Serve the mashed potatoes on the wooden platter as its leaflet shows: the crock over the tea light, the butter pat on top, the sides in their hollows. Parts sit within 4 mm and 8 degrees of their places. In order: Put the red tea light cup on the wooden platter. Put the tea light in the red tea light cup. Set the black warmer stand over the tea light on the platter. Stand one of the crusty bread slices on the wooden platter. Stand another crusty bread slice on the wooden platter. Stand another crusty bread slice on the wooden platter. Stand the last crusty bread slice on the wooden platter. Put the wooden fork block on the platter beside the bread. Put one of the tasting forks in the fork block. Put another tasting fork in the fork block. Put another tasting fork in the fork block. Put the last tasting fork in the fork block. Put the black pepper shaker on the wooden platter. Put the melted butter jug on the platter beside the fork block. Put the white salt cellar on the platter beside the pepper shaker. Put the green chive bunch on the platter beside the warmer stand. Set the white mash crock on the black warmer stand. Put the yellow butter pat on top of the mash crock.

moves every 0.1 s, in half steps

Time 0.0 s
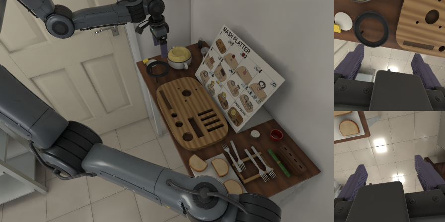C552 R528652266500600500536500407094e445597302 L482659463500600500536500407094e394601440

hold
L501500502
L499498511504500499500
L499494523511502494500
L500492536516504490500
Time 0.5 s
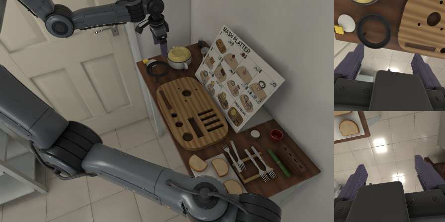C552 R528652266500600500536500407094e445597302 L482659466502600504535503406094e393601442

L498488545521506487500
L500482549524510483500e457504548
L496480546525514481500e450500559
L491478537525518479500e443496564
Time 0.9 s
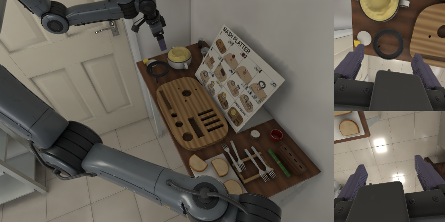C552 R528652266500600500536500407094e445597303 L482655476515597520529516406094e384602452

L486480520521524480500e436492566
L477486499517528482500e435486569
L464492481512532485500e430478572
L444502460503536490500e430470572
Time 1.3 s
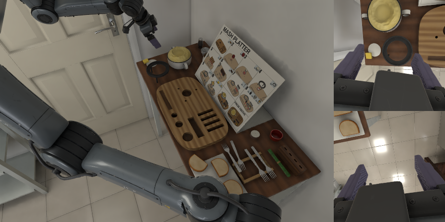C552 R528652266500600500536500407094e445597302 L478652477531591529515525404094e369599468

L424512445497538497500e430464568
L404520435493538504500e433458565
L386526431489536512500e440452560
L370526434485532518500e447450554
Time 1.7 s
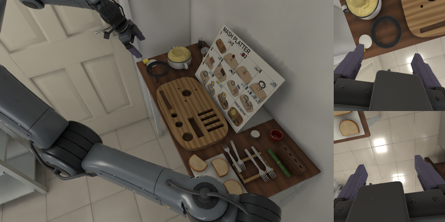C552 R528652266500600500536500407094e445597302 L456655463537592515485522404094e355589483

L364524441484528522500e453452550
L365520451485524524500e464454542
L375512460487518523500e472456535
L393506471489514523500e479464526
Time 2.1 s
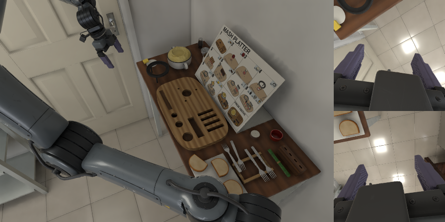C552 R528652266500600500536500407094e445597302 L426659452523597499465507407094e346579493

L418504481491510518500e487474517
L446502489496506512500e491484511
L475500496498504507500
hold
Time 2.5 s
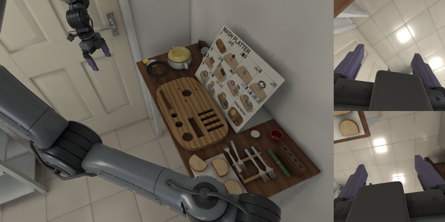C552 R527652266500600500536500407094e445597302 L413660449513599494460500409094e343574496

L502500499
hold
hold
R480502515496500495500
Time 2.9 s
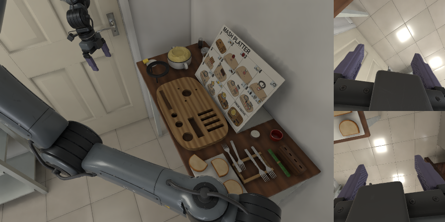C552 R527652266501600500536499407094e445597302 L414660449513599494459500409094e344575496

R457506529490502489500
R433514546484502484500
R423514554483502482500
R416512558486502484500
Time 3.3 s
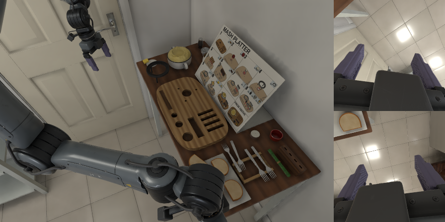C552 R515654275511599490534487407094e423605308 L414660449512599494459500409094e344575496

R414512559487500487500
R412512557491500492500
R410510558494500496500
R411510560497498499500
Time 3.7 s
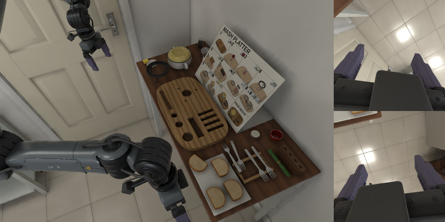C552 R493656290518597482532477408094e396604305 L414660449512599494459500409094e344575496

R411510560498498501500
R413510561498498501500
R415512561500496500500
R416512562501496497500
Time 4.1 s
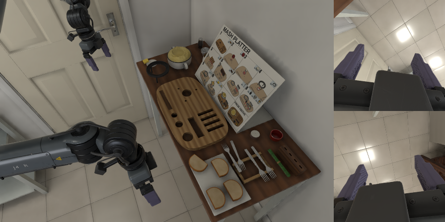C552 R474659304519596481534476409094e379597292 L414660449512599494459500409094e344575496

R415514567501496496500
R414516563503496497500
R413516561510496499500
R409516562521498506500e430474517
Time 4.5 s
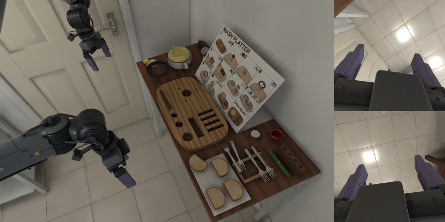C552 R457662316521596484536477409094e378585271 L414660449513599494459500409094e344575496

R411516556527500510500e371478588
R426514542527500512500e361480638
R445510529522502509500e391482651
R467506513513500506500e443488600
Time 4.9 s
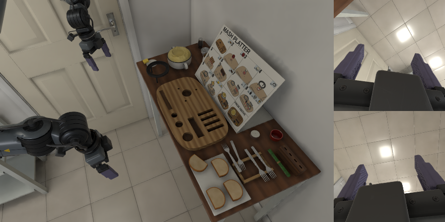C552 R441664325514599503536497407094e352581295 L414660449512599494459500409094e344575496

R487502505505500503500e482494536
R501500497e499500504
Re501502502
hold
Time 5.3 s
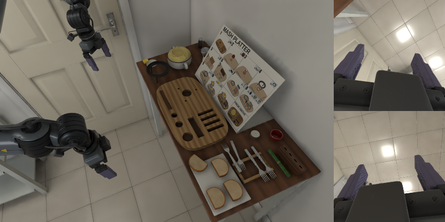C552 R439665326513599505536500407094e350580300 L414660449512599494459500409094e344575496

hold
B502499503
B509498512
B520497525
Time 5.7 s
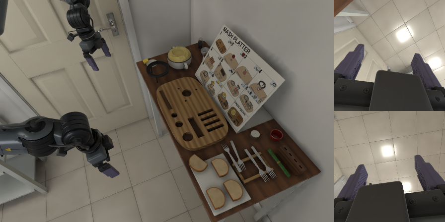C552 R443665328513599505538500408094e353580300 L414660450513599495462500408094e344575495

B531495537
B540493548
B547492558
B552492566
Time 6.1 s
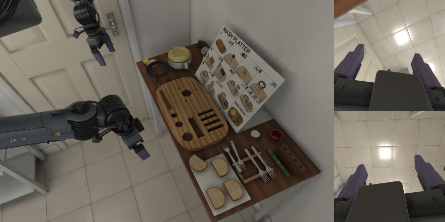C552 R467665343512599507552500415094e380580300 L420660459513599497477500403094e343575493

B556492571
B559492574
B560491574
B558491572
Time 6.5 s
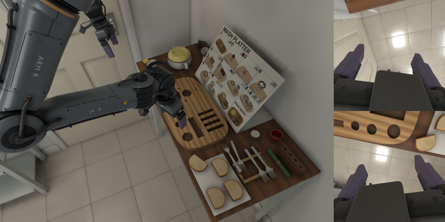C552 R497665371510599509570500429094e421580309 L425660473514599500499500400094e342575489

B554492568
B549493562
B542494553
B534494543
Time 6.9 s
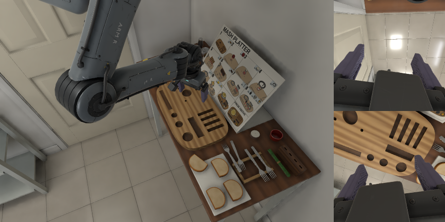C552 R516665397508599511582500442094e453580324 L426660485514599502517500401094e341575486

B525496531
B514497518
hold
hold
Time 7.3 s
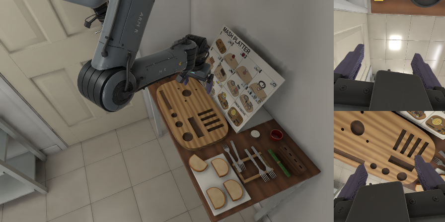C552 R520665405508599511584500446094e463580331 L426660488514599503522500402094e342575484

hold
hold
hold
hold
R520506485497498497472
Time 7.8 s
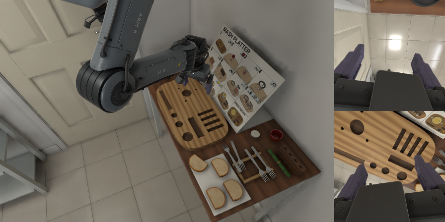C552 R519665404508599512584500446094e463580330 L426660488513599503521500402094e342575484

R542512469494498494500
R562516453493498492500
R572518444492498490500
R576522438490504491500
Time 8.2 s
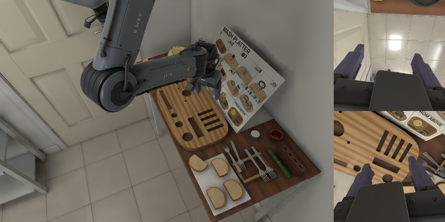C552 R532668395513599507585492448066e464582332 L426660488513599503522500402094e342575484

R579524435492510490500
R579524435495518491500
R577526434496524493500
R579526439497524497500
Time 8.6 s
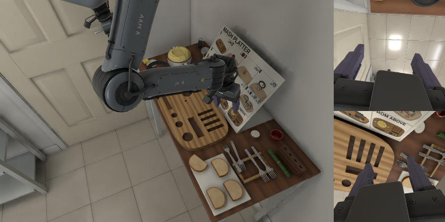C552 R549674380519598500577485438066e468587336 L426660488513599503522500402094e342575484

R579526441499522498500
R581524445504520501500
R582524449509520501500
R585524458510520505500
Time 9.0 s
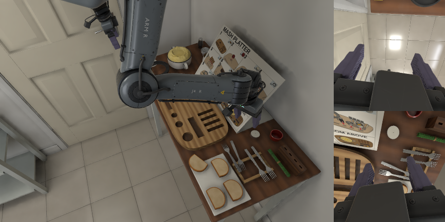C552 R567680368519598500566487426066e477596345 L426660488513599503522500402094e342575484

R585530465511520507500
R588538481510522505500
R585546494508526506500
R582550510506528504500
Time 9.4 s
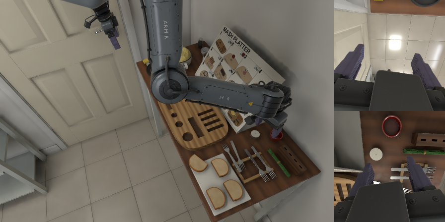C552 R586688363515599505553496415066e498602352 L426660488513599503522500402094e342575484

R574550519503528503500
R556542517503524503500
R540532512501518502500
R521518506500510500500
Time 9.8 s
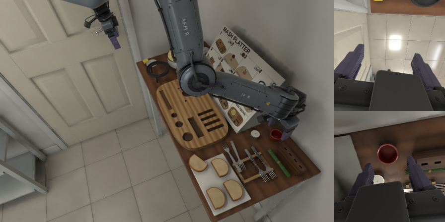C552 R599698367513599505537500407066e514602358 L426660488514599503522500402094e342575484

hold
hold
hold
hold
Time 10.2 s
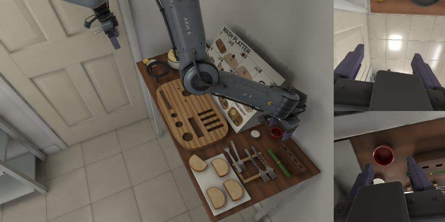C552 R599698367513599505535500406066e515602358 L426660488513599503521500402094e342575484

R500500500
R501500502500498500500
R501500508503486495500
R503500514505476490500
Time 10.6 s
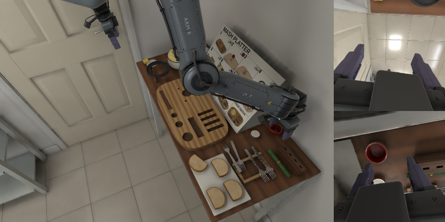C552 R600698368514599506537500407066e514602358 L426660488513599503522500402094e342575484

R501500516507472489500
R503498520507472489500
R502498525505478490500
R501500527503488495500
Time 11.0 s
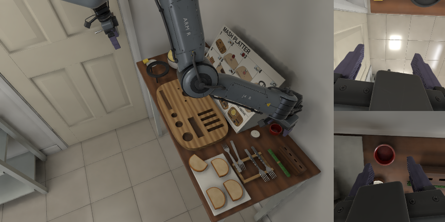C552 R600698372520597514557500418066e513602355 L426660488513599503522500402094e342575484

R500502519501494497500
hold
R499500498
hold
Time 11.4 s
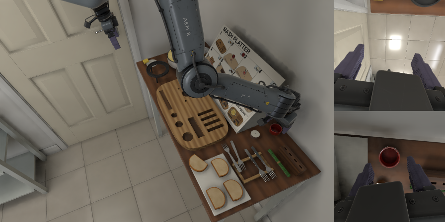C552 R600698374521597515559500419066e513602356 L426660488513599503521500402094e342575484

hold
R506522504
R509544508
R511544509
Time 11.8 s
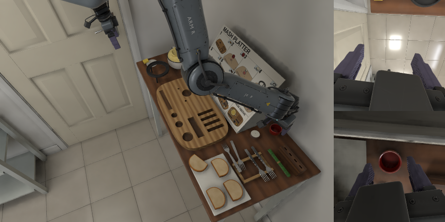C552 R601704376521597515559500419066e517602357 L426660488513599503522500402094e342575484

R508534504
R503520501
hold
R500500500
R500500500500500500474
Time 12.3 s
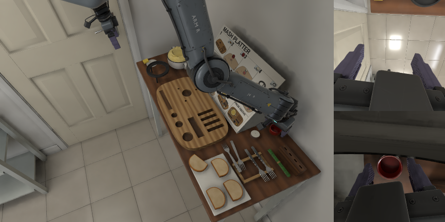C552 R602708376521597515559500419066e521601359 L426660488513599503521500402094e342575484

hold
hold
hold
hold
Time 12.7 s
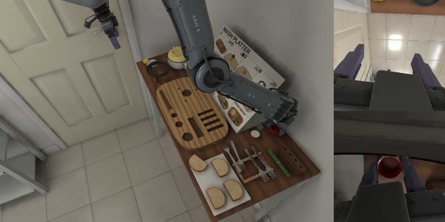C552 R602708376521597515559500419048e521601359 L426660488513599503522500402094e342575484

hold
hold
R500498500500500500490
hold
R500500500
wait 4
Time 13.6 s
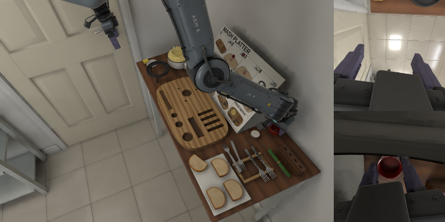C552 R602708376521597515559500419048e521601359 L426660488513599503522500402094e342575484

R496478499501500502500
R490458495501500504500
R470458479502500512500
R447464467503498520500
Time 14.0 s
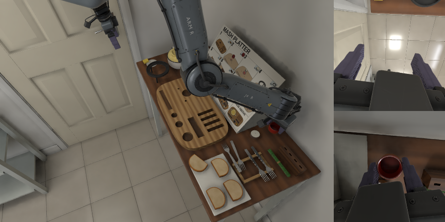C552 R597700373515598516559504419048e516602356 L426660488513599503521500402094e342575484

R428464457503496527500
R414464451501496529500e475502494
R405466463497496528500
R398470480493496523500
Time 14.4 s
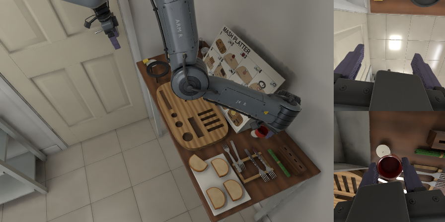C552 R578692365496599515559515421048e509602354 L426660488513599503522500402094e342575484

R400478504486496515500
R403486526481496506500
R412494547476496498500
R420498557476496491500
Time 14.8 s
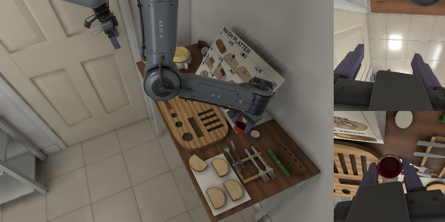C552 R559689371493600499561503421048e490602355 L425660488513599503521500402094e342575484

R427500565477496489500
R429500571481494487500
R428500575486494490500
R428502575491496492500
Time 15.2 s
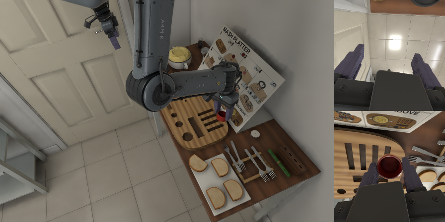C552 R543689387502599485563488424048e484595341 L426660488513599503522500402094e342575484

R430504579498498494500
R430506581504498494500
R433506584509498495500
R437506587513498495500
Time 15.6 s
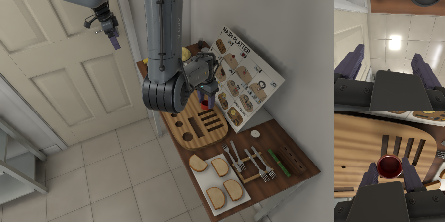C552 R530690402506599487564486424048e494594336 L426660488513599503522500402094e342575484

R440510592517500494500
R442512591520502491500
R447514592523504488500
R452514590525506487500
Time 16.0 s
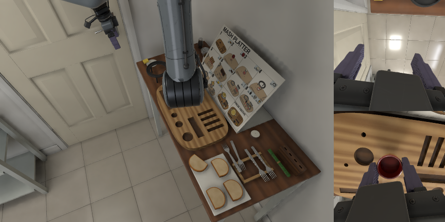C552 R516693425514599504561494421048e504597341 L426660488513599503522500402094e342575484

R461514579523506488500
R469516559518504490500
R480526534511502494500
R491532516506502498500
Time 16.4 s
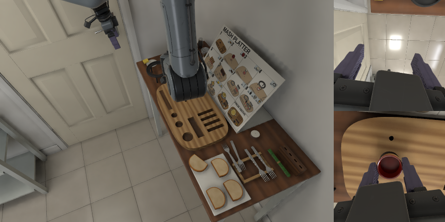C552 R510698436521597514559500419048e506601350 L426660488513599503522500402094e342575484

R497522505
hold
hold
hold
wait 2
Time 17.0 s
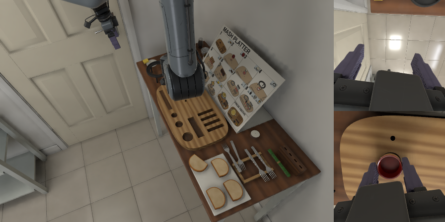C552 R510700436521597515558500419048e505601351 L426660488513599503522500402094e342575484

R499506498500498500500
R499510498e507502502
R500510500
R503506501
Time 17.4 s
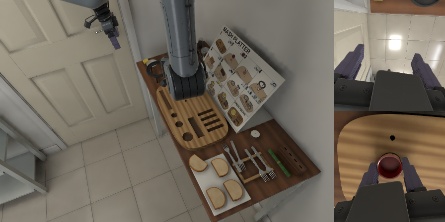C552 R510702436521597515559500419048e506602352 L426660488513599503521500402094e342575484

R500508500
R500510500
R500506500
hold
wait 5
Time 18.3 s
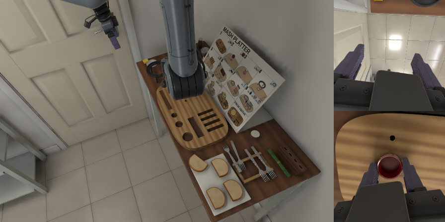C552 R510703436520597515559500419048e505602353 L426660488513599503522500402094e342575484

R497508499
R497514499500500500514
R500510500500500500510
hold
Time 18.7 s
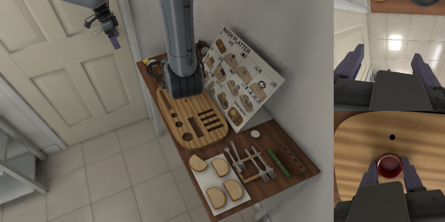C552 R510705436521597515559500419053e505602353 L426660488513599503522500402094e342575484

hold
hold
hold
hold
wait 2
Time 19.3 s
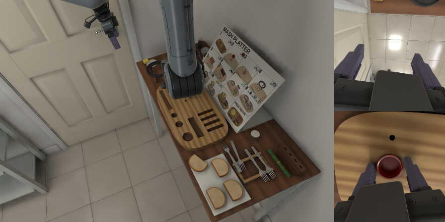C552 R510705436521597515559500419058e505602353 L426660488513599503522500402094e342575484

R496478495500498500500
R494458487500494500500
R506464468500488500500
R526480453498480501496
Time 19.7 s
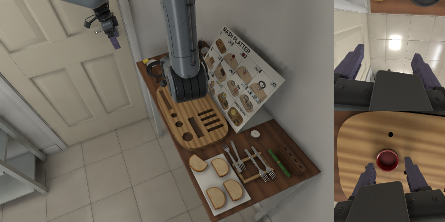C552 R509700434520597516562500421058e507600347 L426660488513599503521500402094e342575484

R541492433497472499500
R550498422498468501500
R553502412498466501500e555450437
R555502414498466501500e562446445
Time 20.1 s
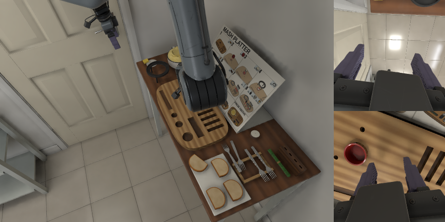C552 R520698416516597519579499439054e517591333 L426660488514599503521500402094e342575484

R555500414498464501500
R555500412496464501500
R555500412496464501500
R555500414498464501500
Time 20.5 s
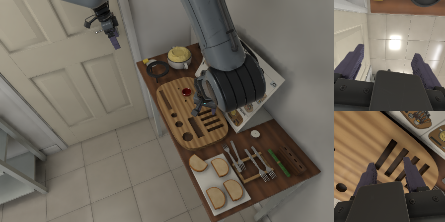C552 R531698399511597520591498459054e530578324 L426660488513599503522500402094e342575484

R555500412498466501500
R555502412496466501500
R556502416496464501500
R559500419498464501500
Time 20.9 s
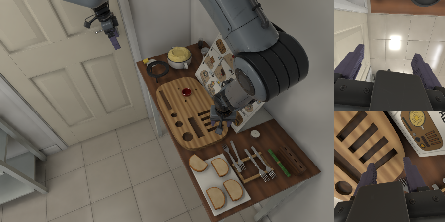C552 R544698378504598520599498489054e542566321 L426660488514599503521500402094e342575484

R565500425498466501500
R574500439496468501500
R580500467496468501500
R580500494498470501500
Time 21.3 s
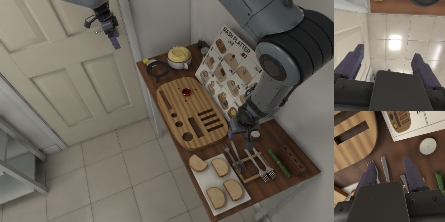C552 R560698365498598518599499515054e550560324 L426660488514599503522500402094e342575484

R581500515498470501500
R580500525498472501500
R566508526498480501500
R544516519498488501500
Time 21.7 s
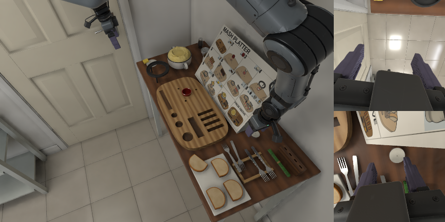C552 R577699369494598517594500534054e556564332 L426660488514599503522500402094e342575484

R520512510
hold
hold
R500500500
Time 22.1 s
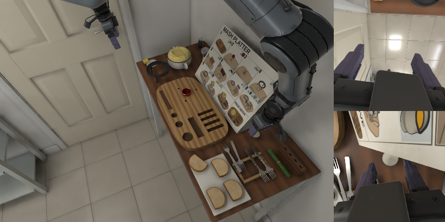C552 R579700370494598516593500536054e556566334 L426660488513599503521500402094e342575484

hold
hold
R501520502
R501540504
R498542507
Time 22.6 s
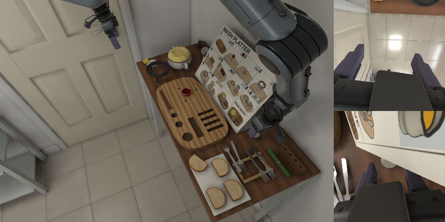C552 R580705371494598516593500536054e554571337 L426660488513599503522500402094e342575484

R497532505
R501518502
hold
hold
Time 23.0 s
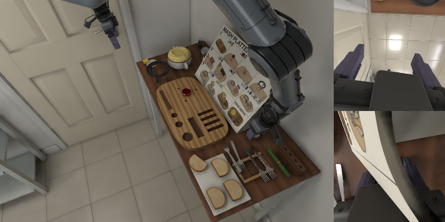C552 R580709371494598516593500536054e553575340 L426660488513599503521500402094e342575484

R500500500500500500475
hold
hold
hold
hold
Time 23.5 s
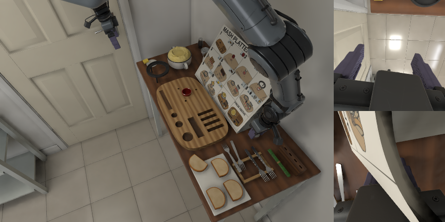C552 R579709371494598516593500536036e553575340 L426660488513599503522500402094e342575484

hold
hold
R500500500500500500492
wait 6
R497466497500508500500
R492434496500516500500
R483430489500520500500
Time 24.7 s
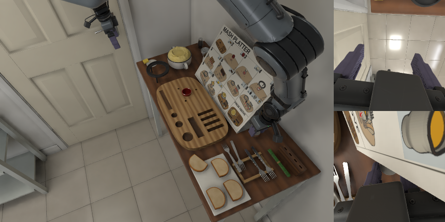C552 R579702371495599516595500530036e554568334 L426660488514599503521500402094e342575484

R464446487500526500500
R438466479500532500500
R421482474502534499500
R415494485502534499500
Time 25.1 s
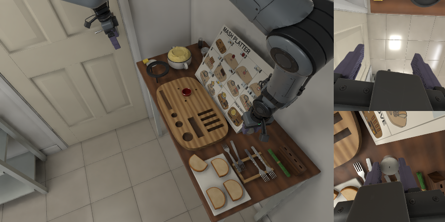C552 R567694367499599517600500508036e553557324 L426660488514599503521500402094e342575484

R417498503500534500500e475498475
R420500531500536500500e471514484
R428500554500536500500e463530489
R433500571501536502500
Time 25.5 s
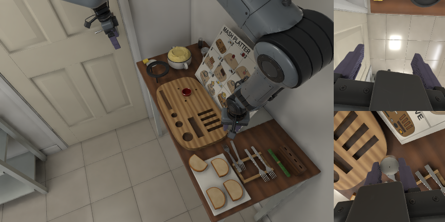C552 R549693372504599517598500481036e546560320 L426660488513599503522500402094e342575484

R443500581500538500500
R448500583500538500500
R448500583502536499500
R450500582502536499500
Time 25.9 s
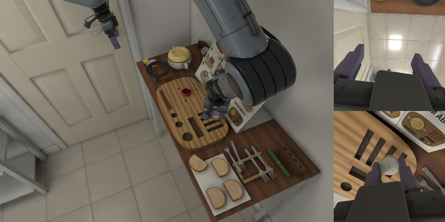C552 R537693390508598516589500454036e535572322 L426660488513599503522500402094e342575484

R450500582500538500500
R450500584500538500500
R450500584500536500500
R448500583500536500500
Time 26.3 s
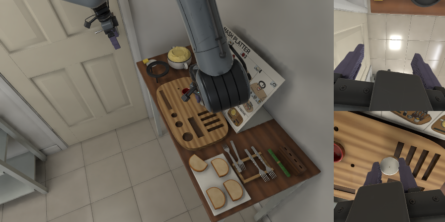C552 R526693409512598513572500431036e522586329 L426660488513599503522500402094e342575484

R450500582500538500500e456554557
R450500582500538500500
R452500582500536500500
R455502572500532500500
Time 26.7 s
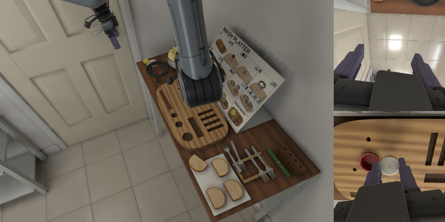C552 R515694427515599509549500413036e513597343 L426660488513599503521500402094e342575484

R463508559500526500500
R478520535500518500500
R490530514
R497522503502502499500
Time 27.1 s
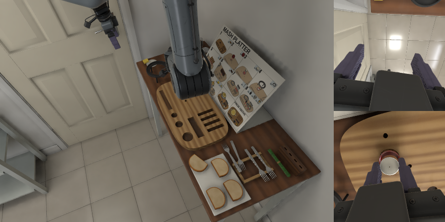C552 R510697436516599506537500407036e509602353 L426660488513599503522500402094e342575484

hold
hold
hold
R501506497
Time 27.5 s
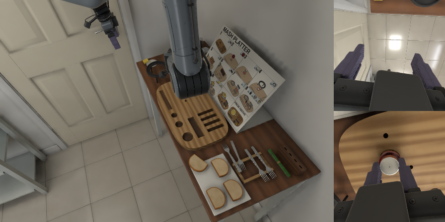C552 R510699436516598507537501407036e508602353 L426660488513599503522500402094e342575484

R501510497498502501500
R500508500
R499506503
R500510500
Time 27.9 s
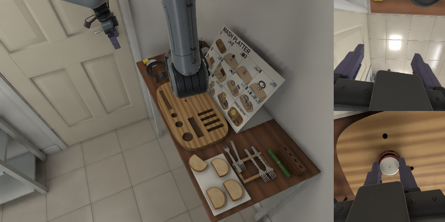C552 R510701436516599506536500407036e508602354 L426660488513599503522500402094e342575484

R499510498
R500506500
hold
hold
hold
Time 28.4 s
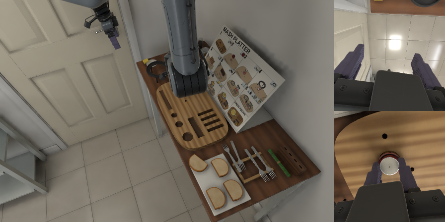C552 R510702436516599506536500407036e507602355 L426660488513599503522500402094e342575484

R500504500
R500508500500500500514
R500506500500500500510
hold
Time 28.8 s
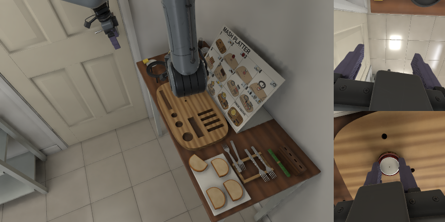C552 R510703436516599506536500407036e507603355 L426660488513599503522500402094e342575484

hold
hold
hold
hold
hold
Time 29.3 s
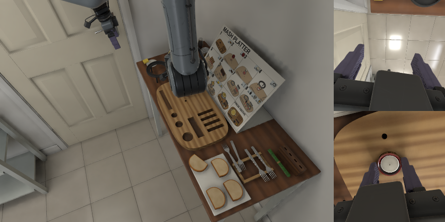C552 R510703436516599506536500407046e507603355 L426660488513599503522500402094e342575484

R499470496 L523516501499498503460
R501438491 L549536500499494504460
R521420480 L570548500497492505460
R533412474499500503500 L572552501498492507500
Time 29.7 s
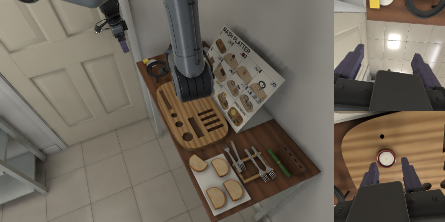C552 R512689433516599506536500407046e510600349 L437668488510599502526499403089e352584483

R543408473 L575554502498492507500
R547408469499500503500 L577554501498492507460
R545410470 L575554504498492507473
R543414473499500503500 L575552502498494507500
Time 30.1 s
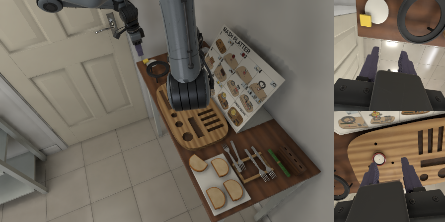C552 R521669427514599506536501407046e507595337 L453680489504600500532499405040e372595481

R538428476 L572550501498492507500
R527448480498500501500 L566548503500492506500
R517472488 L554540503
L540528501501498502500
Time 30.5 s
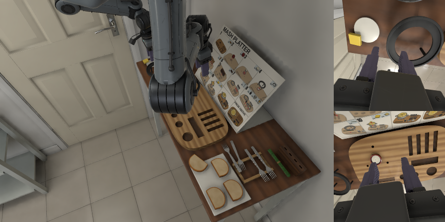C552 R527660423513599505536500407046e497593334 L467690489500600500535500407040e390599481

L520514502
hold
hold
hold
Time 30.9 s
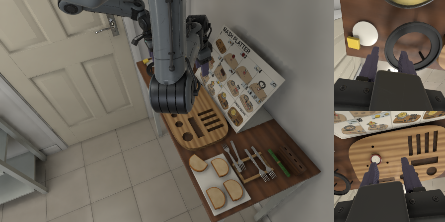C552 R526660423513599505536500407046e497593334 L468691489500600500536500407040e393599481

hold
L497524499500492500500
L495548497500488500500
R500500500 L496550495500492500500
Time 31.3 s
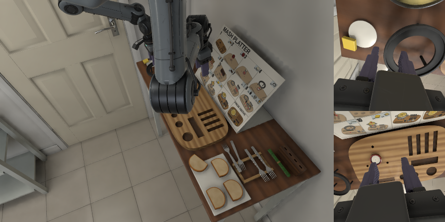C552 R526660423513599505536500407046e498593334 L468698489500600500541500409040e394600480

L500538500
L501520502
hold
hold
L498500501500500500472
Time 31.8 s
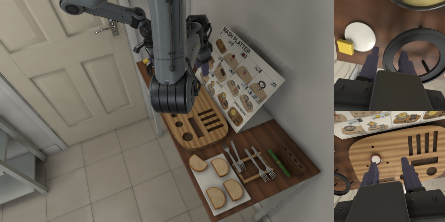C552 R527660423513599505536500407046e498593334 L468701489500600500541500409040e396600480

hold
hold
hold
hold
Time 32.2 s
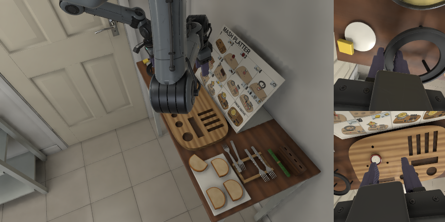C552 R526660423513599505536500407046e498593334 L468701489500600500541500409022e396600480

hold
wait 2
L503476497500498500500
L508450491
L520444478
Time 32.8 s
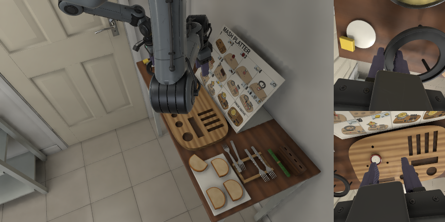C552 R526660423513599505536500407046e497593334 L468696488500600500542501409022e394600479

L535452467498502501500e517506488
L552466448497504499500
L561478437
L564490428500502500500
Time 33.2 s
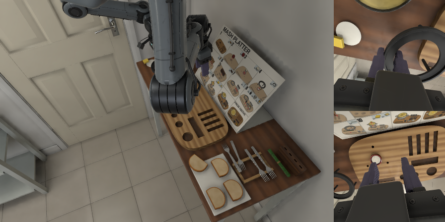C552 R526660423513599505536500407046e498593334 L478689478500600500540500408022e400602475

L568496426500504500500
L569496428497504499500
L567496431497504499500
L565496431
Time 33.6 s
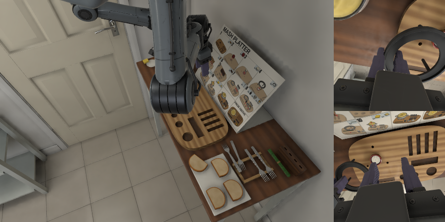C552 R526660423513599505536500407046e498593334 L492688462499600500538500407022e414602468

L564496432497502499500
L553500444497502499500
L539506459499504498500
L522518478
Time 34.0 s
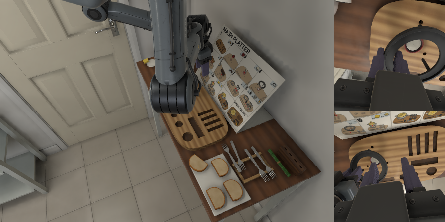C552 R527660423513599505536500407046e498593334 L504689449500600500536501407022e426600463

L508526491
L502518499
hold
hold
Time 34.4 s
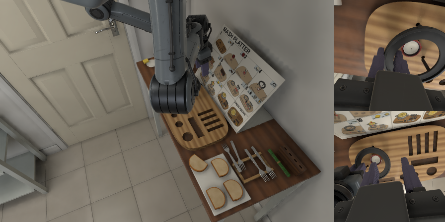C552 R526660423513599505536500407046e498593334 L505693448500600500535500406022e429599462

hold
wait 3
L499498498
hold
hold
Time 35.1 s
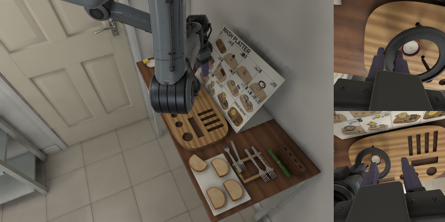C552 R526660423513599505536500407046e498593334 L505693448500600500535500406022e428599462

L502498499
hold
Le506496504
Le512492511
Le513492513
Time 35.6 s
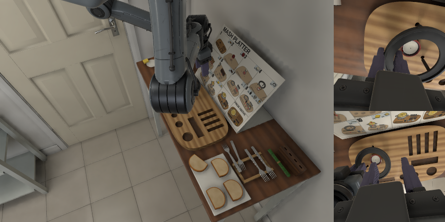C552 R527660423513599505536500407046e498593334 L505693448500600500535500406022e430598463

L500500500e513492513
L500504500494500500500e506496506
L503508501491500499500
L501508502
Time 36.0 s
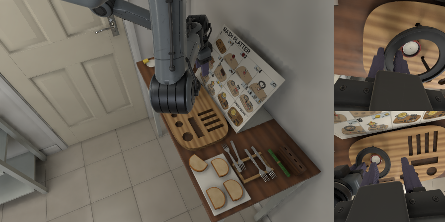C552 R526660423513599505536500407046e498593334 L505695448500600497536497407022e432597465

L500504500
L502506499
L502508499
L500504500
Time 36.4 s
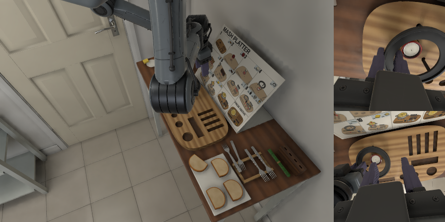C552 R526660423513599505536500407046e498593334 L505696448500600497536497407022e432596465

L502502499499500498500
L502502499
L502502499
L502500499
L502492499
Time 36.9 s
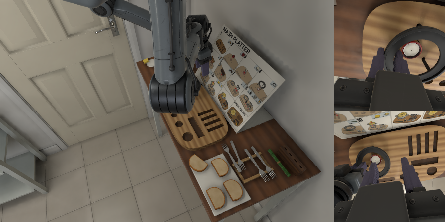C552 R526660423513599505536500407046e498593334 L505696448501600497536497407022e432597465

L502486499
L500486500
L500494500
hold
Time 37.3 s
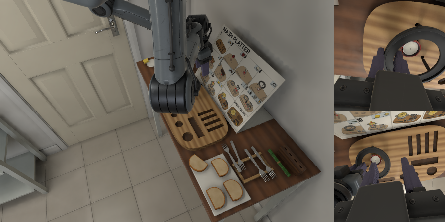C552 R526660423513599505536500407046e498593334 L505694448501600497536497407022e431597465

hold
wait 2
L500500500
L500502500
L500504500
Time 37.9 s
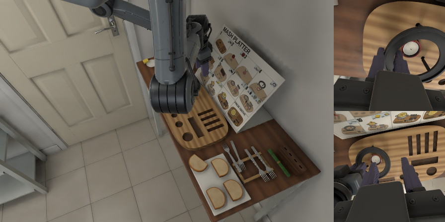C552 R526660423513599505536500407046e498593334 L505695448501600497536497407022e431597465

L502506499
L503508501
hold
L500502500
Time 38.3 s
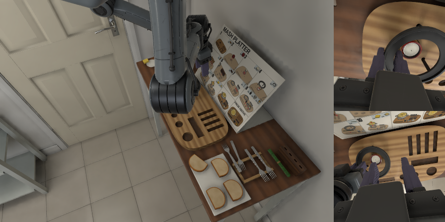C552 R526660423513599505536500407046e498593334 L505696448500600496536496407022e432596465

hold
hold
L500492500
L500486500
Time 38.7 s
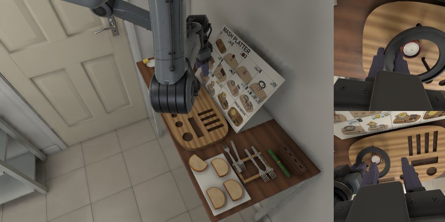C552 R527660423513599505536500407046e498593334 L505695448501600497536497407022e431597465

L502486499
hold
hold
hold
L500500500
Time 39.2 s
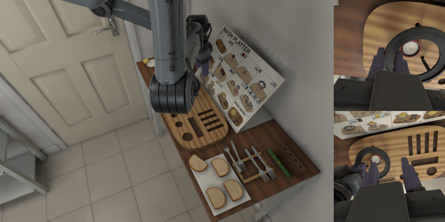C552 R526660423513599505536500407046e498593334 L505694448501600497536497407022e431597465

L500502500
L500502500
L502504499
L502506499
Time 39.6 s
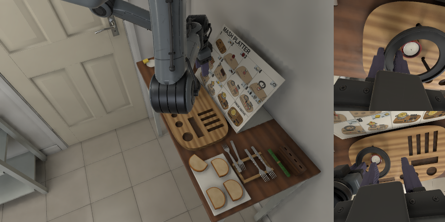C552 R526660423513599505536500407046e498593334 L505696448501600497535497407022e431597465

L501508502
L501504502
hold
hold
L500504500
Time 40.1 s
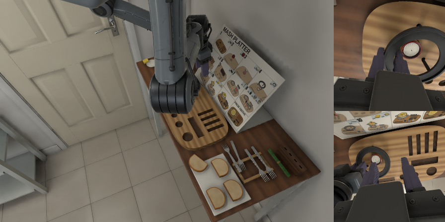C552 R526660423513599505536500407046e498593334 L505696448501600496536496407022e432597465

L500508500
L500508500500502500500e511494502
hold
hold
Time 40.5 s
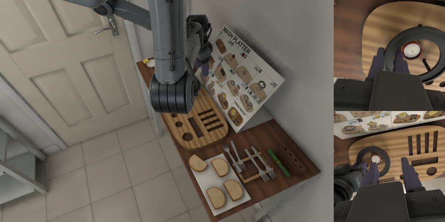C552 R527660423513599505536500407046e498593334 L505697448500600496536497407022e433596465

L502498499
hold
Le508496506
Le515492512
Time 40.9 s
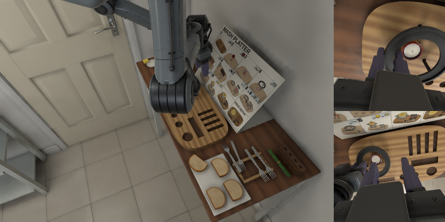C552 R526660423513599505536500407046e498593334 L505697448500600497536497407022e434596465

hold
L502502499
L502508499502502499515
L500508500500502500509
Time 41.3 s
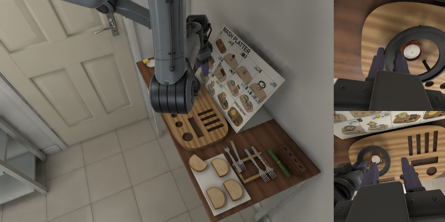C552 R526660423513599505536500407046e498593334 L505698448501600497536497407022e435595466

hold
hold
L500500500500502500500
hold
hold
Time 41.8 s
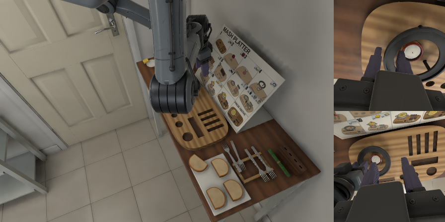C552 R527660423513599505536500407046e498593334 L505698448500600497535497407031e435595466

hold
R495512480499498496540 L499476503
R490524457497496492540 L499454509502500499500
R487534437499492490540 L495450529503500497500
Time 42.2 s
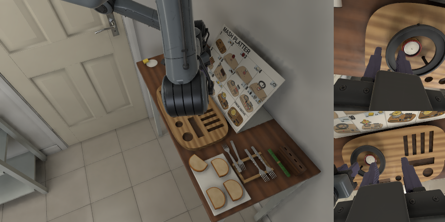C552 R525663417517598504538498407046e505589329 L505692450501600498535497406031e432595468

R483542425500490487540e624438456 L488456551503500495500
R481544420502490487539e640434476 L482460572504498492500
R486542414504490488500e614442493 L484460584504498492500
R485540412506488487500e563458493 L482460589504500492500
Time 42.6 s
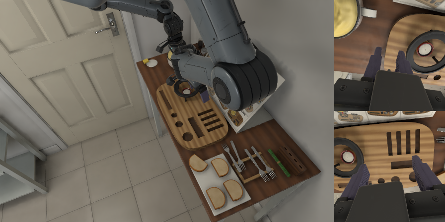C552 R522673399526596508545495411086e531576323 L502683466507600500536498407031e423596477

R484538410508486487500e523472486 L480460589506500492500
R484536410510486486500 L479460587506500494500e462488549
R486536410510486486500 L483464580504500494500e469486544
R485536412511486488500 L488470563503498495500e475486532
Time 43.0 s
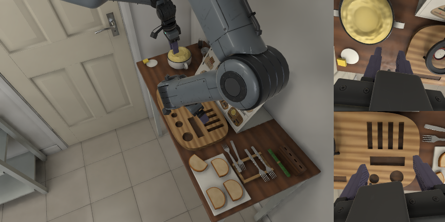C552 R518681379534592518554497416088e533571319 L498674484512599504535500407031e414594488

R483536413511486490500 L488480546
R485534412511486490500 L495490523
R485534412509486490500
R484536410508486491500 L500500500
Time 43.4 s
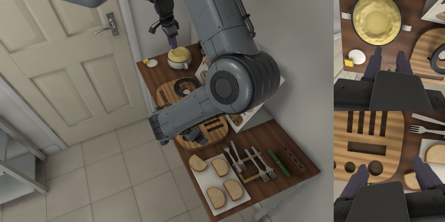C552 R515688360538587530562499422088e528569315 L497672488513599504536499407031e412593490

R482536411508486493500
R486534414506488494500
R487532418503490497500
R488526434501492497500
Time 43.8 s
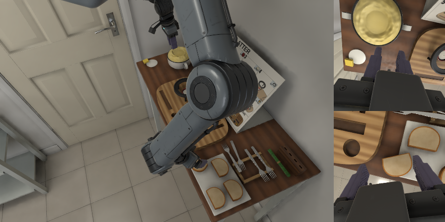C552 R512696342539585537569500428088e519571313 L497672488513599504536500407031e412593490

R493520454501494497500
R496510476502496499500e491510505
hold
hold
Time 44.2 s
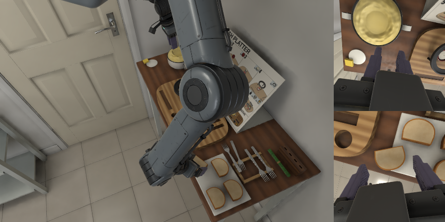C552 R511697337538584539571500430088e516573314 L497672488513599504536500407031e412593490

R500502500
hold
hold
R513524513
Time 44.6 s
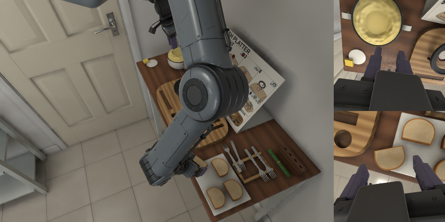C552 R511698337538584539571500430088e516573314 L497672488513599504536500407031e412593490

R522548522
R524550526
R517538518
R510520509
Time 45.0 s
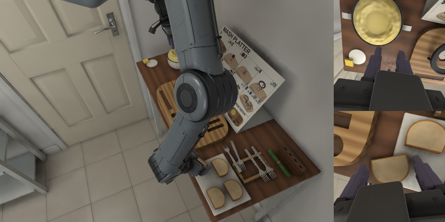C552 R516708342538584539571500430088e513579319 L497672488513599505536500407031e412593490

R505506503
hold
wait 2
R498502501
R498502501500498500479
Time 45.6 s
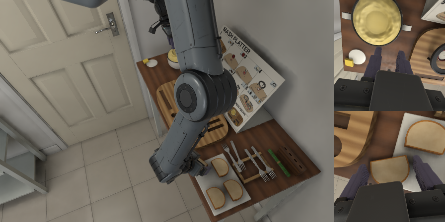C552 R516708342538584539571500430088e513580319 L497672488513599504536500407031e412593490

hold
R499500503500500500500
hold
hold
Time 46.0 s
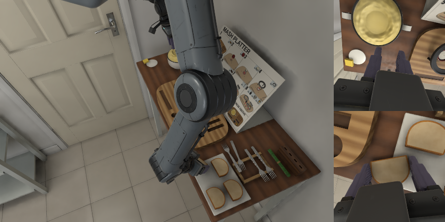C552 R516708342538584539571500430074e513580320 L497672488513599504536500407031e412593490

hold
hold
R500500500500500500492
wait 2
R500478500501504504500
R501456502501510510500
R504454505504516518500
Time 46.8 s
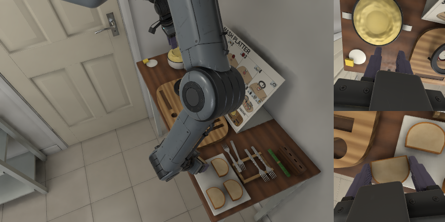C552 R516705342537585538570502428074e518575317 L496672489513599505536500407031e412593490

R503462514506520525500
R501470521505522528500
R504474524505522528500
R503478528507522527500
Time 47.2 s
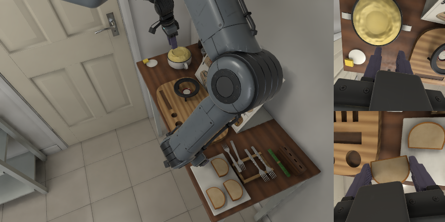C552 R516697346527589536556516419074e529566314 L497672488513599504536500407031e412593490

R506482532507524527500e549476509
R507488533505524528500
R508492535505522528500
R508494535505522528500
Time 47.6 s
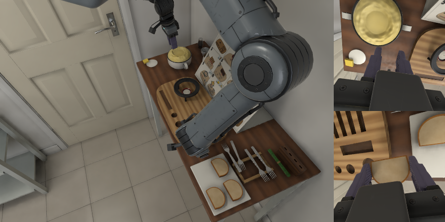C552 R518693354513592537533531411074e539561316 L497672488513599505536500407031e412593490

R508496537505524528500
R508496537507524527500
R507496538507522527500
R508498535505522528500
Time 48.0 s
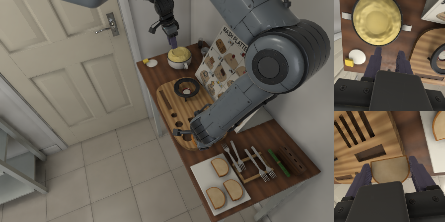C552 R519693362501592540509540409074e544559318 L497672488513599505536500407031e412593490

R509498539505524528500
R507498540505524528500
R508500537505522528500
R510498537505522528500
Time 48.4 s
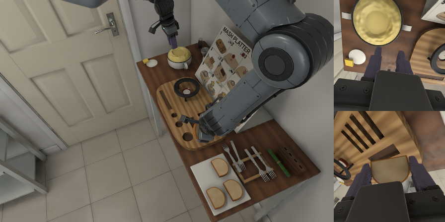C552 R521692370489589544484542411074e547559320 L497672488513599505536500407031e412593490

R510498537505524528500
R508498537505524528500
R507498540507524527500
R508498537507524527500
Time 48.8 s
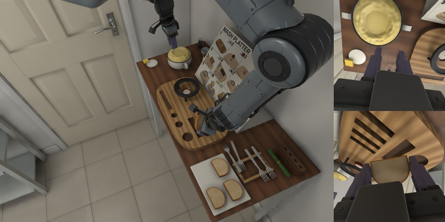C552 R523692379480583551459540418074e548561322 L497672488513599505536500407031e412593490

R508498537505522528500
R509498539505522528500
R512498540505524528500
R511500539505524528500
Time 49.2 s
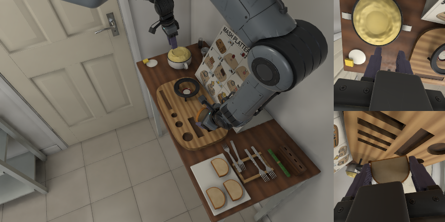C552 R525692387472576559437532429074e547565324 L497672488513599505536500407031e412593490

R511500539506524525500e470528500
R511502539506524525500e458534495
R508506535505522528500e456540500
R510510537505522528500e456544508
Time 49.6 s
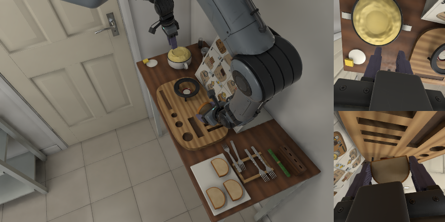C552 R527692394470568567422522442074e539572324 L497672488513599504536500407031e412593490

R512514534505524526500e457546517
R510520530505524526500e457550527
R509524527506522525500e462552536
R504530518505516520500e472548543
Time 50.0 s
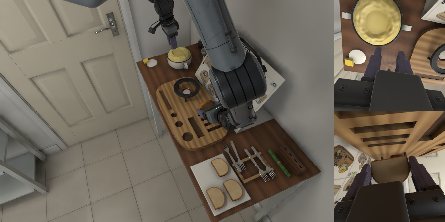C552 R530696402469557576409505459074e530583330 L497672488513599504536500407031e412593490

R503534508502510512500e483540542
R501522504500506506500
hold
hold
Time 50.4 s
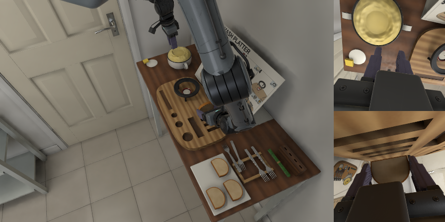C552 R530701404470555578407499464074e527589335 L497672488513599505536500407031e412593490

hold
hold
R499506498
R501512496
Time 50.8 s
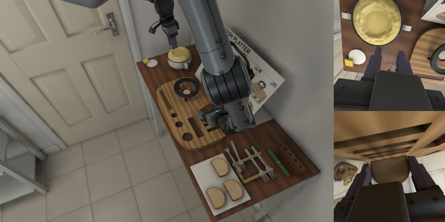C552 R530701403470555578407500464074e528589336 L497672488513599504536500407031e412593490

R499512498e496514518
R500508500
R498506501
R500506500
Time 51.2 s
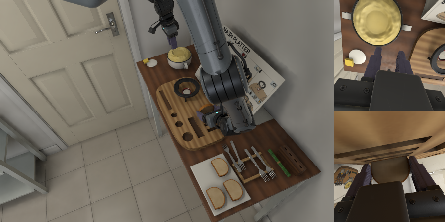C552 R530704403470555578407500464074e527591339 L497672488513599504536500407031e412593490

R500504500
R500502500
hold
R500500500501500502500
hold
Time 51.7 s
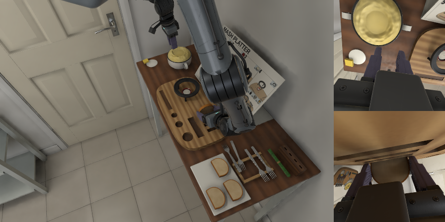C552 R530704403470555578407500464074e527591340 L497672488513599504536500407031e412593490

R500500500500500500500
R500502500500500500514
R500502500500500500509
hold
hold
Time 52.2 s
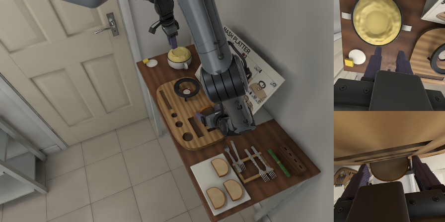C552 R530704403470554578407500464088e527591340 L497672488513599504536500407031e412593490

hold
hold
hold
hold
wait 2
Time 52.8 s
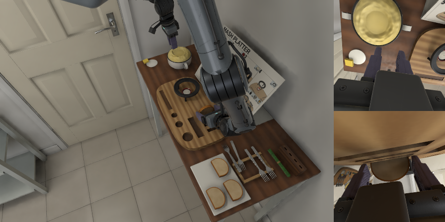C552 R530704403470554578407500464083e527591340 L497672488513599504536500407031e412593490

R502486474500494500500e501494489 L475502483
R502470449500486500500e507484478 L450506464
R490466434498474501500e519478476 L430512450
R474470437500466500500e532474483 L425512447
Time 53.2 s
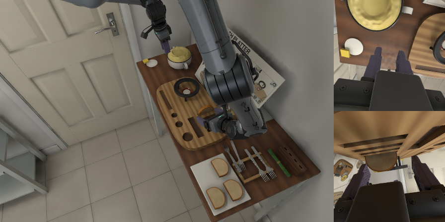C552 R529698392459555573413500451083e529588336 L485674480513599505536500407031e402595489

R464474438500462500500e535472486 L421512447
R460476433500462500500 L422512444
R460476433500462500500 L425512447
R460476433500462500500 L428512450
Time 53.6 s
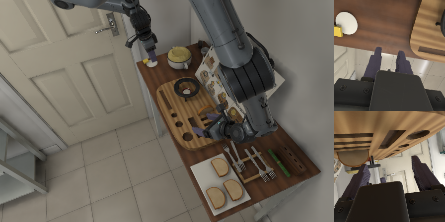C552 R521694380443555561428500431083e536582332 L470676470513599505536500407031e386596486

R461474435500460500500 L442510459
R463476434500460500500 L459506472
R465476434499462498500 L480502486
R463476434499462498500 L492502496
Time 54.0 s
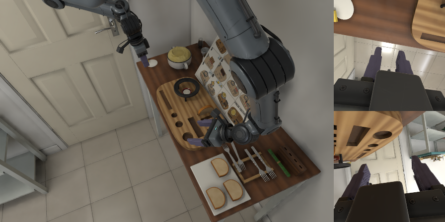C552 R512687363427556539454501411083e541576330 L461677463513599505536500407031e377594486

R462474431498462501500
R464476432500462500500
R464476432500462500500
R466476431500462500500
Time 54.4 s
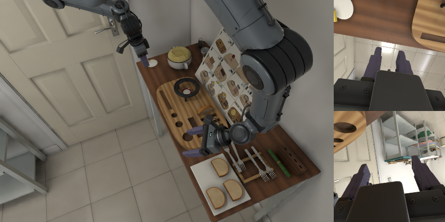C552 R504682348419556516481501402083e545570327 L461678463513599504536500407031e377594486

R467476433500462500500
R467476433499462498500
R466476431497462499500e520474495
R469476432498462501500
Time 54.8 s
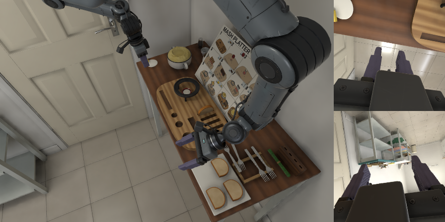C552 R496677333418557492510500401083e549564325 L461678463513599504536500407031e377594486

R469476434500462500500
R469476432499464498500
R471478440500472500500
R478482453500482500500
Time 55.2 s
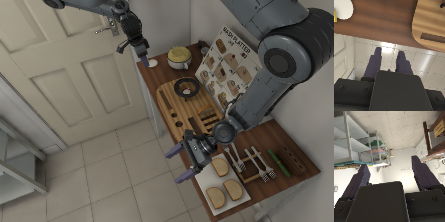C552 R490672319423557473534500406083e551560324 L461678463513599504536500407031e377594486

R487490475
hold
R500500500
hold
hold
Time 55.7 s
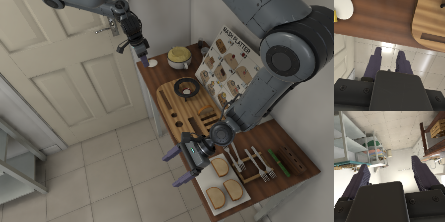C552 R489671317423557471535500406083e551559323 L461678463513599504536500407031e377594486

B507495500
B520485499
B532477499
B538473499
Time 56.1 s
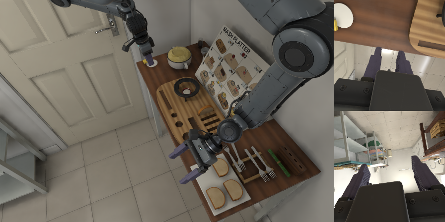C552 R497671320423558471535500406083e559559326 L469678467513599504536500407031e386594490

B535474499
B526481499
B513491500
L493500498
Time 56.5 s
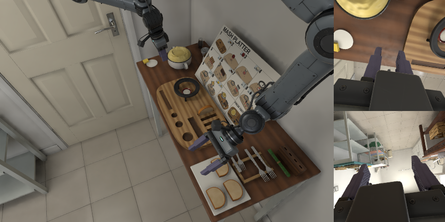C552 R512671326423558472535500406083e573559331 L484677472513599504536500407031e400594495

hold
hold
hold
hold
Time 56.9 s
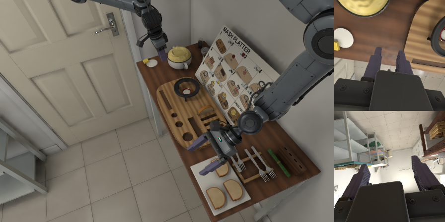C552 R510671326423557472535500406083e572559331 L483677472513599504536500407031e399594495

hold
R500502500 L500502500
R500512500e500512500 L500512500e500512500
R500528500e500530500 L500528500e500530500
R500544500e498544501 L500544500e500540500
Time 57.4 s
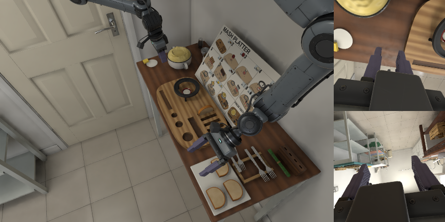C552 R510674326423558472535500406083e572562331 L483681472513599504536500407031e399597495

R500552500e494552502 L500552500e501540502
R498546501e496546501 L500546500e501540502
R498540501e500540500 L500540500e500540500
R502538499e502538499 L500538500e500540500
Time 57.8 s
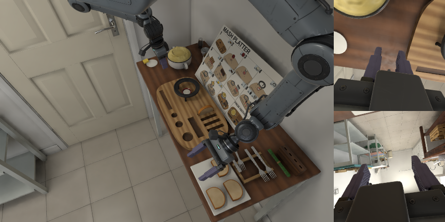C552 R510685326423557472535500406083e572572331 L483691472513599504536500407031e400606495

R502540499e500540500 L500540500e500540500
R500538500e500538500 L500538500e500540500
R498530501e506530498 L500530500e497540499
R500514500e508514497 L500514500e497528497
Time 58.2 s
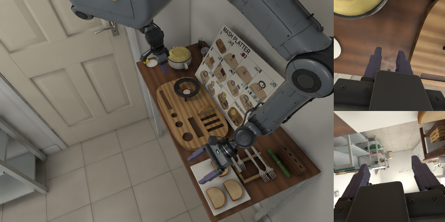C552 R510693326423557472535500406083e572580331 L483699472513599504536500407031e399615495

hold
hold
hold
hold
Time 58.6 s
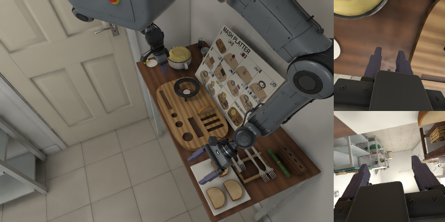C552 R510693326423557472535500406083e572580331 L483699472513599504536500407031e399616495

R529506511501500497505
R561514524503500495500
R582518531502500493500
R588518536502500493500
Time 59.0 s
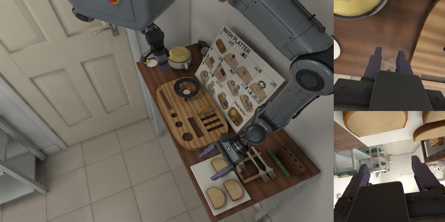C552 R524696331426561472535500406083e575581334 L483699472513599504536500407031e399616495

R588518536503498495500
R585518532503498495500
R568516527501500496500
R549512519
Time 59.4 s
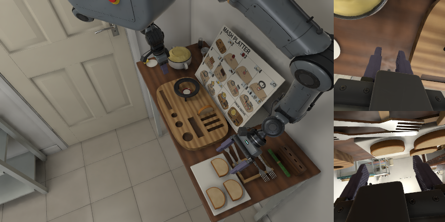C552 R541699337428564473535500406088e578584339 L483699472513599504536500407031e399616495

R524506509
hold
R500500500
hold
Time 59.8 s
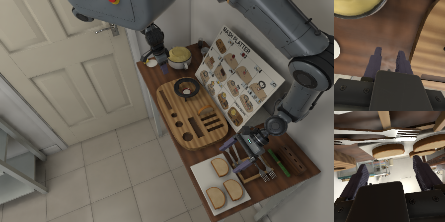C552 R543700338428564473535500406088e578585340 L483699472513599504536500407031e399616495

hold
hold
R480520492
R461538484501498497500
R454538484
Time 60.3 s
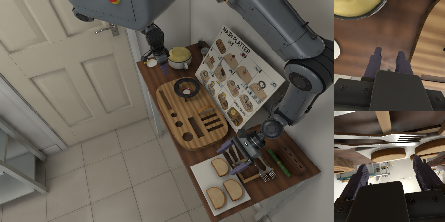C552 R540703337428564473535500406088e576588340 L483699472513599504536500407031e399616495

R466528486500500500500
R483516493
L500500500
hold
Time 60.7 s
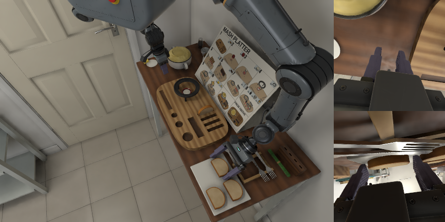C552 R534708335428564473536500407088e573591340 L483699472513599504536500407031e399616495

hold
hold
R500500500500500500479
hold
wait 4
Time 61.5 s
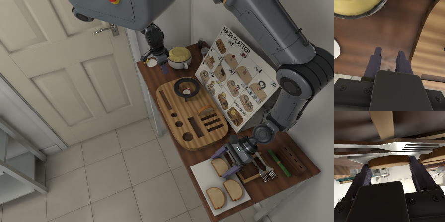C552 R534708335428564473536500407074e573591340 L483699472513599504536500407031e399616495

hold
hold
R500500500500500500492
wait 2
R502478499505496496500
R503458501511492494500
R503458508518486492500
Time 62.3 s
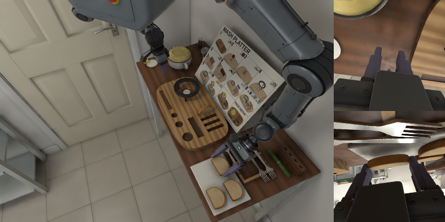C552 R534703335431567473539503408074e575585337 L483699472513599504536500407031e399616495

R501470521524482490500
R500480530528480488500
R501486534528478488500
R499492534528478488500
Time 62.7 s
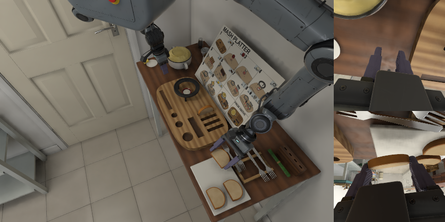C552 R535698341441577477553516417074e580573334 L483699472513599504536500407031e399616495

R500496536528480488500
R500498538528480488500
R503500539528478488500
R500500538528478488500
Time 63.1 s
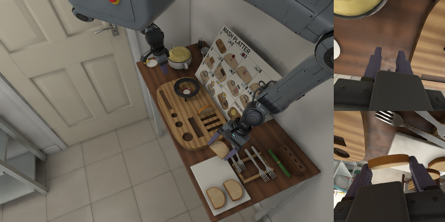C552 R535697348450585484566525429074e583568334 L483699472513599504536500407031e399616495

R501502540530480488500
R500502538527480487500
R500502538527478487500
R499500540528478488500
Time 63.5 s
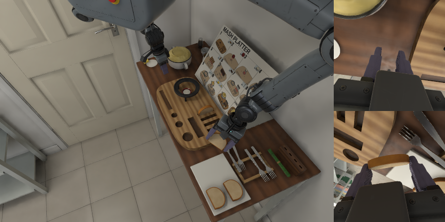C552 R535698358462592497581532450074e583566334 L483699472513599504536500407031e399616495

R499500540528480488500
R499500540528480488500
R499502540528480488500
R499500540529478486500
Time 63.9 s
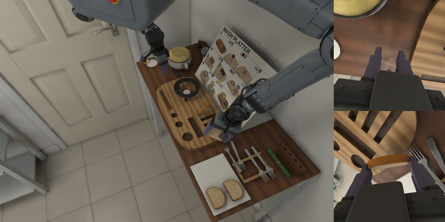C552 R535698365468594510589533468074e582565333 L483699472513599504536500407031e399616495

R499500540529478486500
R499500540528480488500
R499500540528480488500
R499498540528478488500
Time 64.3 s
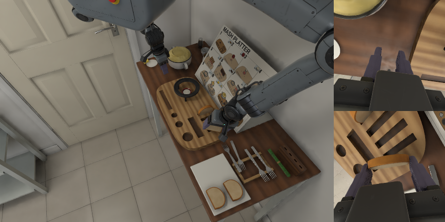C552 R534698376475593527596528493074e580567331 L483699472513599504536500407031e399616495

R498498539527478487500
R497498541527480487500
R497498541528480488500
R497498541528480488500
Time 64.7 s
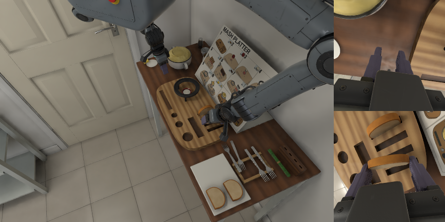C552 R534697385478588542598518514074e577570330 L483699472513599504536500407031e399616495

R497498541528478488500
R496500539528478488500
R498504537526480489500
R498518524520486491500
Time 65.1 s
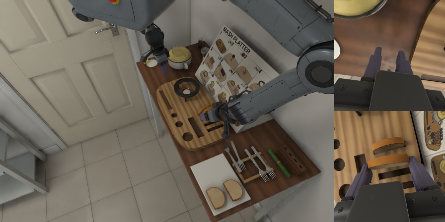C552 R534698393478580556595504532074e574575329 L483699472513599504536500407031e399616495

R498528511513492494500
R499520504506496498500
hold
R502500499
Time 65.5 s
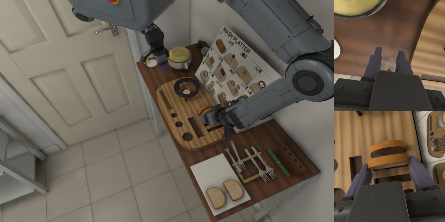C552 R533702395477577560593500536074e571579329 L483699472513599504536500407031e399616495

hold
hold
R499504498
R499508498
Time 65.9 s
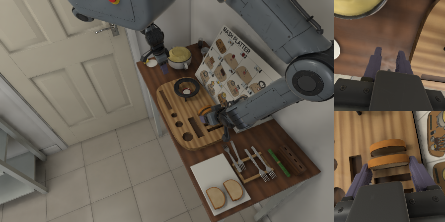C552 R533702395477577560593500536074e570579329 L483699472513599504536500407031e399616495

R500510500
R502508499
R500508500
R500508500
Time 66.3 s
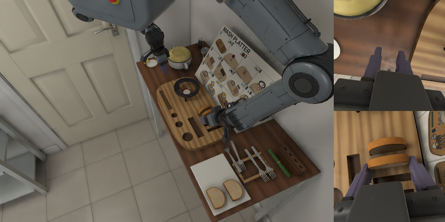C552 R533704395477577560593500535074e569581329 L483699472513599504536500407031e399616495

hold
hold
hold
R500500500499500498514
R500500500499500498509
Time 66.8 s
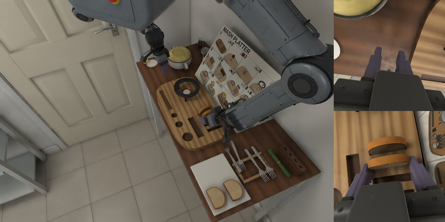C552 R533704395478577560593499536074e569581329 L483699472513599504536500407031e399616495

hold
hold
hold
hold
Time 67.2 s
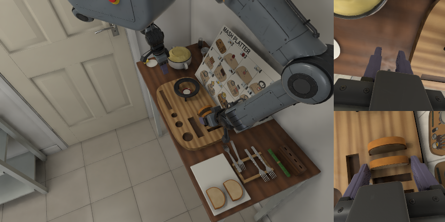C552 R533704395478577560593499536083e569581329 L483699472513599504536500407031e399616495

hold
hold
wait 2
R504482482497502503500
R511464465491506505500
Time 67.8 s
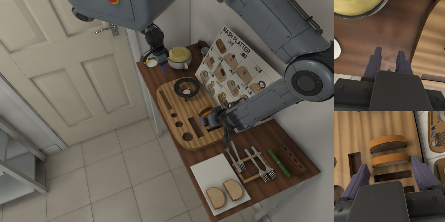C552 R534702392477578558594502534083e570579328 L482699472513599504536500407031e399616495

R514466455482512508500
R508482455476518510505
R503494453472522512500
R500500451471522514500
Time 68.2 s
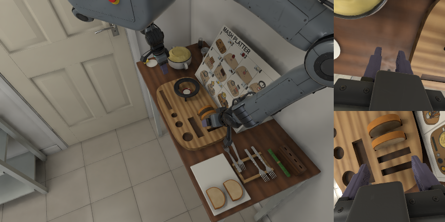C552 R536698381478586546597514519083e576570329 L483699472513599504536500407031e399616495

R502502451471520514500
R502504451470520512500
R502504449470520512500
R502502449470520512500
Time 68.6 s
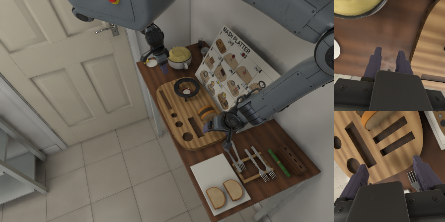C552 R536699370475592530596526499088e580566330 L483699472513599504536500407031e399616495

R502500449470520512500
R500500449471520514500
R500500449471520514500
R502500451470520512500
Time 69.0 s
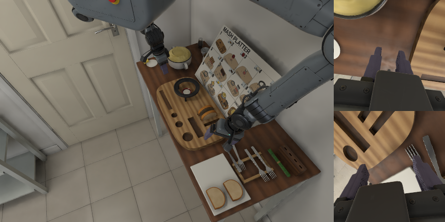C552 R536699359469594513592533478088e582564332 L483699472513599504536500407031e399616495

R502500451470520512500
R500500449471520514500
R500500449471520514500
R500498449470522512500
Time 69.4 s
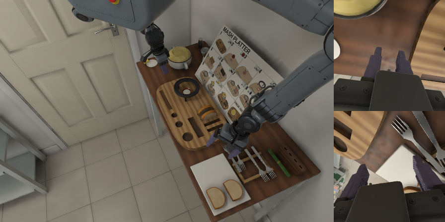C552 R536699348460592498583535456088e584563334 L483699472513599504536500407031e399616495

R498498452470522512500
R500498449471520514500
R498498452471520514500
R498498452470520512500
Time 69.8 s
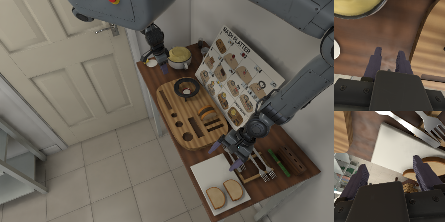C552 R536698337450585485571530436088e583565334 L483699472513599504536500407031e399616495

R498498452470520512500
R498498452471520514500
R499498454473520513500
R498500452470520512500
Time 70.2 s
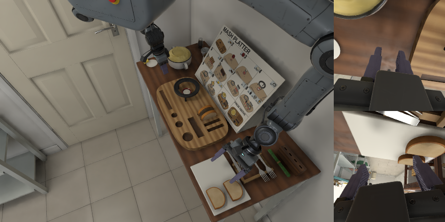C552 R536698326439576476557521420088e581570333 L483699472513599504536500407031e399616495

R498500452470520512500
R499502454471520514500
R499502454471520514500
R498506456472520512500
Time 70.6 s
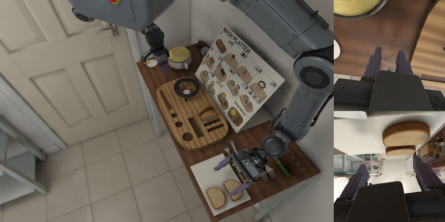C552 R535698317429565472543509410088e576579334 L483699472513599504536500407031e399616495

R500510458478514510500
R500512462485508507500
R501508477
hold
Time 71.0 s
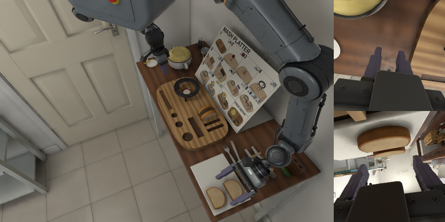C552 R535700310424557471536500407088e572588337 L483699472513599504536500407031e399616495

R502502499500500500500
hold
R500500500
hold
R497502497
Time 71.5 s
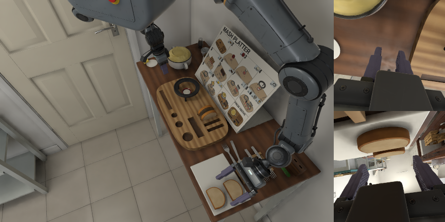C552 R535700310423557471536500407088e572589337 L483699472513599504536500407031e399616495

R478516491
R456530483
R452534483
R463526485
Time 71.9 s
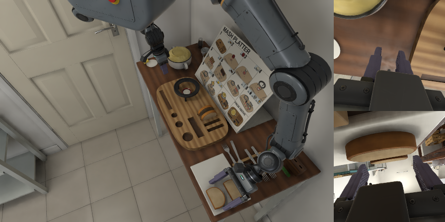C552 R528706307423557471536500407088e568593337 L482699472513599504536500407031e399616495

R483514493499500498500
hold
hold
hold
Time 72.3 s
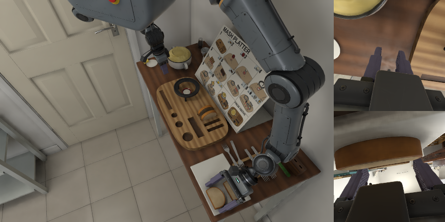C552 R526707306424558471536500407088e566595337 L483699472513599504536500407031e399616495

R500502500
hold
R500500500
R500500500500500500479
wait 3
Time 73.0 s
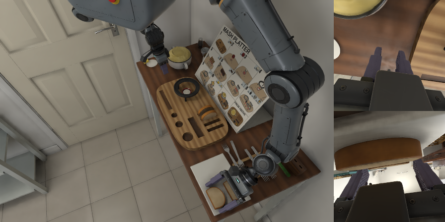C552 R526707306424558471536500407088e566595337 L483699472513599504536500407031e399616495

hold
hold
hold
hold
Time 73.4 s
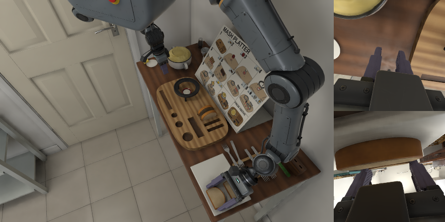C552 R526707306424558471536500407074e566595337 L483699472513599504536500407031e399616495

R501476502504496499492
R502454506511492494500
R507454515518486492500
R506466530526482489500
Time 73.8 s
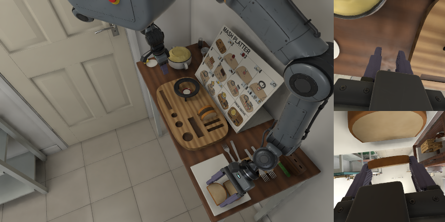C552 R527699308429564470544507410074e571582331 L483699472513599504536499407031e399616495

R505480545528480488500
R508486548528478488500
R508492550528478488500
R507496551530480488500
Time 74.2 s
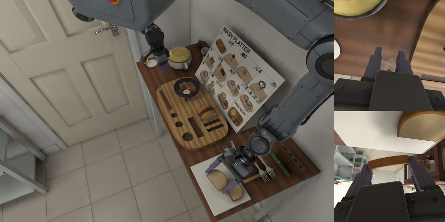C552 R528697319440576474559520422074e578570330 L483699472513599504536500407031e399616495

R507498551530480488500
R507500551528480488500
R507502552528478488500
R507502552528478488500
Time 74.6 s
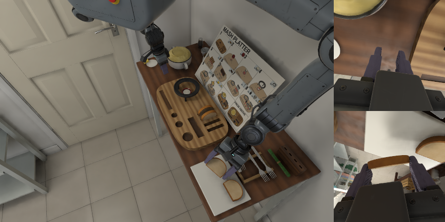C552 R530697329450585482571529436074e581565331 L483699472513599504536500407031e399616495

R507502551527480487500
R508502550527480487500
R507502552528478488500
R507502552528478488500
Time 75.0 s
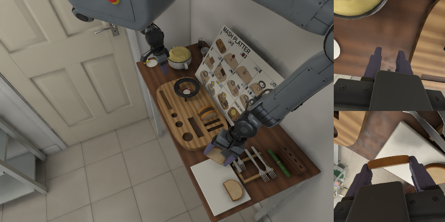C552 R531697340460591493583533455074e582563332 L483699472513599504536500407031e399616495

R507502552530480488500
R507502552529480486500
R506500555527478487500e501502502
R506500555528478488500e504506507
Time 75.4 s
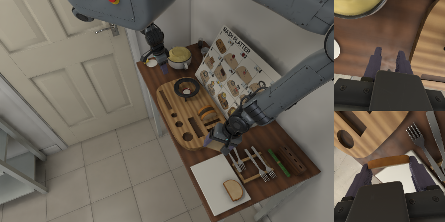C552 R533697354470595509593531480074e582562332 L483699472513599504536500407031e399616495

R508500554528480488500
R507500552528480488500
R505500553528478488500
R504500556530478488500
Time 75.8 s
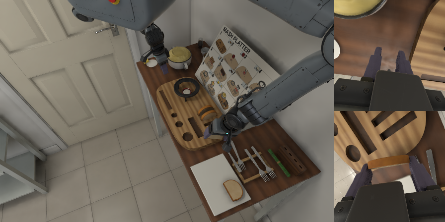C552 R534697366476594525597525501074e582564332 L483699472513599504536500407031e399617495

R504498556529480486500
R505498553527480487500
R505498553528478488500
R503498554528478488500
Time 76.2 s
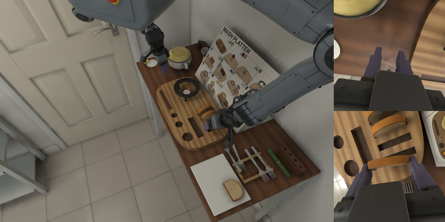C552 R536697378479589541597513522074e579567330 L483699472513599504536500407031e399617495

R503500552528480488500
R504504549526482489500
R503518533518486492500
R501530516511490494500
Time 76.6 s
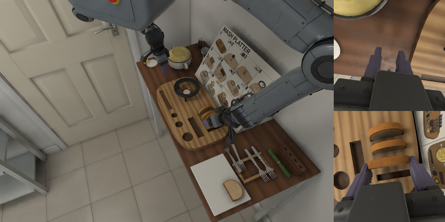C552 R536700386480583552594501535074e576572329 L483699472513599504536500407031e399617495

R500522506506496498500
hold
hold
hold
hold
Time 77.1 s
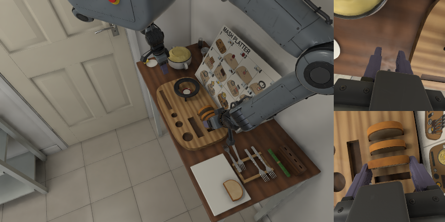C552 R536701387480582553593500536074e574575329 L483699472513599504536500407031e399617495

R500506500
R500510500
R500508500
R500506500
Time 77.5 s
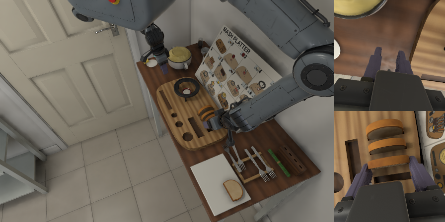C552 R536703387480582553593500536074e573576329 L483699472513599504536500407031e399617495

R500508500
R498510501
R500508500
hold
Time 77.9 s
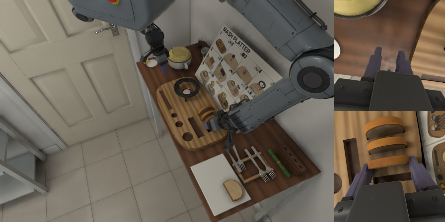C552 R536705387480582553593500535074e572578329 L483699472513599504536500407031e399617495

hold
R500500500499500498514
R500500500500500500509
hold
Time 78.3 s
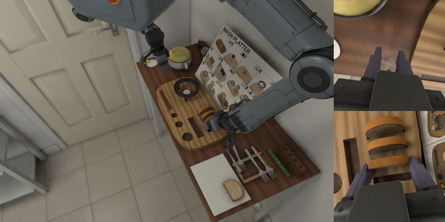C552 R536705387480582553593500536080e572578329 L483699472513599504536500407031e399617495

hold
hold
hold
hold
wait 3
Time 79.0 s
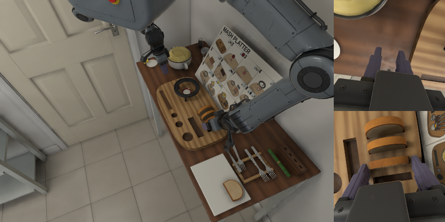C552 R536705387480582553593500536083e572578329 L483699472513599504536500407031e399617495

R506478485498502501500
R511458471494506502500
R514462461485512505500
R511478463478518510505
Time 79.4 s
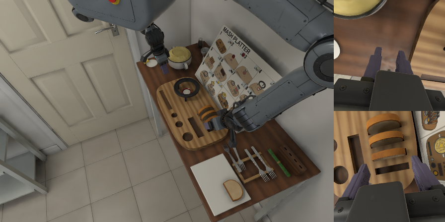C552 R538698381481585549595504531083e577570329 L483699472513599504536499407031e399616495

R509490463475522513500
R510498461472524512500
R511502456472522512500
R511502456474522511500
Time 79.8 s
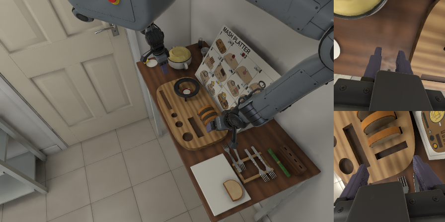C552 R540697373480591535598517512088e581565332 L483699472513599504536500407031e399617495

R511500458474522511500
R509500459475522513500
R509502459475522513500
R509502457472522512500
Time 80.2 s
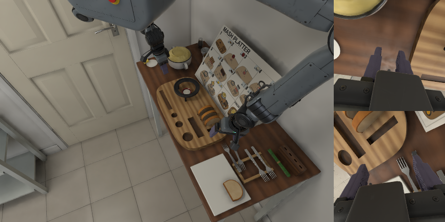C552 R542697364477595523596525494088e585561334 L483699472513599504536500407031e399617495

R509500457472522512500
R511500458474522511500
R509500457474522511500
R509500457473522513500
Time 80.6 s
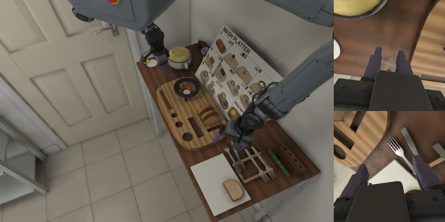C552 R544698354470595506590530469088e587560336 L483699472513599504536500407031e399617495

R509498457473522513500
R509498459474522511500
R507498458474522511500
R507498459472522512500
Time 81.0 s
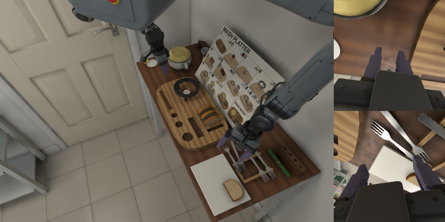C552 R546697346462592495581530450088e587560337 L483699472513599504536500407031e399617495

R507498459473522513500
R507498459475522513500
R507498459474522511500
R505498460472522512500
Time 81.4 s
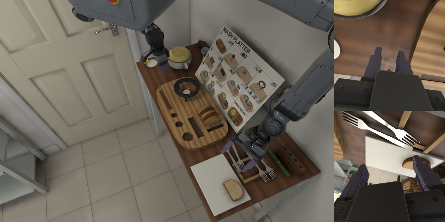C552 R547697337452586484569525432088e586563336 L483699472513599504536500407031e399617495

R507500459473522513500
R507500459475522513500
R508500461474522511500
R508502461474520511500
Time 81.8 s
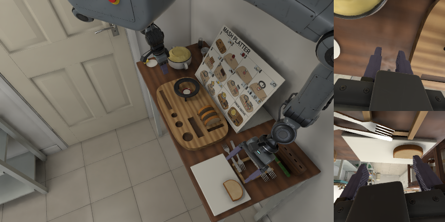C552 R549697328441577477553516417088e583569336 L483699472513599504536500407031e399617495

R506506462472520512500
R506508462474520511500
R507512464482516508500
R508514468487510506500
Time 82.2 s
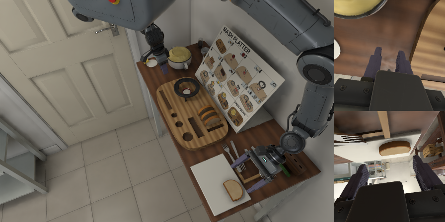C552 R551698318430566473538502407088e579581338 L483699472513599504536500407031e399617495

R504510480
R501504496498502501500
hold
R502500499
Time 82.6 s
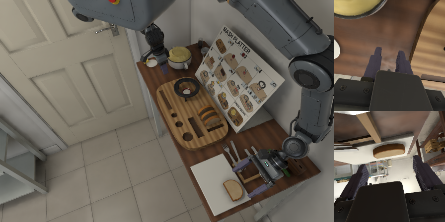C552 R551700316428564473535500406088e578585339 L483699472513599504536500407031e399617495

hold
hold
R480518492
R459536484500498500500
R454538484
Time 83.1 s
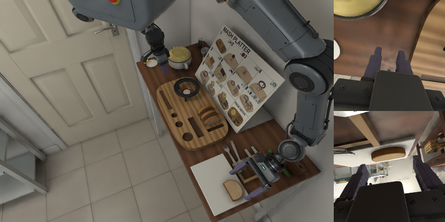C552 R547703314429564473536500407088e575588339 L483699472513599504536500407031e399617495

R466530488
R485516492
R494506496
hold
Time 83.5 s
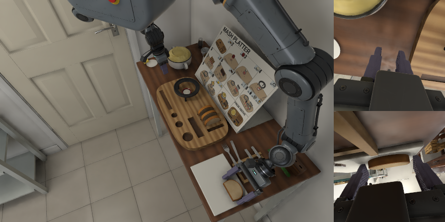C552 R542708312429564472536500407088e572592340 L483699472513599504536500407031e399617495

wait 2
R501500502500500500479
hold
R500500500
hold
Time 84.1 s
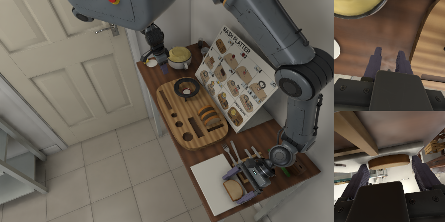C552 R543708312429564472536500407077e572592340 L483699472513599504536500407031e399617495

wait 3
R500500500500500500492
hold
hold
R500476500504496499500
R501456504511492494500
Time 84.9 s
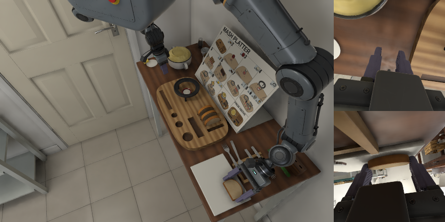C552 R542706313429565472537501407074e573589338 L482699472513599505536500407031e399617495

R506456511518486492500
R502468525526482489500
R498480537528480488500
R498486539528480488500
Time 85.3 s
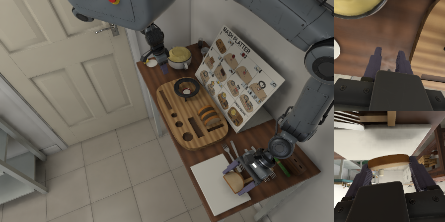C552 R543698317438575475550512414074e580571333 L483699472513599504536500407031e399617495

R499492540528480488500
R497496541528478488500
R498500543530478488500
R500500542530480488500
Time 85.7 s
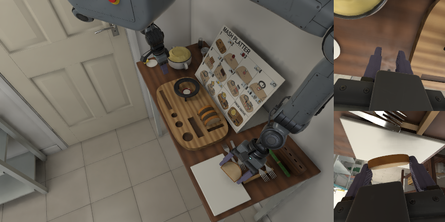C552 R542697325448583482563523426074e584563333 L483699472513599504536500407031e399617495

R500500542528480488500
R498502543527480487500
R498502545527478487500
R498502543528478488500
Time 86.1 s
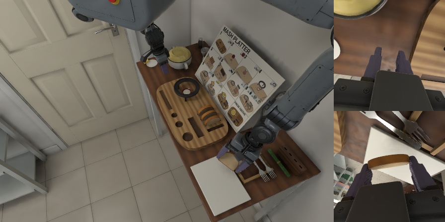C552 R542697335458591493576530443074e585560334 L483699472513599504536500407031e399617495

R498502545528480488500e506496506
R496500544528480488500
R499500547530478488500
R498500543527478487500
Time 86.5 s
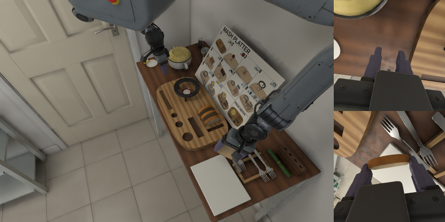C552 R542698346468594508588533466074e586559335 L483699472513599504536500407031e399617495

R496500544527480487500
R496500546528480488500
R496500546528480488500
R496500546528478488500
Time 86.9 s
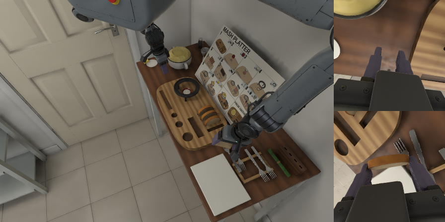C552 R541698355474594521594530485074e584561333 L483699472513599504536500407031e399617495

R496498544528478488500
R496498544528480488500
R496498544527480487500
R495498546529478486500
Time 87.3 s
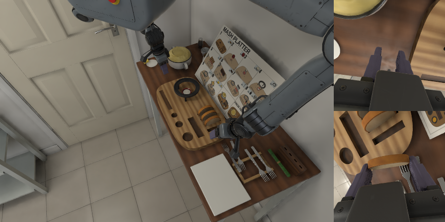C552 R540697366478590538598520508074e581564331 L483699472513599504536500407031e399617495

R495498546530478488500
R496498546528480488500
R496500544528480488500
R495504540526480489500
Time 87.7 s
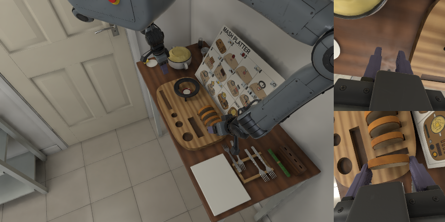C552 R540697375479583552596509525074e577568329 L483699472513599504536500407031e399617495

R496518527518484492500
R499528515513490494500
R499520504
hold
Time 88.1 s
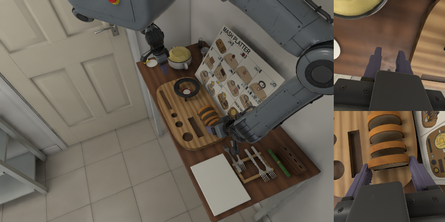C552 R539701380477577560593499536074e573574328 L483699472513599504536500407031e399617495

R502500499
hold
hold
R500506500
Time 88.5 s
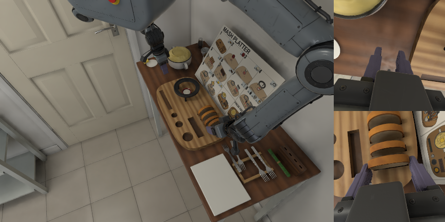C552 R539701380478577560593499536074e573574328 L483699472513599504536500407031e399617495

R502510499
R501510502
R500508500
R500508500
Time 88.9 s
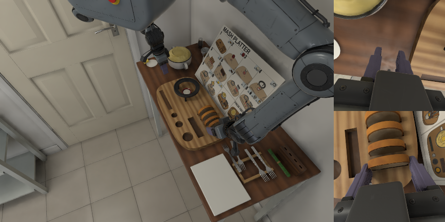C552 R539704380478577560593499536074e572576328 L483699472513599504536500407031e399617495

R499508498
R500506500
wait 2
R500500500500500500514
R500500500500500500509
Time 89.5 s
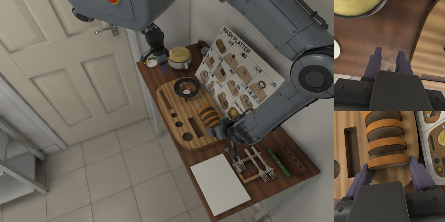C552 R539704380477577560593500536074e572577328 L483699472513599504536500407031e399617495

hold
hold
hold
hold
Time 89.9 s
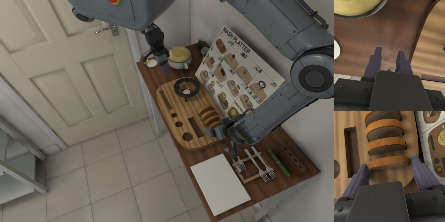C552 R539704380477577560593500536083e572577328 L483699472513599504536500407031e399617495

hold
hold
R507480483
R518464466497500497500
R540466457488500496500
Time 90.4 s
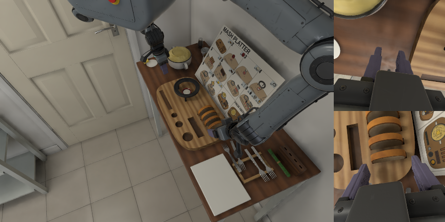C552 R542700375478579558593500536083e574572328 L483699472513599504536499407031e399617495

R559480457481502494463
R579490454478500491500
R588496449473500490500
R594498447471500489500
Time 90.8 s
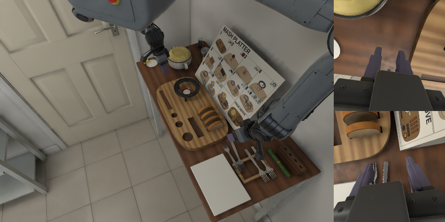C552 R557698365483588545594500535063e584562333 L483699472513599504536500407031e399617495

R595498449471500489500
R595498449473500490500
R595496449473500490500
R594496447471502489500
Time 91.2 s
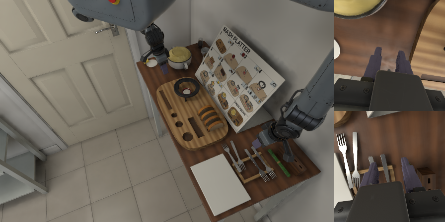C552 R580697352492597523594500535046e590554339 L483699472513599504536500407031e399617495

R592496448471502489500
R590496448471500491500
R587496451473500490500
R570496464483500493500
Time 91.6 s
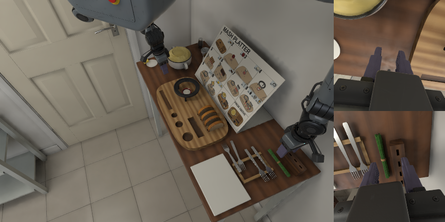C552 R600696342499600503594500535046e593551343 L483699472513599504536500407031e399617495

R548496473490500497500
R525498485
R509500497
hold
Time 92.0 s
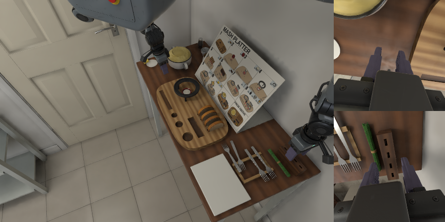C552 R604696339500600500594500535046e593551343 L483699472513599504536500407031e399617495

hold
hold
R499526498
R499552498499500498500
R495554497
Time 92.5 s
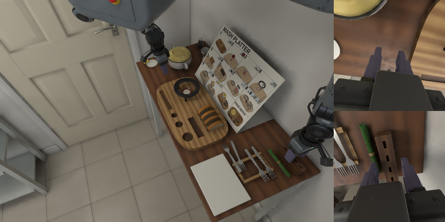C552 R604701339500600500594500535046e590557339 L483699472513599504536500407031e399617495

R500540500
R504522501
hold
hold
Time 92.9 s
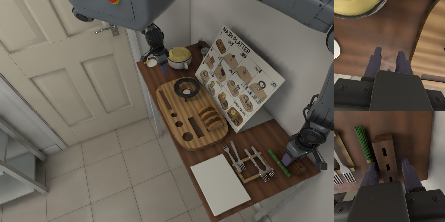C552 R604707339500600500594500535046e587563337 L483699472513599504536500407031e399617495

R499500498500500500472
hold
hold
hold
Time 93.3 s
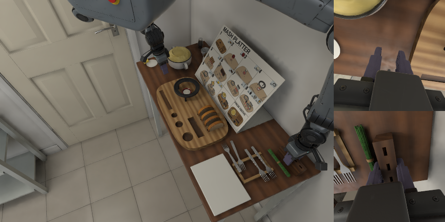C552 R604707339500600500594499535028e587563337 L483699472513599504536500407031e399617495

hold
hold
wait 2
R496472501
R487444506
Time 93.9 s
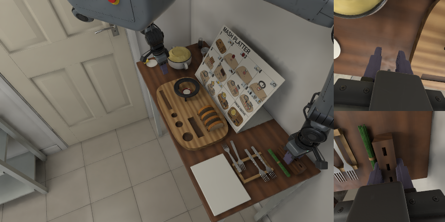C552 R603703339501600500594499535027e588561338 L482699472513599504536500407031e399617495

R472432516
R448436526
R428450537
R417464543
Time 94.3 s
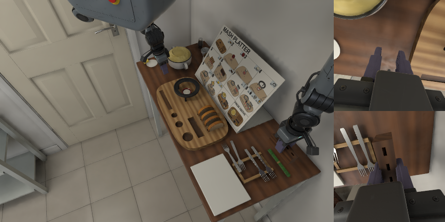C552 R594691344501600500594499535027e596546347 L483699472513599504536500407031e399617495

R408478546
R406490547
R405496549
R405498549
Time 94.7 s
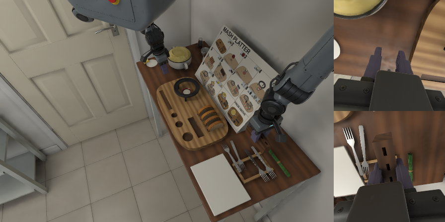C552 R570688356501600500594499535027e596546347 L483699472513599504536500407031e399617495

R405500549500498500500
R405502549
R404502547
R404500547501500502500
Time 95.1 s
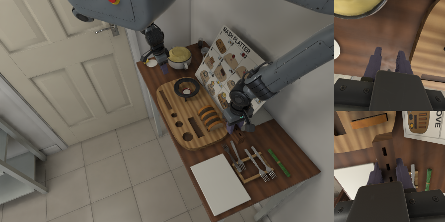C552 R552688365501600500594499535027e590555339 L483699472513599504536500407031e399617495

R407500549
R407504549
R404510547
R406514547
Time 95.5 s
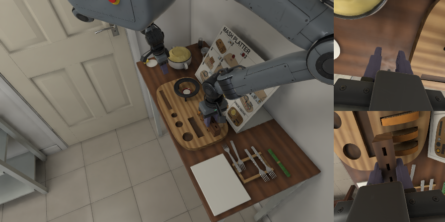C552 R531689376500600500594500535027e578571331 L483699472513599504536500407031e399617495

R419524542
R437536532
R460542520
R484538508
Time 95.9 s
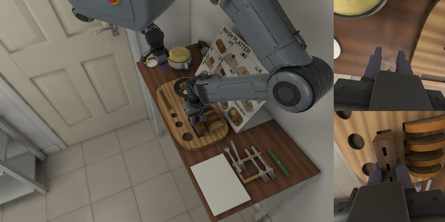C552 R517698383500600500594500535027e563587328 L482699472513599504536500407031e399617495

R499522503
R500508500
hold
hold
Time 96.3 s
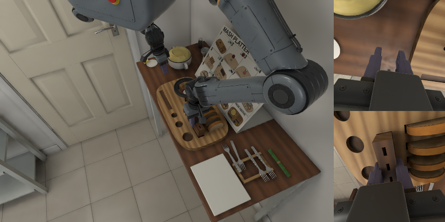C552 R516700384500600500594500535027e561589328 L483699472513599504536500407031e399617495

R502498499
hold
hold
hold
R500504500
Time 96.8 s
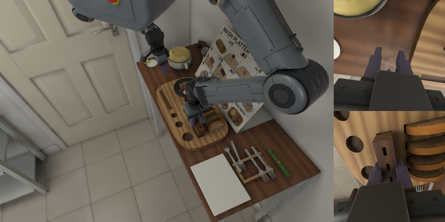C552 R517700384500600500594500535027e562589328 L483699472513599504536500407031e399617495

R499508498
R500508500
R500506500
R500508500
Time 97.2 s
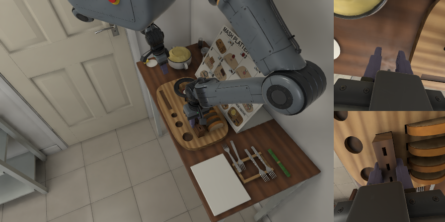C552 R517701383500600500594500535027e561590328 L483699472513599504536500407031e399617495

R500510500
hold
R500502500
hold
hold
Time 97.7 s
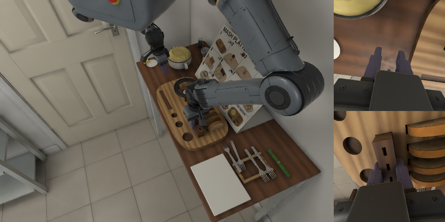C552 R517703383500600500594500535027e560590329 L483699472513599504536500407031e399617495

R500506500
R500512500500500500514
R501510502500500500510
hold
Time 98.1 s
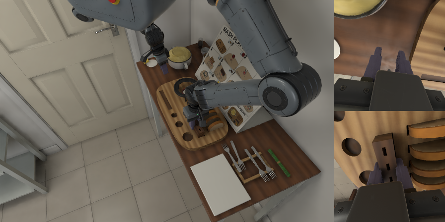C552 R516704383500600500594500535027e559591329 L483699472513599504536500407031e399617495

hold
hold
hold
hold
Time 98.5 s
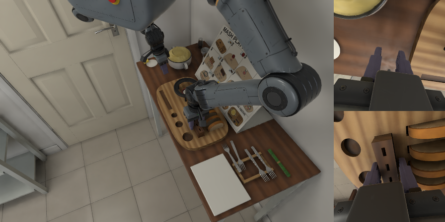C552 R517705384500600500594500535037e559591329 L483699472513599504536500407031e399617495

hold
R499470498
R501444497503500501500
R510450486507500502500
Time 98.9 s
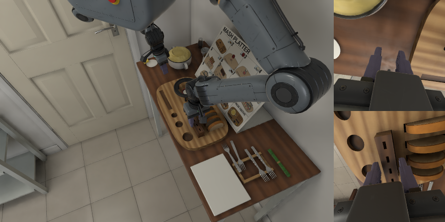C552 R517697383499600502594500535037e562588328 L483699472513599504536500407031e399617495

R518470473512500504485
R532486451517500507500
R548496431522500507500
R557500419524500509500
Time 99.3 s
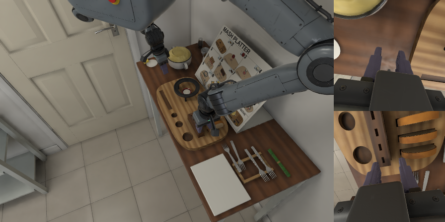C552 R525694371494599515594500535035e573573327 L483699472513599504536500407031e399617495

R559498419524500509500
R564498421524500509500
R572498425525500511500
R579496433525500511500
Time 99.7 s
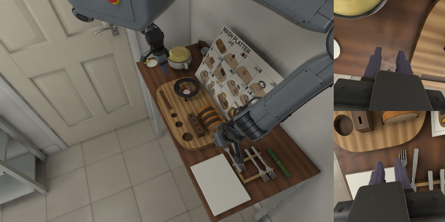C552 R538694356488594531594500535022e581562331 L483699472513599504536500407031e399617495

R583496440526500508500e515488514
R587498445526500508500
R591498452527500510500
R591500452525500511500
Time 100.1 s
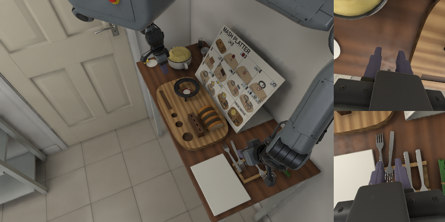C552 R560693342481584551594500535022e582561331 L483699472513599504536500407031e399616495

R592502454524500509500
R585510458524500509500
R576520462522498507500
R559528469515498506500e430586488
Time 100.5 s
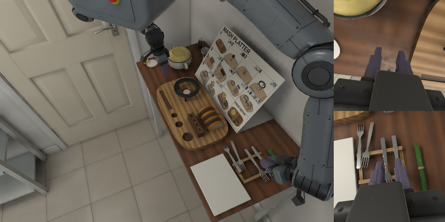C552 R578696333475573564593500537022e571575326 L483699472513599504536500407031e399616495

R543532477508500504500
R523524488504502501500
hold
hold
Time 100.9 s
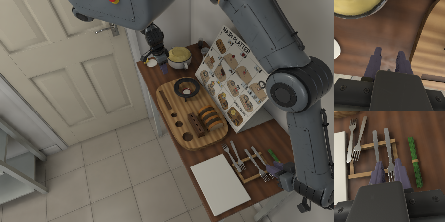C552 R582700331475571566593500536022e562587328 L483699472513599504536500407031e399616495

hold
hold
R493520517
R488538534
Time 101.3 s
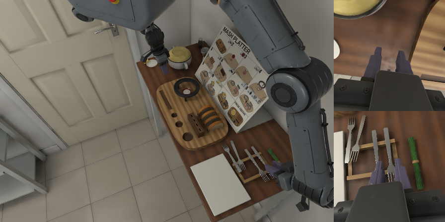C552 R581703333475571566593500536022e562588328 L483699472513599504536500407031e399616495

R486540539
R488530527
R496516512
hold
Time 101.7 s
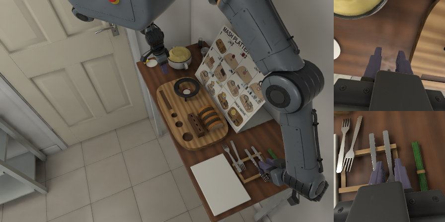C552 R579708338475571566593500536022e562592331 L483699472513599504536500407031e399616495

hold
hold
R501500502500500500478
hold
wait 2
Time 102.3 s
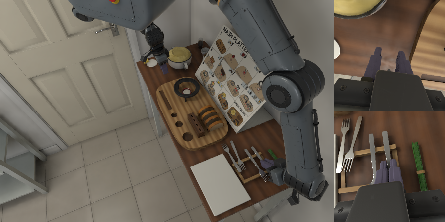C552 R579708338475571566593500536006e562592331 L483699472513599504536500407031e399616495

hold
hold
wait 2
R500474500496502501500
R496452501491506503500
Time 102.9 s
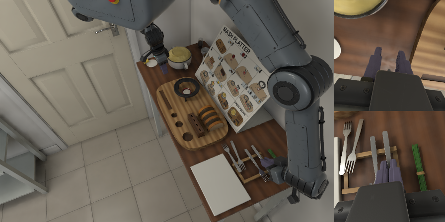C552 R579705339475572565594501534006e564588330 L482699472513599505536500407031e399616495

R489452506482514508500
R476466517477520512500
R465476522475522513500
R465480520473520513500
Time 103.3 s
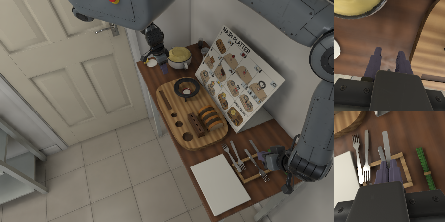C552 R575698341478580556597512521006e577569329 L483699472513599504536500407031e399616495

R465482520471520514500
R465484522473522513500
R463484521473522513500
R463484521473520513500
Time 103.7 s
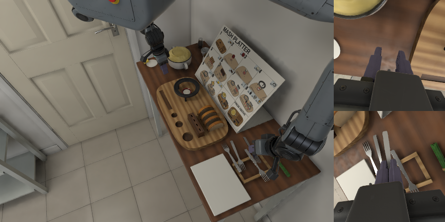C552 R567694346478588542597524501006e586558335 L483699472513599504536500407031e399616495

R463484523472520512500
R463484523470522512500
R463484523471522514500
R463484523473520513500
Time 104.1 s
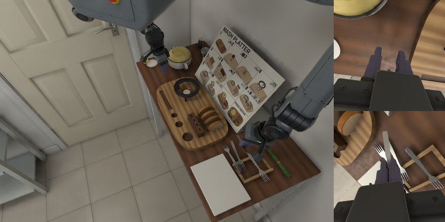C552 R558690352474594524592532476006e591552340 L483699472513599504536500407031e399616495

R463484523472520512500
R463484523472522512500
R463482523473522513500
R461482522473522513500
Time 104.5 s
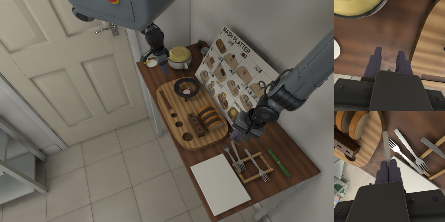C552 R549687357468594509583533455006e594549343 L483699472513599504536500407031e399616495

R461482522470522512500
R462482524471522514500
R462482524473522513500
R462480524473520513500
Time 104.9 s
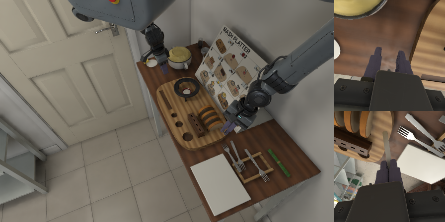C552 R541683362459591495571528435006e593550343 L483699472513599504536500407031e399616495

R462480524472520512500
R462480524470522512500
R462482524471522514500
R462480524473522513500
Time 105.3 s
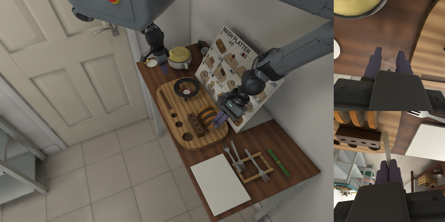C552 R533679366450585485558520421006e591558341 L483699472513599504536500407031e399616495

R460480524472522512500
R460480524470522512500
R460482524471520514500
R463488523475520513500
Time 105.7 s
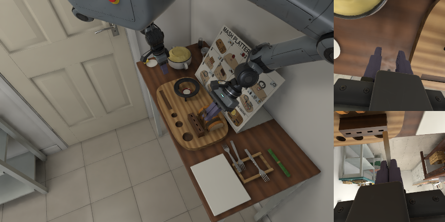C552 R524674372438575476541505409006e587570340 L483699472513599504536500407031e399616495

R474506517482514508500
R486524509489508504500
R495520504
hold
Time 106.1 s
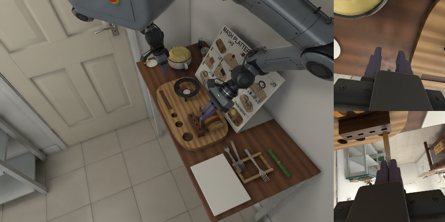C552 R521677374434571474536499407006e583579341 L483699472513599504536500407031e399616495

R501500497500500500500
hold
hold
hold
R501502502
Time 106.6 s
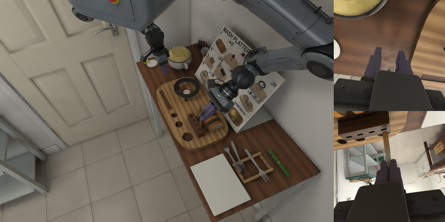C552 R521677374434571474536499407006e583579341 L483699472513599504536500407031e399616495

R501504502
R501506502
R500506500
R500508500
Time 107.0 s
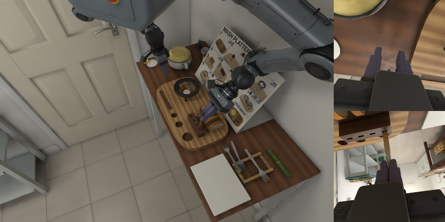C552 R521678374434571474536499407006e582580341 L483699472513599504536500407031e399616495

R500510500
hold
R500502500
hold
hold
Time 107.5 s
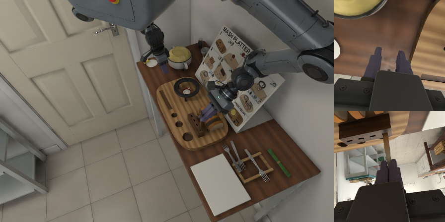C552 R521680374434571474536499407006e582581341 L483699472513599504536500407031e399616495

R500516500
R500532500
R498536501
R501532502500500500515
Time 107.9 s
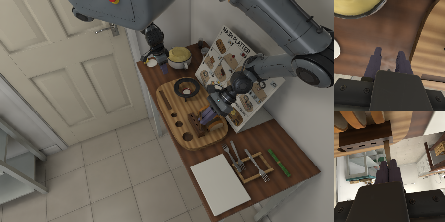C552 R521685374434571474536499407006e579585342 L483699472513599504536500407031e399616495

R502520499500500500508
hold
R500500500
hold
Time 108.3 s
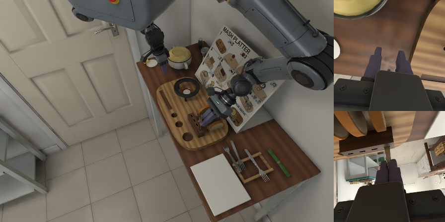C552 R521688374434570474536499407006e579587342 L483699472513599504536500407031e399616495

hold
hold
hold
hold
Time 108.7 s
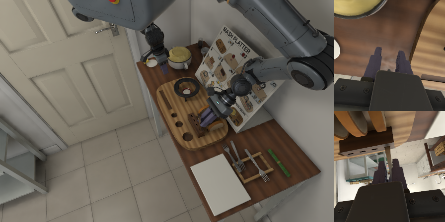C552 R521688374434571474536499407014e579587342 L483699472513599504536500407031e399616495

R518484504506496498500
R536470507511492496500
R544476493518486492500
R539490478524482490508
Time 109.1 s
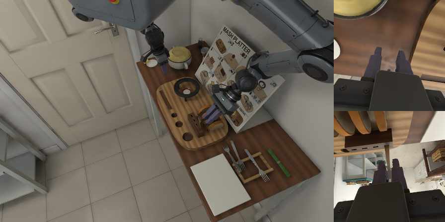C552 R527684375438575476542505409014e583579341 L483699472513599504536500407031e399616495

R534498469526480489500
R535502467528478488500
R535502467530478488500
R535502465528480488500
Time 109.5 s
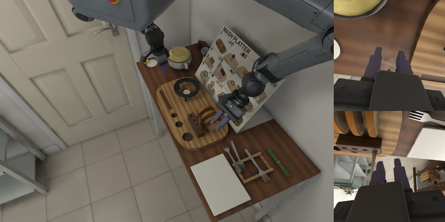C552 R535684368449584484557519420022e588564340 L483699472513599504536500407031e399616495

R535502465527480487500
R533502468529478486500
R533502468528478488500
R534502469528480488500
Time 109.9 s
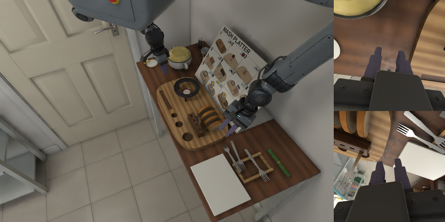C552 R542684360459591494571528436022e593552343 L483699472513599504536500407031e399616495

R534502469530480488500
R533500468529480486500
R533500468527480487500
R534500469528478488500
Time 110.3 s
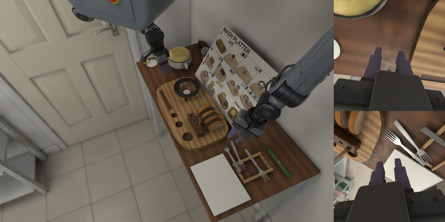C552 R550684353467594508583533454022e595546346 L483699472513599504536500407031e399616495

R534502469528478488500
R531502468528480488500
R531502468528480488500
R531502468529480486500
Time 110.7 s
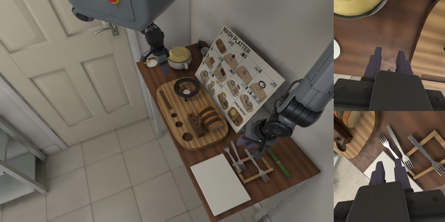C552 R557684346473593523591533476022e594547344 L483699472513599504536500407031e399616495

R531504468529480486500
R530506469528478488500
R530508471528478488500
R530512471527480487500
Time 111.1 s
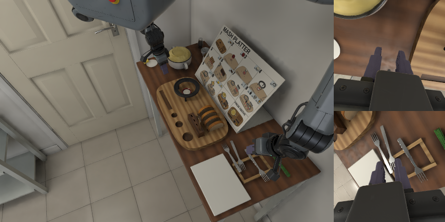C552 R564685339476589539596526498022e590552338 L483699472513599504536500407031e399616495

R528516469527480487500
R526520472528480488500
R528524476528480488500
R524526477527480487500e445570468
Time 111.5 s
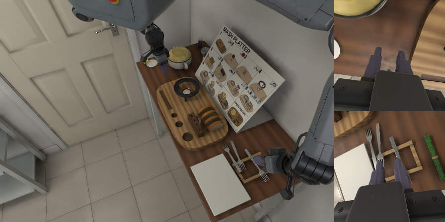C552 R570690333477581554597516518022e580563330 L483699472513599504536500407031e399616495

R520530478527478487500
R520536483527480487500
R516538484520486491500
R511534483511490494500
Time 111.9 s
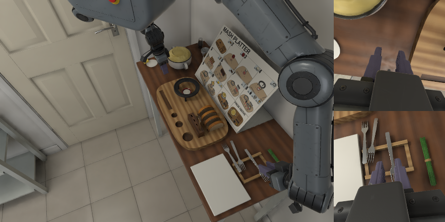C552 R574697329475572565594502534022e563583325 L483699472513599504536500407031e399616495

R509520490505496496500
hold
hold
R501500497
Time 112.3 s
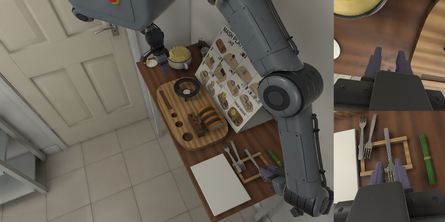C552 R575699328475571566593500536022e558589327 L483699472513599504536500407031e399616495

hold
hold
R493520517
R486538534
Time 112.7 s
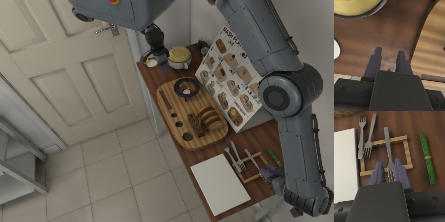C552 R574701328475571566593500536022e558590327 L483699472513599504536500407031e399616495

R486540539
R490528527
R496516512
hold
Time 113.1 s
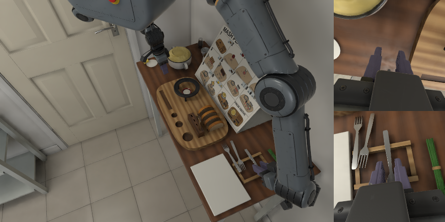C552 R572708335475571566593500536022e558593330 L483699472513599504536500407031e399616495

hold
hold
R500498500
R500498500500500500478
hold
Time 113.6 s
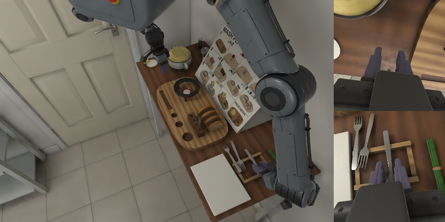C552 R572707335475571566593500536022e558593330 L483699472513599504536500407031e399616495

hold
hold
hold
hold
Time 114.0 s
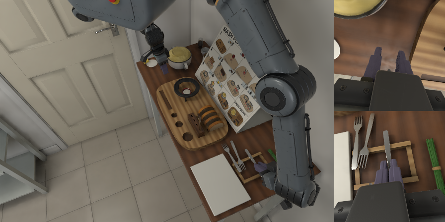C552 R572707335475571566593500536007e558593330 L483699472513599504536500407031e399616495

hold
hold
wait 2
R501472502496502501500
R499442503491506503500
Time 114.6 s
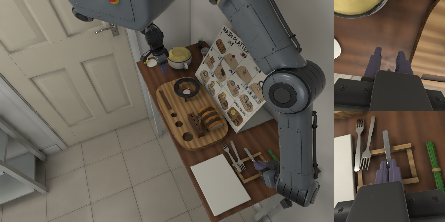C552 R572704335475572565594501534006e562589329 L482699472513599505536500407031e399616495

R496426501484514508500
R485428505479520512500
R477432508475520513500
R475434508473520513500
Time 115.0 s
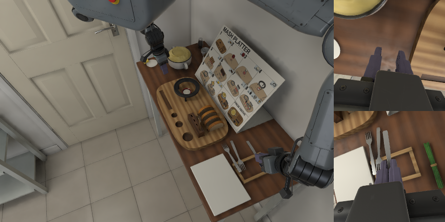C552 R569688336478581554597513519006e581565331 L483699472513599504536500407031e399616495

R470436512473520513500
R460442518473520513500
R451454523473522513500
R444464528475522513500
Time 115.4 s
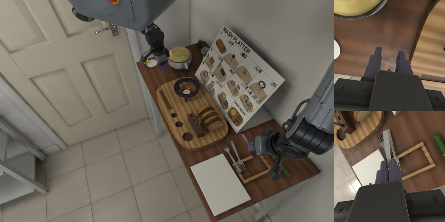C552 R560677340478589540597525499006e592548341 L483699472513599504536500407031e399616495

R438476529475520513500
R436484530473520513500
R435490533473520513500
R435494533473520513500
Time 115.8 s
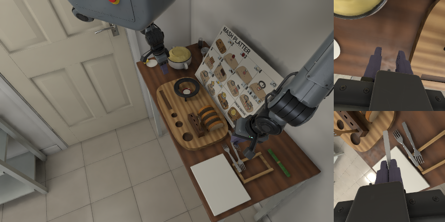C552 R547674346475593527593531480006e595542346 L483699472513599504536500407031e399616495

R434498531473520513500
R434500531473522513500
R432500531472522512500
R432500531472520512500
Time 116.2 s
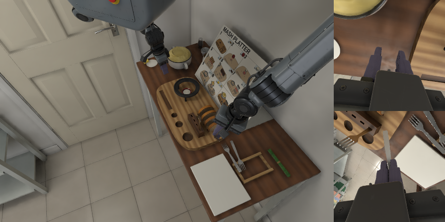C552 R530673354468594510584533456006e595544345 L483699472513599504536500407031e399616495

R433500533473520513500
R432500531473522513500
R432498531473522513500
R433498533473520513500
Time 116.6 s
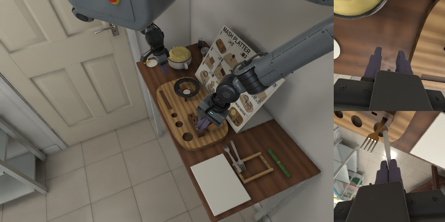C552 R516673361459591497572530437006e592552341 L483699472513599504536500407031e399616495

R434498535472520512500
R437498538472520512500
R447498543475520513500
R465498546477518512500
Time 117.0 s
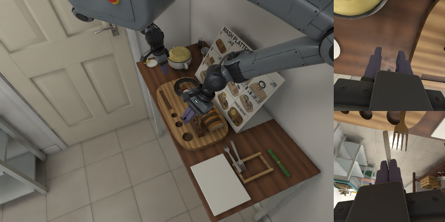C552 R504673369451586487560523423006e585568337 L483699472513599504536500407031e399616495

R497498541476516510500
R529498535476516510500
R552498529476518510500
R561498524474520511500
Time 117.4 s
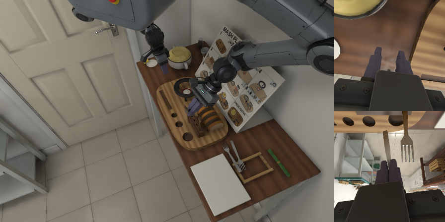C552 R509672377443579480548512413006e585576341 L483699472513599504536500407031e399616495

R558498521474520511500
R549502519478516510500
R529518511485510507500
R510530505493506504500
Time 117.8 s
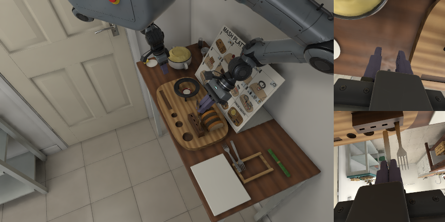C552 R519675381434571475536501407006e586579345 L483699472513599505536500407031e399616495

R500522500496502501500
hold
R502502499
hold
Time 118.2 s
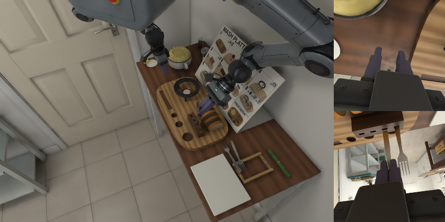C552 R519677381434571474536500407006e585581346 L483699472513599504536500407031e399616495

hold
hold
R500502500
R500504500503502501500
R500504500
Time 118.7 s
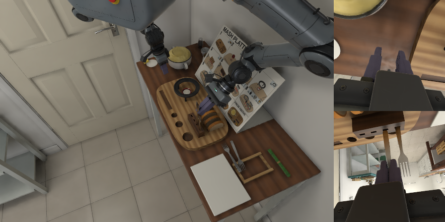C552 R519677381434571475535500406006e584581345 L483699472513599504536500407031e399616495

R502506499500500500500
R500508500
R498510501
R500510500
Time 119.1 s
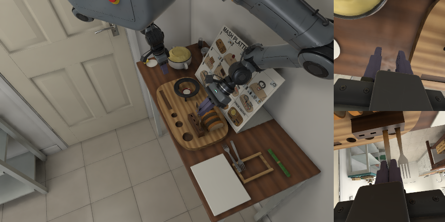C552 R519678381433570475535501406006e584582346 L483699472513599504536500407031e399616495

hold
hold
R501498502
R501490502
R499490498
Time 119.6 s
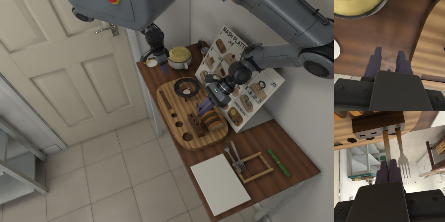C552 R519678381434571475535500406006e584582345 L483699472513599504536500407031e399616495

hold
R500498500
hold
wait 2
R497502499
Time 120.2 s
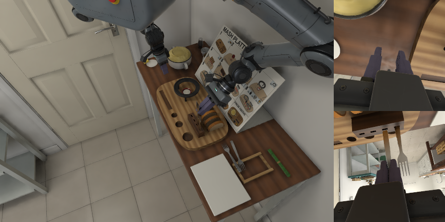C552 R519677381434571475535500406006e585581345 L483699472513599504536500407031e399616495

R497504499
R499504498
R500506500
R500508500
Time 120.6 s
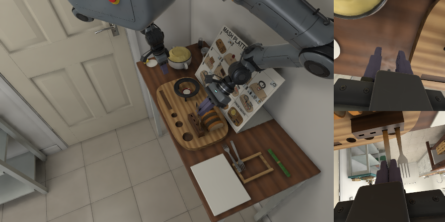C552 R519678381434571475535500406006e584582345 L483699472513599504536500407031e399616495

R500510500
hold
R500502500
hold
hold
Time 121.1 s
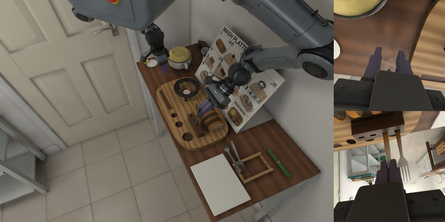C552 R519679381434571475535500406006e584583345 L483699472513599504536500407031e399616495

R500516500
R500532500
R498536501
R500532500500500500515
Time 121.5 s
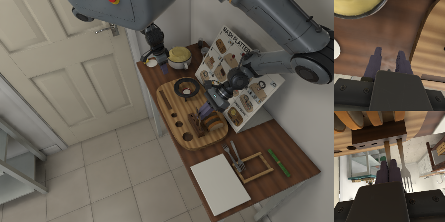C552 R519686381433570475535500406006e582587346 L483699472513599504536500407031e399616495

R500520500500500500508
hold
hold
hold
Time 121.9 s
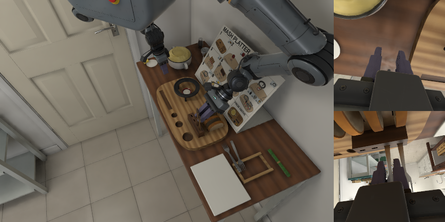C552 R519687381433570475535500406014e581588347 L483699472513599504536500407031e399616495

hold
hold
hold
R516486503502496499500
R530474507505490496500
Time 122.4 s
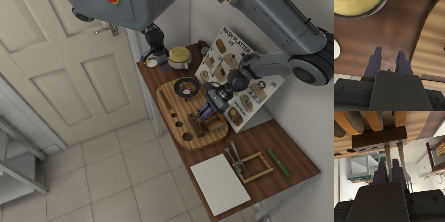C552 R520686381434571475536501407014e582587347 L482699472513599504536500407031e399616495

R532482502511480494500
R526498489515472493513
R520508483516470492500
R520512483518468492500
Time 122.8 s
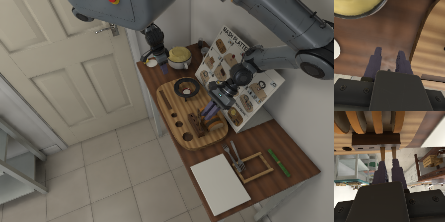C552 R526685379443577471553508416014e584584347 L483699472513599504536500407031e399616495

R518514483518468492500
R517516482516470490500
R517516482516470490500
R518516483518468492500
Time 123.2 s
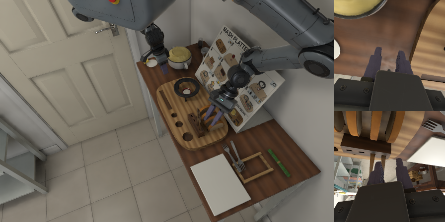C552 R529688376454583469570513430027e585582346 L483699472513599504536500407031e399616495

R515514482518468492500
R515514482516468490500
R516516484516468490500
R516516484518470492500
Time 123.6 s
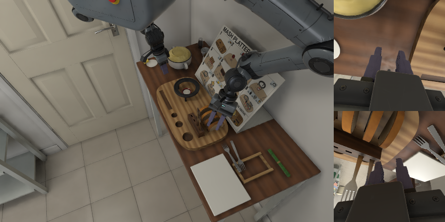C552 R533691372467590471586516451027e585579344 L483699472513599504536500407031e399616495

R518514483518470492500
R518514483518470492500
R516514486518468492500
R514514487518468490500
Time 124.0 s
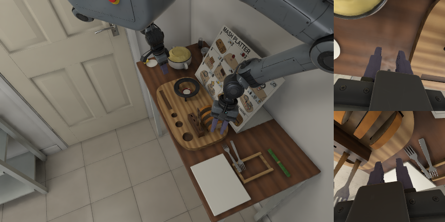C552 R537695368480596478596515478027e585574341 L483699472513599504536500407031e399616495

R514514487516470490500
R514514487516470492500
R516514486518468492500
R516514486518468492500
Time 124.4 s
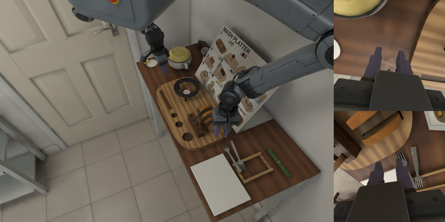C552 R541698365491599487600509503027e585570339 L483699472513599504536500407031e399616495

R514514487518468492500
R514514487518470492500
R517516482515476493500
R516516480509484495500
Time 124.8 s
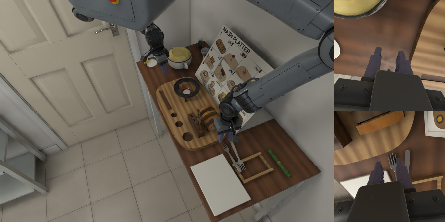C552 R544701362498600498597502525027e585569337 L483699472513599504536500407031e399616495

R511510488
hold
R503500501502500499500
R500500500
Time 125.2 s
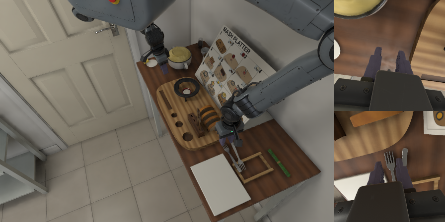C552 R545702360500600500596500528027e584569337 L483699472513599504536500407031e399616495

hold
hold
R499524498
R499546498
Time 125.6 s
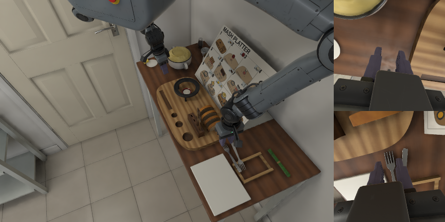C552 R546704360500600500596500528027e583571336 L483699472513599504536500407031e399616495

R496548501
R501536502
R503520501
hold
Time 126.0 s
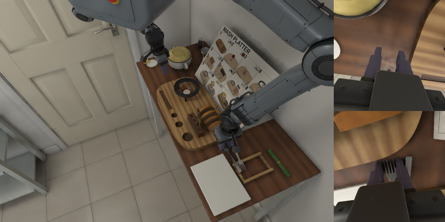C552 R545712360500600500596500528027e580577336 L483699472513599504536500407031e399616495

hold
R500502500500498500483
hold
hold
hold
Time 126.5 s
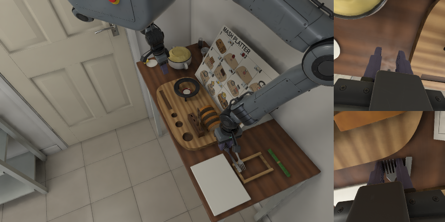C552 R545712360500600500596500529026e580577336 L483699472513599504536500407031e399616495

hold
hold
hold
hold
R498478501
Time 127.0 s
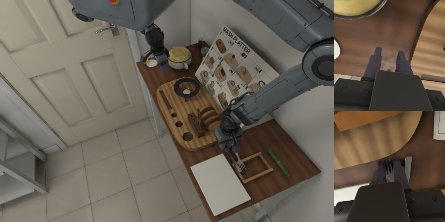C552 R545712360500600500596500529019e580577336 L483699472513599504536500407031e399616495

R501456497
R519458487503498501500
R535474478508496504500
R552488466510494505500
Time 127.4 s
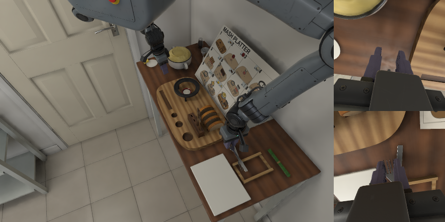C552 R550704357498600504595501531019e584568336 L483699472513599504536500407031e399616495

R566498457510492505500
R562504460508494504500
R548508467508496504500
R525520481505496503500
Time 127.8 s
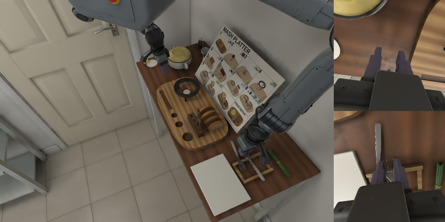C552 R563706348495599510593501535019e587563337 L483699472513599504536500407031e399616495

R510530492
R502522499
hold
hold
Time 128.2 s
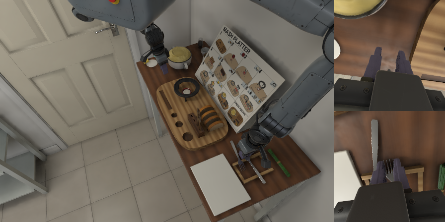C552 R563709348495599510593501536019e585566337 L483699472513599504536500407031e399616495

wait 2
R500502500
R500504500500500500515
R500502500500500500508
hold
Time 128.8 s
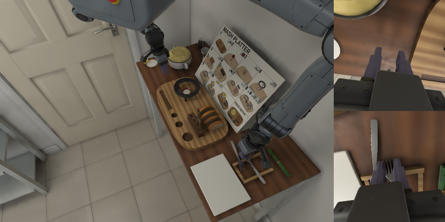C552 R563710348495599510593501536019e585567337 L483699472513599504536500407031e399616495

hold
hold
hold
hold
hold
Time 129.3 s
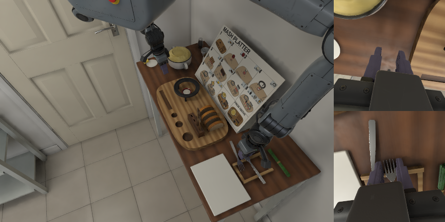C552 R563710348495599510593501536027e585567337 L483699472513599504536500407031e399616495

R499478498504502501500
R496458493507502502500
R481462481514506504500
R463480477525510504500
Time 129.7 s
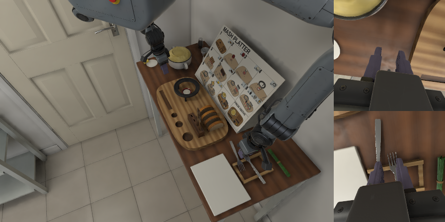C552 R562703346494598516594501534027e587562337 L483699472513599504536500407031e399616495

R448492471529512505500
R445496468532514506500
R445498468534514506500
R444498466534514506500
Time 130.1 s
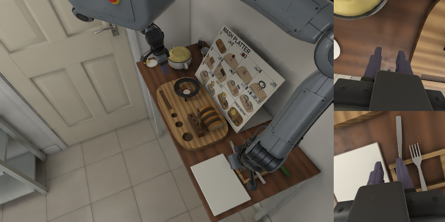C552 R550702340492592539597498524027e578568330 L483699472513599504536500407031e399616495

R444496466534514506500
R445496468531512504500
R450498471523510505500
R459498474514506504500
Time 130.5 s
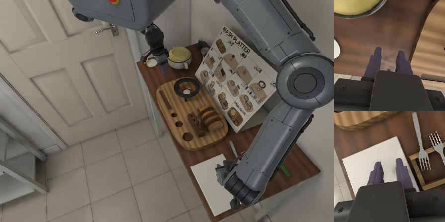C552 R537701332493580560599498514027e562578322 L482699472513599504536500407031e399616495

R480498484506502500500
R494500496
hold
hold
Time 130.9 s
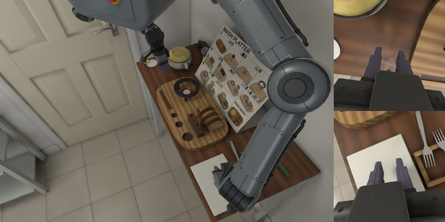C552 R535701331494579561599497514027e558580320 L483699472513599504536500407031e399616495

hold
R500492500e498494501 L500490500e501490502
R500476500e498478501 L500476500e501476502
R500462500e499462498 L500462500e500464500
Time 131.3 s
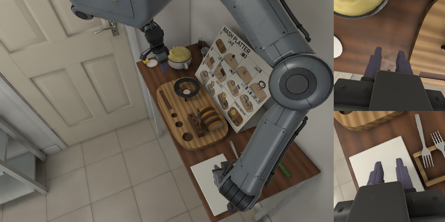C552 R535697331494579561599497514027e558577320 L483696472513599504536500407031e399614495

R500450500e504454499 L500452500e499460496
R500448500e504452499 L500450500e499458496
R502452499e502456499 L500452500e499458498
R500458500e498460501 L500458500e500458500
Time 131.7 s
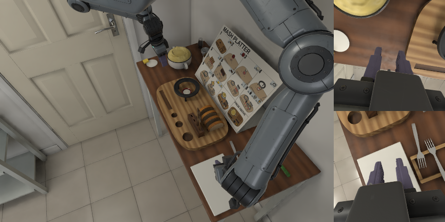C552 R535686331494579561599497514027e559567320 L483685472513599504536500407031e399605494

R500458500e497458499 L500456500e500458500
R500462500e496462499 L500460500e501458502
R500472500e490470501 L500472500e501458504
R501488502 Le501474504
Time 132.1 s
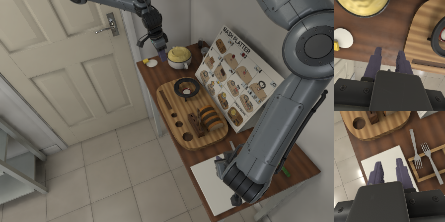C552 R535679331494579561599497514027e558558320 L483677472513599504536500407031e399595494

hold
hold
hold
hold
hold
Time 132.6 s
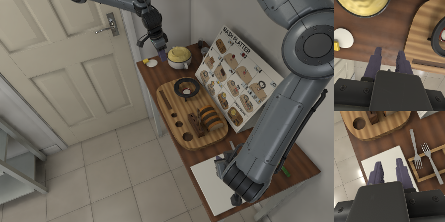C552 R535679331494579561599497514027e558558321 L483678472513599504536500407031e399594495

B507495500
B520486500
B532477500
B537473500
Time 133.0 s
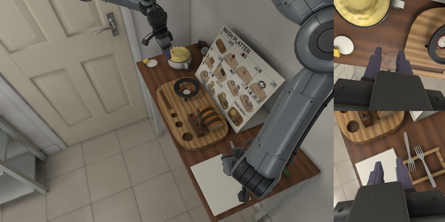C552 R541679333494579561599497514027e566558324 L488678474513599504536500407031e408594498

B534475500
B525482501
B511492501
hold
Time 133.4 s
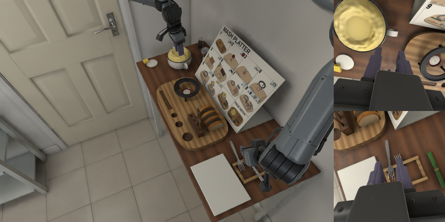C552 R558679340494579561599497514027e580558329 L505678481513599505536500407031e421594503

hold
hold
hold
hold
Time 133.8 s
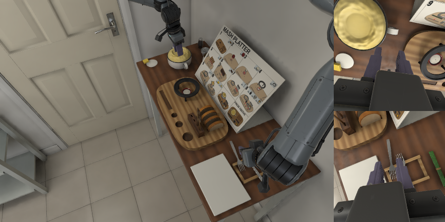C552 R556679339493579561599497514027e579558329 L503678480513599504536500407031e420594503

hold
hold
R500526500500500500492
R498556501
R497572503
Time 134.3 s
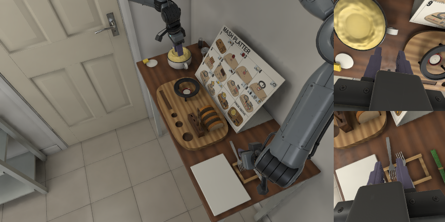C552 R556683339493579561599497514027e574563329 L504678480513599504536500407031e420594503

R499572503
R501562502
R500546500
R500524500
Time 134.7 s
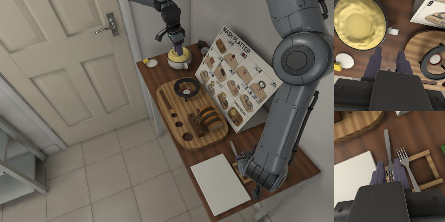C552 R556697340493579562599497514019e562575333 L503678480513599504536500407031e420594503

hold
R501500497500500500500
hold
R500500500
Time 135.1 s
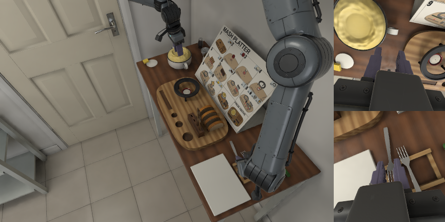C552 R556699339493579561599498514019e561576334 L504678480513599504536500407031e420594503

hold
hold
hold
R498522518
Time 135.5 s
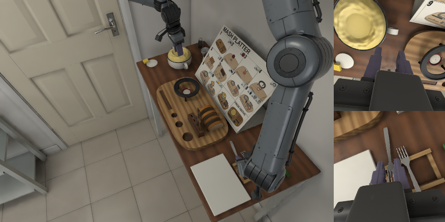C552 R556700340493579561599498514019e561576334 L504678480513599504536500407031e420594503

R496540533
R493542536
R496532525
R499518511
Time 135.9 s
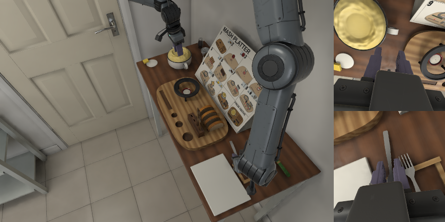C552 R555708347493578562599498514019e557583339 L504678480513599504536500407031e420594503

hold
hold
R500500500
hold
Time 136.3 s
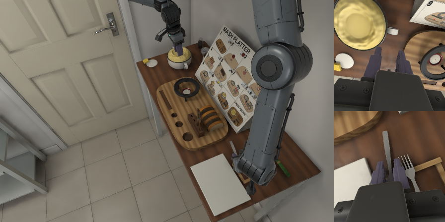C552 R555708347493579561599498514019e557583340 L504678480513599504536500407031e420594503

hold
R500500500500502500481
hold
R499500498500500500500
hold
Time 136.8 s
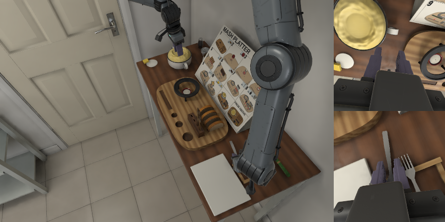C552 R555708347494579561599498513019e556583340 L504678480513599504536500407031e420594503

R500500500
hold
hold
hold
R501470502496502501500e552468480
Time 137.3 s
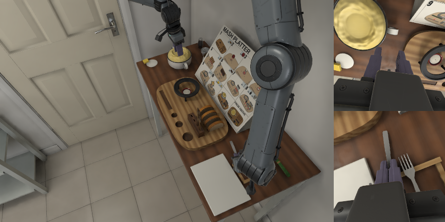C552 R555708346494579561599498513006e556583340 L504678480513599504536500407031e420594503

R498438501493506504500
R497422492486512509500
R489422498483514512500
R484420501480518515500
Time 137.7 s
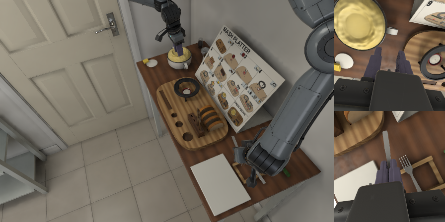C552 R554693346494584554600504505006e578566334 L504678480513599504536500407031e420594503

R484414501478520516500
R479412501476520517500
R476412504476520517500e568430519
R468416506475520515500e559438524
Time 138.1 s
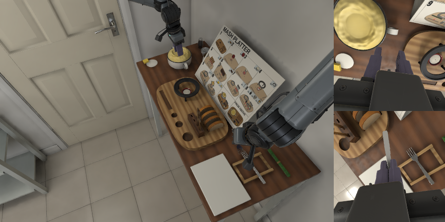C552 R550674346490592538598515488006e595548335 L504678480513599504536500407031e420594503

R457422510477520514500
R441432512478522516500
R427446516476522517500
R419464521475520515500
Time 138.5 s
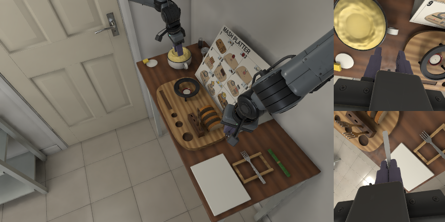C552 R538659349485596523592522469006e602540338 L504678480513599504536500407031e420594503

R412480521475520515500
R408490521476522517500
R407496523476520517500
R407500525474520515500
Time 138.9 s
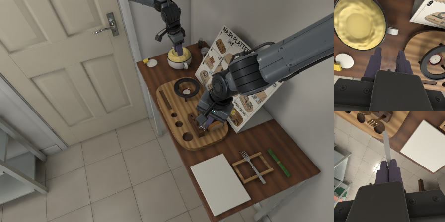C552 R518656354476597508583525450006e597546336 L504678480513599504536500407031e420594503

R408500527474520515500
R415498531475520515500
R427498540477520514500
R451498548479518513500
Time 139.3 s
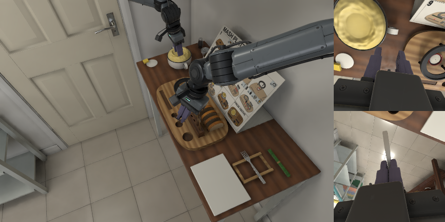C552 R499656361466594494572522434006e588557334 L504678480513599504536500407031e420594503

R480498553481514513500
R512498553483514512500
R534498552483516512500
R550502548479516513500
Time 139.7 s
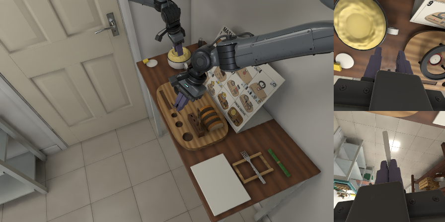C552 R498656371458590488563519425006e591562339 L503678480513599505536500407031e420594503

R559508550475518515500
R564516550474520515500
R557530544475518515500
R544546536477518514500
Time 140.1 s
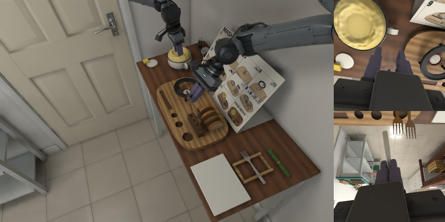C552 R512659383445581479548510413006e596568349 L504678480513599505536500407031e420594503

R527564525477518514500
R516572516477518514500
R507564508484514510500
R503548503492506503500
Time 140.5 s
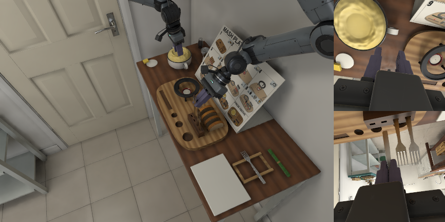C552 R516672387435572475537501407006e592578355 L504678480513599505536500407031e420594503

R502524499496502501500
hold
hold
R500500500
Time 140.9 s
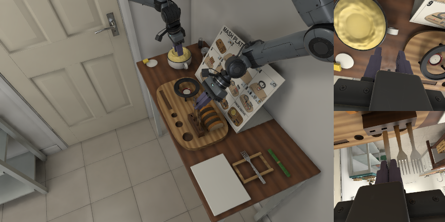C552 R517677387434570474535499406006e590579357 L504678480513599504536500407031e420594503

hold
hold
R500504500
R500506500502500499500
R500506500
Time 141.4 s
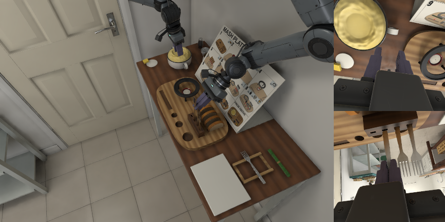C552 R517677387434571475535500406006e590580357 L504678480513599504536500407031e420594503

R501506497
R500508500
R498510501
hold
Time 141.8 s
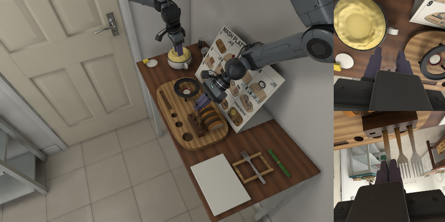C552 R517679387434570475535500406006e590580357 L504678480513599504536500407031e420594503

hold
hold
hold
hold
R502516499
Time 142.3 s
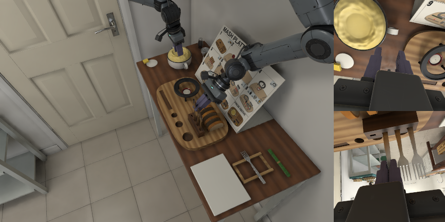C552 R516679387434571475535500406006e589581357 L504678480513599504536500407031e420594503

R502534499
R501536502
R501530502499500498514
R500518500499500498508
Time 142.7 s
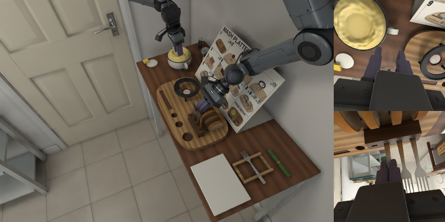C552 R517686387434571475535500406006e587584359 L503678480513599504536500407031e420594503

hold
hold
hold
hold
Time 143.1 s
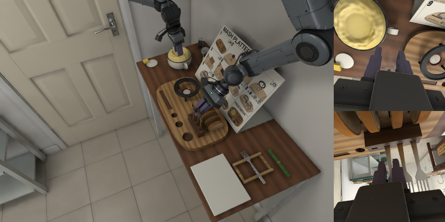C552 R517687387434571475535499406014e586584360 L504678480513599504536500407031e420594503

hold
hold
R518480504501504496500
R534460507499508490500
R534448501498512482500
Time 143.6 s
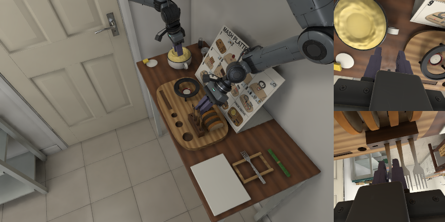C552 R520683388436573476532498405014e589581357 L504678480513599504536500407031e420594503

R523444494501518477500
R519444481501522472500
R522448471500522470500
R525460462499522473500
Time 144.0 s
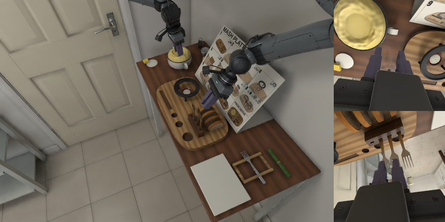C552 R525671384450585485517492402014e596565347 L504678480513599504536499407031e420594503

R529472454499522473500
R533482449501522472500
R534490444501522472500
R535496442501522472500
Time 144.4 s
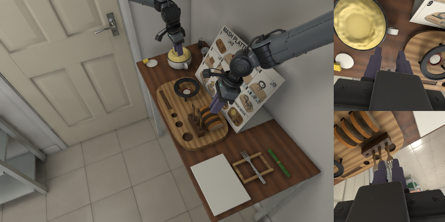C552 R532666373466594491498490401014e601550342 L504678480513599504536499407031e420594503

R537498441500522470500
R537500441499522471500
R537504441499522471500
R537506441500522470500
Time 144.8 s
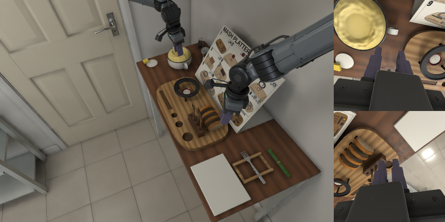C552 R541666361486599494479492403014e601543339 L504678480513599504536500407031e420594503

R536508439500520470500
R536514439500520470500e477514482
R535518442499520473500e474522486
R529526454501516478500e473522484
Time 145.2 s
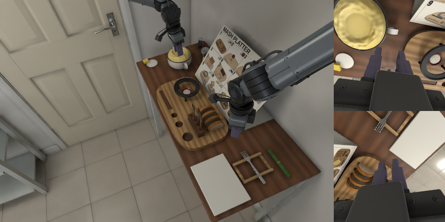C552 R549668348507600495463498407014e597544335 L503678480513599504536500407031e420594503

R519528462499510485500
R510518480
R504506494
hold
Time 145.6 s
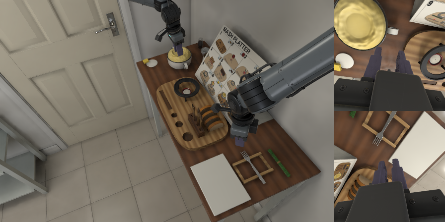C552 R552672342513599494459500409014e594547333 L504678480513599504536500407031e420595503

hold
hold
hold
B496503500
B487509500
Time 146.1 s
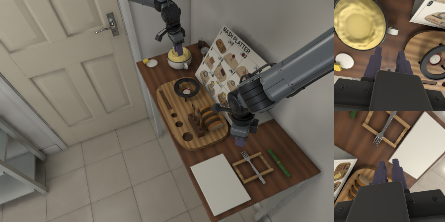C552 R551672342513599494459500409014e593547333 L503678480513599505536500407031e419595502

B479516499
B477518499
B484512500
hold
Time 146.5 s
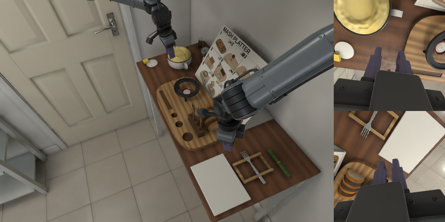C552 R540672338512599494459500409014e583547329 L492678476512599504536500407031e409595499

hold
hold
hold
hold
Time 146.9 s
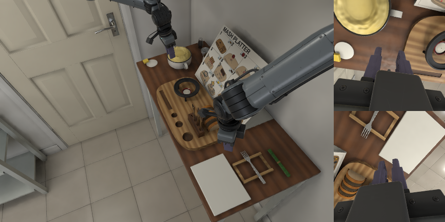C552 R541672338513599494459500409014e583547329 L493678476513599504536500407031e410595499

hold
R502506499493486498508
R504510499485472499500
R504512501483468499500
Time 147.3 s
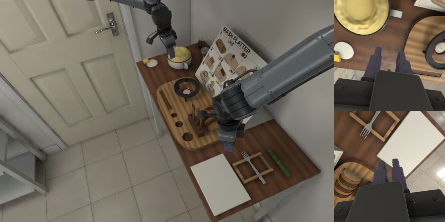C552 R541673338514599490468495405014e583548329 L493678476513599504536500407031e410595499

R507512502482468498500
R504512499480468498500
R504512501479468501500
R508512499480468503500
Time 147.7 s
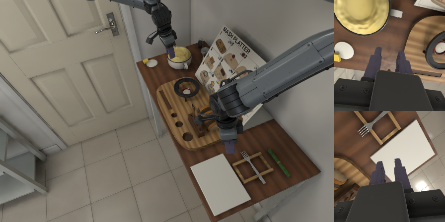C552 R543676338518596480492481402022e581552330 L493678476513599504536500407031e410595499

R509512501479470505500
R507512502479470505500
R510512503479470507500
R509512501477470508500
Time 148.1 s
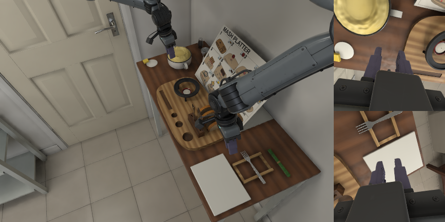C552 R544679339520593469516466407022e581556332 L493678476513599504536500407031e410595499

R511512502478472510500
R508512504479472512500
R511512502478472510500
R511512502478472510500
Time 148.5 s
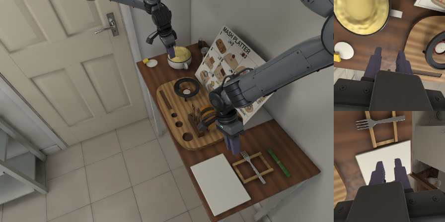C552 R547682339522588459539453420022e580560333 L493678476513599504536500407031e410595499

R510512503479472512500
R511512502479472513500
R512514504479474513500
R511514502477474514500
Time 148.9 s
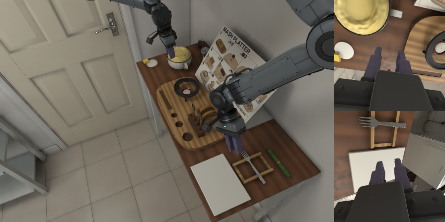C552 R549684340523583450559447439022e576565333 L493678476513599504536500407031e410595499

R510514505477474514500
R512514504478474516500
R514516504478476516500
R511516502479476518500
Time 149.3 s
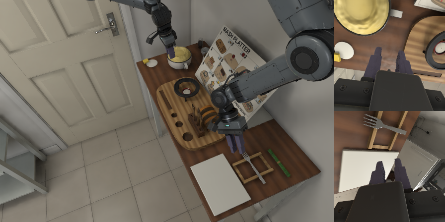C552 R552688341524577441575446461022e569572334 L493678476513599504536500407031e410595499

R510516505479476520500
R515518506479478520500
R515518506480478522500
R512518504478478522500
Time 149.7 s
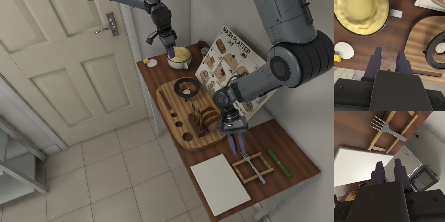C552 R555692342524571434588455484022e563579338 L493678476513599504536500407031e410595499

R514518504480478522500
R515518506480478522500
R516516505479476520500
R515518506479478520500e497534547
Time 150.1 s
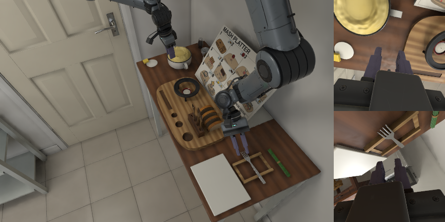C552 R558696343525564427595470506022e560587345 L493678476513599504536500407031e410595499

R516518505477478520500
R519518506477478520500
R518518504477478520500
R518518504477480520500
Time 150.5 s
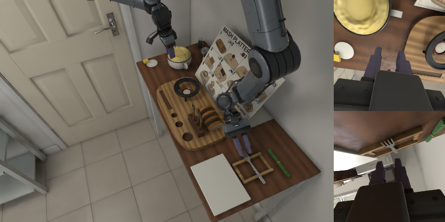C552 R561699344528556422596486524022e560594356 L493678476513599505536500407031e410594499

R516516505479482520500
R511510502487488513500
R504504501
hold
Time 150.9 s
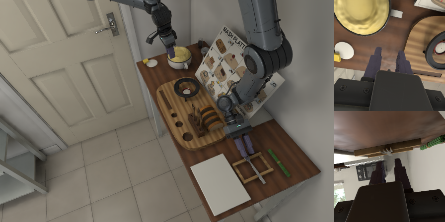C552 R565702344531550419594500535022e560597364 L493678476513599505536500407031e410594499

hold
hold
hold
R507512478
R514526459
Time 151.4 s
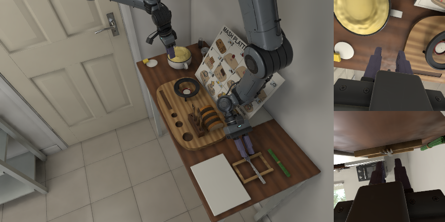C552 R565703343530550419594500535022e560597364 L493678476513599504536500407031e410594499

R517526456
R514520468
R507512483
hold
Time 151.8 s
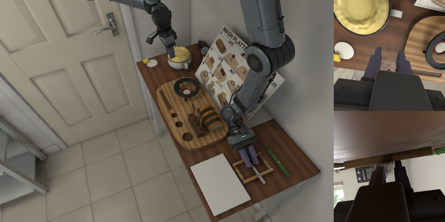C552 R568708335531550419594500535022e562597366 L493678476513599504536500407031e410594499

R498500501
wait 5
R502500499
hold
hold
R501500502
hold
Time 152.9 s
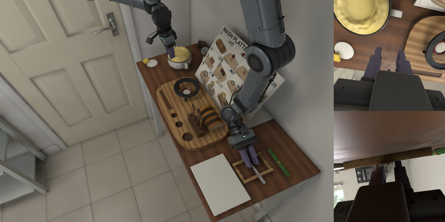C552 R568708335531550419594500535022e562597366 L493678476513599504536500407031e410594499

hold
R500500500500500500478
hold
hold
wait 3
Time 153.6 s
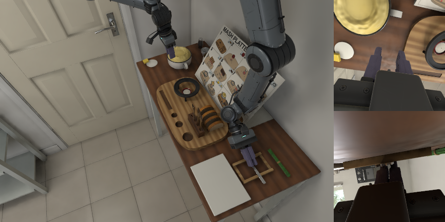C552 R568707335531550419594500535006e562597366 L493678476513599504536500407031e410594499

hold
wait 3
R498474501
R495448504501498504500
R487450511506494513500
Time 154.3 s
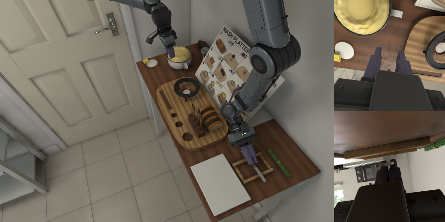C552 R567702336530551420593501536006e563594360 L493678476513599504536500407031e410594499

R475464525513490519500
R466474537515486525500
R464478538516484528500
R464482538516486528500
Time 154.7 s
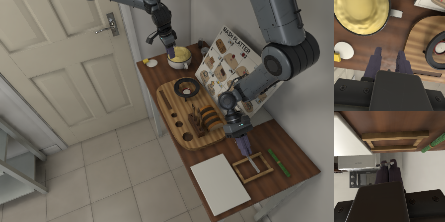C552 R561695343528565429588512546006e568587352 L493678476513599504536500407031e410594499

R464482538518484528500
R463482540518482528500
R463480540515482526500
R464480544513482527500
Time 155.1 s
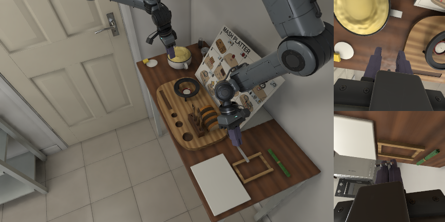C552 R553691352521578441578523559006e574581349 L493678476513599504536500407031e410594499

R467480545513480527500
R469480546513478527500
R469478544513478525500
R469478546513478525500
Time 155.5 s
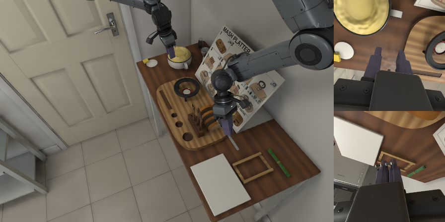C552 R546686362513587453561530573006e580578350 L493678476513599504536500407031e410594499

R467478547511476526500
R468478549511476526500
R465476552513478525500
R461476553515480525500
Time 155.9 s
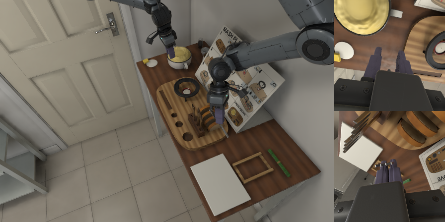C552 R538681373503593462541533585006e583576351 L493678476513599504536500407031e410594499

R455476555515480526500
R450476559515480526500
R447476562517482526500
R450480553519480525500
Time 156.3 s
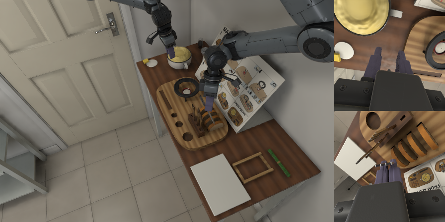C552 R528676386490596474521528594006e584577354 L493678476513599504536500407031e410594499

R457484542518480523500
R466488531517478524500
R472492522513476525500
R477496514512476523500
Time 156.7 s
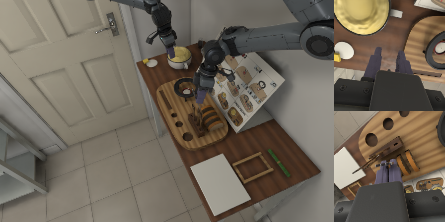C552 R519673393476595482500518598006e586576354 L493678476513599504536500407031e410594499

R482498508512476523500
R486498503510474524500
R489500499510474522500
R489504498508474523500
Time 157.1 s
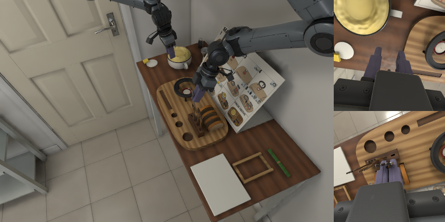C552 R516673394463591484479508597006e588574355 L493678476513599504536500407031e410594499

R490506495508476523500
R493518498506484517500
R496530499503490509500
R496522501
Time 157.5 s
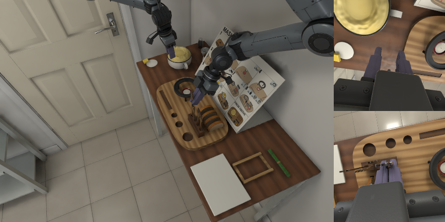C552 R515676393454587482466501594006e587576357 L493678476513599504536500407031e410594499

hold
hold
R502500499
hold
hold
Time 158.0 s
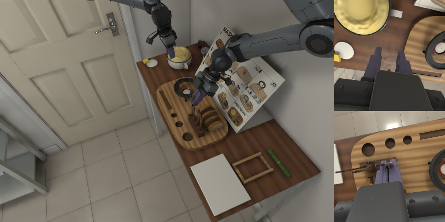C552 R514678394453587482465500594006e587576357 L493678476513599504536500407031e410594499

R502504499
R502506499
R502506499
R500506500
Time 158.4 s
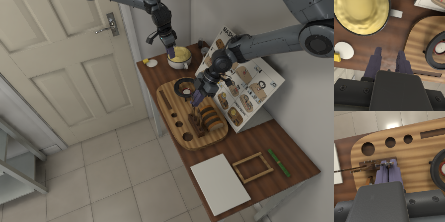C552 R515679394453587482465500594006e587577357 L493678476513599504536500407031e410594499

R500508500
R500510500
hold
hold
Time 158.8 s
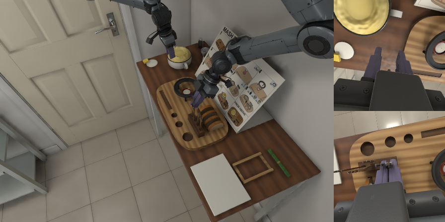C552 R515681393453587482465500594006e586577358 L493678476513599504536500407031e410594499

hold
R500516500
R499534498
R498538501
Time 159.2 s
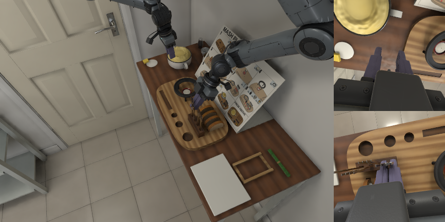C552 R515686393453587482465500594006e585579358 L493678476513599504536500407031e410594499

R500530500500500500514
R502518499500500500508
hold
hold
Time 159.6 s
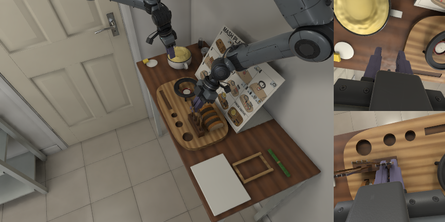C552 R515689393453586482465500593015e583581359 L493678476513599504536500407031e410594499

hold
hold
hold
hold
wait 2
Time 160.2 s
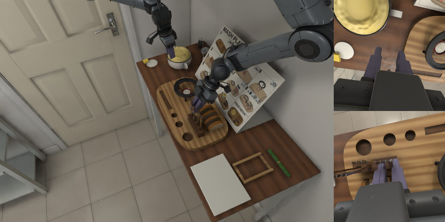C552 R515689393453587482465500594014e583581359 L493678476513599504536500407031e410594499

R512476504
R527454504501500497500
R538458483504498494500
R538472456506496492500
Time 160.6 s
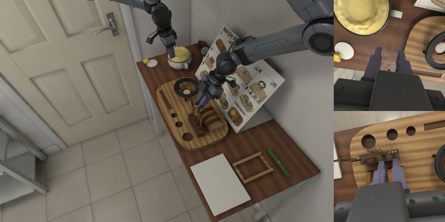C552 R520682393455588483464499593014e588575357 L493678476513599504536500407031e410594499

R538482426508496485500
R541486410510498480500
R535488397510502480500
R528492395508506480500
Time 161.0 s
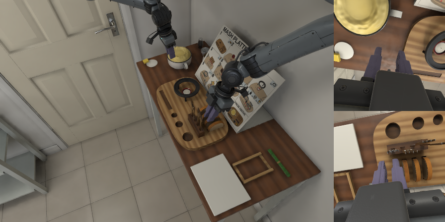C552 R528678371469594489463499593014e593559346 L493678476513599504536499407031e410594499

R516496393506506481500
R506496392505504484500
R495498392503502484500
R492500397503500484500
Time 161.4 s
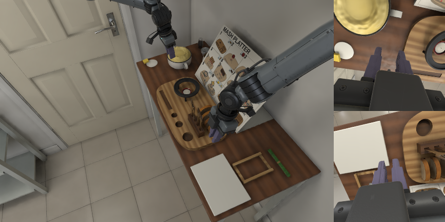C552 R529677348481598492466500594014e592550339 L493678476513599504536499407031e410594499

R489500417506498487500
R491500442505498490500
R496502470502500493500
R499502490
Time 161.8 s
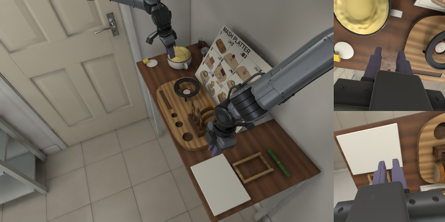C552 R528677337487599495465500594014e588551335 L493678476513599504536500407031e410594499

hold
hold
B500499499
B500494490
B499484474
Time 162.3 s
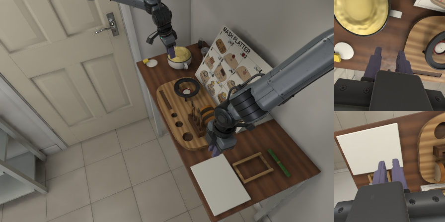C552 R528677336487599495465500594014e588551333 L494678476513599504535500406031e411594499

B498474457
B497466445
B496461438
R500498500 B496461438
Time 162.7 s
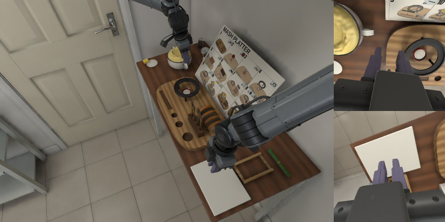C552 R525677320486599497481500598014e584551308 L514678463513599502520500402031e436594499

B496465443
B497472454
B498482470
B499493488
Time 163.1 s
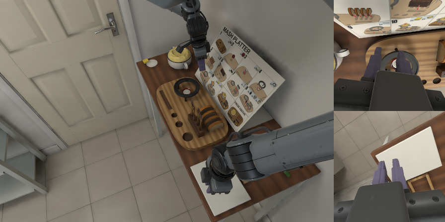C552 R521677305486599499495500600014e577551285 L530678448514599500506499400031e457595496

hold
hold
hold
hold
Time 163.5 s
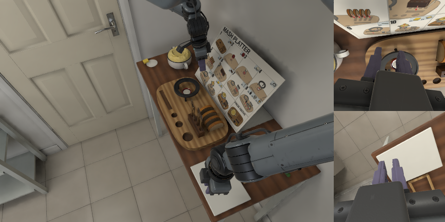C552 R520677305486599499495500600014e577551285 L530678449513599500505500400031e457594496

hold
L501500535499496498519
L504500573501492497500
L504500600503490497500
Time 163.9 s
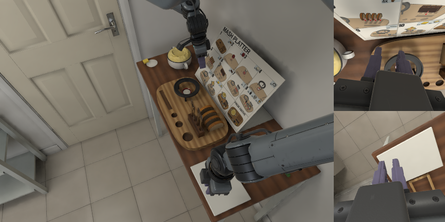C552 R520677305486599499495500600014e577551285 L530678454514599501508500400031e455592499

L504500606501490496500
L506500610501490496500
L506500610501488496500
L506500610501488496500e485466537
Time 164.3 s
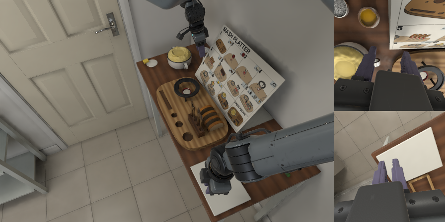C552 R520677305486599499495500600014e577551285 L532678477517598503515500401050e451585507

L504500611503488495500e488466534
L506500610503488495500
L505504608501488496500
L505510608501490496500
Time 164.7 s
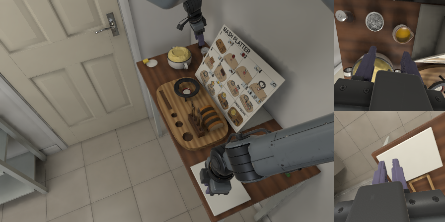C552 R520677305486599499495500600014e577551285 L533678501520598505524500403050e449579513

L504520606503490495500
L504536598503488495500
L504546587501488496500
L503546564501492496500
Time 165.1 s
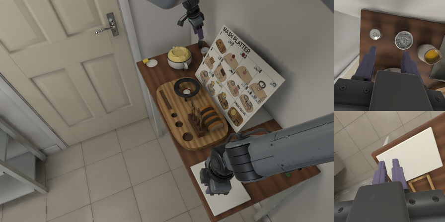C552 R520677305486599499495500600014e577551285 L534685526523597508534500406050e452579514

L503540541
L500524519
hold
hold
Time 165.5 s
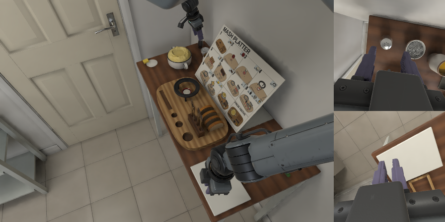C552 R520677305486599499495500600014e577551285 L534691532524597509535500406050e456581513

hold
hold
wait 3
L501500502
hold
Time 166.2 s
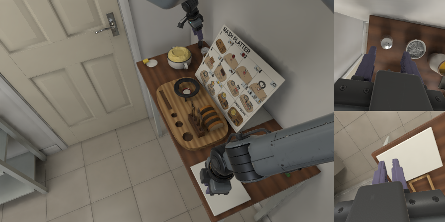C552 R520677305486599499495500600014e577551285 L534691532524597509535500406050e456581513

hold
hold
L503524508
L507546515500498500500
L513560513
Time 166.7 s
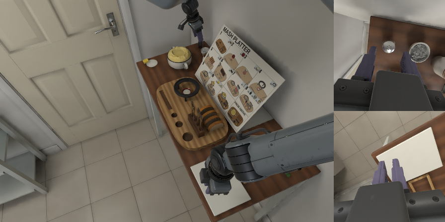C552 R520677305486599499495500600014e577551285 L535696533524597509535500406050e460583511

L514562510
L513552506
L510536503
L503518503
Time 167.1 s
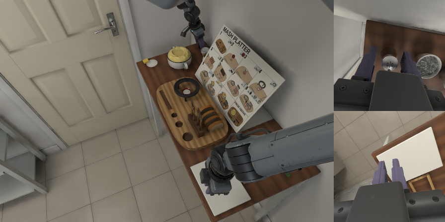C552 R520677305486599499495500600014e577551285 L538707535524597509536500407050e472587505

hold
hold
L500500500500500500474
hold
hold
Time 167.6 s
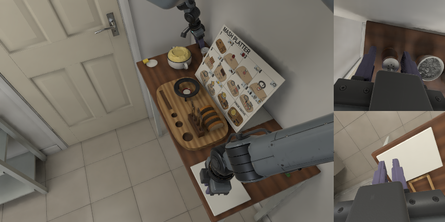C552 R520677305486599499495500600014e577551285 L538708535524597509536500407050e472588505

hold
hold
hold
hold
hold
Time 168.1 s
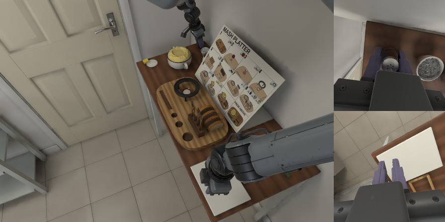C552 R520677305486599499495500600014e577551285 L538708535524597509536500407031e472588505

L498472494
L495444487500500500490e443478532
L488430472e427472535
L483428449
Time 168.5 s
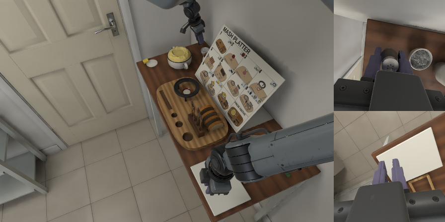C552 R520677305486599499495500600014e577551285 L537698532524597510536500407031e462584510

L476434430
L475442420
L472456410
L470472405
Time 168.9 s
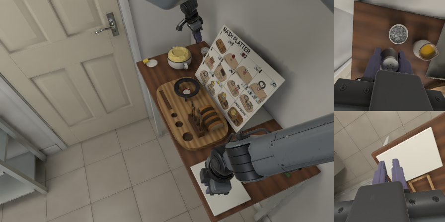C552 R520677305486599499495500600014e577551285 L532686517524597509536500407031e447580512

L468486401
L470492398
L468498399e476504485
L468500401
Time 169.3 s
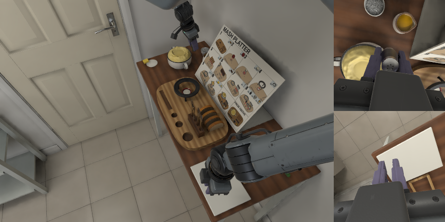C552 R520677305486599499495500600014e577551285 L524683493524597509536500407031e440580509

L468500401
L467500397
L468500399
L468502401
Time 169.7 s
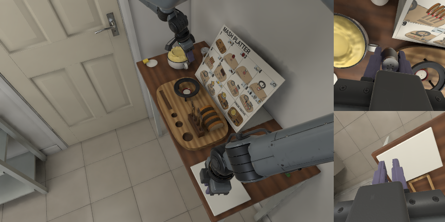C552 R520677305486599499495500600014e577551285 L517682471524597509536500407031e435583504

L468502401e504518480
L468500399e514520480
L468498401e522524478
L468500399e531530473
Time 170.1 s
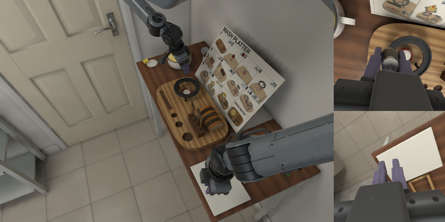C552 R520677305486599499495500600014e577551285 L510683451524597509536500407031e438588499

L468502399e542536469
L468504401
L469508403
L471514402
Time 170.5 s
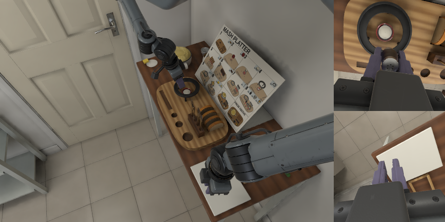C552 R520677305486599499495500600014e577551285 L502684427524597509535500406031e447596490

L470526405
L471538408e527532423
L474546422
L481550439
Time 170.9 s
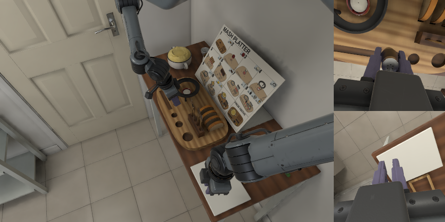C552 R520677305486599499495500600014e577551285 L497690409525596509535500406031e453603474

L485548463
L492542484
L497524497
hold
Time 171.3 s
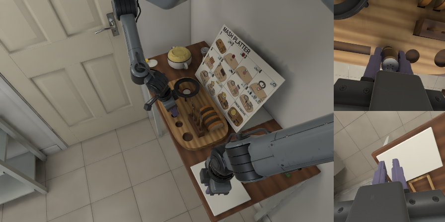C552 R520677305486599499495500600014e577551285 L494700402524597509536500407031e451605466

hold
hold
hold
L501506502
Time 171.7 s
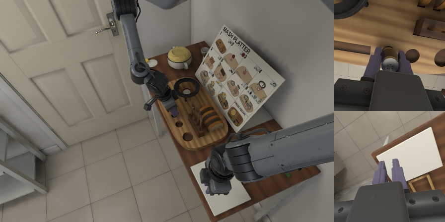C552 R520677305486599499495500600014e577551285 L494700402524597509536500407031e451605466

L501510504
L501508502
L500506500
L500508500
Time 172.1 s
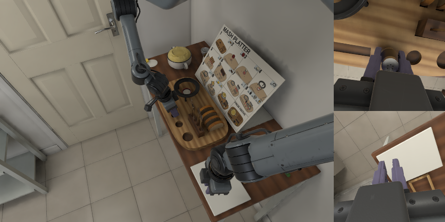C552 R520677305486599499495500600014e577551285 L494702402524597509536500407031e451605465

L500510500
hold
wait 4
L503500501
hold
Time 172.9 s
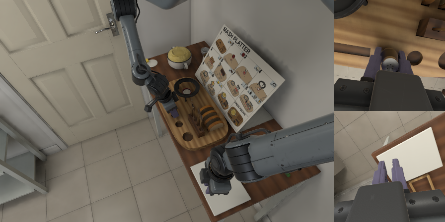C552 R520677305486599499495500600014e577551285 L494703402524597509536500407031e451605465

hold
L503506501
L503514501500500500515
L503510501500500500512
hold
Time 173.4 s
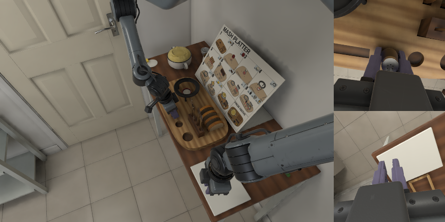C552 R520677305486599499495500600014e577551285 L494705402524597509535500407031e450605464

hold
hold
hold
hold
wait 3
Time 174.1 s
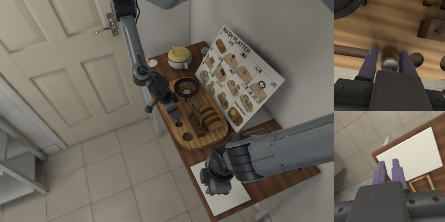C552 R520677305486599499495500600014e577551285 L494705402524597509536500407043e451605464

L499502498
hold
hold
hold
L492466496e507498515
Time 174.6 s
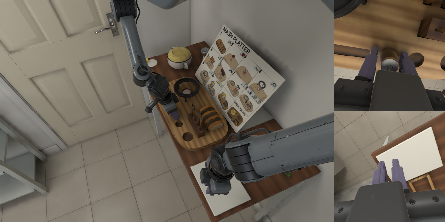C552 R520677305486599499495500600014e577551285 L494705402524597509536500407043e451605464

L485436494e510496528
L484428501502502499500
L486436509502506499529
L497458528500508500500
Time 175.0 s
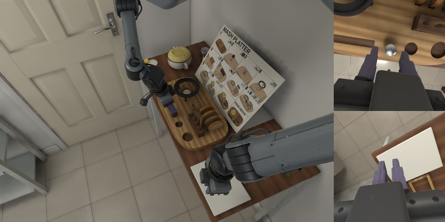C552 R520677305486599499495500600014e577551285 L491691402524597508533500406043e453604470

L510480554500508500500
L520492578502510499500
L527498592500512500500e477466582
L528500600500514500500
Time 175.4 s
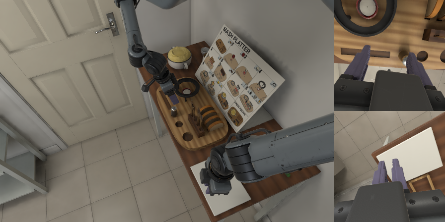C552 R520677305486599499495500600014e577551285 L495688417525597507526500404072e450599485

L528500602500514500500
L528500600500514500500
L530500602500514500500
L530500602500514500500e481454557
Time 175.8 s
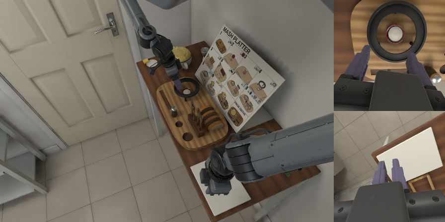C552 R520677305486599499495500600014e577551285 L501688440526597505516501401072e442589500

L528500600500514500500e491454554
L528500600498514501500
L528500600498514501500
L530500600500514500500
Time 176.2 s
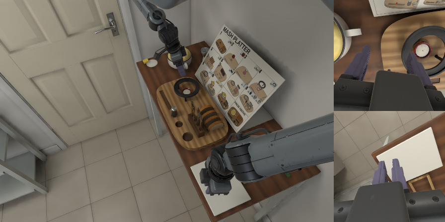C552 R520677305486599499495500600014e577551285 L508688462526597501505500400072e441580510

L535500598500514500500
L545500595500514500500e525476530
L554500590500514500500e536484526
L568500576500514500500e546496518
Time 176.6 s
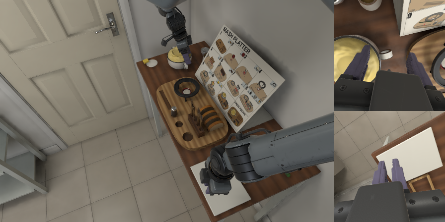C552 R520677305486599499495500600014e577551285 L517688483526596499494500400072e445574516

L579500560501514502500e558506510
L586502543500512500500e566512501
L580508532500510500500e566514496
L558520522500508500500
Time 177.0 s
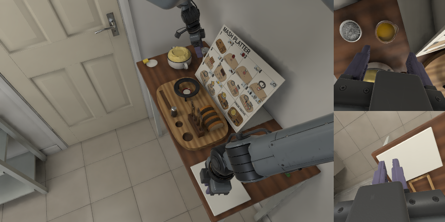C552 R520677305486599499495500600014e577551285 L535689494526597496485500401072e459576517

L537526515
L515518506
hold
hold
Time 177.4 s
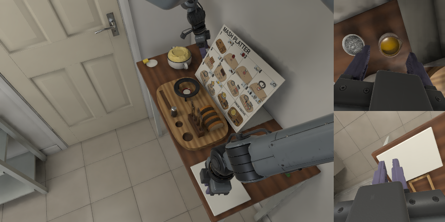C552 R520677305486599499495500600014e577551285 L540693495526597496483500401072e464579515

L500500500
hold
hold
L506520498
L509542497500498500500
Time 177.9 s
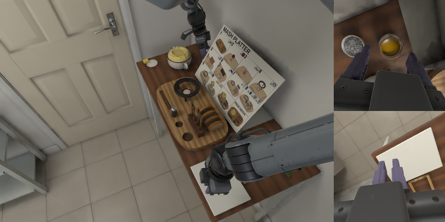C552 R520677305486599499495500600014e577551285 L541696495526597496483500401072e465580515

L513554494
L513554495500498500500
L513544500
L508532499
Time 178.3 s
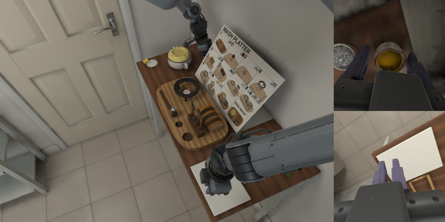C552 R520677305486599499495500600014e577551285 L544706495526597496484500401072e472585508

L504516499
hold
L501500502
L499500503500500500473
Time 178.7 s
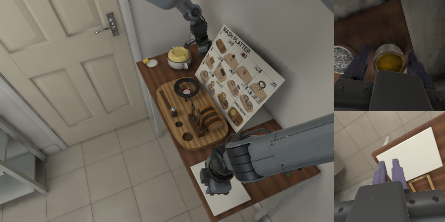C552 R520677305486599499495500600014e577551285 L544708495526597496485500401072e473587507

hold
hold
hold
hold
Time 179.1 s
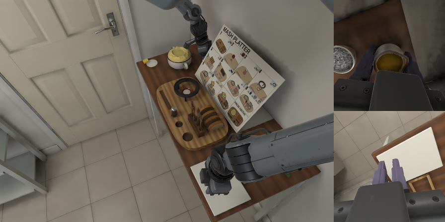C552 R520677305486599499495500600014e577551285 L544708495526597496484500401054e473586507

hold
hold
hold
L496476499
L487450500501502502500
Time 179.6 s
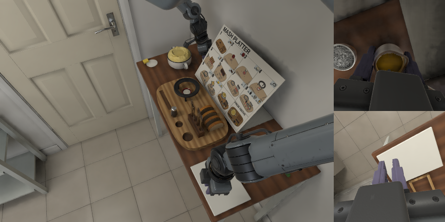C552 R520677305486599499495500600014e577551285 L543704494526597496484500401053e472586508

L465442501501506504500e459464541
L442444497501508504500e448460541
L431448483501508504500
L430454469501508504500
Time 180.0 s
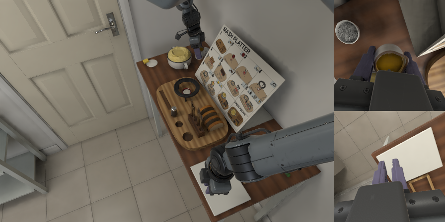C552 R520677305486599499495500600014e577551285 L530692492523597496479501402053e460578516

L436464443501508502500
L442472423502506499500
L452480409503502497500
L459486404503500495500e476510485
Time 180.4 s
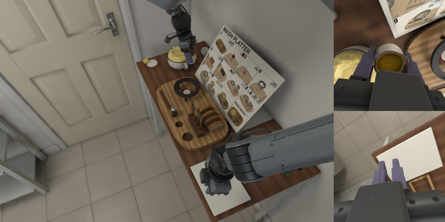C552 R520677305486599499495500600014e577551285 L518686475523597497476503403053e449576516

L465490402503500495500e485518482
L468492399503500495500e490526476
L471494396501498496500e494530470
L474494397501498496500e503532465
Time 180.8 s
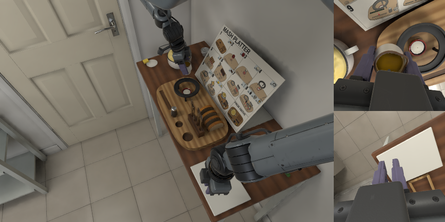C552 R520677305486599499495500600014e577551285 L511685453527596499477505403053e447581511

L474494399e511536463
L475494396501498497500e520540459
L477494396e530544452
L479496395500498500500e537546447
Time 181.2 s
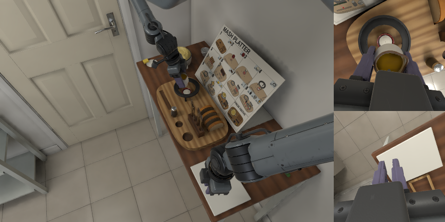C552 R520677305486599499495500600014e577551285 L506684430528596500478506403053e451589502

L483498394499498503500e543546441
L485498393499496503500
L489500394
L491506393498498501500
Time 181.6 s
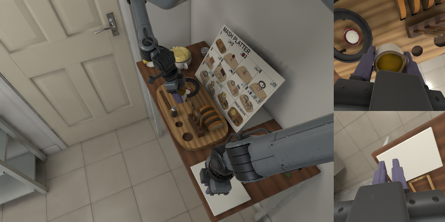C552 R520677305486599499495500600014e577551285 L503684406527596499480505402053e461599487

L500514394496500501500
L504520395
L512528399496502501500
L520534402494504502500
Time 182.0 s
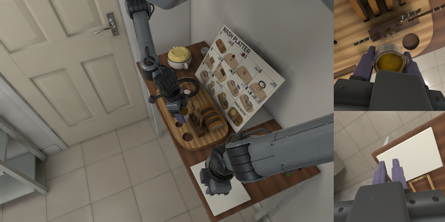C552 R520677305486599499495500600014e577551285 L505690384526597497479503402053e465605467

L519536418
L516536435496502499500
L510538461e507500453
L503536484
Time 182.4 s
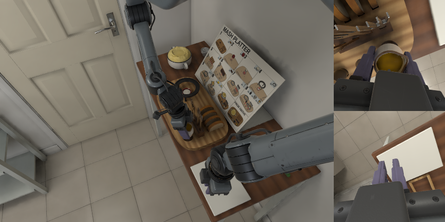C552 R520677305486599499495500600014e577551285 L507698371526597495478501402053e466607451

L501522497
L500506500
hold
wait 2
L500504500
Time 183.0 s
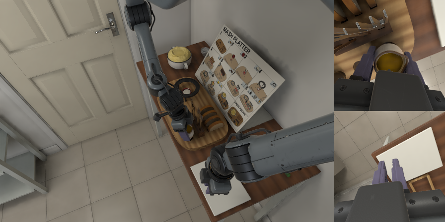C552 R520677305486599499495500600014e577551285 L508700371525597494478500402053e466607449

L499510498
L499510498
L500506500
L502508499
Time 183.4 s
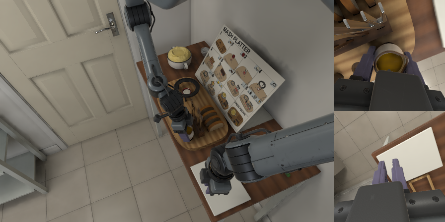C552 R520677305486599499495500600014e577551285 L507702371525597494478500402053e466607448

L500510500
hold
hold
hold
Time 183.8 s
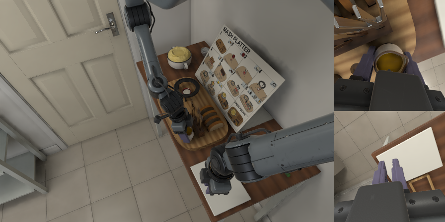C552 R520677305486599499495500600014e577551285 L507703371525597494478500402053e466606447

hold
hold
L500508500
L500514500500500500514
L500510500500500500511
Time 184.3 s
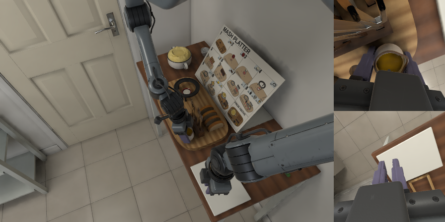C552 R520677305486599499495500600014e577551285 L508705371526596494478500402053e466606446

hold
hold
hold
hold
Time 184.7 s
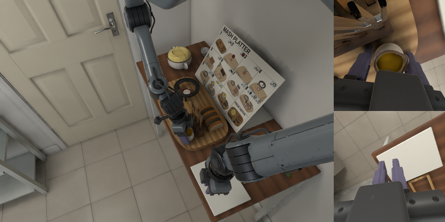C552 R520677305486599499495500600014e577551285 L507705371526597494478500402064e466606446

hold
hold
L492468501
L485436505
L482430515500498500500
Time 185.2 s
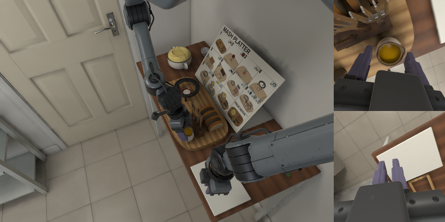C552 R520677305486599499495500600014e577551285 L505696372525597494478500402064e465607450

L487440523500498500503e505500551
L496460544500496500500e503496558
L504480568500494500500e493494566
L509492590500494500500
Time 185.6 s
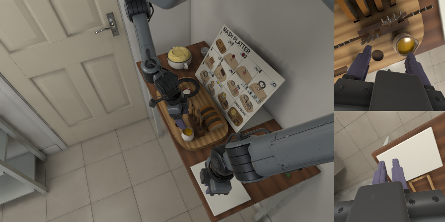C552 R520677305486599499495500600014e577551285 L505689381525597495481500402067e464606463

L513498601500494500500
L515502607500494500500
L514502605500494500500
L514500605502494499500
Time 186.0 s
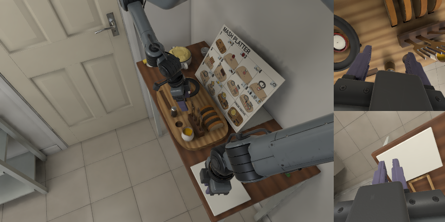C552 R520677305486599499495500600014e577551285 L508689406525597496486500401067e456602480

L514500605502494499500e464470563
L514500605500492500500e463468559
L514500605500492500500e461466553
L513500606500494500500e464466548
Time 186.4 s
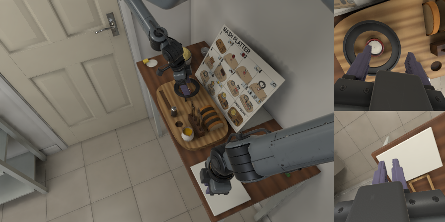C552 R520677305486599499495500600014e577551285 L511689427526597498491500400067e448595493

L513502606500494500500e469466544
L515502607500494500500e476466540
L514500605500494500500e481466538
L514500605500494500500
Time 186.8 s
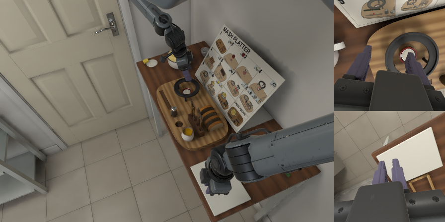C552 R520677305486599499495500600014e577551285 L514689453526597499496500400067e443587502

L514500605500494500500
L514500605500494500500
L518500604500494500500
L525500604500492500500
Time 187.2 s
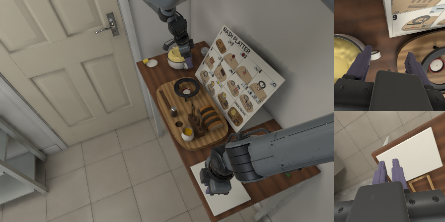C552 R520677305486599499495500600014e577551285 L518689476526597500500500400067e441581508

L528500602500492500500
L538500599500494500500e527486523
L545500595500494500500
L556500589500494500500
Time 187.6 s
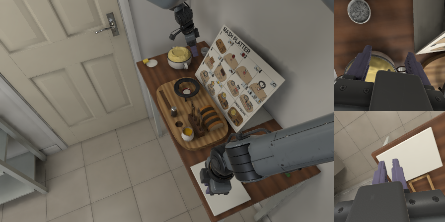C552 R520677305486599499495500600014e577551285 L526689495526597501505500400067e446578513

L560506583501494502500
L560516577501494502500
L552526567500494500500
L535534547
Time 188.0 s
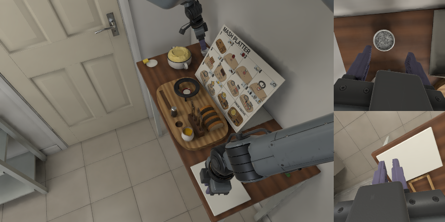C552 R520677305486599499495500600014e577551285 L539693514526597502510500400067e458581513

L520534527
L508522510
hold
L500500500
hold
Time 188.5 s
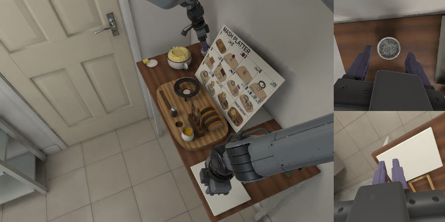C552 R520677305486599499495500600014e577551285 L541697516526597502510500400067e463583511

L500500500
hold
L500504500
L505524503
L511542501500498500500
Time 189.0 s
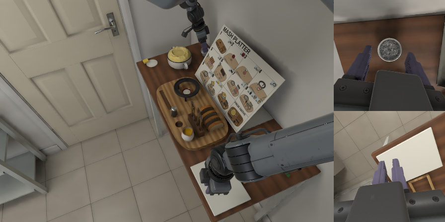C552 R520677305486599499495500600014e577551285 L542701516526597503510500401067e465584510

L515544499
L511534501
L505518503
hold
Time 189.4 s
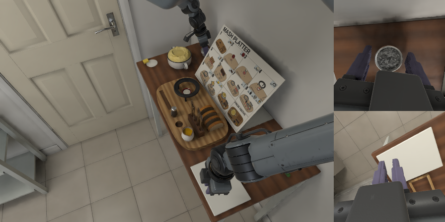C552 R520677305486599499495500600014e577551285 L544707516526597503511500401067e471587505

hold
L500500500500500500475
hold
L500500500
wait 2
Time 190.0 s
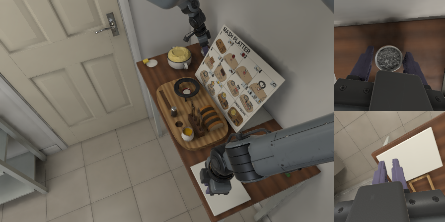C552 R520677305486599499495500600014e577551285 L544707516526597503511500401052e471587505

hold
hold
hold
hold
L500500500500500500490
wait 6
L499466496500502500500e479482524
L494430489500504500500
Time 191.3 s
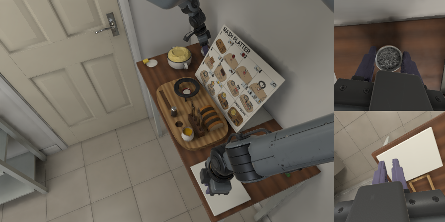C552 R520677305486599499495500600014e577551285 L544704515526597502510500401050e469586507

L488408483500508500500
L485404467500510500500
L479416450500510500500
L470432436498510501500
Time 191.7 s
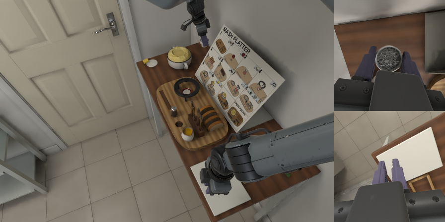C552 R520677305486599499495500600014e577551285 L541686511526597502505501400050e456578515

L460452421498510501500
L456468409500510500500e463488502
L453484400500510500500
L451494400500510500500
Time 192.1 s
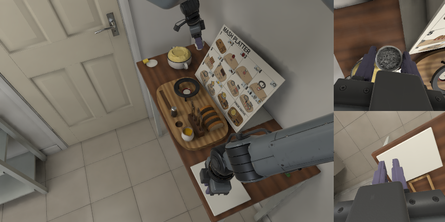C552 R520677305486599499495500600014e577551285 L531677490526597500496500400050e447576516

L451500398498510501500
L451500400500510500500
L453500400500510500500
L453500400500510500500e485514482
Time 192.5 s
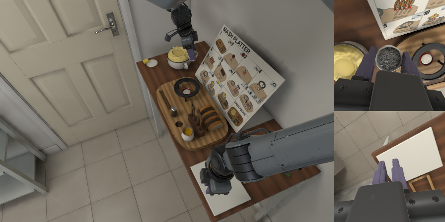C552 R520677305486599499495500600014e577551285 L520677468525597497489500401050e441579511

L457500398500512500500e492516482
L461500397499512498500e494522477
L464500394499510498500e500528470
L467500395500510500500e512532468
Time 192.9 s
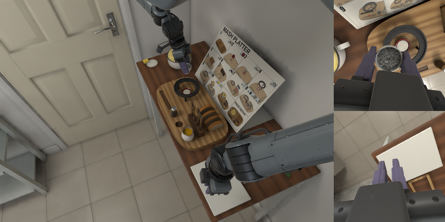C552 R520677305486599499495500600014e577551285 L512677448526597495481500402050e440583506

L472500393500510500500e524536464
L476500392500510500500e537540460
L478500391500510500500e548542456
L482502392500510500500e557542451
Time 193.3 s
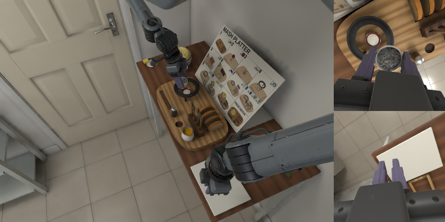C552 R520677305486599499495500600014e577551285 L506677424525597493474500403050e448592497

L482506392500510500500e561542443
L483514394500510500500e556540435
L482528405500510500500e539534430
L485544418500510500500e523528431
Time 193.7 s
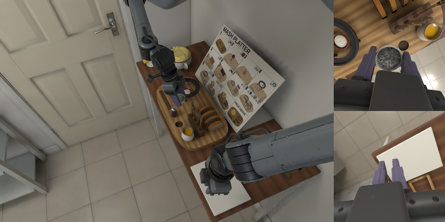C552 R520677305486599499495500600014e577551285 L501680399525597492466501406050e460601483

L490564438498508501500e506522437
L492576458498508501500
L494570477498506501500
L497554491500504500500
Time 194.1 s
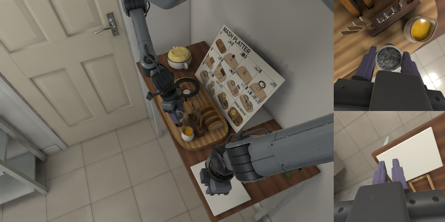C552 R520677305486599499495500600014e577551285 L499694389524597490461500408050e460604471

L499528498
hold
hold
hold
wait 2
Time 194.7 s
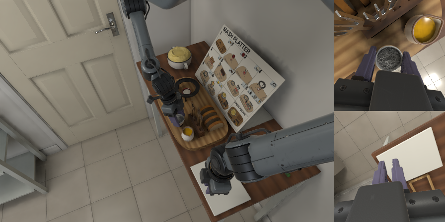C552 R520677305486599499495500600014e577551285 L499699388524597490460500408050e460605469

L500506500
L500512500
L500510500
L500506500
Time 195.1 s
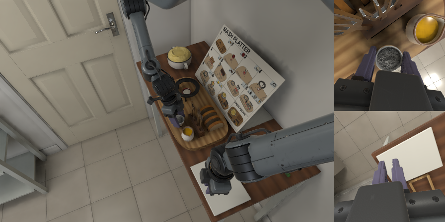C552 R520677305486599499495500600014e577551285 L499701388524597490460500408050e460605468

L500508500
L500510500
L500506500
hold
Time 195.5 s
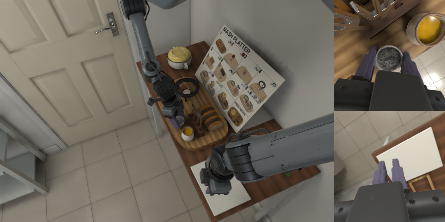C552 R520677305486599499495500600014e577551285 L499703388524597490460500408050e460605467

hold
L500508500
L500514500500500500514
L500510500500500500511
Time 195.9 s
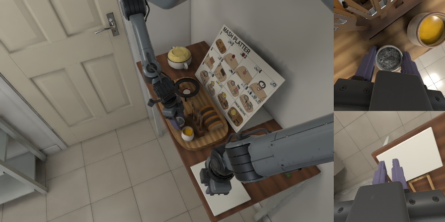C552 R520677305486599499495500600014e577551285 L499704388524597490460500408050e460605466

hold
hold
hold
hold
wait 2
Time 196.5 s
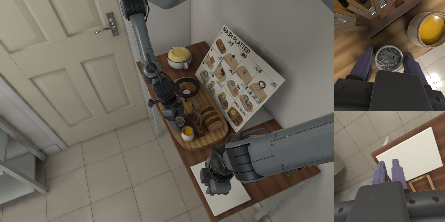C552 R520677305486599499495500600014e577551285 L499704388524597490460500408061e460605466

R527508512499514498516 L493466504
R555518524499526496500 L487432511501500502500
R568522534499532496500 L487412523e498486558
R570522533497534497500 L489404531501500504500e505482566
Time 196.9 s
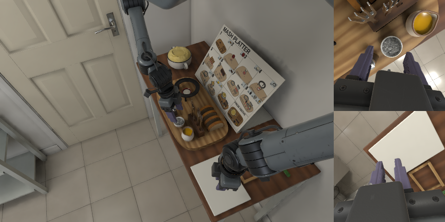C552 R529680309488599501512501599022e579550286 L497692390523597490460500409061e459604474

R572522532497536497500 L491402537
R570522533497536497500 L489406544501500504500
R570522531497534497500 L486420558
R570522533499534496500 L483438573503500503500
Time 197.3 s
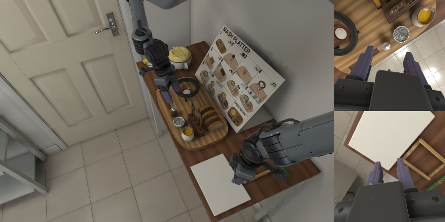C552 R547686317491600501541502591030e582551288 L494670403520597490459499409061e460598489

R570522533499534496500 L480456589503500503500
R570522531499534496500 L477472599
R570524533497534497500 L475486606501500504500
R570522533497536497500 L475494606e407426561
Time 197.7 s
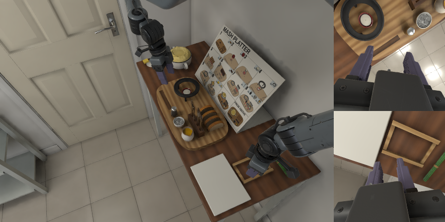C552 R563691325494600502564502577030e584553290 L489665424518598492459500409061e448586506

R572522531499536496500 L473500606503500503500e422420556
R570522531499534496500 L477500605e434418548
R572522531497534497500 L476502603501500504500e445420542
R570522533497534497500 L475504606e455422536
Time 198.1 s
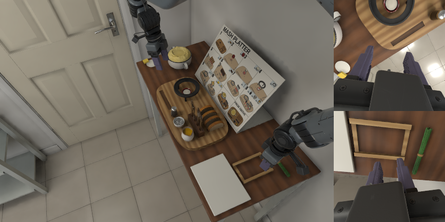C552 R578696331497600501582501557030e585558293 L484665447516599493459500409061e433568516

R572522532497534497500 L477512605501500504500e466428531
R567522530499534496500 L475520601
R559518524499524496500 L478534596501500504500
R544514519497512499500 L478544584
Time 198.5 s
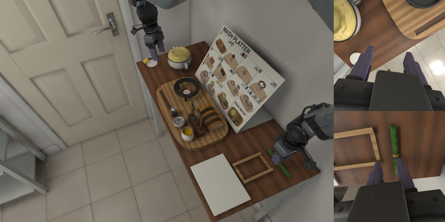C552 R591700337500600501592500540030e585565298 L479670467513599494459500409061e427555521

R525506513500506500500 L486544564501500502500
R508502504500502500500 L489538542
L496522518
hold
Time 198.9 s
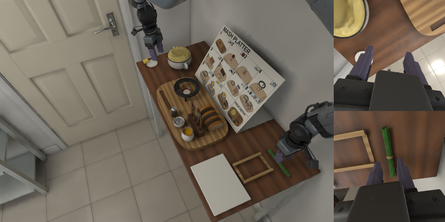C552 R594701338500600500593500537030e585566299 L477677477513599494459500409061e427555521

L501500502
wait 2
R500524500500506500500
R500546500500512500500
R499548503500510500500
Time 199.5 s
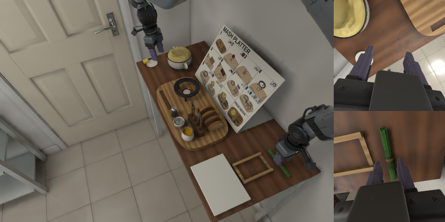C552 R594706338500600500594500533030e583571301 L477677477513599494459500409061e427555521

R500536500
R502518499
hold
hold
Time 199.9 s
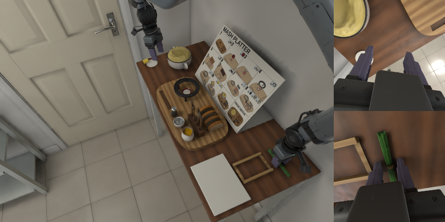C552 R594711339500600500595500532030e581575304 L477677477513599494459500409061e427555522

R500500500500500500478
hold
hold
hold
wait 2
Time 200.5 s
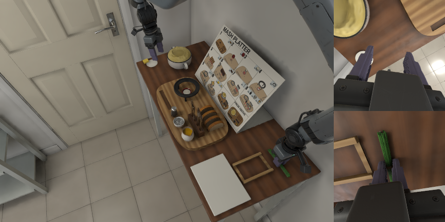C552 R594711339500600500595500532013e581575304 L477677477513599494459500409061e427555521

hold
hold
R500500500500500500494
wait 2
R496478499500502500500
R487456500502506499500
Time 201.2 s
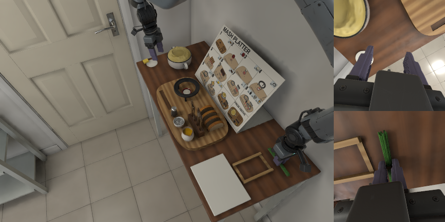C552 R594708339500600500595500531013e582573303 L476677477513599494459500409061e427555522

R465452497504514499500
R439460500504522501500
R418464500504528501500
R410462501506530500500
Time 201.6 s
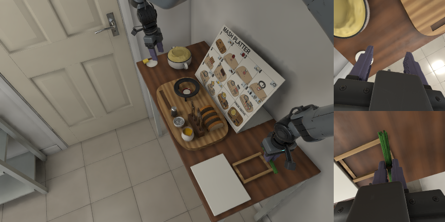C552 R579698339501600503599499513013e581565295 L477677477513599494459500409061e427555522

R406462498506530500500
R406462498506532500500
R405462501506532500500
R405462501506530500500
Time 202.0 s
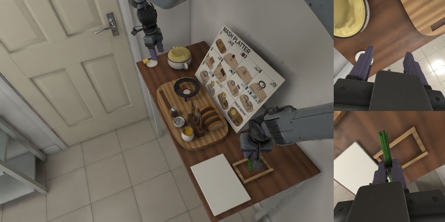C552 R559690339502600508599499489013e576559289 L477677477513599494459500409061e427555522

R407460500506530500500
R409462499508532497500
R409462499506530498500e461500484
R413464500506528500500
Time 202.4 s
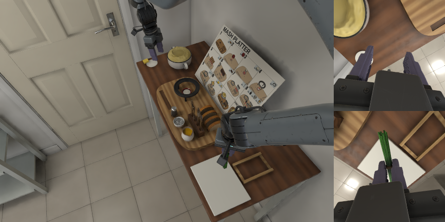C552 R538681339504599511594500467013e568558285 L476677477513599494459500409061e427555522

R432472500504520499500
R449480498502510499500
R473490501
hold
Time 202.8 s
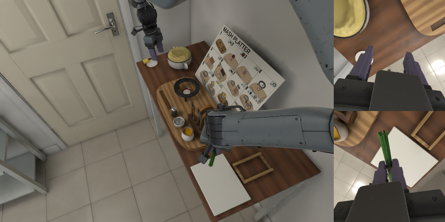C552 R529677339506599513591500460013e562558283 L476677477513599494459500409061e427555522

R500500500500500500500
hold
B500501501
B499504510
B497509526
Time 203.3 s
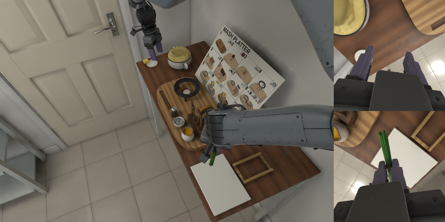C552 R530677340505599513592500462013e562558284 L474677477513599494461500408061e425555521

B495515542
B494520555
B493522562
B493523563
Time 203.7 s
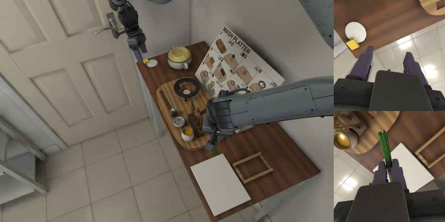C552 R531677352503599514598500478013e572558300 L453677477513599497477500403061e400555513

B493521557
B495517546
B496511531
B498504514
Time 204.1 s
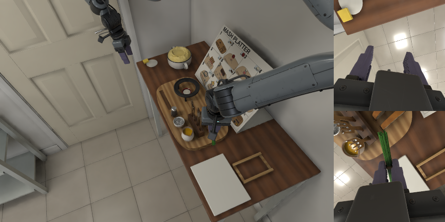C552 R531677360501599514600500490013e579558317 L437677475514599499490500401061e377555503

hold
hold
hold
hold
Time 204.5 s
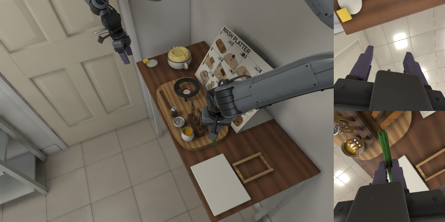C552 R531677360501599514599500490013e579558317 L438677475514599498489500401061e377555502

hold
R490466501500496500500
R478432503498492501500
R463424504496490499500
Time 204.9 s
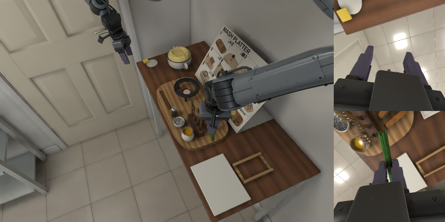C552 R528668360501599513600500494013e581555316 L438677475514599498490500401061e377555502

R448434509497490499500
R429458516497492499500
R420482525497492499500
R419494547497490499500
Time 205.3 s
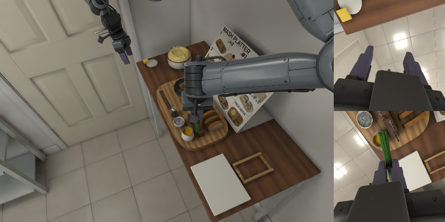C552 R512660365500599511600500501013e568559312 L438677475514599498490500401061e377555502

R426498569497488499500
R437500589496488499500
R446500596496488499500
R454500600497488499500
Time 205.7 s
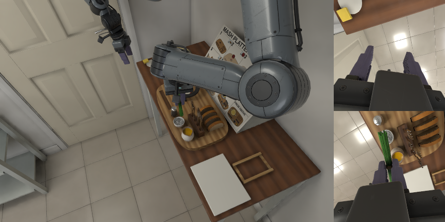C552 R499660384500600508599500510013e543575315 L438677475514599499490500401061e377555502

R458502601497488499500e361556558
R459502603496488499500e339534561
R459506598496488499500e336514570
R463520595497488497500e354504579
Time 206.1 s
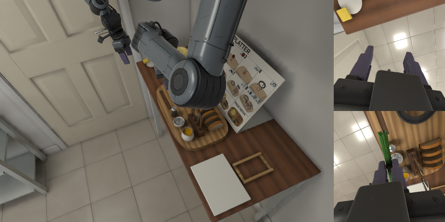C552 R491661404499600506598500518013e510583329 L438677475514599498490500401061e377555502

R467538589497488497500e383500584
R469556576497488499500e450522578
R476574561498488501500e507544565
R487592542498488501500e530546551
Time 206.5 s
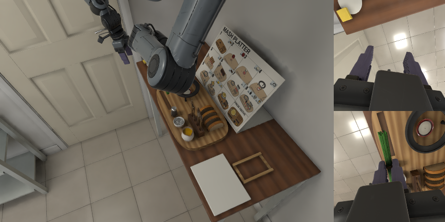C552 R484675422500600503596499528013e497588346 L438677475514599498490500401061e377555502

R489602529498488501500e523534543
R490604520498488501500e524528540
R493598517498490501500e527528543
R498582511498494501500e527524535
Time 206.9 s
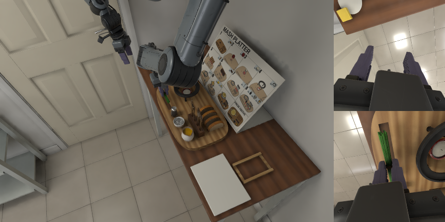C552 R482697427501600500594499535013e502595357 L438677475514599498490500401061e377555502

R499560504499496503500e523518524
R501532497e516510509
hold
hold
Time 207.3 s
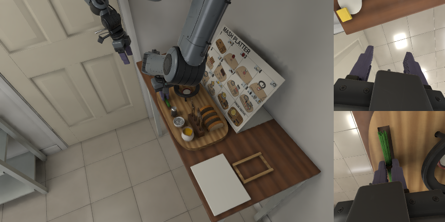C552 R482703427500600500593500537013e505598360 L438677475514599498490500401061e377555502

hold
hold
R502506499
R502510499
R500508500502500499500
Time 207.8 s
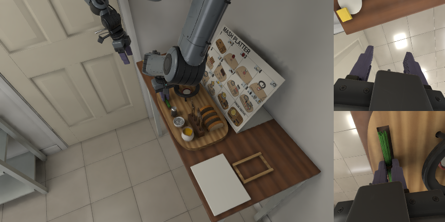C552 R482705427500600500593500537013e505598361 L438677475514599498490500401061e377555502

R500506500
R499508498
R500510500
hold
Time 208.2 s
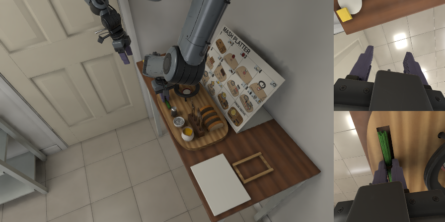C552 R482706427500600500593500537013e505598361 L438677475514599498490500401061e377555502

hold
R502502499
hold
R502502499500500500514
R500502500500500500509
hold
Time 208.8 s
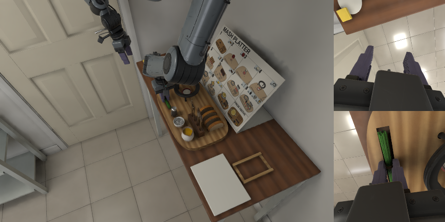C552 R482706427500600500593500537022e505598361 L438677475514599498490500401061e377555502

hold
R500500500
hold
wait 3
R502472499502502499500 L523506518501512502474
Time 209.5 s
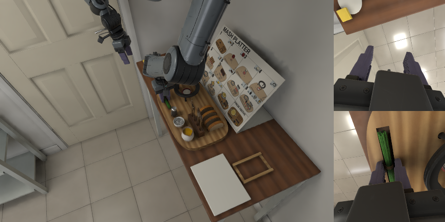C552 R482706427500600501593500536022e505598362 L438678475513599498488500401061e377555502

R504446499508502499500 L546514537503526503500
R509450497520502502500 L563518548503534503500
R511464494530504502512 L561520549501536504500
R515468495535504505500 L562518551501534504500
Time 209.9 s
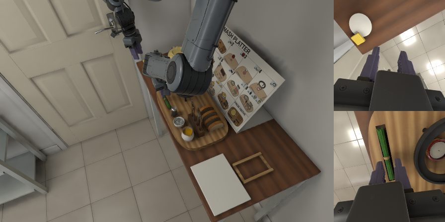C552 R484696426499598517594495534022e507595349 L451682486511599497464501407034e387561507

R520468502535502509500 L562518551503534503500
R532468512529500516500 L564518550504534505500e571524529
R542466524521496525500 L561518549504536505500e575520527
R551466533510492530500 L564518552503536503500
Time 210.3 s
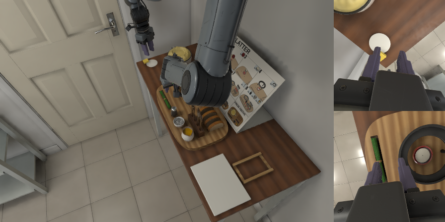C552 R492688429485592535594502534034e516591336 L465686497507600497440502420035e401566513

R553470539501490534500 L562518551503534503500
R554474547493488530500 L559516550504532505500
R556478553487488525500 L557516548504532505500
R553486564478490516500 L557518548503534503500
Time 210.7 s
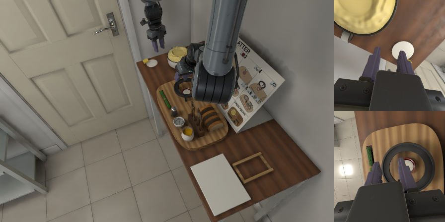C552 R504683440464589527589523540034e521595342 L478690508503600498422502438035e417570516

R547496575472492505500 L560518552503534503500
R537504583470494493500 L560518552503534503500
R528510581470494485500 L562518551503534503500e589502501
R516518583473496477500 L552516541503526503500
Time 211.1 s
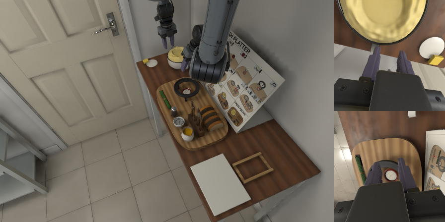C552 R511684457469595506588526539034e523604368 L491694518501600500408501460035e435571516

R511524589480500473500 L544510536503516501500
R504532587489502468500 L522506520501506502500
R497538585497502467500 L506502506
R496536569501502472500
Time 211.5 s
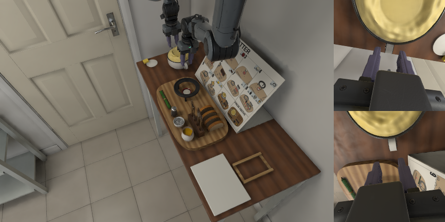C552 R512692476493600499593507536034e535606393 L496695522500600500407500464035e444572515

R495526553504500480500
R498514530502500489500
hold
hold
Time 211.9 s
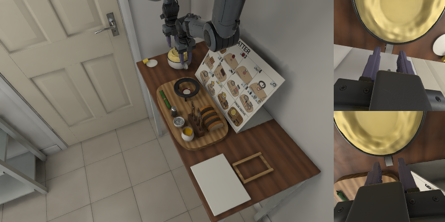C552 R511695482500600500593500536034e537603403 L496695522500600500407500464035e444572515

hold
hold
R499526498 L503526501500502500500
R499548498 L502550499
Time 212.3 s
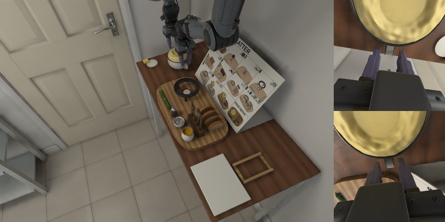C552 R511699481500600500593500536034e537603404 L496699522500600500407500464035e445573514

R501548497499502498500 L501550496
R500538500 L500536500
R498522501502500499500 L501520502
hold
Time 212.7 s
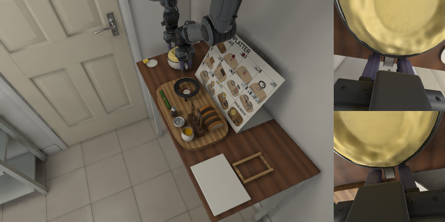C552 R511705481501600500593499536034e535602409 L496706522500600500407500464035e450578508

hold
hold
L501500502
hold
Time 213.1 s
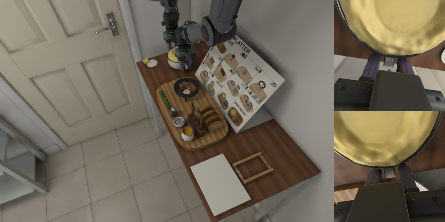C552 R511705481501600500593499536034e535602409 L496706522500600500407500464035e450578508

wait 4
R501500502500500500473 L500500500500500500473
hold
hold
hold
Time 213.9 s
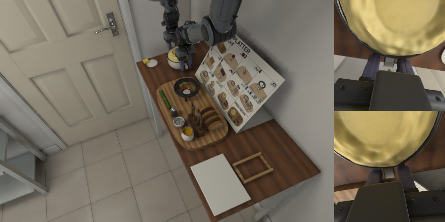C552 R511705481501600500593499536025e535602409 L496706522500600500407500464030e450578508

hold
R501502497
hold
hold
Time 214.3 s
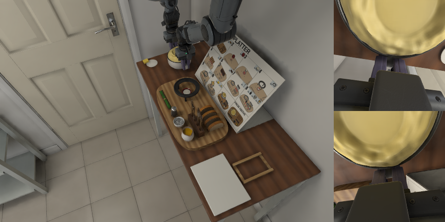C552 R511705481500600500593500536015e535602409 L496705522500600500407500465015e450578509

R503480495 L499482498
R503458490 L500458494
R502436482 L500436487
R504426469 L502426474
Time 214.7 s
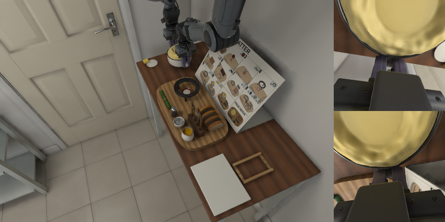C552 R512697479500600500593500536015e538604402 L496697519500600500407500464015e444574513

R505430452 L502428457
R508440442 L505438446
R508456432 L505454435e489486512
R510472423 L507470426
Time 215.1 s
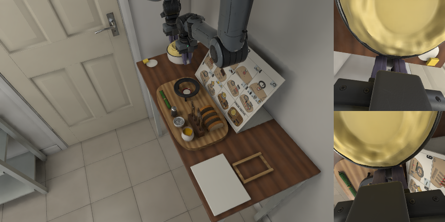C552 R513684467500600500593500536015e540607384 L497685507500600501407500464015e439570517

R510488416 L507486420498502501500
R509496415 L508494417
R509500415 L508496417
R511500414 L508496417
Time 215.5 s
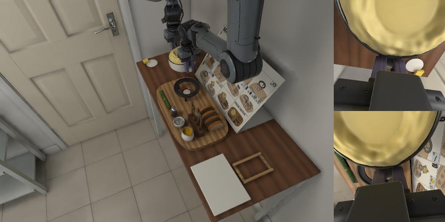C552 R514682450500600501594500535015e546605366 L499683491500600501407500464015e441574514

R511500414 L508496417
R510502412 L508498417
R510502412 L508498417
R509500415 L507496420e529520473
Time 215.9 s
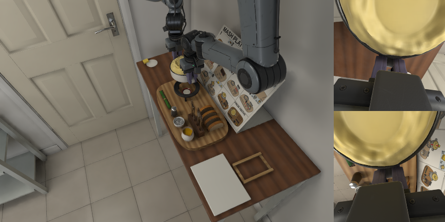C552 R516683429500600501594500535015e555600352 L501683470500600501407500464015e446580508

R510500423 L507496428
R508504436 L505498441
R505514458 L502508463
R504522480 L501516485
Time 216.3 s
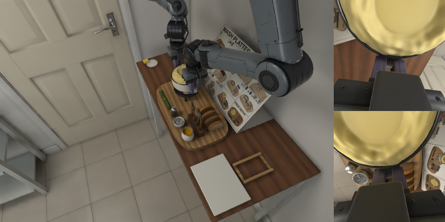C552 R517684416500600501594500535015e563594345 L502684456500600501406500465015e451584503

R503516495 L499512498
hold
hold
R504502501499500498500
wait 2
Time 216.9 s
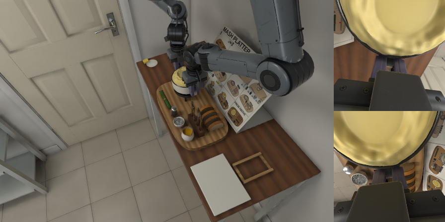C552 R517686415500600501594500535015e564594346 L502686455500600500407500465015e451585502

R504502501 L502498506
R505504503497502499500 L503500508
R503506503 L503502508
R503510501 L502504506500502500500
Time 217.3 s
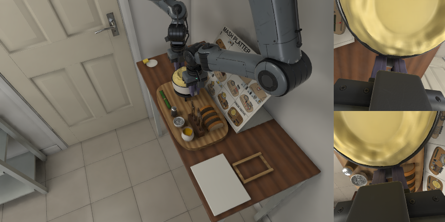C552 R518686416500600501594500535015e563594346 L503687456500600500406500465015e451585502

R504512499 L501506502
R504512499 L501506502
R504512499 L499506503
R502510499 L499506504
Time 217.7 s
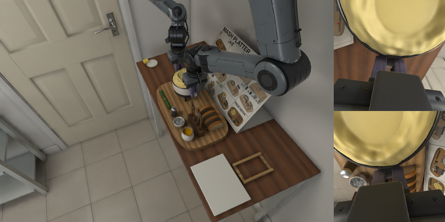C552 R518689416500600501594500535014e563595347 L503689456500600500406500465015e451585501

R504506499
hold
hold
R504504499499500496514 L499500503499500498514
R504504499499500496513 L499500503499500498513
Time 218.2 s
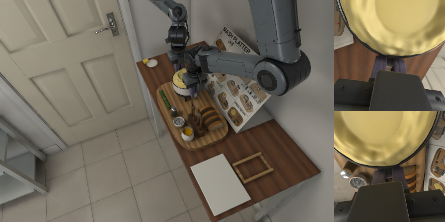C552 R518689415500600501594500535015e563595347 L503689456500600500406500465015e451585501

hold
R503502501497500499500
R501500502
hold
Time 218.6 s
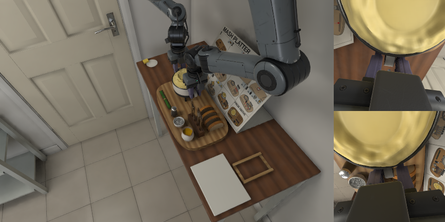C552 R518689415500600500594500535028e562595347 L503689457500600500406500465028e451585501

hold
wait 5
L502500499
hold
hold
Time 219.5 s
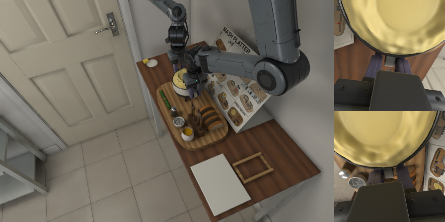C552 R518689415500600500594500535028e562595347 L503689456501600500406500465028e451585501

hold
R500470500 L500472500
R504440499502504499500 L499446503
R520438495504518499500 L490450514
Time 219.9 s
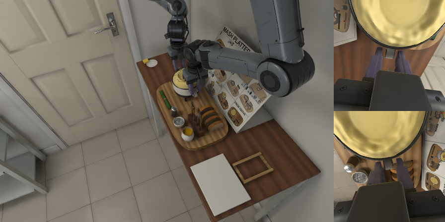C552 R519681415500600501595499532028e563594345 L503682457501600500406501465028e450584503

R537450492504530501500 L476470523499500498500
R548462486506534500500 L457494542499500496500
R556470483508536499500 L442514560498500494520e425468540
R563476487508538499500 L435524569497500492500e414464540
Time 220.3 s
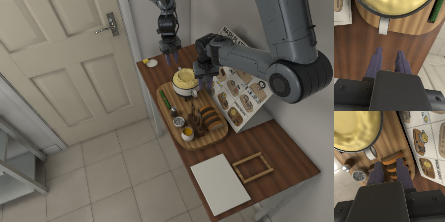C552 R530673412501600506600498506028e564586333 L493682467504600499406504465028e439579510

R564480484506538500500 L431528570497498491500e411466530
R562480483506538500500e482468453 L429532571497498491500
R564480484506538500500e482468460 L429532571497500492500
R567480486508536497500e473472463 L430532572497500492500
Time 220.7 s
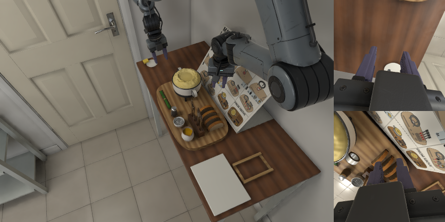C552 R544668409503599510597499477028e559579323 L477689483510599497407508464048e421571515

R564480483508534497500e465474465 L430532572497498491500
R556482485504528501500e468484475 L428530573497498491500
R551484487502518499500e476490485 L430530572497500492500
R532490494502508499500 L433530571497500492500
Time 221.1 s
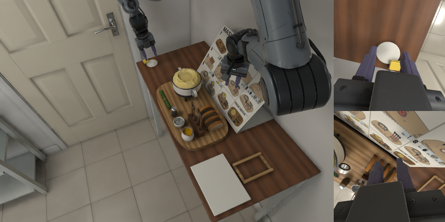C552 R556665406506599513591500460028e552575317 L462696499516598495408513464048e408566515

L435530564497498492500
L446524552
L460516539499500498500
L482508521499500498500
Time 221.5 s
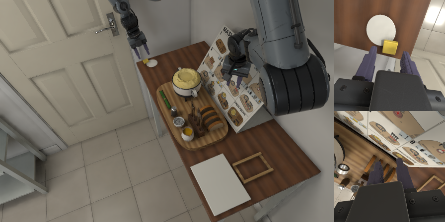C552 R556665406506599513591500459028e551575317 L451700510520598493409516463048e403565514

hold
hold
hold
hold
L504524499495502504500
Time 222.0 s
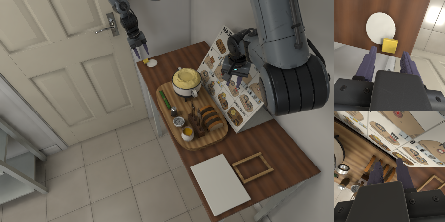C552 R556665406506599513591500460028e551575317 L451701510519598493409515463048e403565514

L510546499487502506500
L513546495
L507534496
L501520497
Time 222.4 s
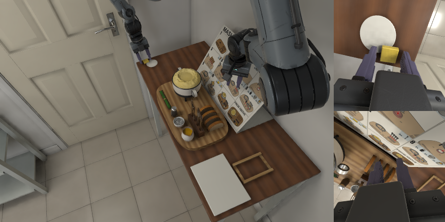C552 R556665405506599513591500460028e551575317 L453710509517598488408511463048e411572512

L502506499
R500500500
L498498501501500502478
hold
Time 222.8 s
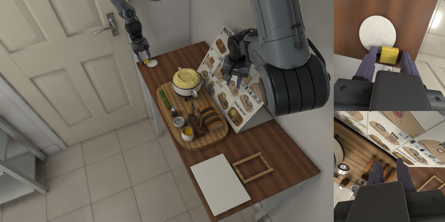C552 R556665405506599513591500460028e551575317 L453710509516598488408511463048e412573512

hold
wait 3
L500500500500500500494
hold
hold
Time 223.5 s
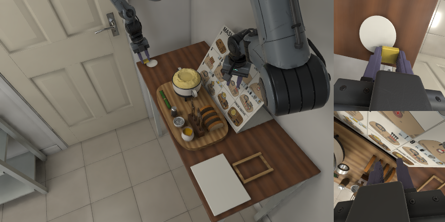C552 R556665405506599513591500460028e551575317 L453710509516598488408511463031e412573512

L502468499498494501500
L504434494499486503500e463454521
L508416491499476504500e456446521
L514414480498468507500
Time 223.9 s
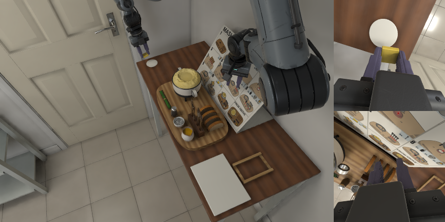C552 R556665405506599513591500460028e551575317 L455696507515598490414508450031e405565515

L518412477498464507500
L519412475500464506500
L524416466500464506500
L534426457500464506500
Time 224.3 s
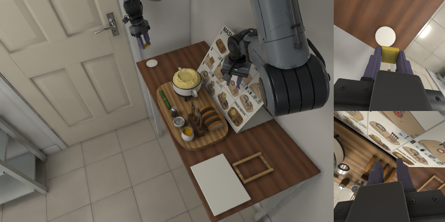C552 R556665405506599513591500460028e551575317 L460677501513599494430505429031e397556516

L545442445500464506500e513498508
L550456435499464504500e533512510
L556472428499464504500e547530507
L558484428500464506500
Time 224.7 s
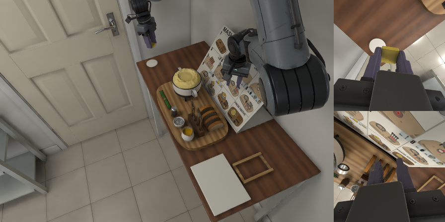C552 R556665405506599513591500460028e551575317 L471669487511599497452503412031e402559517

L559494425500464506500
L557498426500464506500
L557500424499464504500
L559502425499464504500
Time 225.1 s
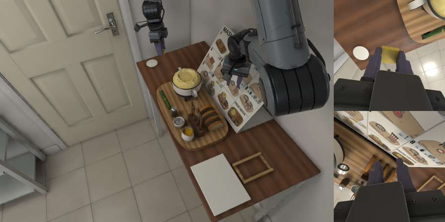C552 R556665405506599513591500460028e551575317 L483668470507600499477501403031e419571515

L559502425499464504500e592556467
L559500425499462504500e596552459
L557500426500462506500
L557500424500464506500e599538449
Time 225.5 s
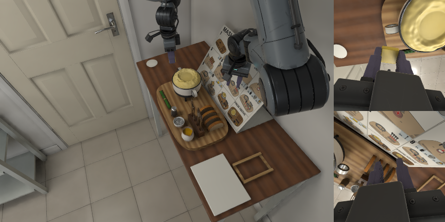C552 R556665405506599513591500460028e551575317 L495668456504600501502500400031e439584506

L558500423499464504500e613514460
L558500428499464504500e619494466
L550502436499468504500e605486468
L540506449499474503500e581486470
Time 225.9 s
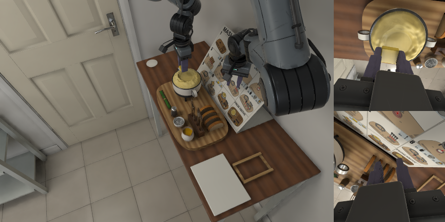C552 R556665405506599513591500460028e551575317 L508669438500600501530501405031e463584497

L523520469499482503500e542496480
L509528489
L501520496498498501500
L500508500
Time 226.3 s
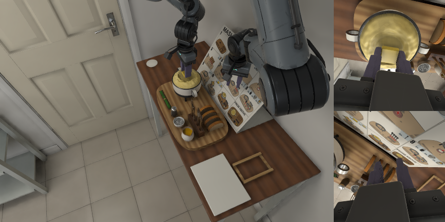C552 R556665405506599513591500460028e551575317 L510673435499600500535500406031e468584493

hold
hold
hold
L502504499
L503508501
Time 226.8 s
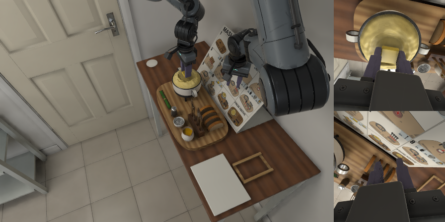C552 R556665405506599513591500460028e551575317 L510674435499600500535500406031e468584493

L500508500
L500506500
L500510500
L500514500
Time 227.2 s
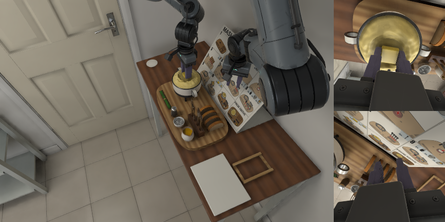C552 R556665405506599513591500460028e551575317 L510676436499600500535500406031e468585493

L500510500
L500504500499498498500
hold
L498500501500500500500
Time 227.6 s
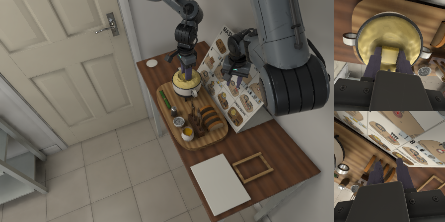C552 R556665405506599513591500460028e551575317 L510677436500600500536500407031e467585493

L500500500501500502514
L500500500500500500507
hold
hold
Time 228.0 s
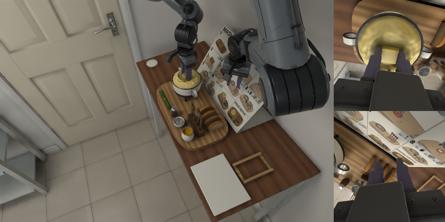C552 R556665405506599513591500460028e551575317 L510677436500600500536500407031e467585493

hold
hold
hold
hold
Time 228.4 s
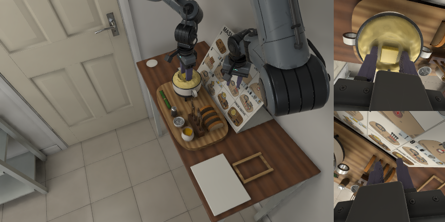C552 R556665405506599513591500460028e551575317 L510677436500600500536500407041e467585493

hold
hold
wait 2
L501468497
L501432497e527472516
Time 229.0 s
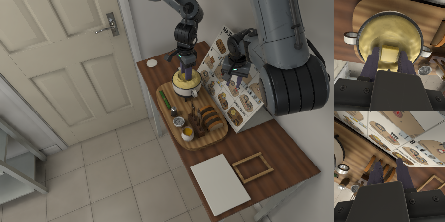C552 R556665405506599513591500460028e551575317 L510676436500600500536500407038e467585493

L503412501e552442529
L501408504501500502540e566424533
L499422503501500502540e559430524
L498444501501500502540e543444515
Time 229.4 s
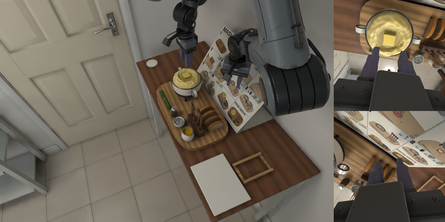C552 R556665405506599513591500460028e551575317 L510657436500600500536500407038e479571499

L497470499501500502540e523468507
L500490500500500500540e509488501
L500500500500500500540
L500500500500500500531
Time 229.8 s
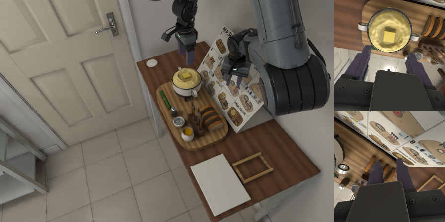C552 R556665405506599513591500460028e551575317 L510652435500600500536500407071e482567500

hold
L500500500
hold
hold
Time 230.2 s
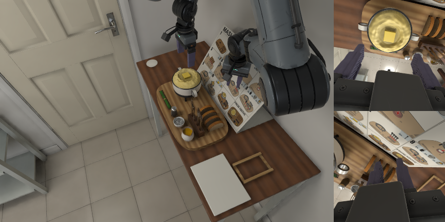C552 R556665405506599513591500460028e551575317 L510652435500600500536500407094e482567500

hold
hold
hold
hold
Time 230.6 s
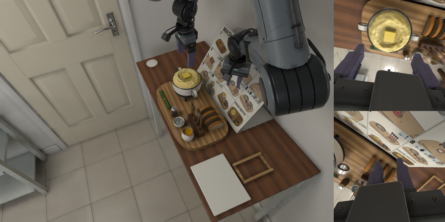C552 R556665405506599513591500460028e551575317 L510652435500600500536500407094e482567500

hold
hold
hold
hold
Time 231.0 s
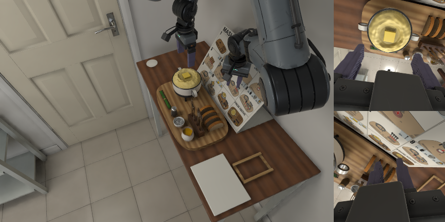C552 R556665405506599513591500460028e551575317 L510652435500600500536500407094e482567500

done
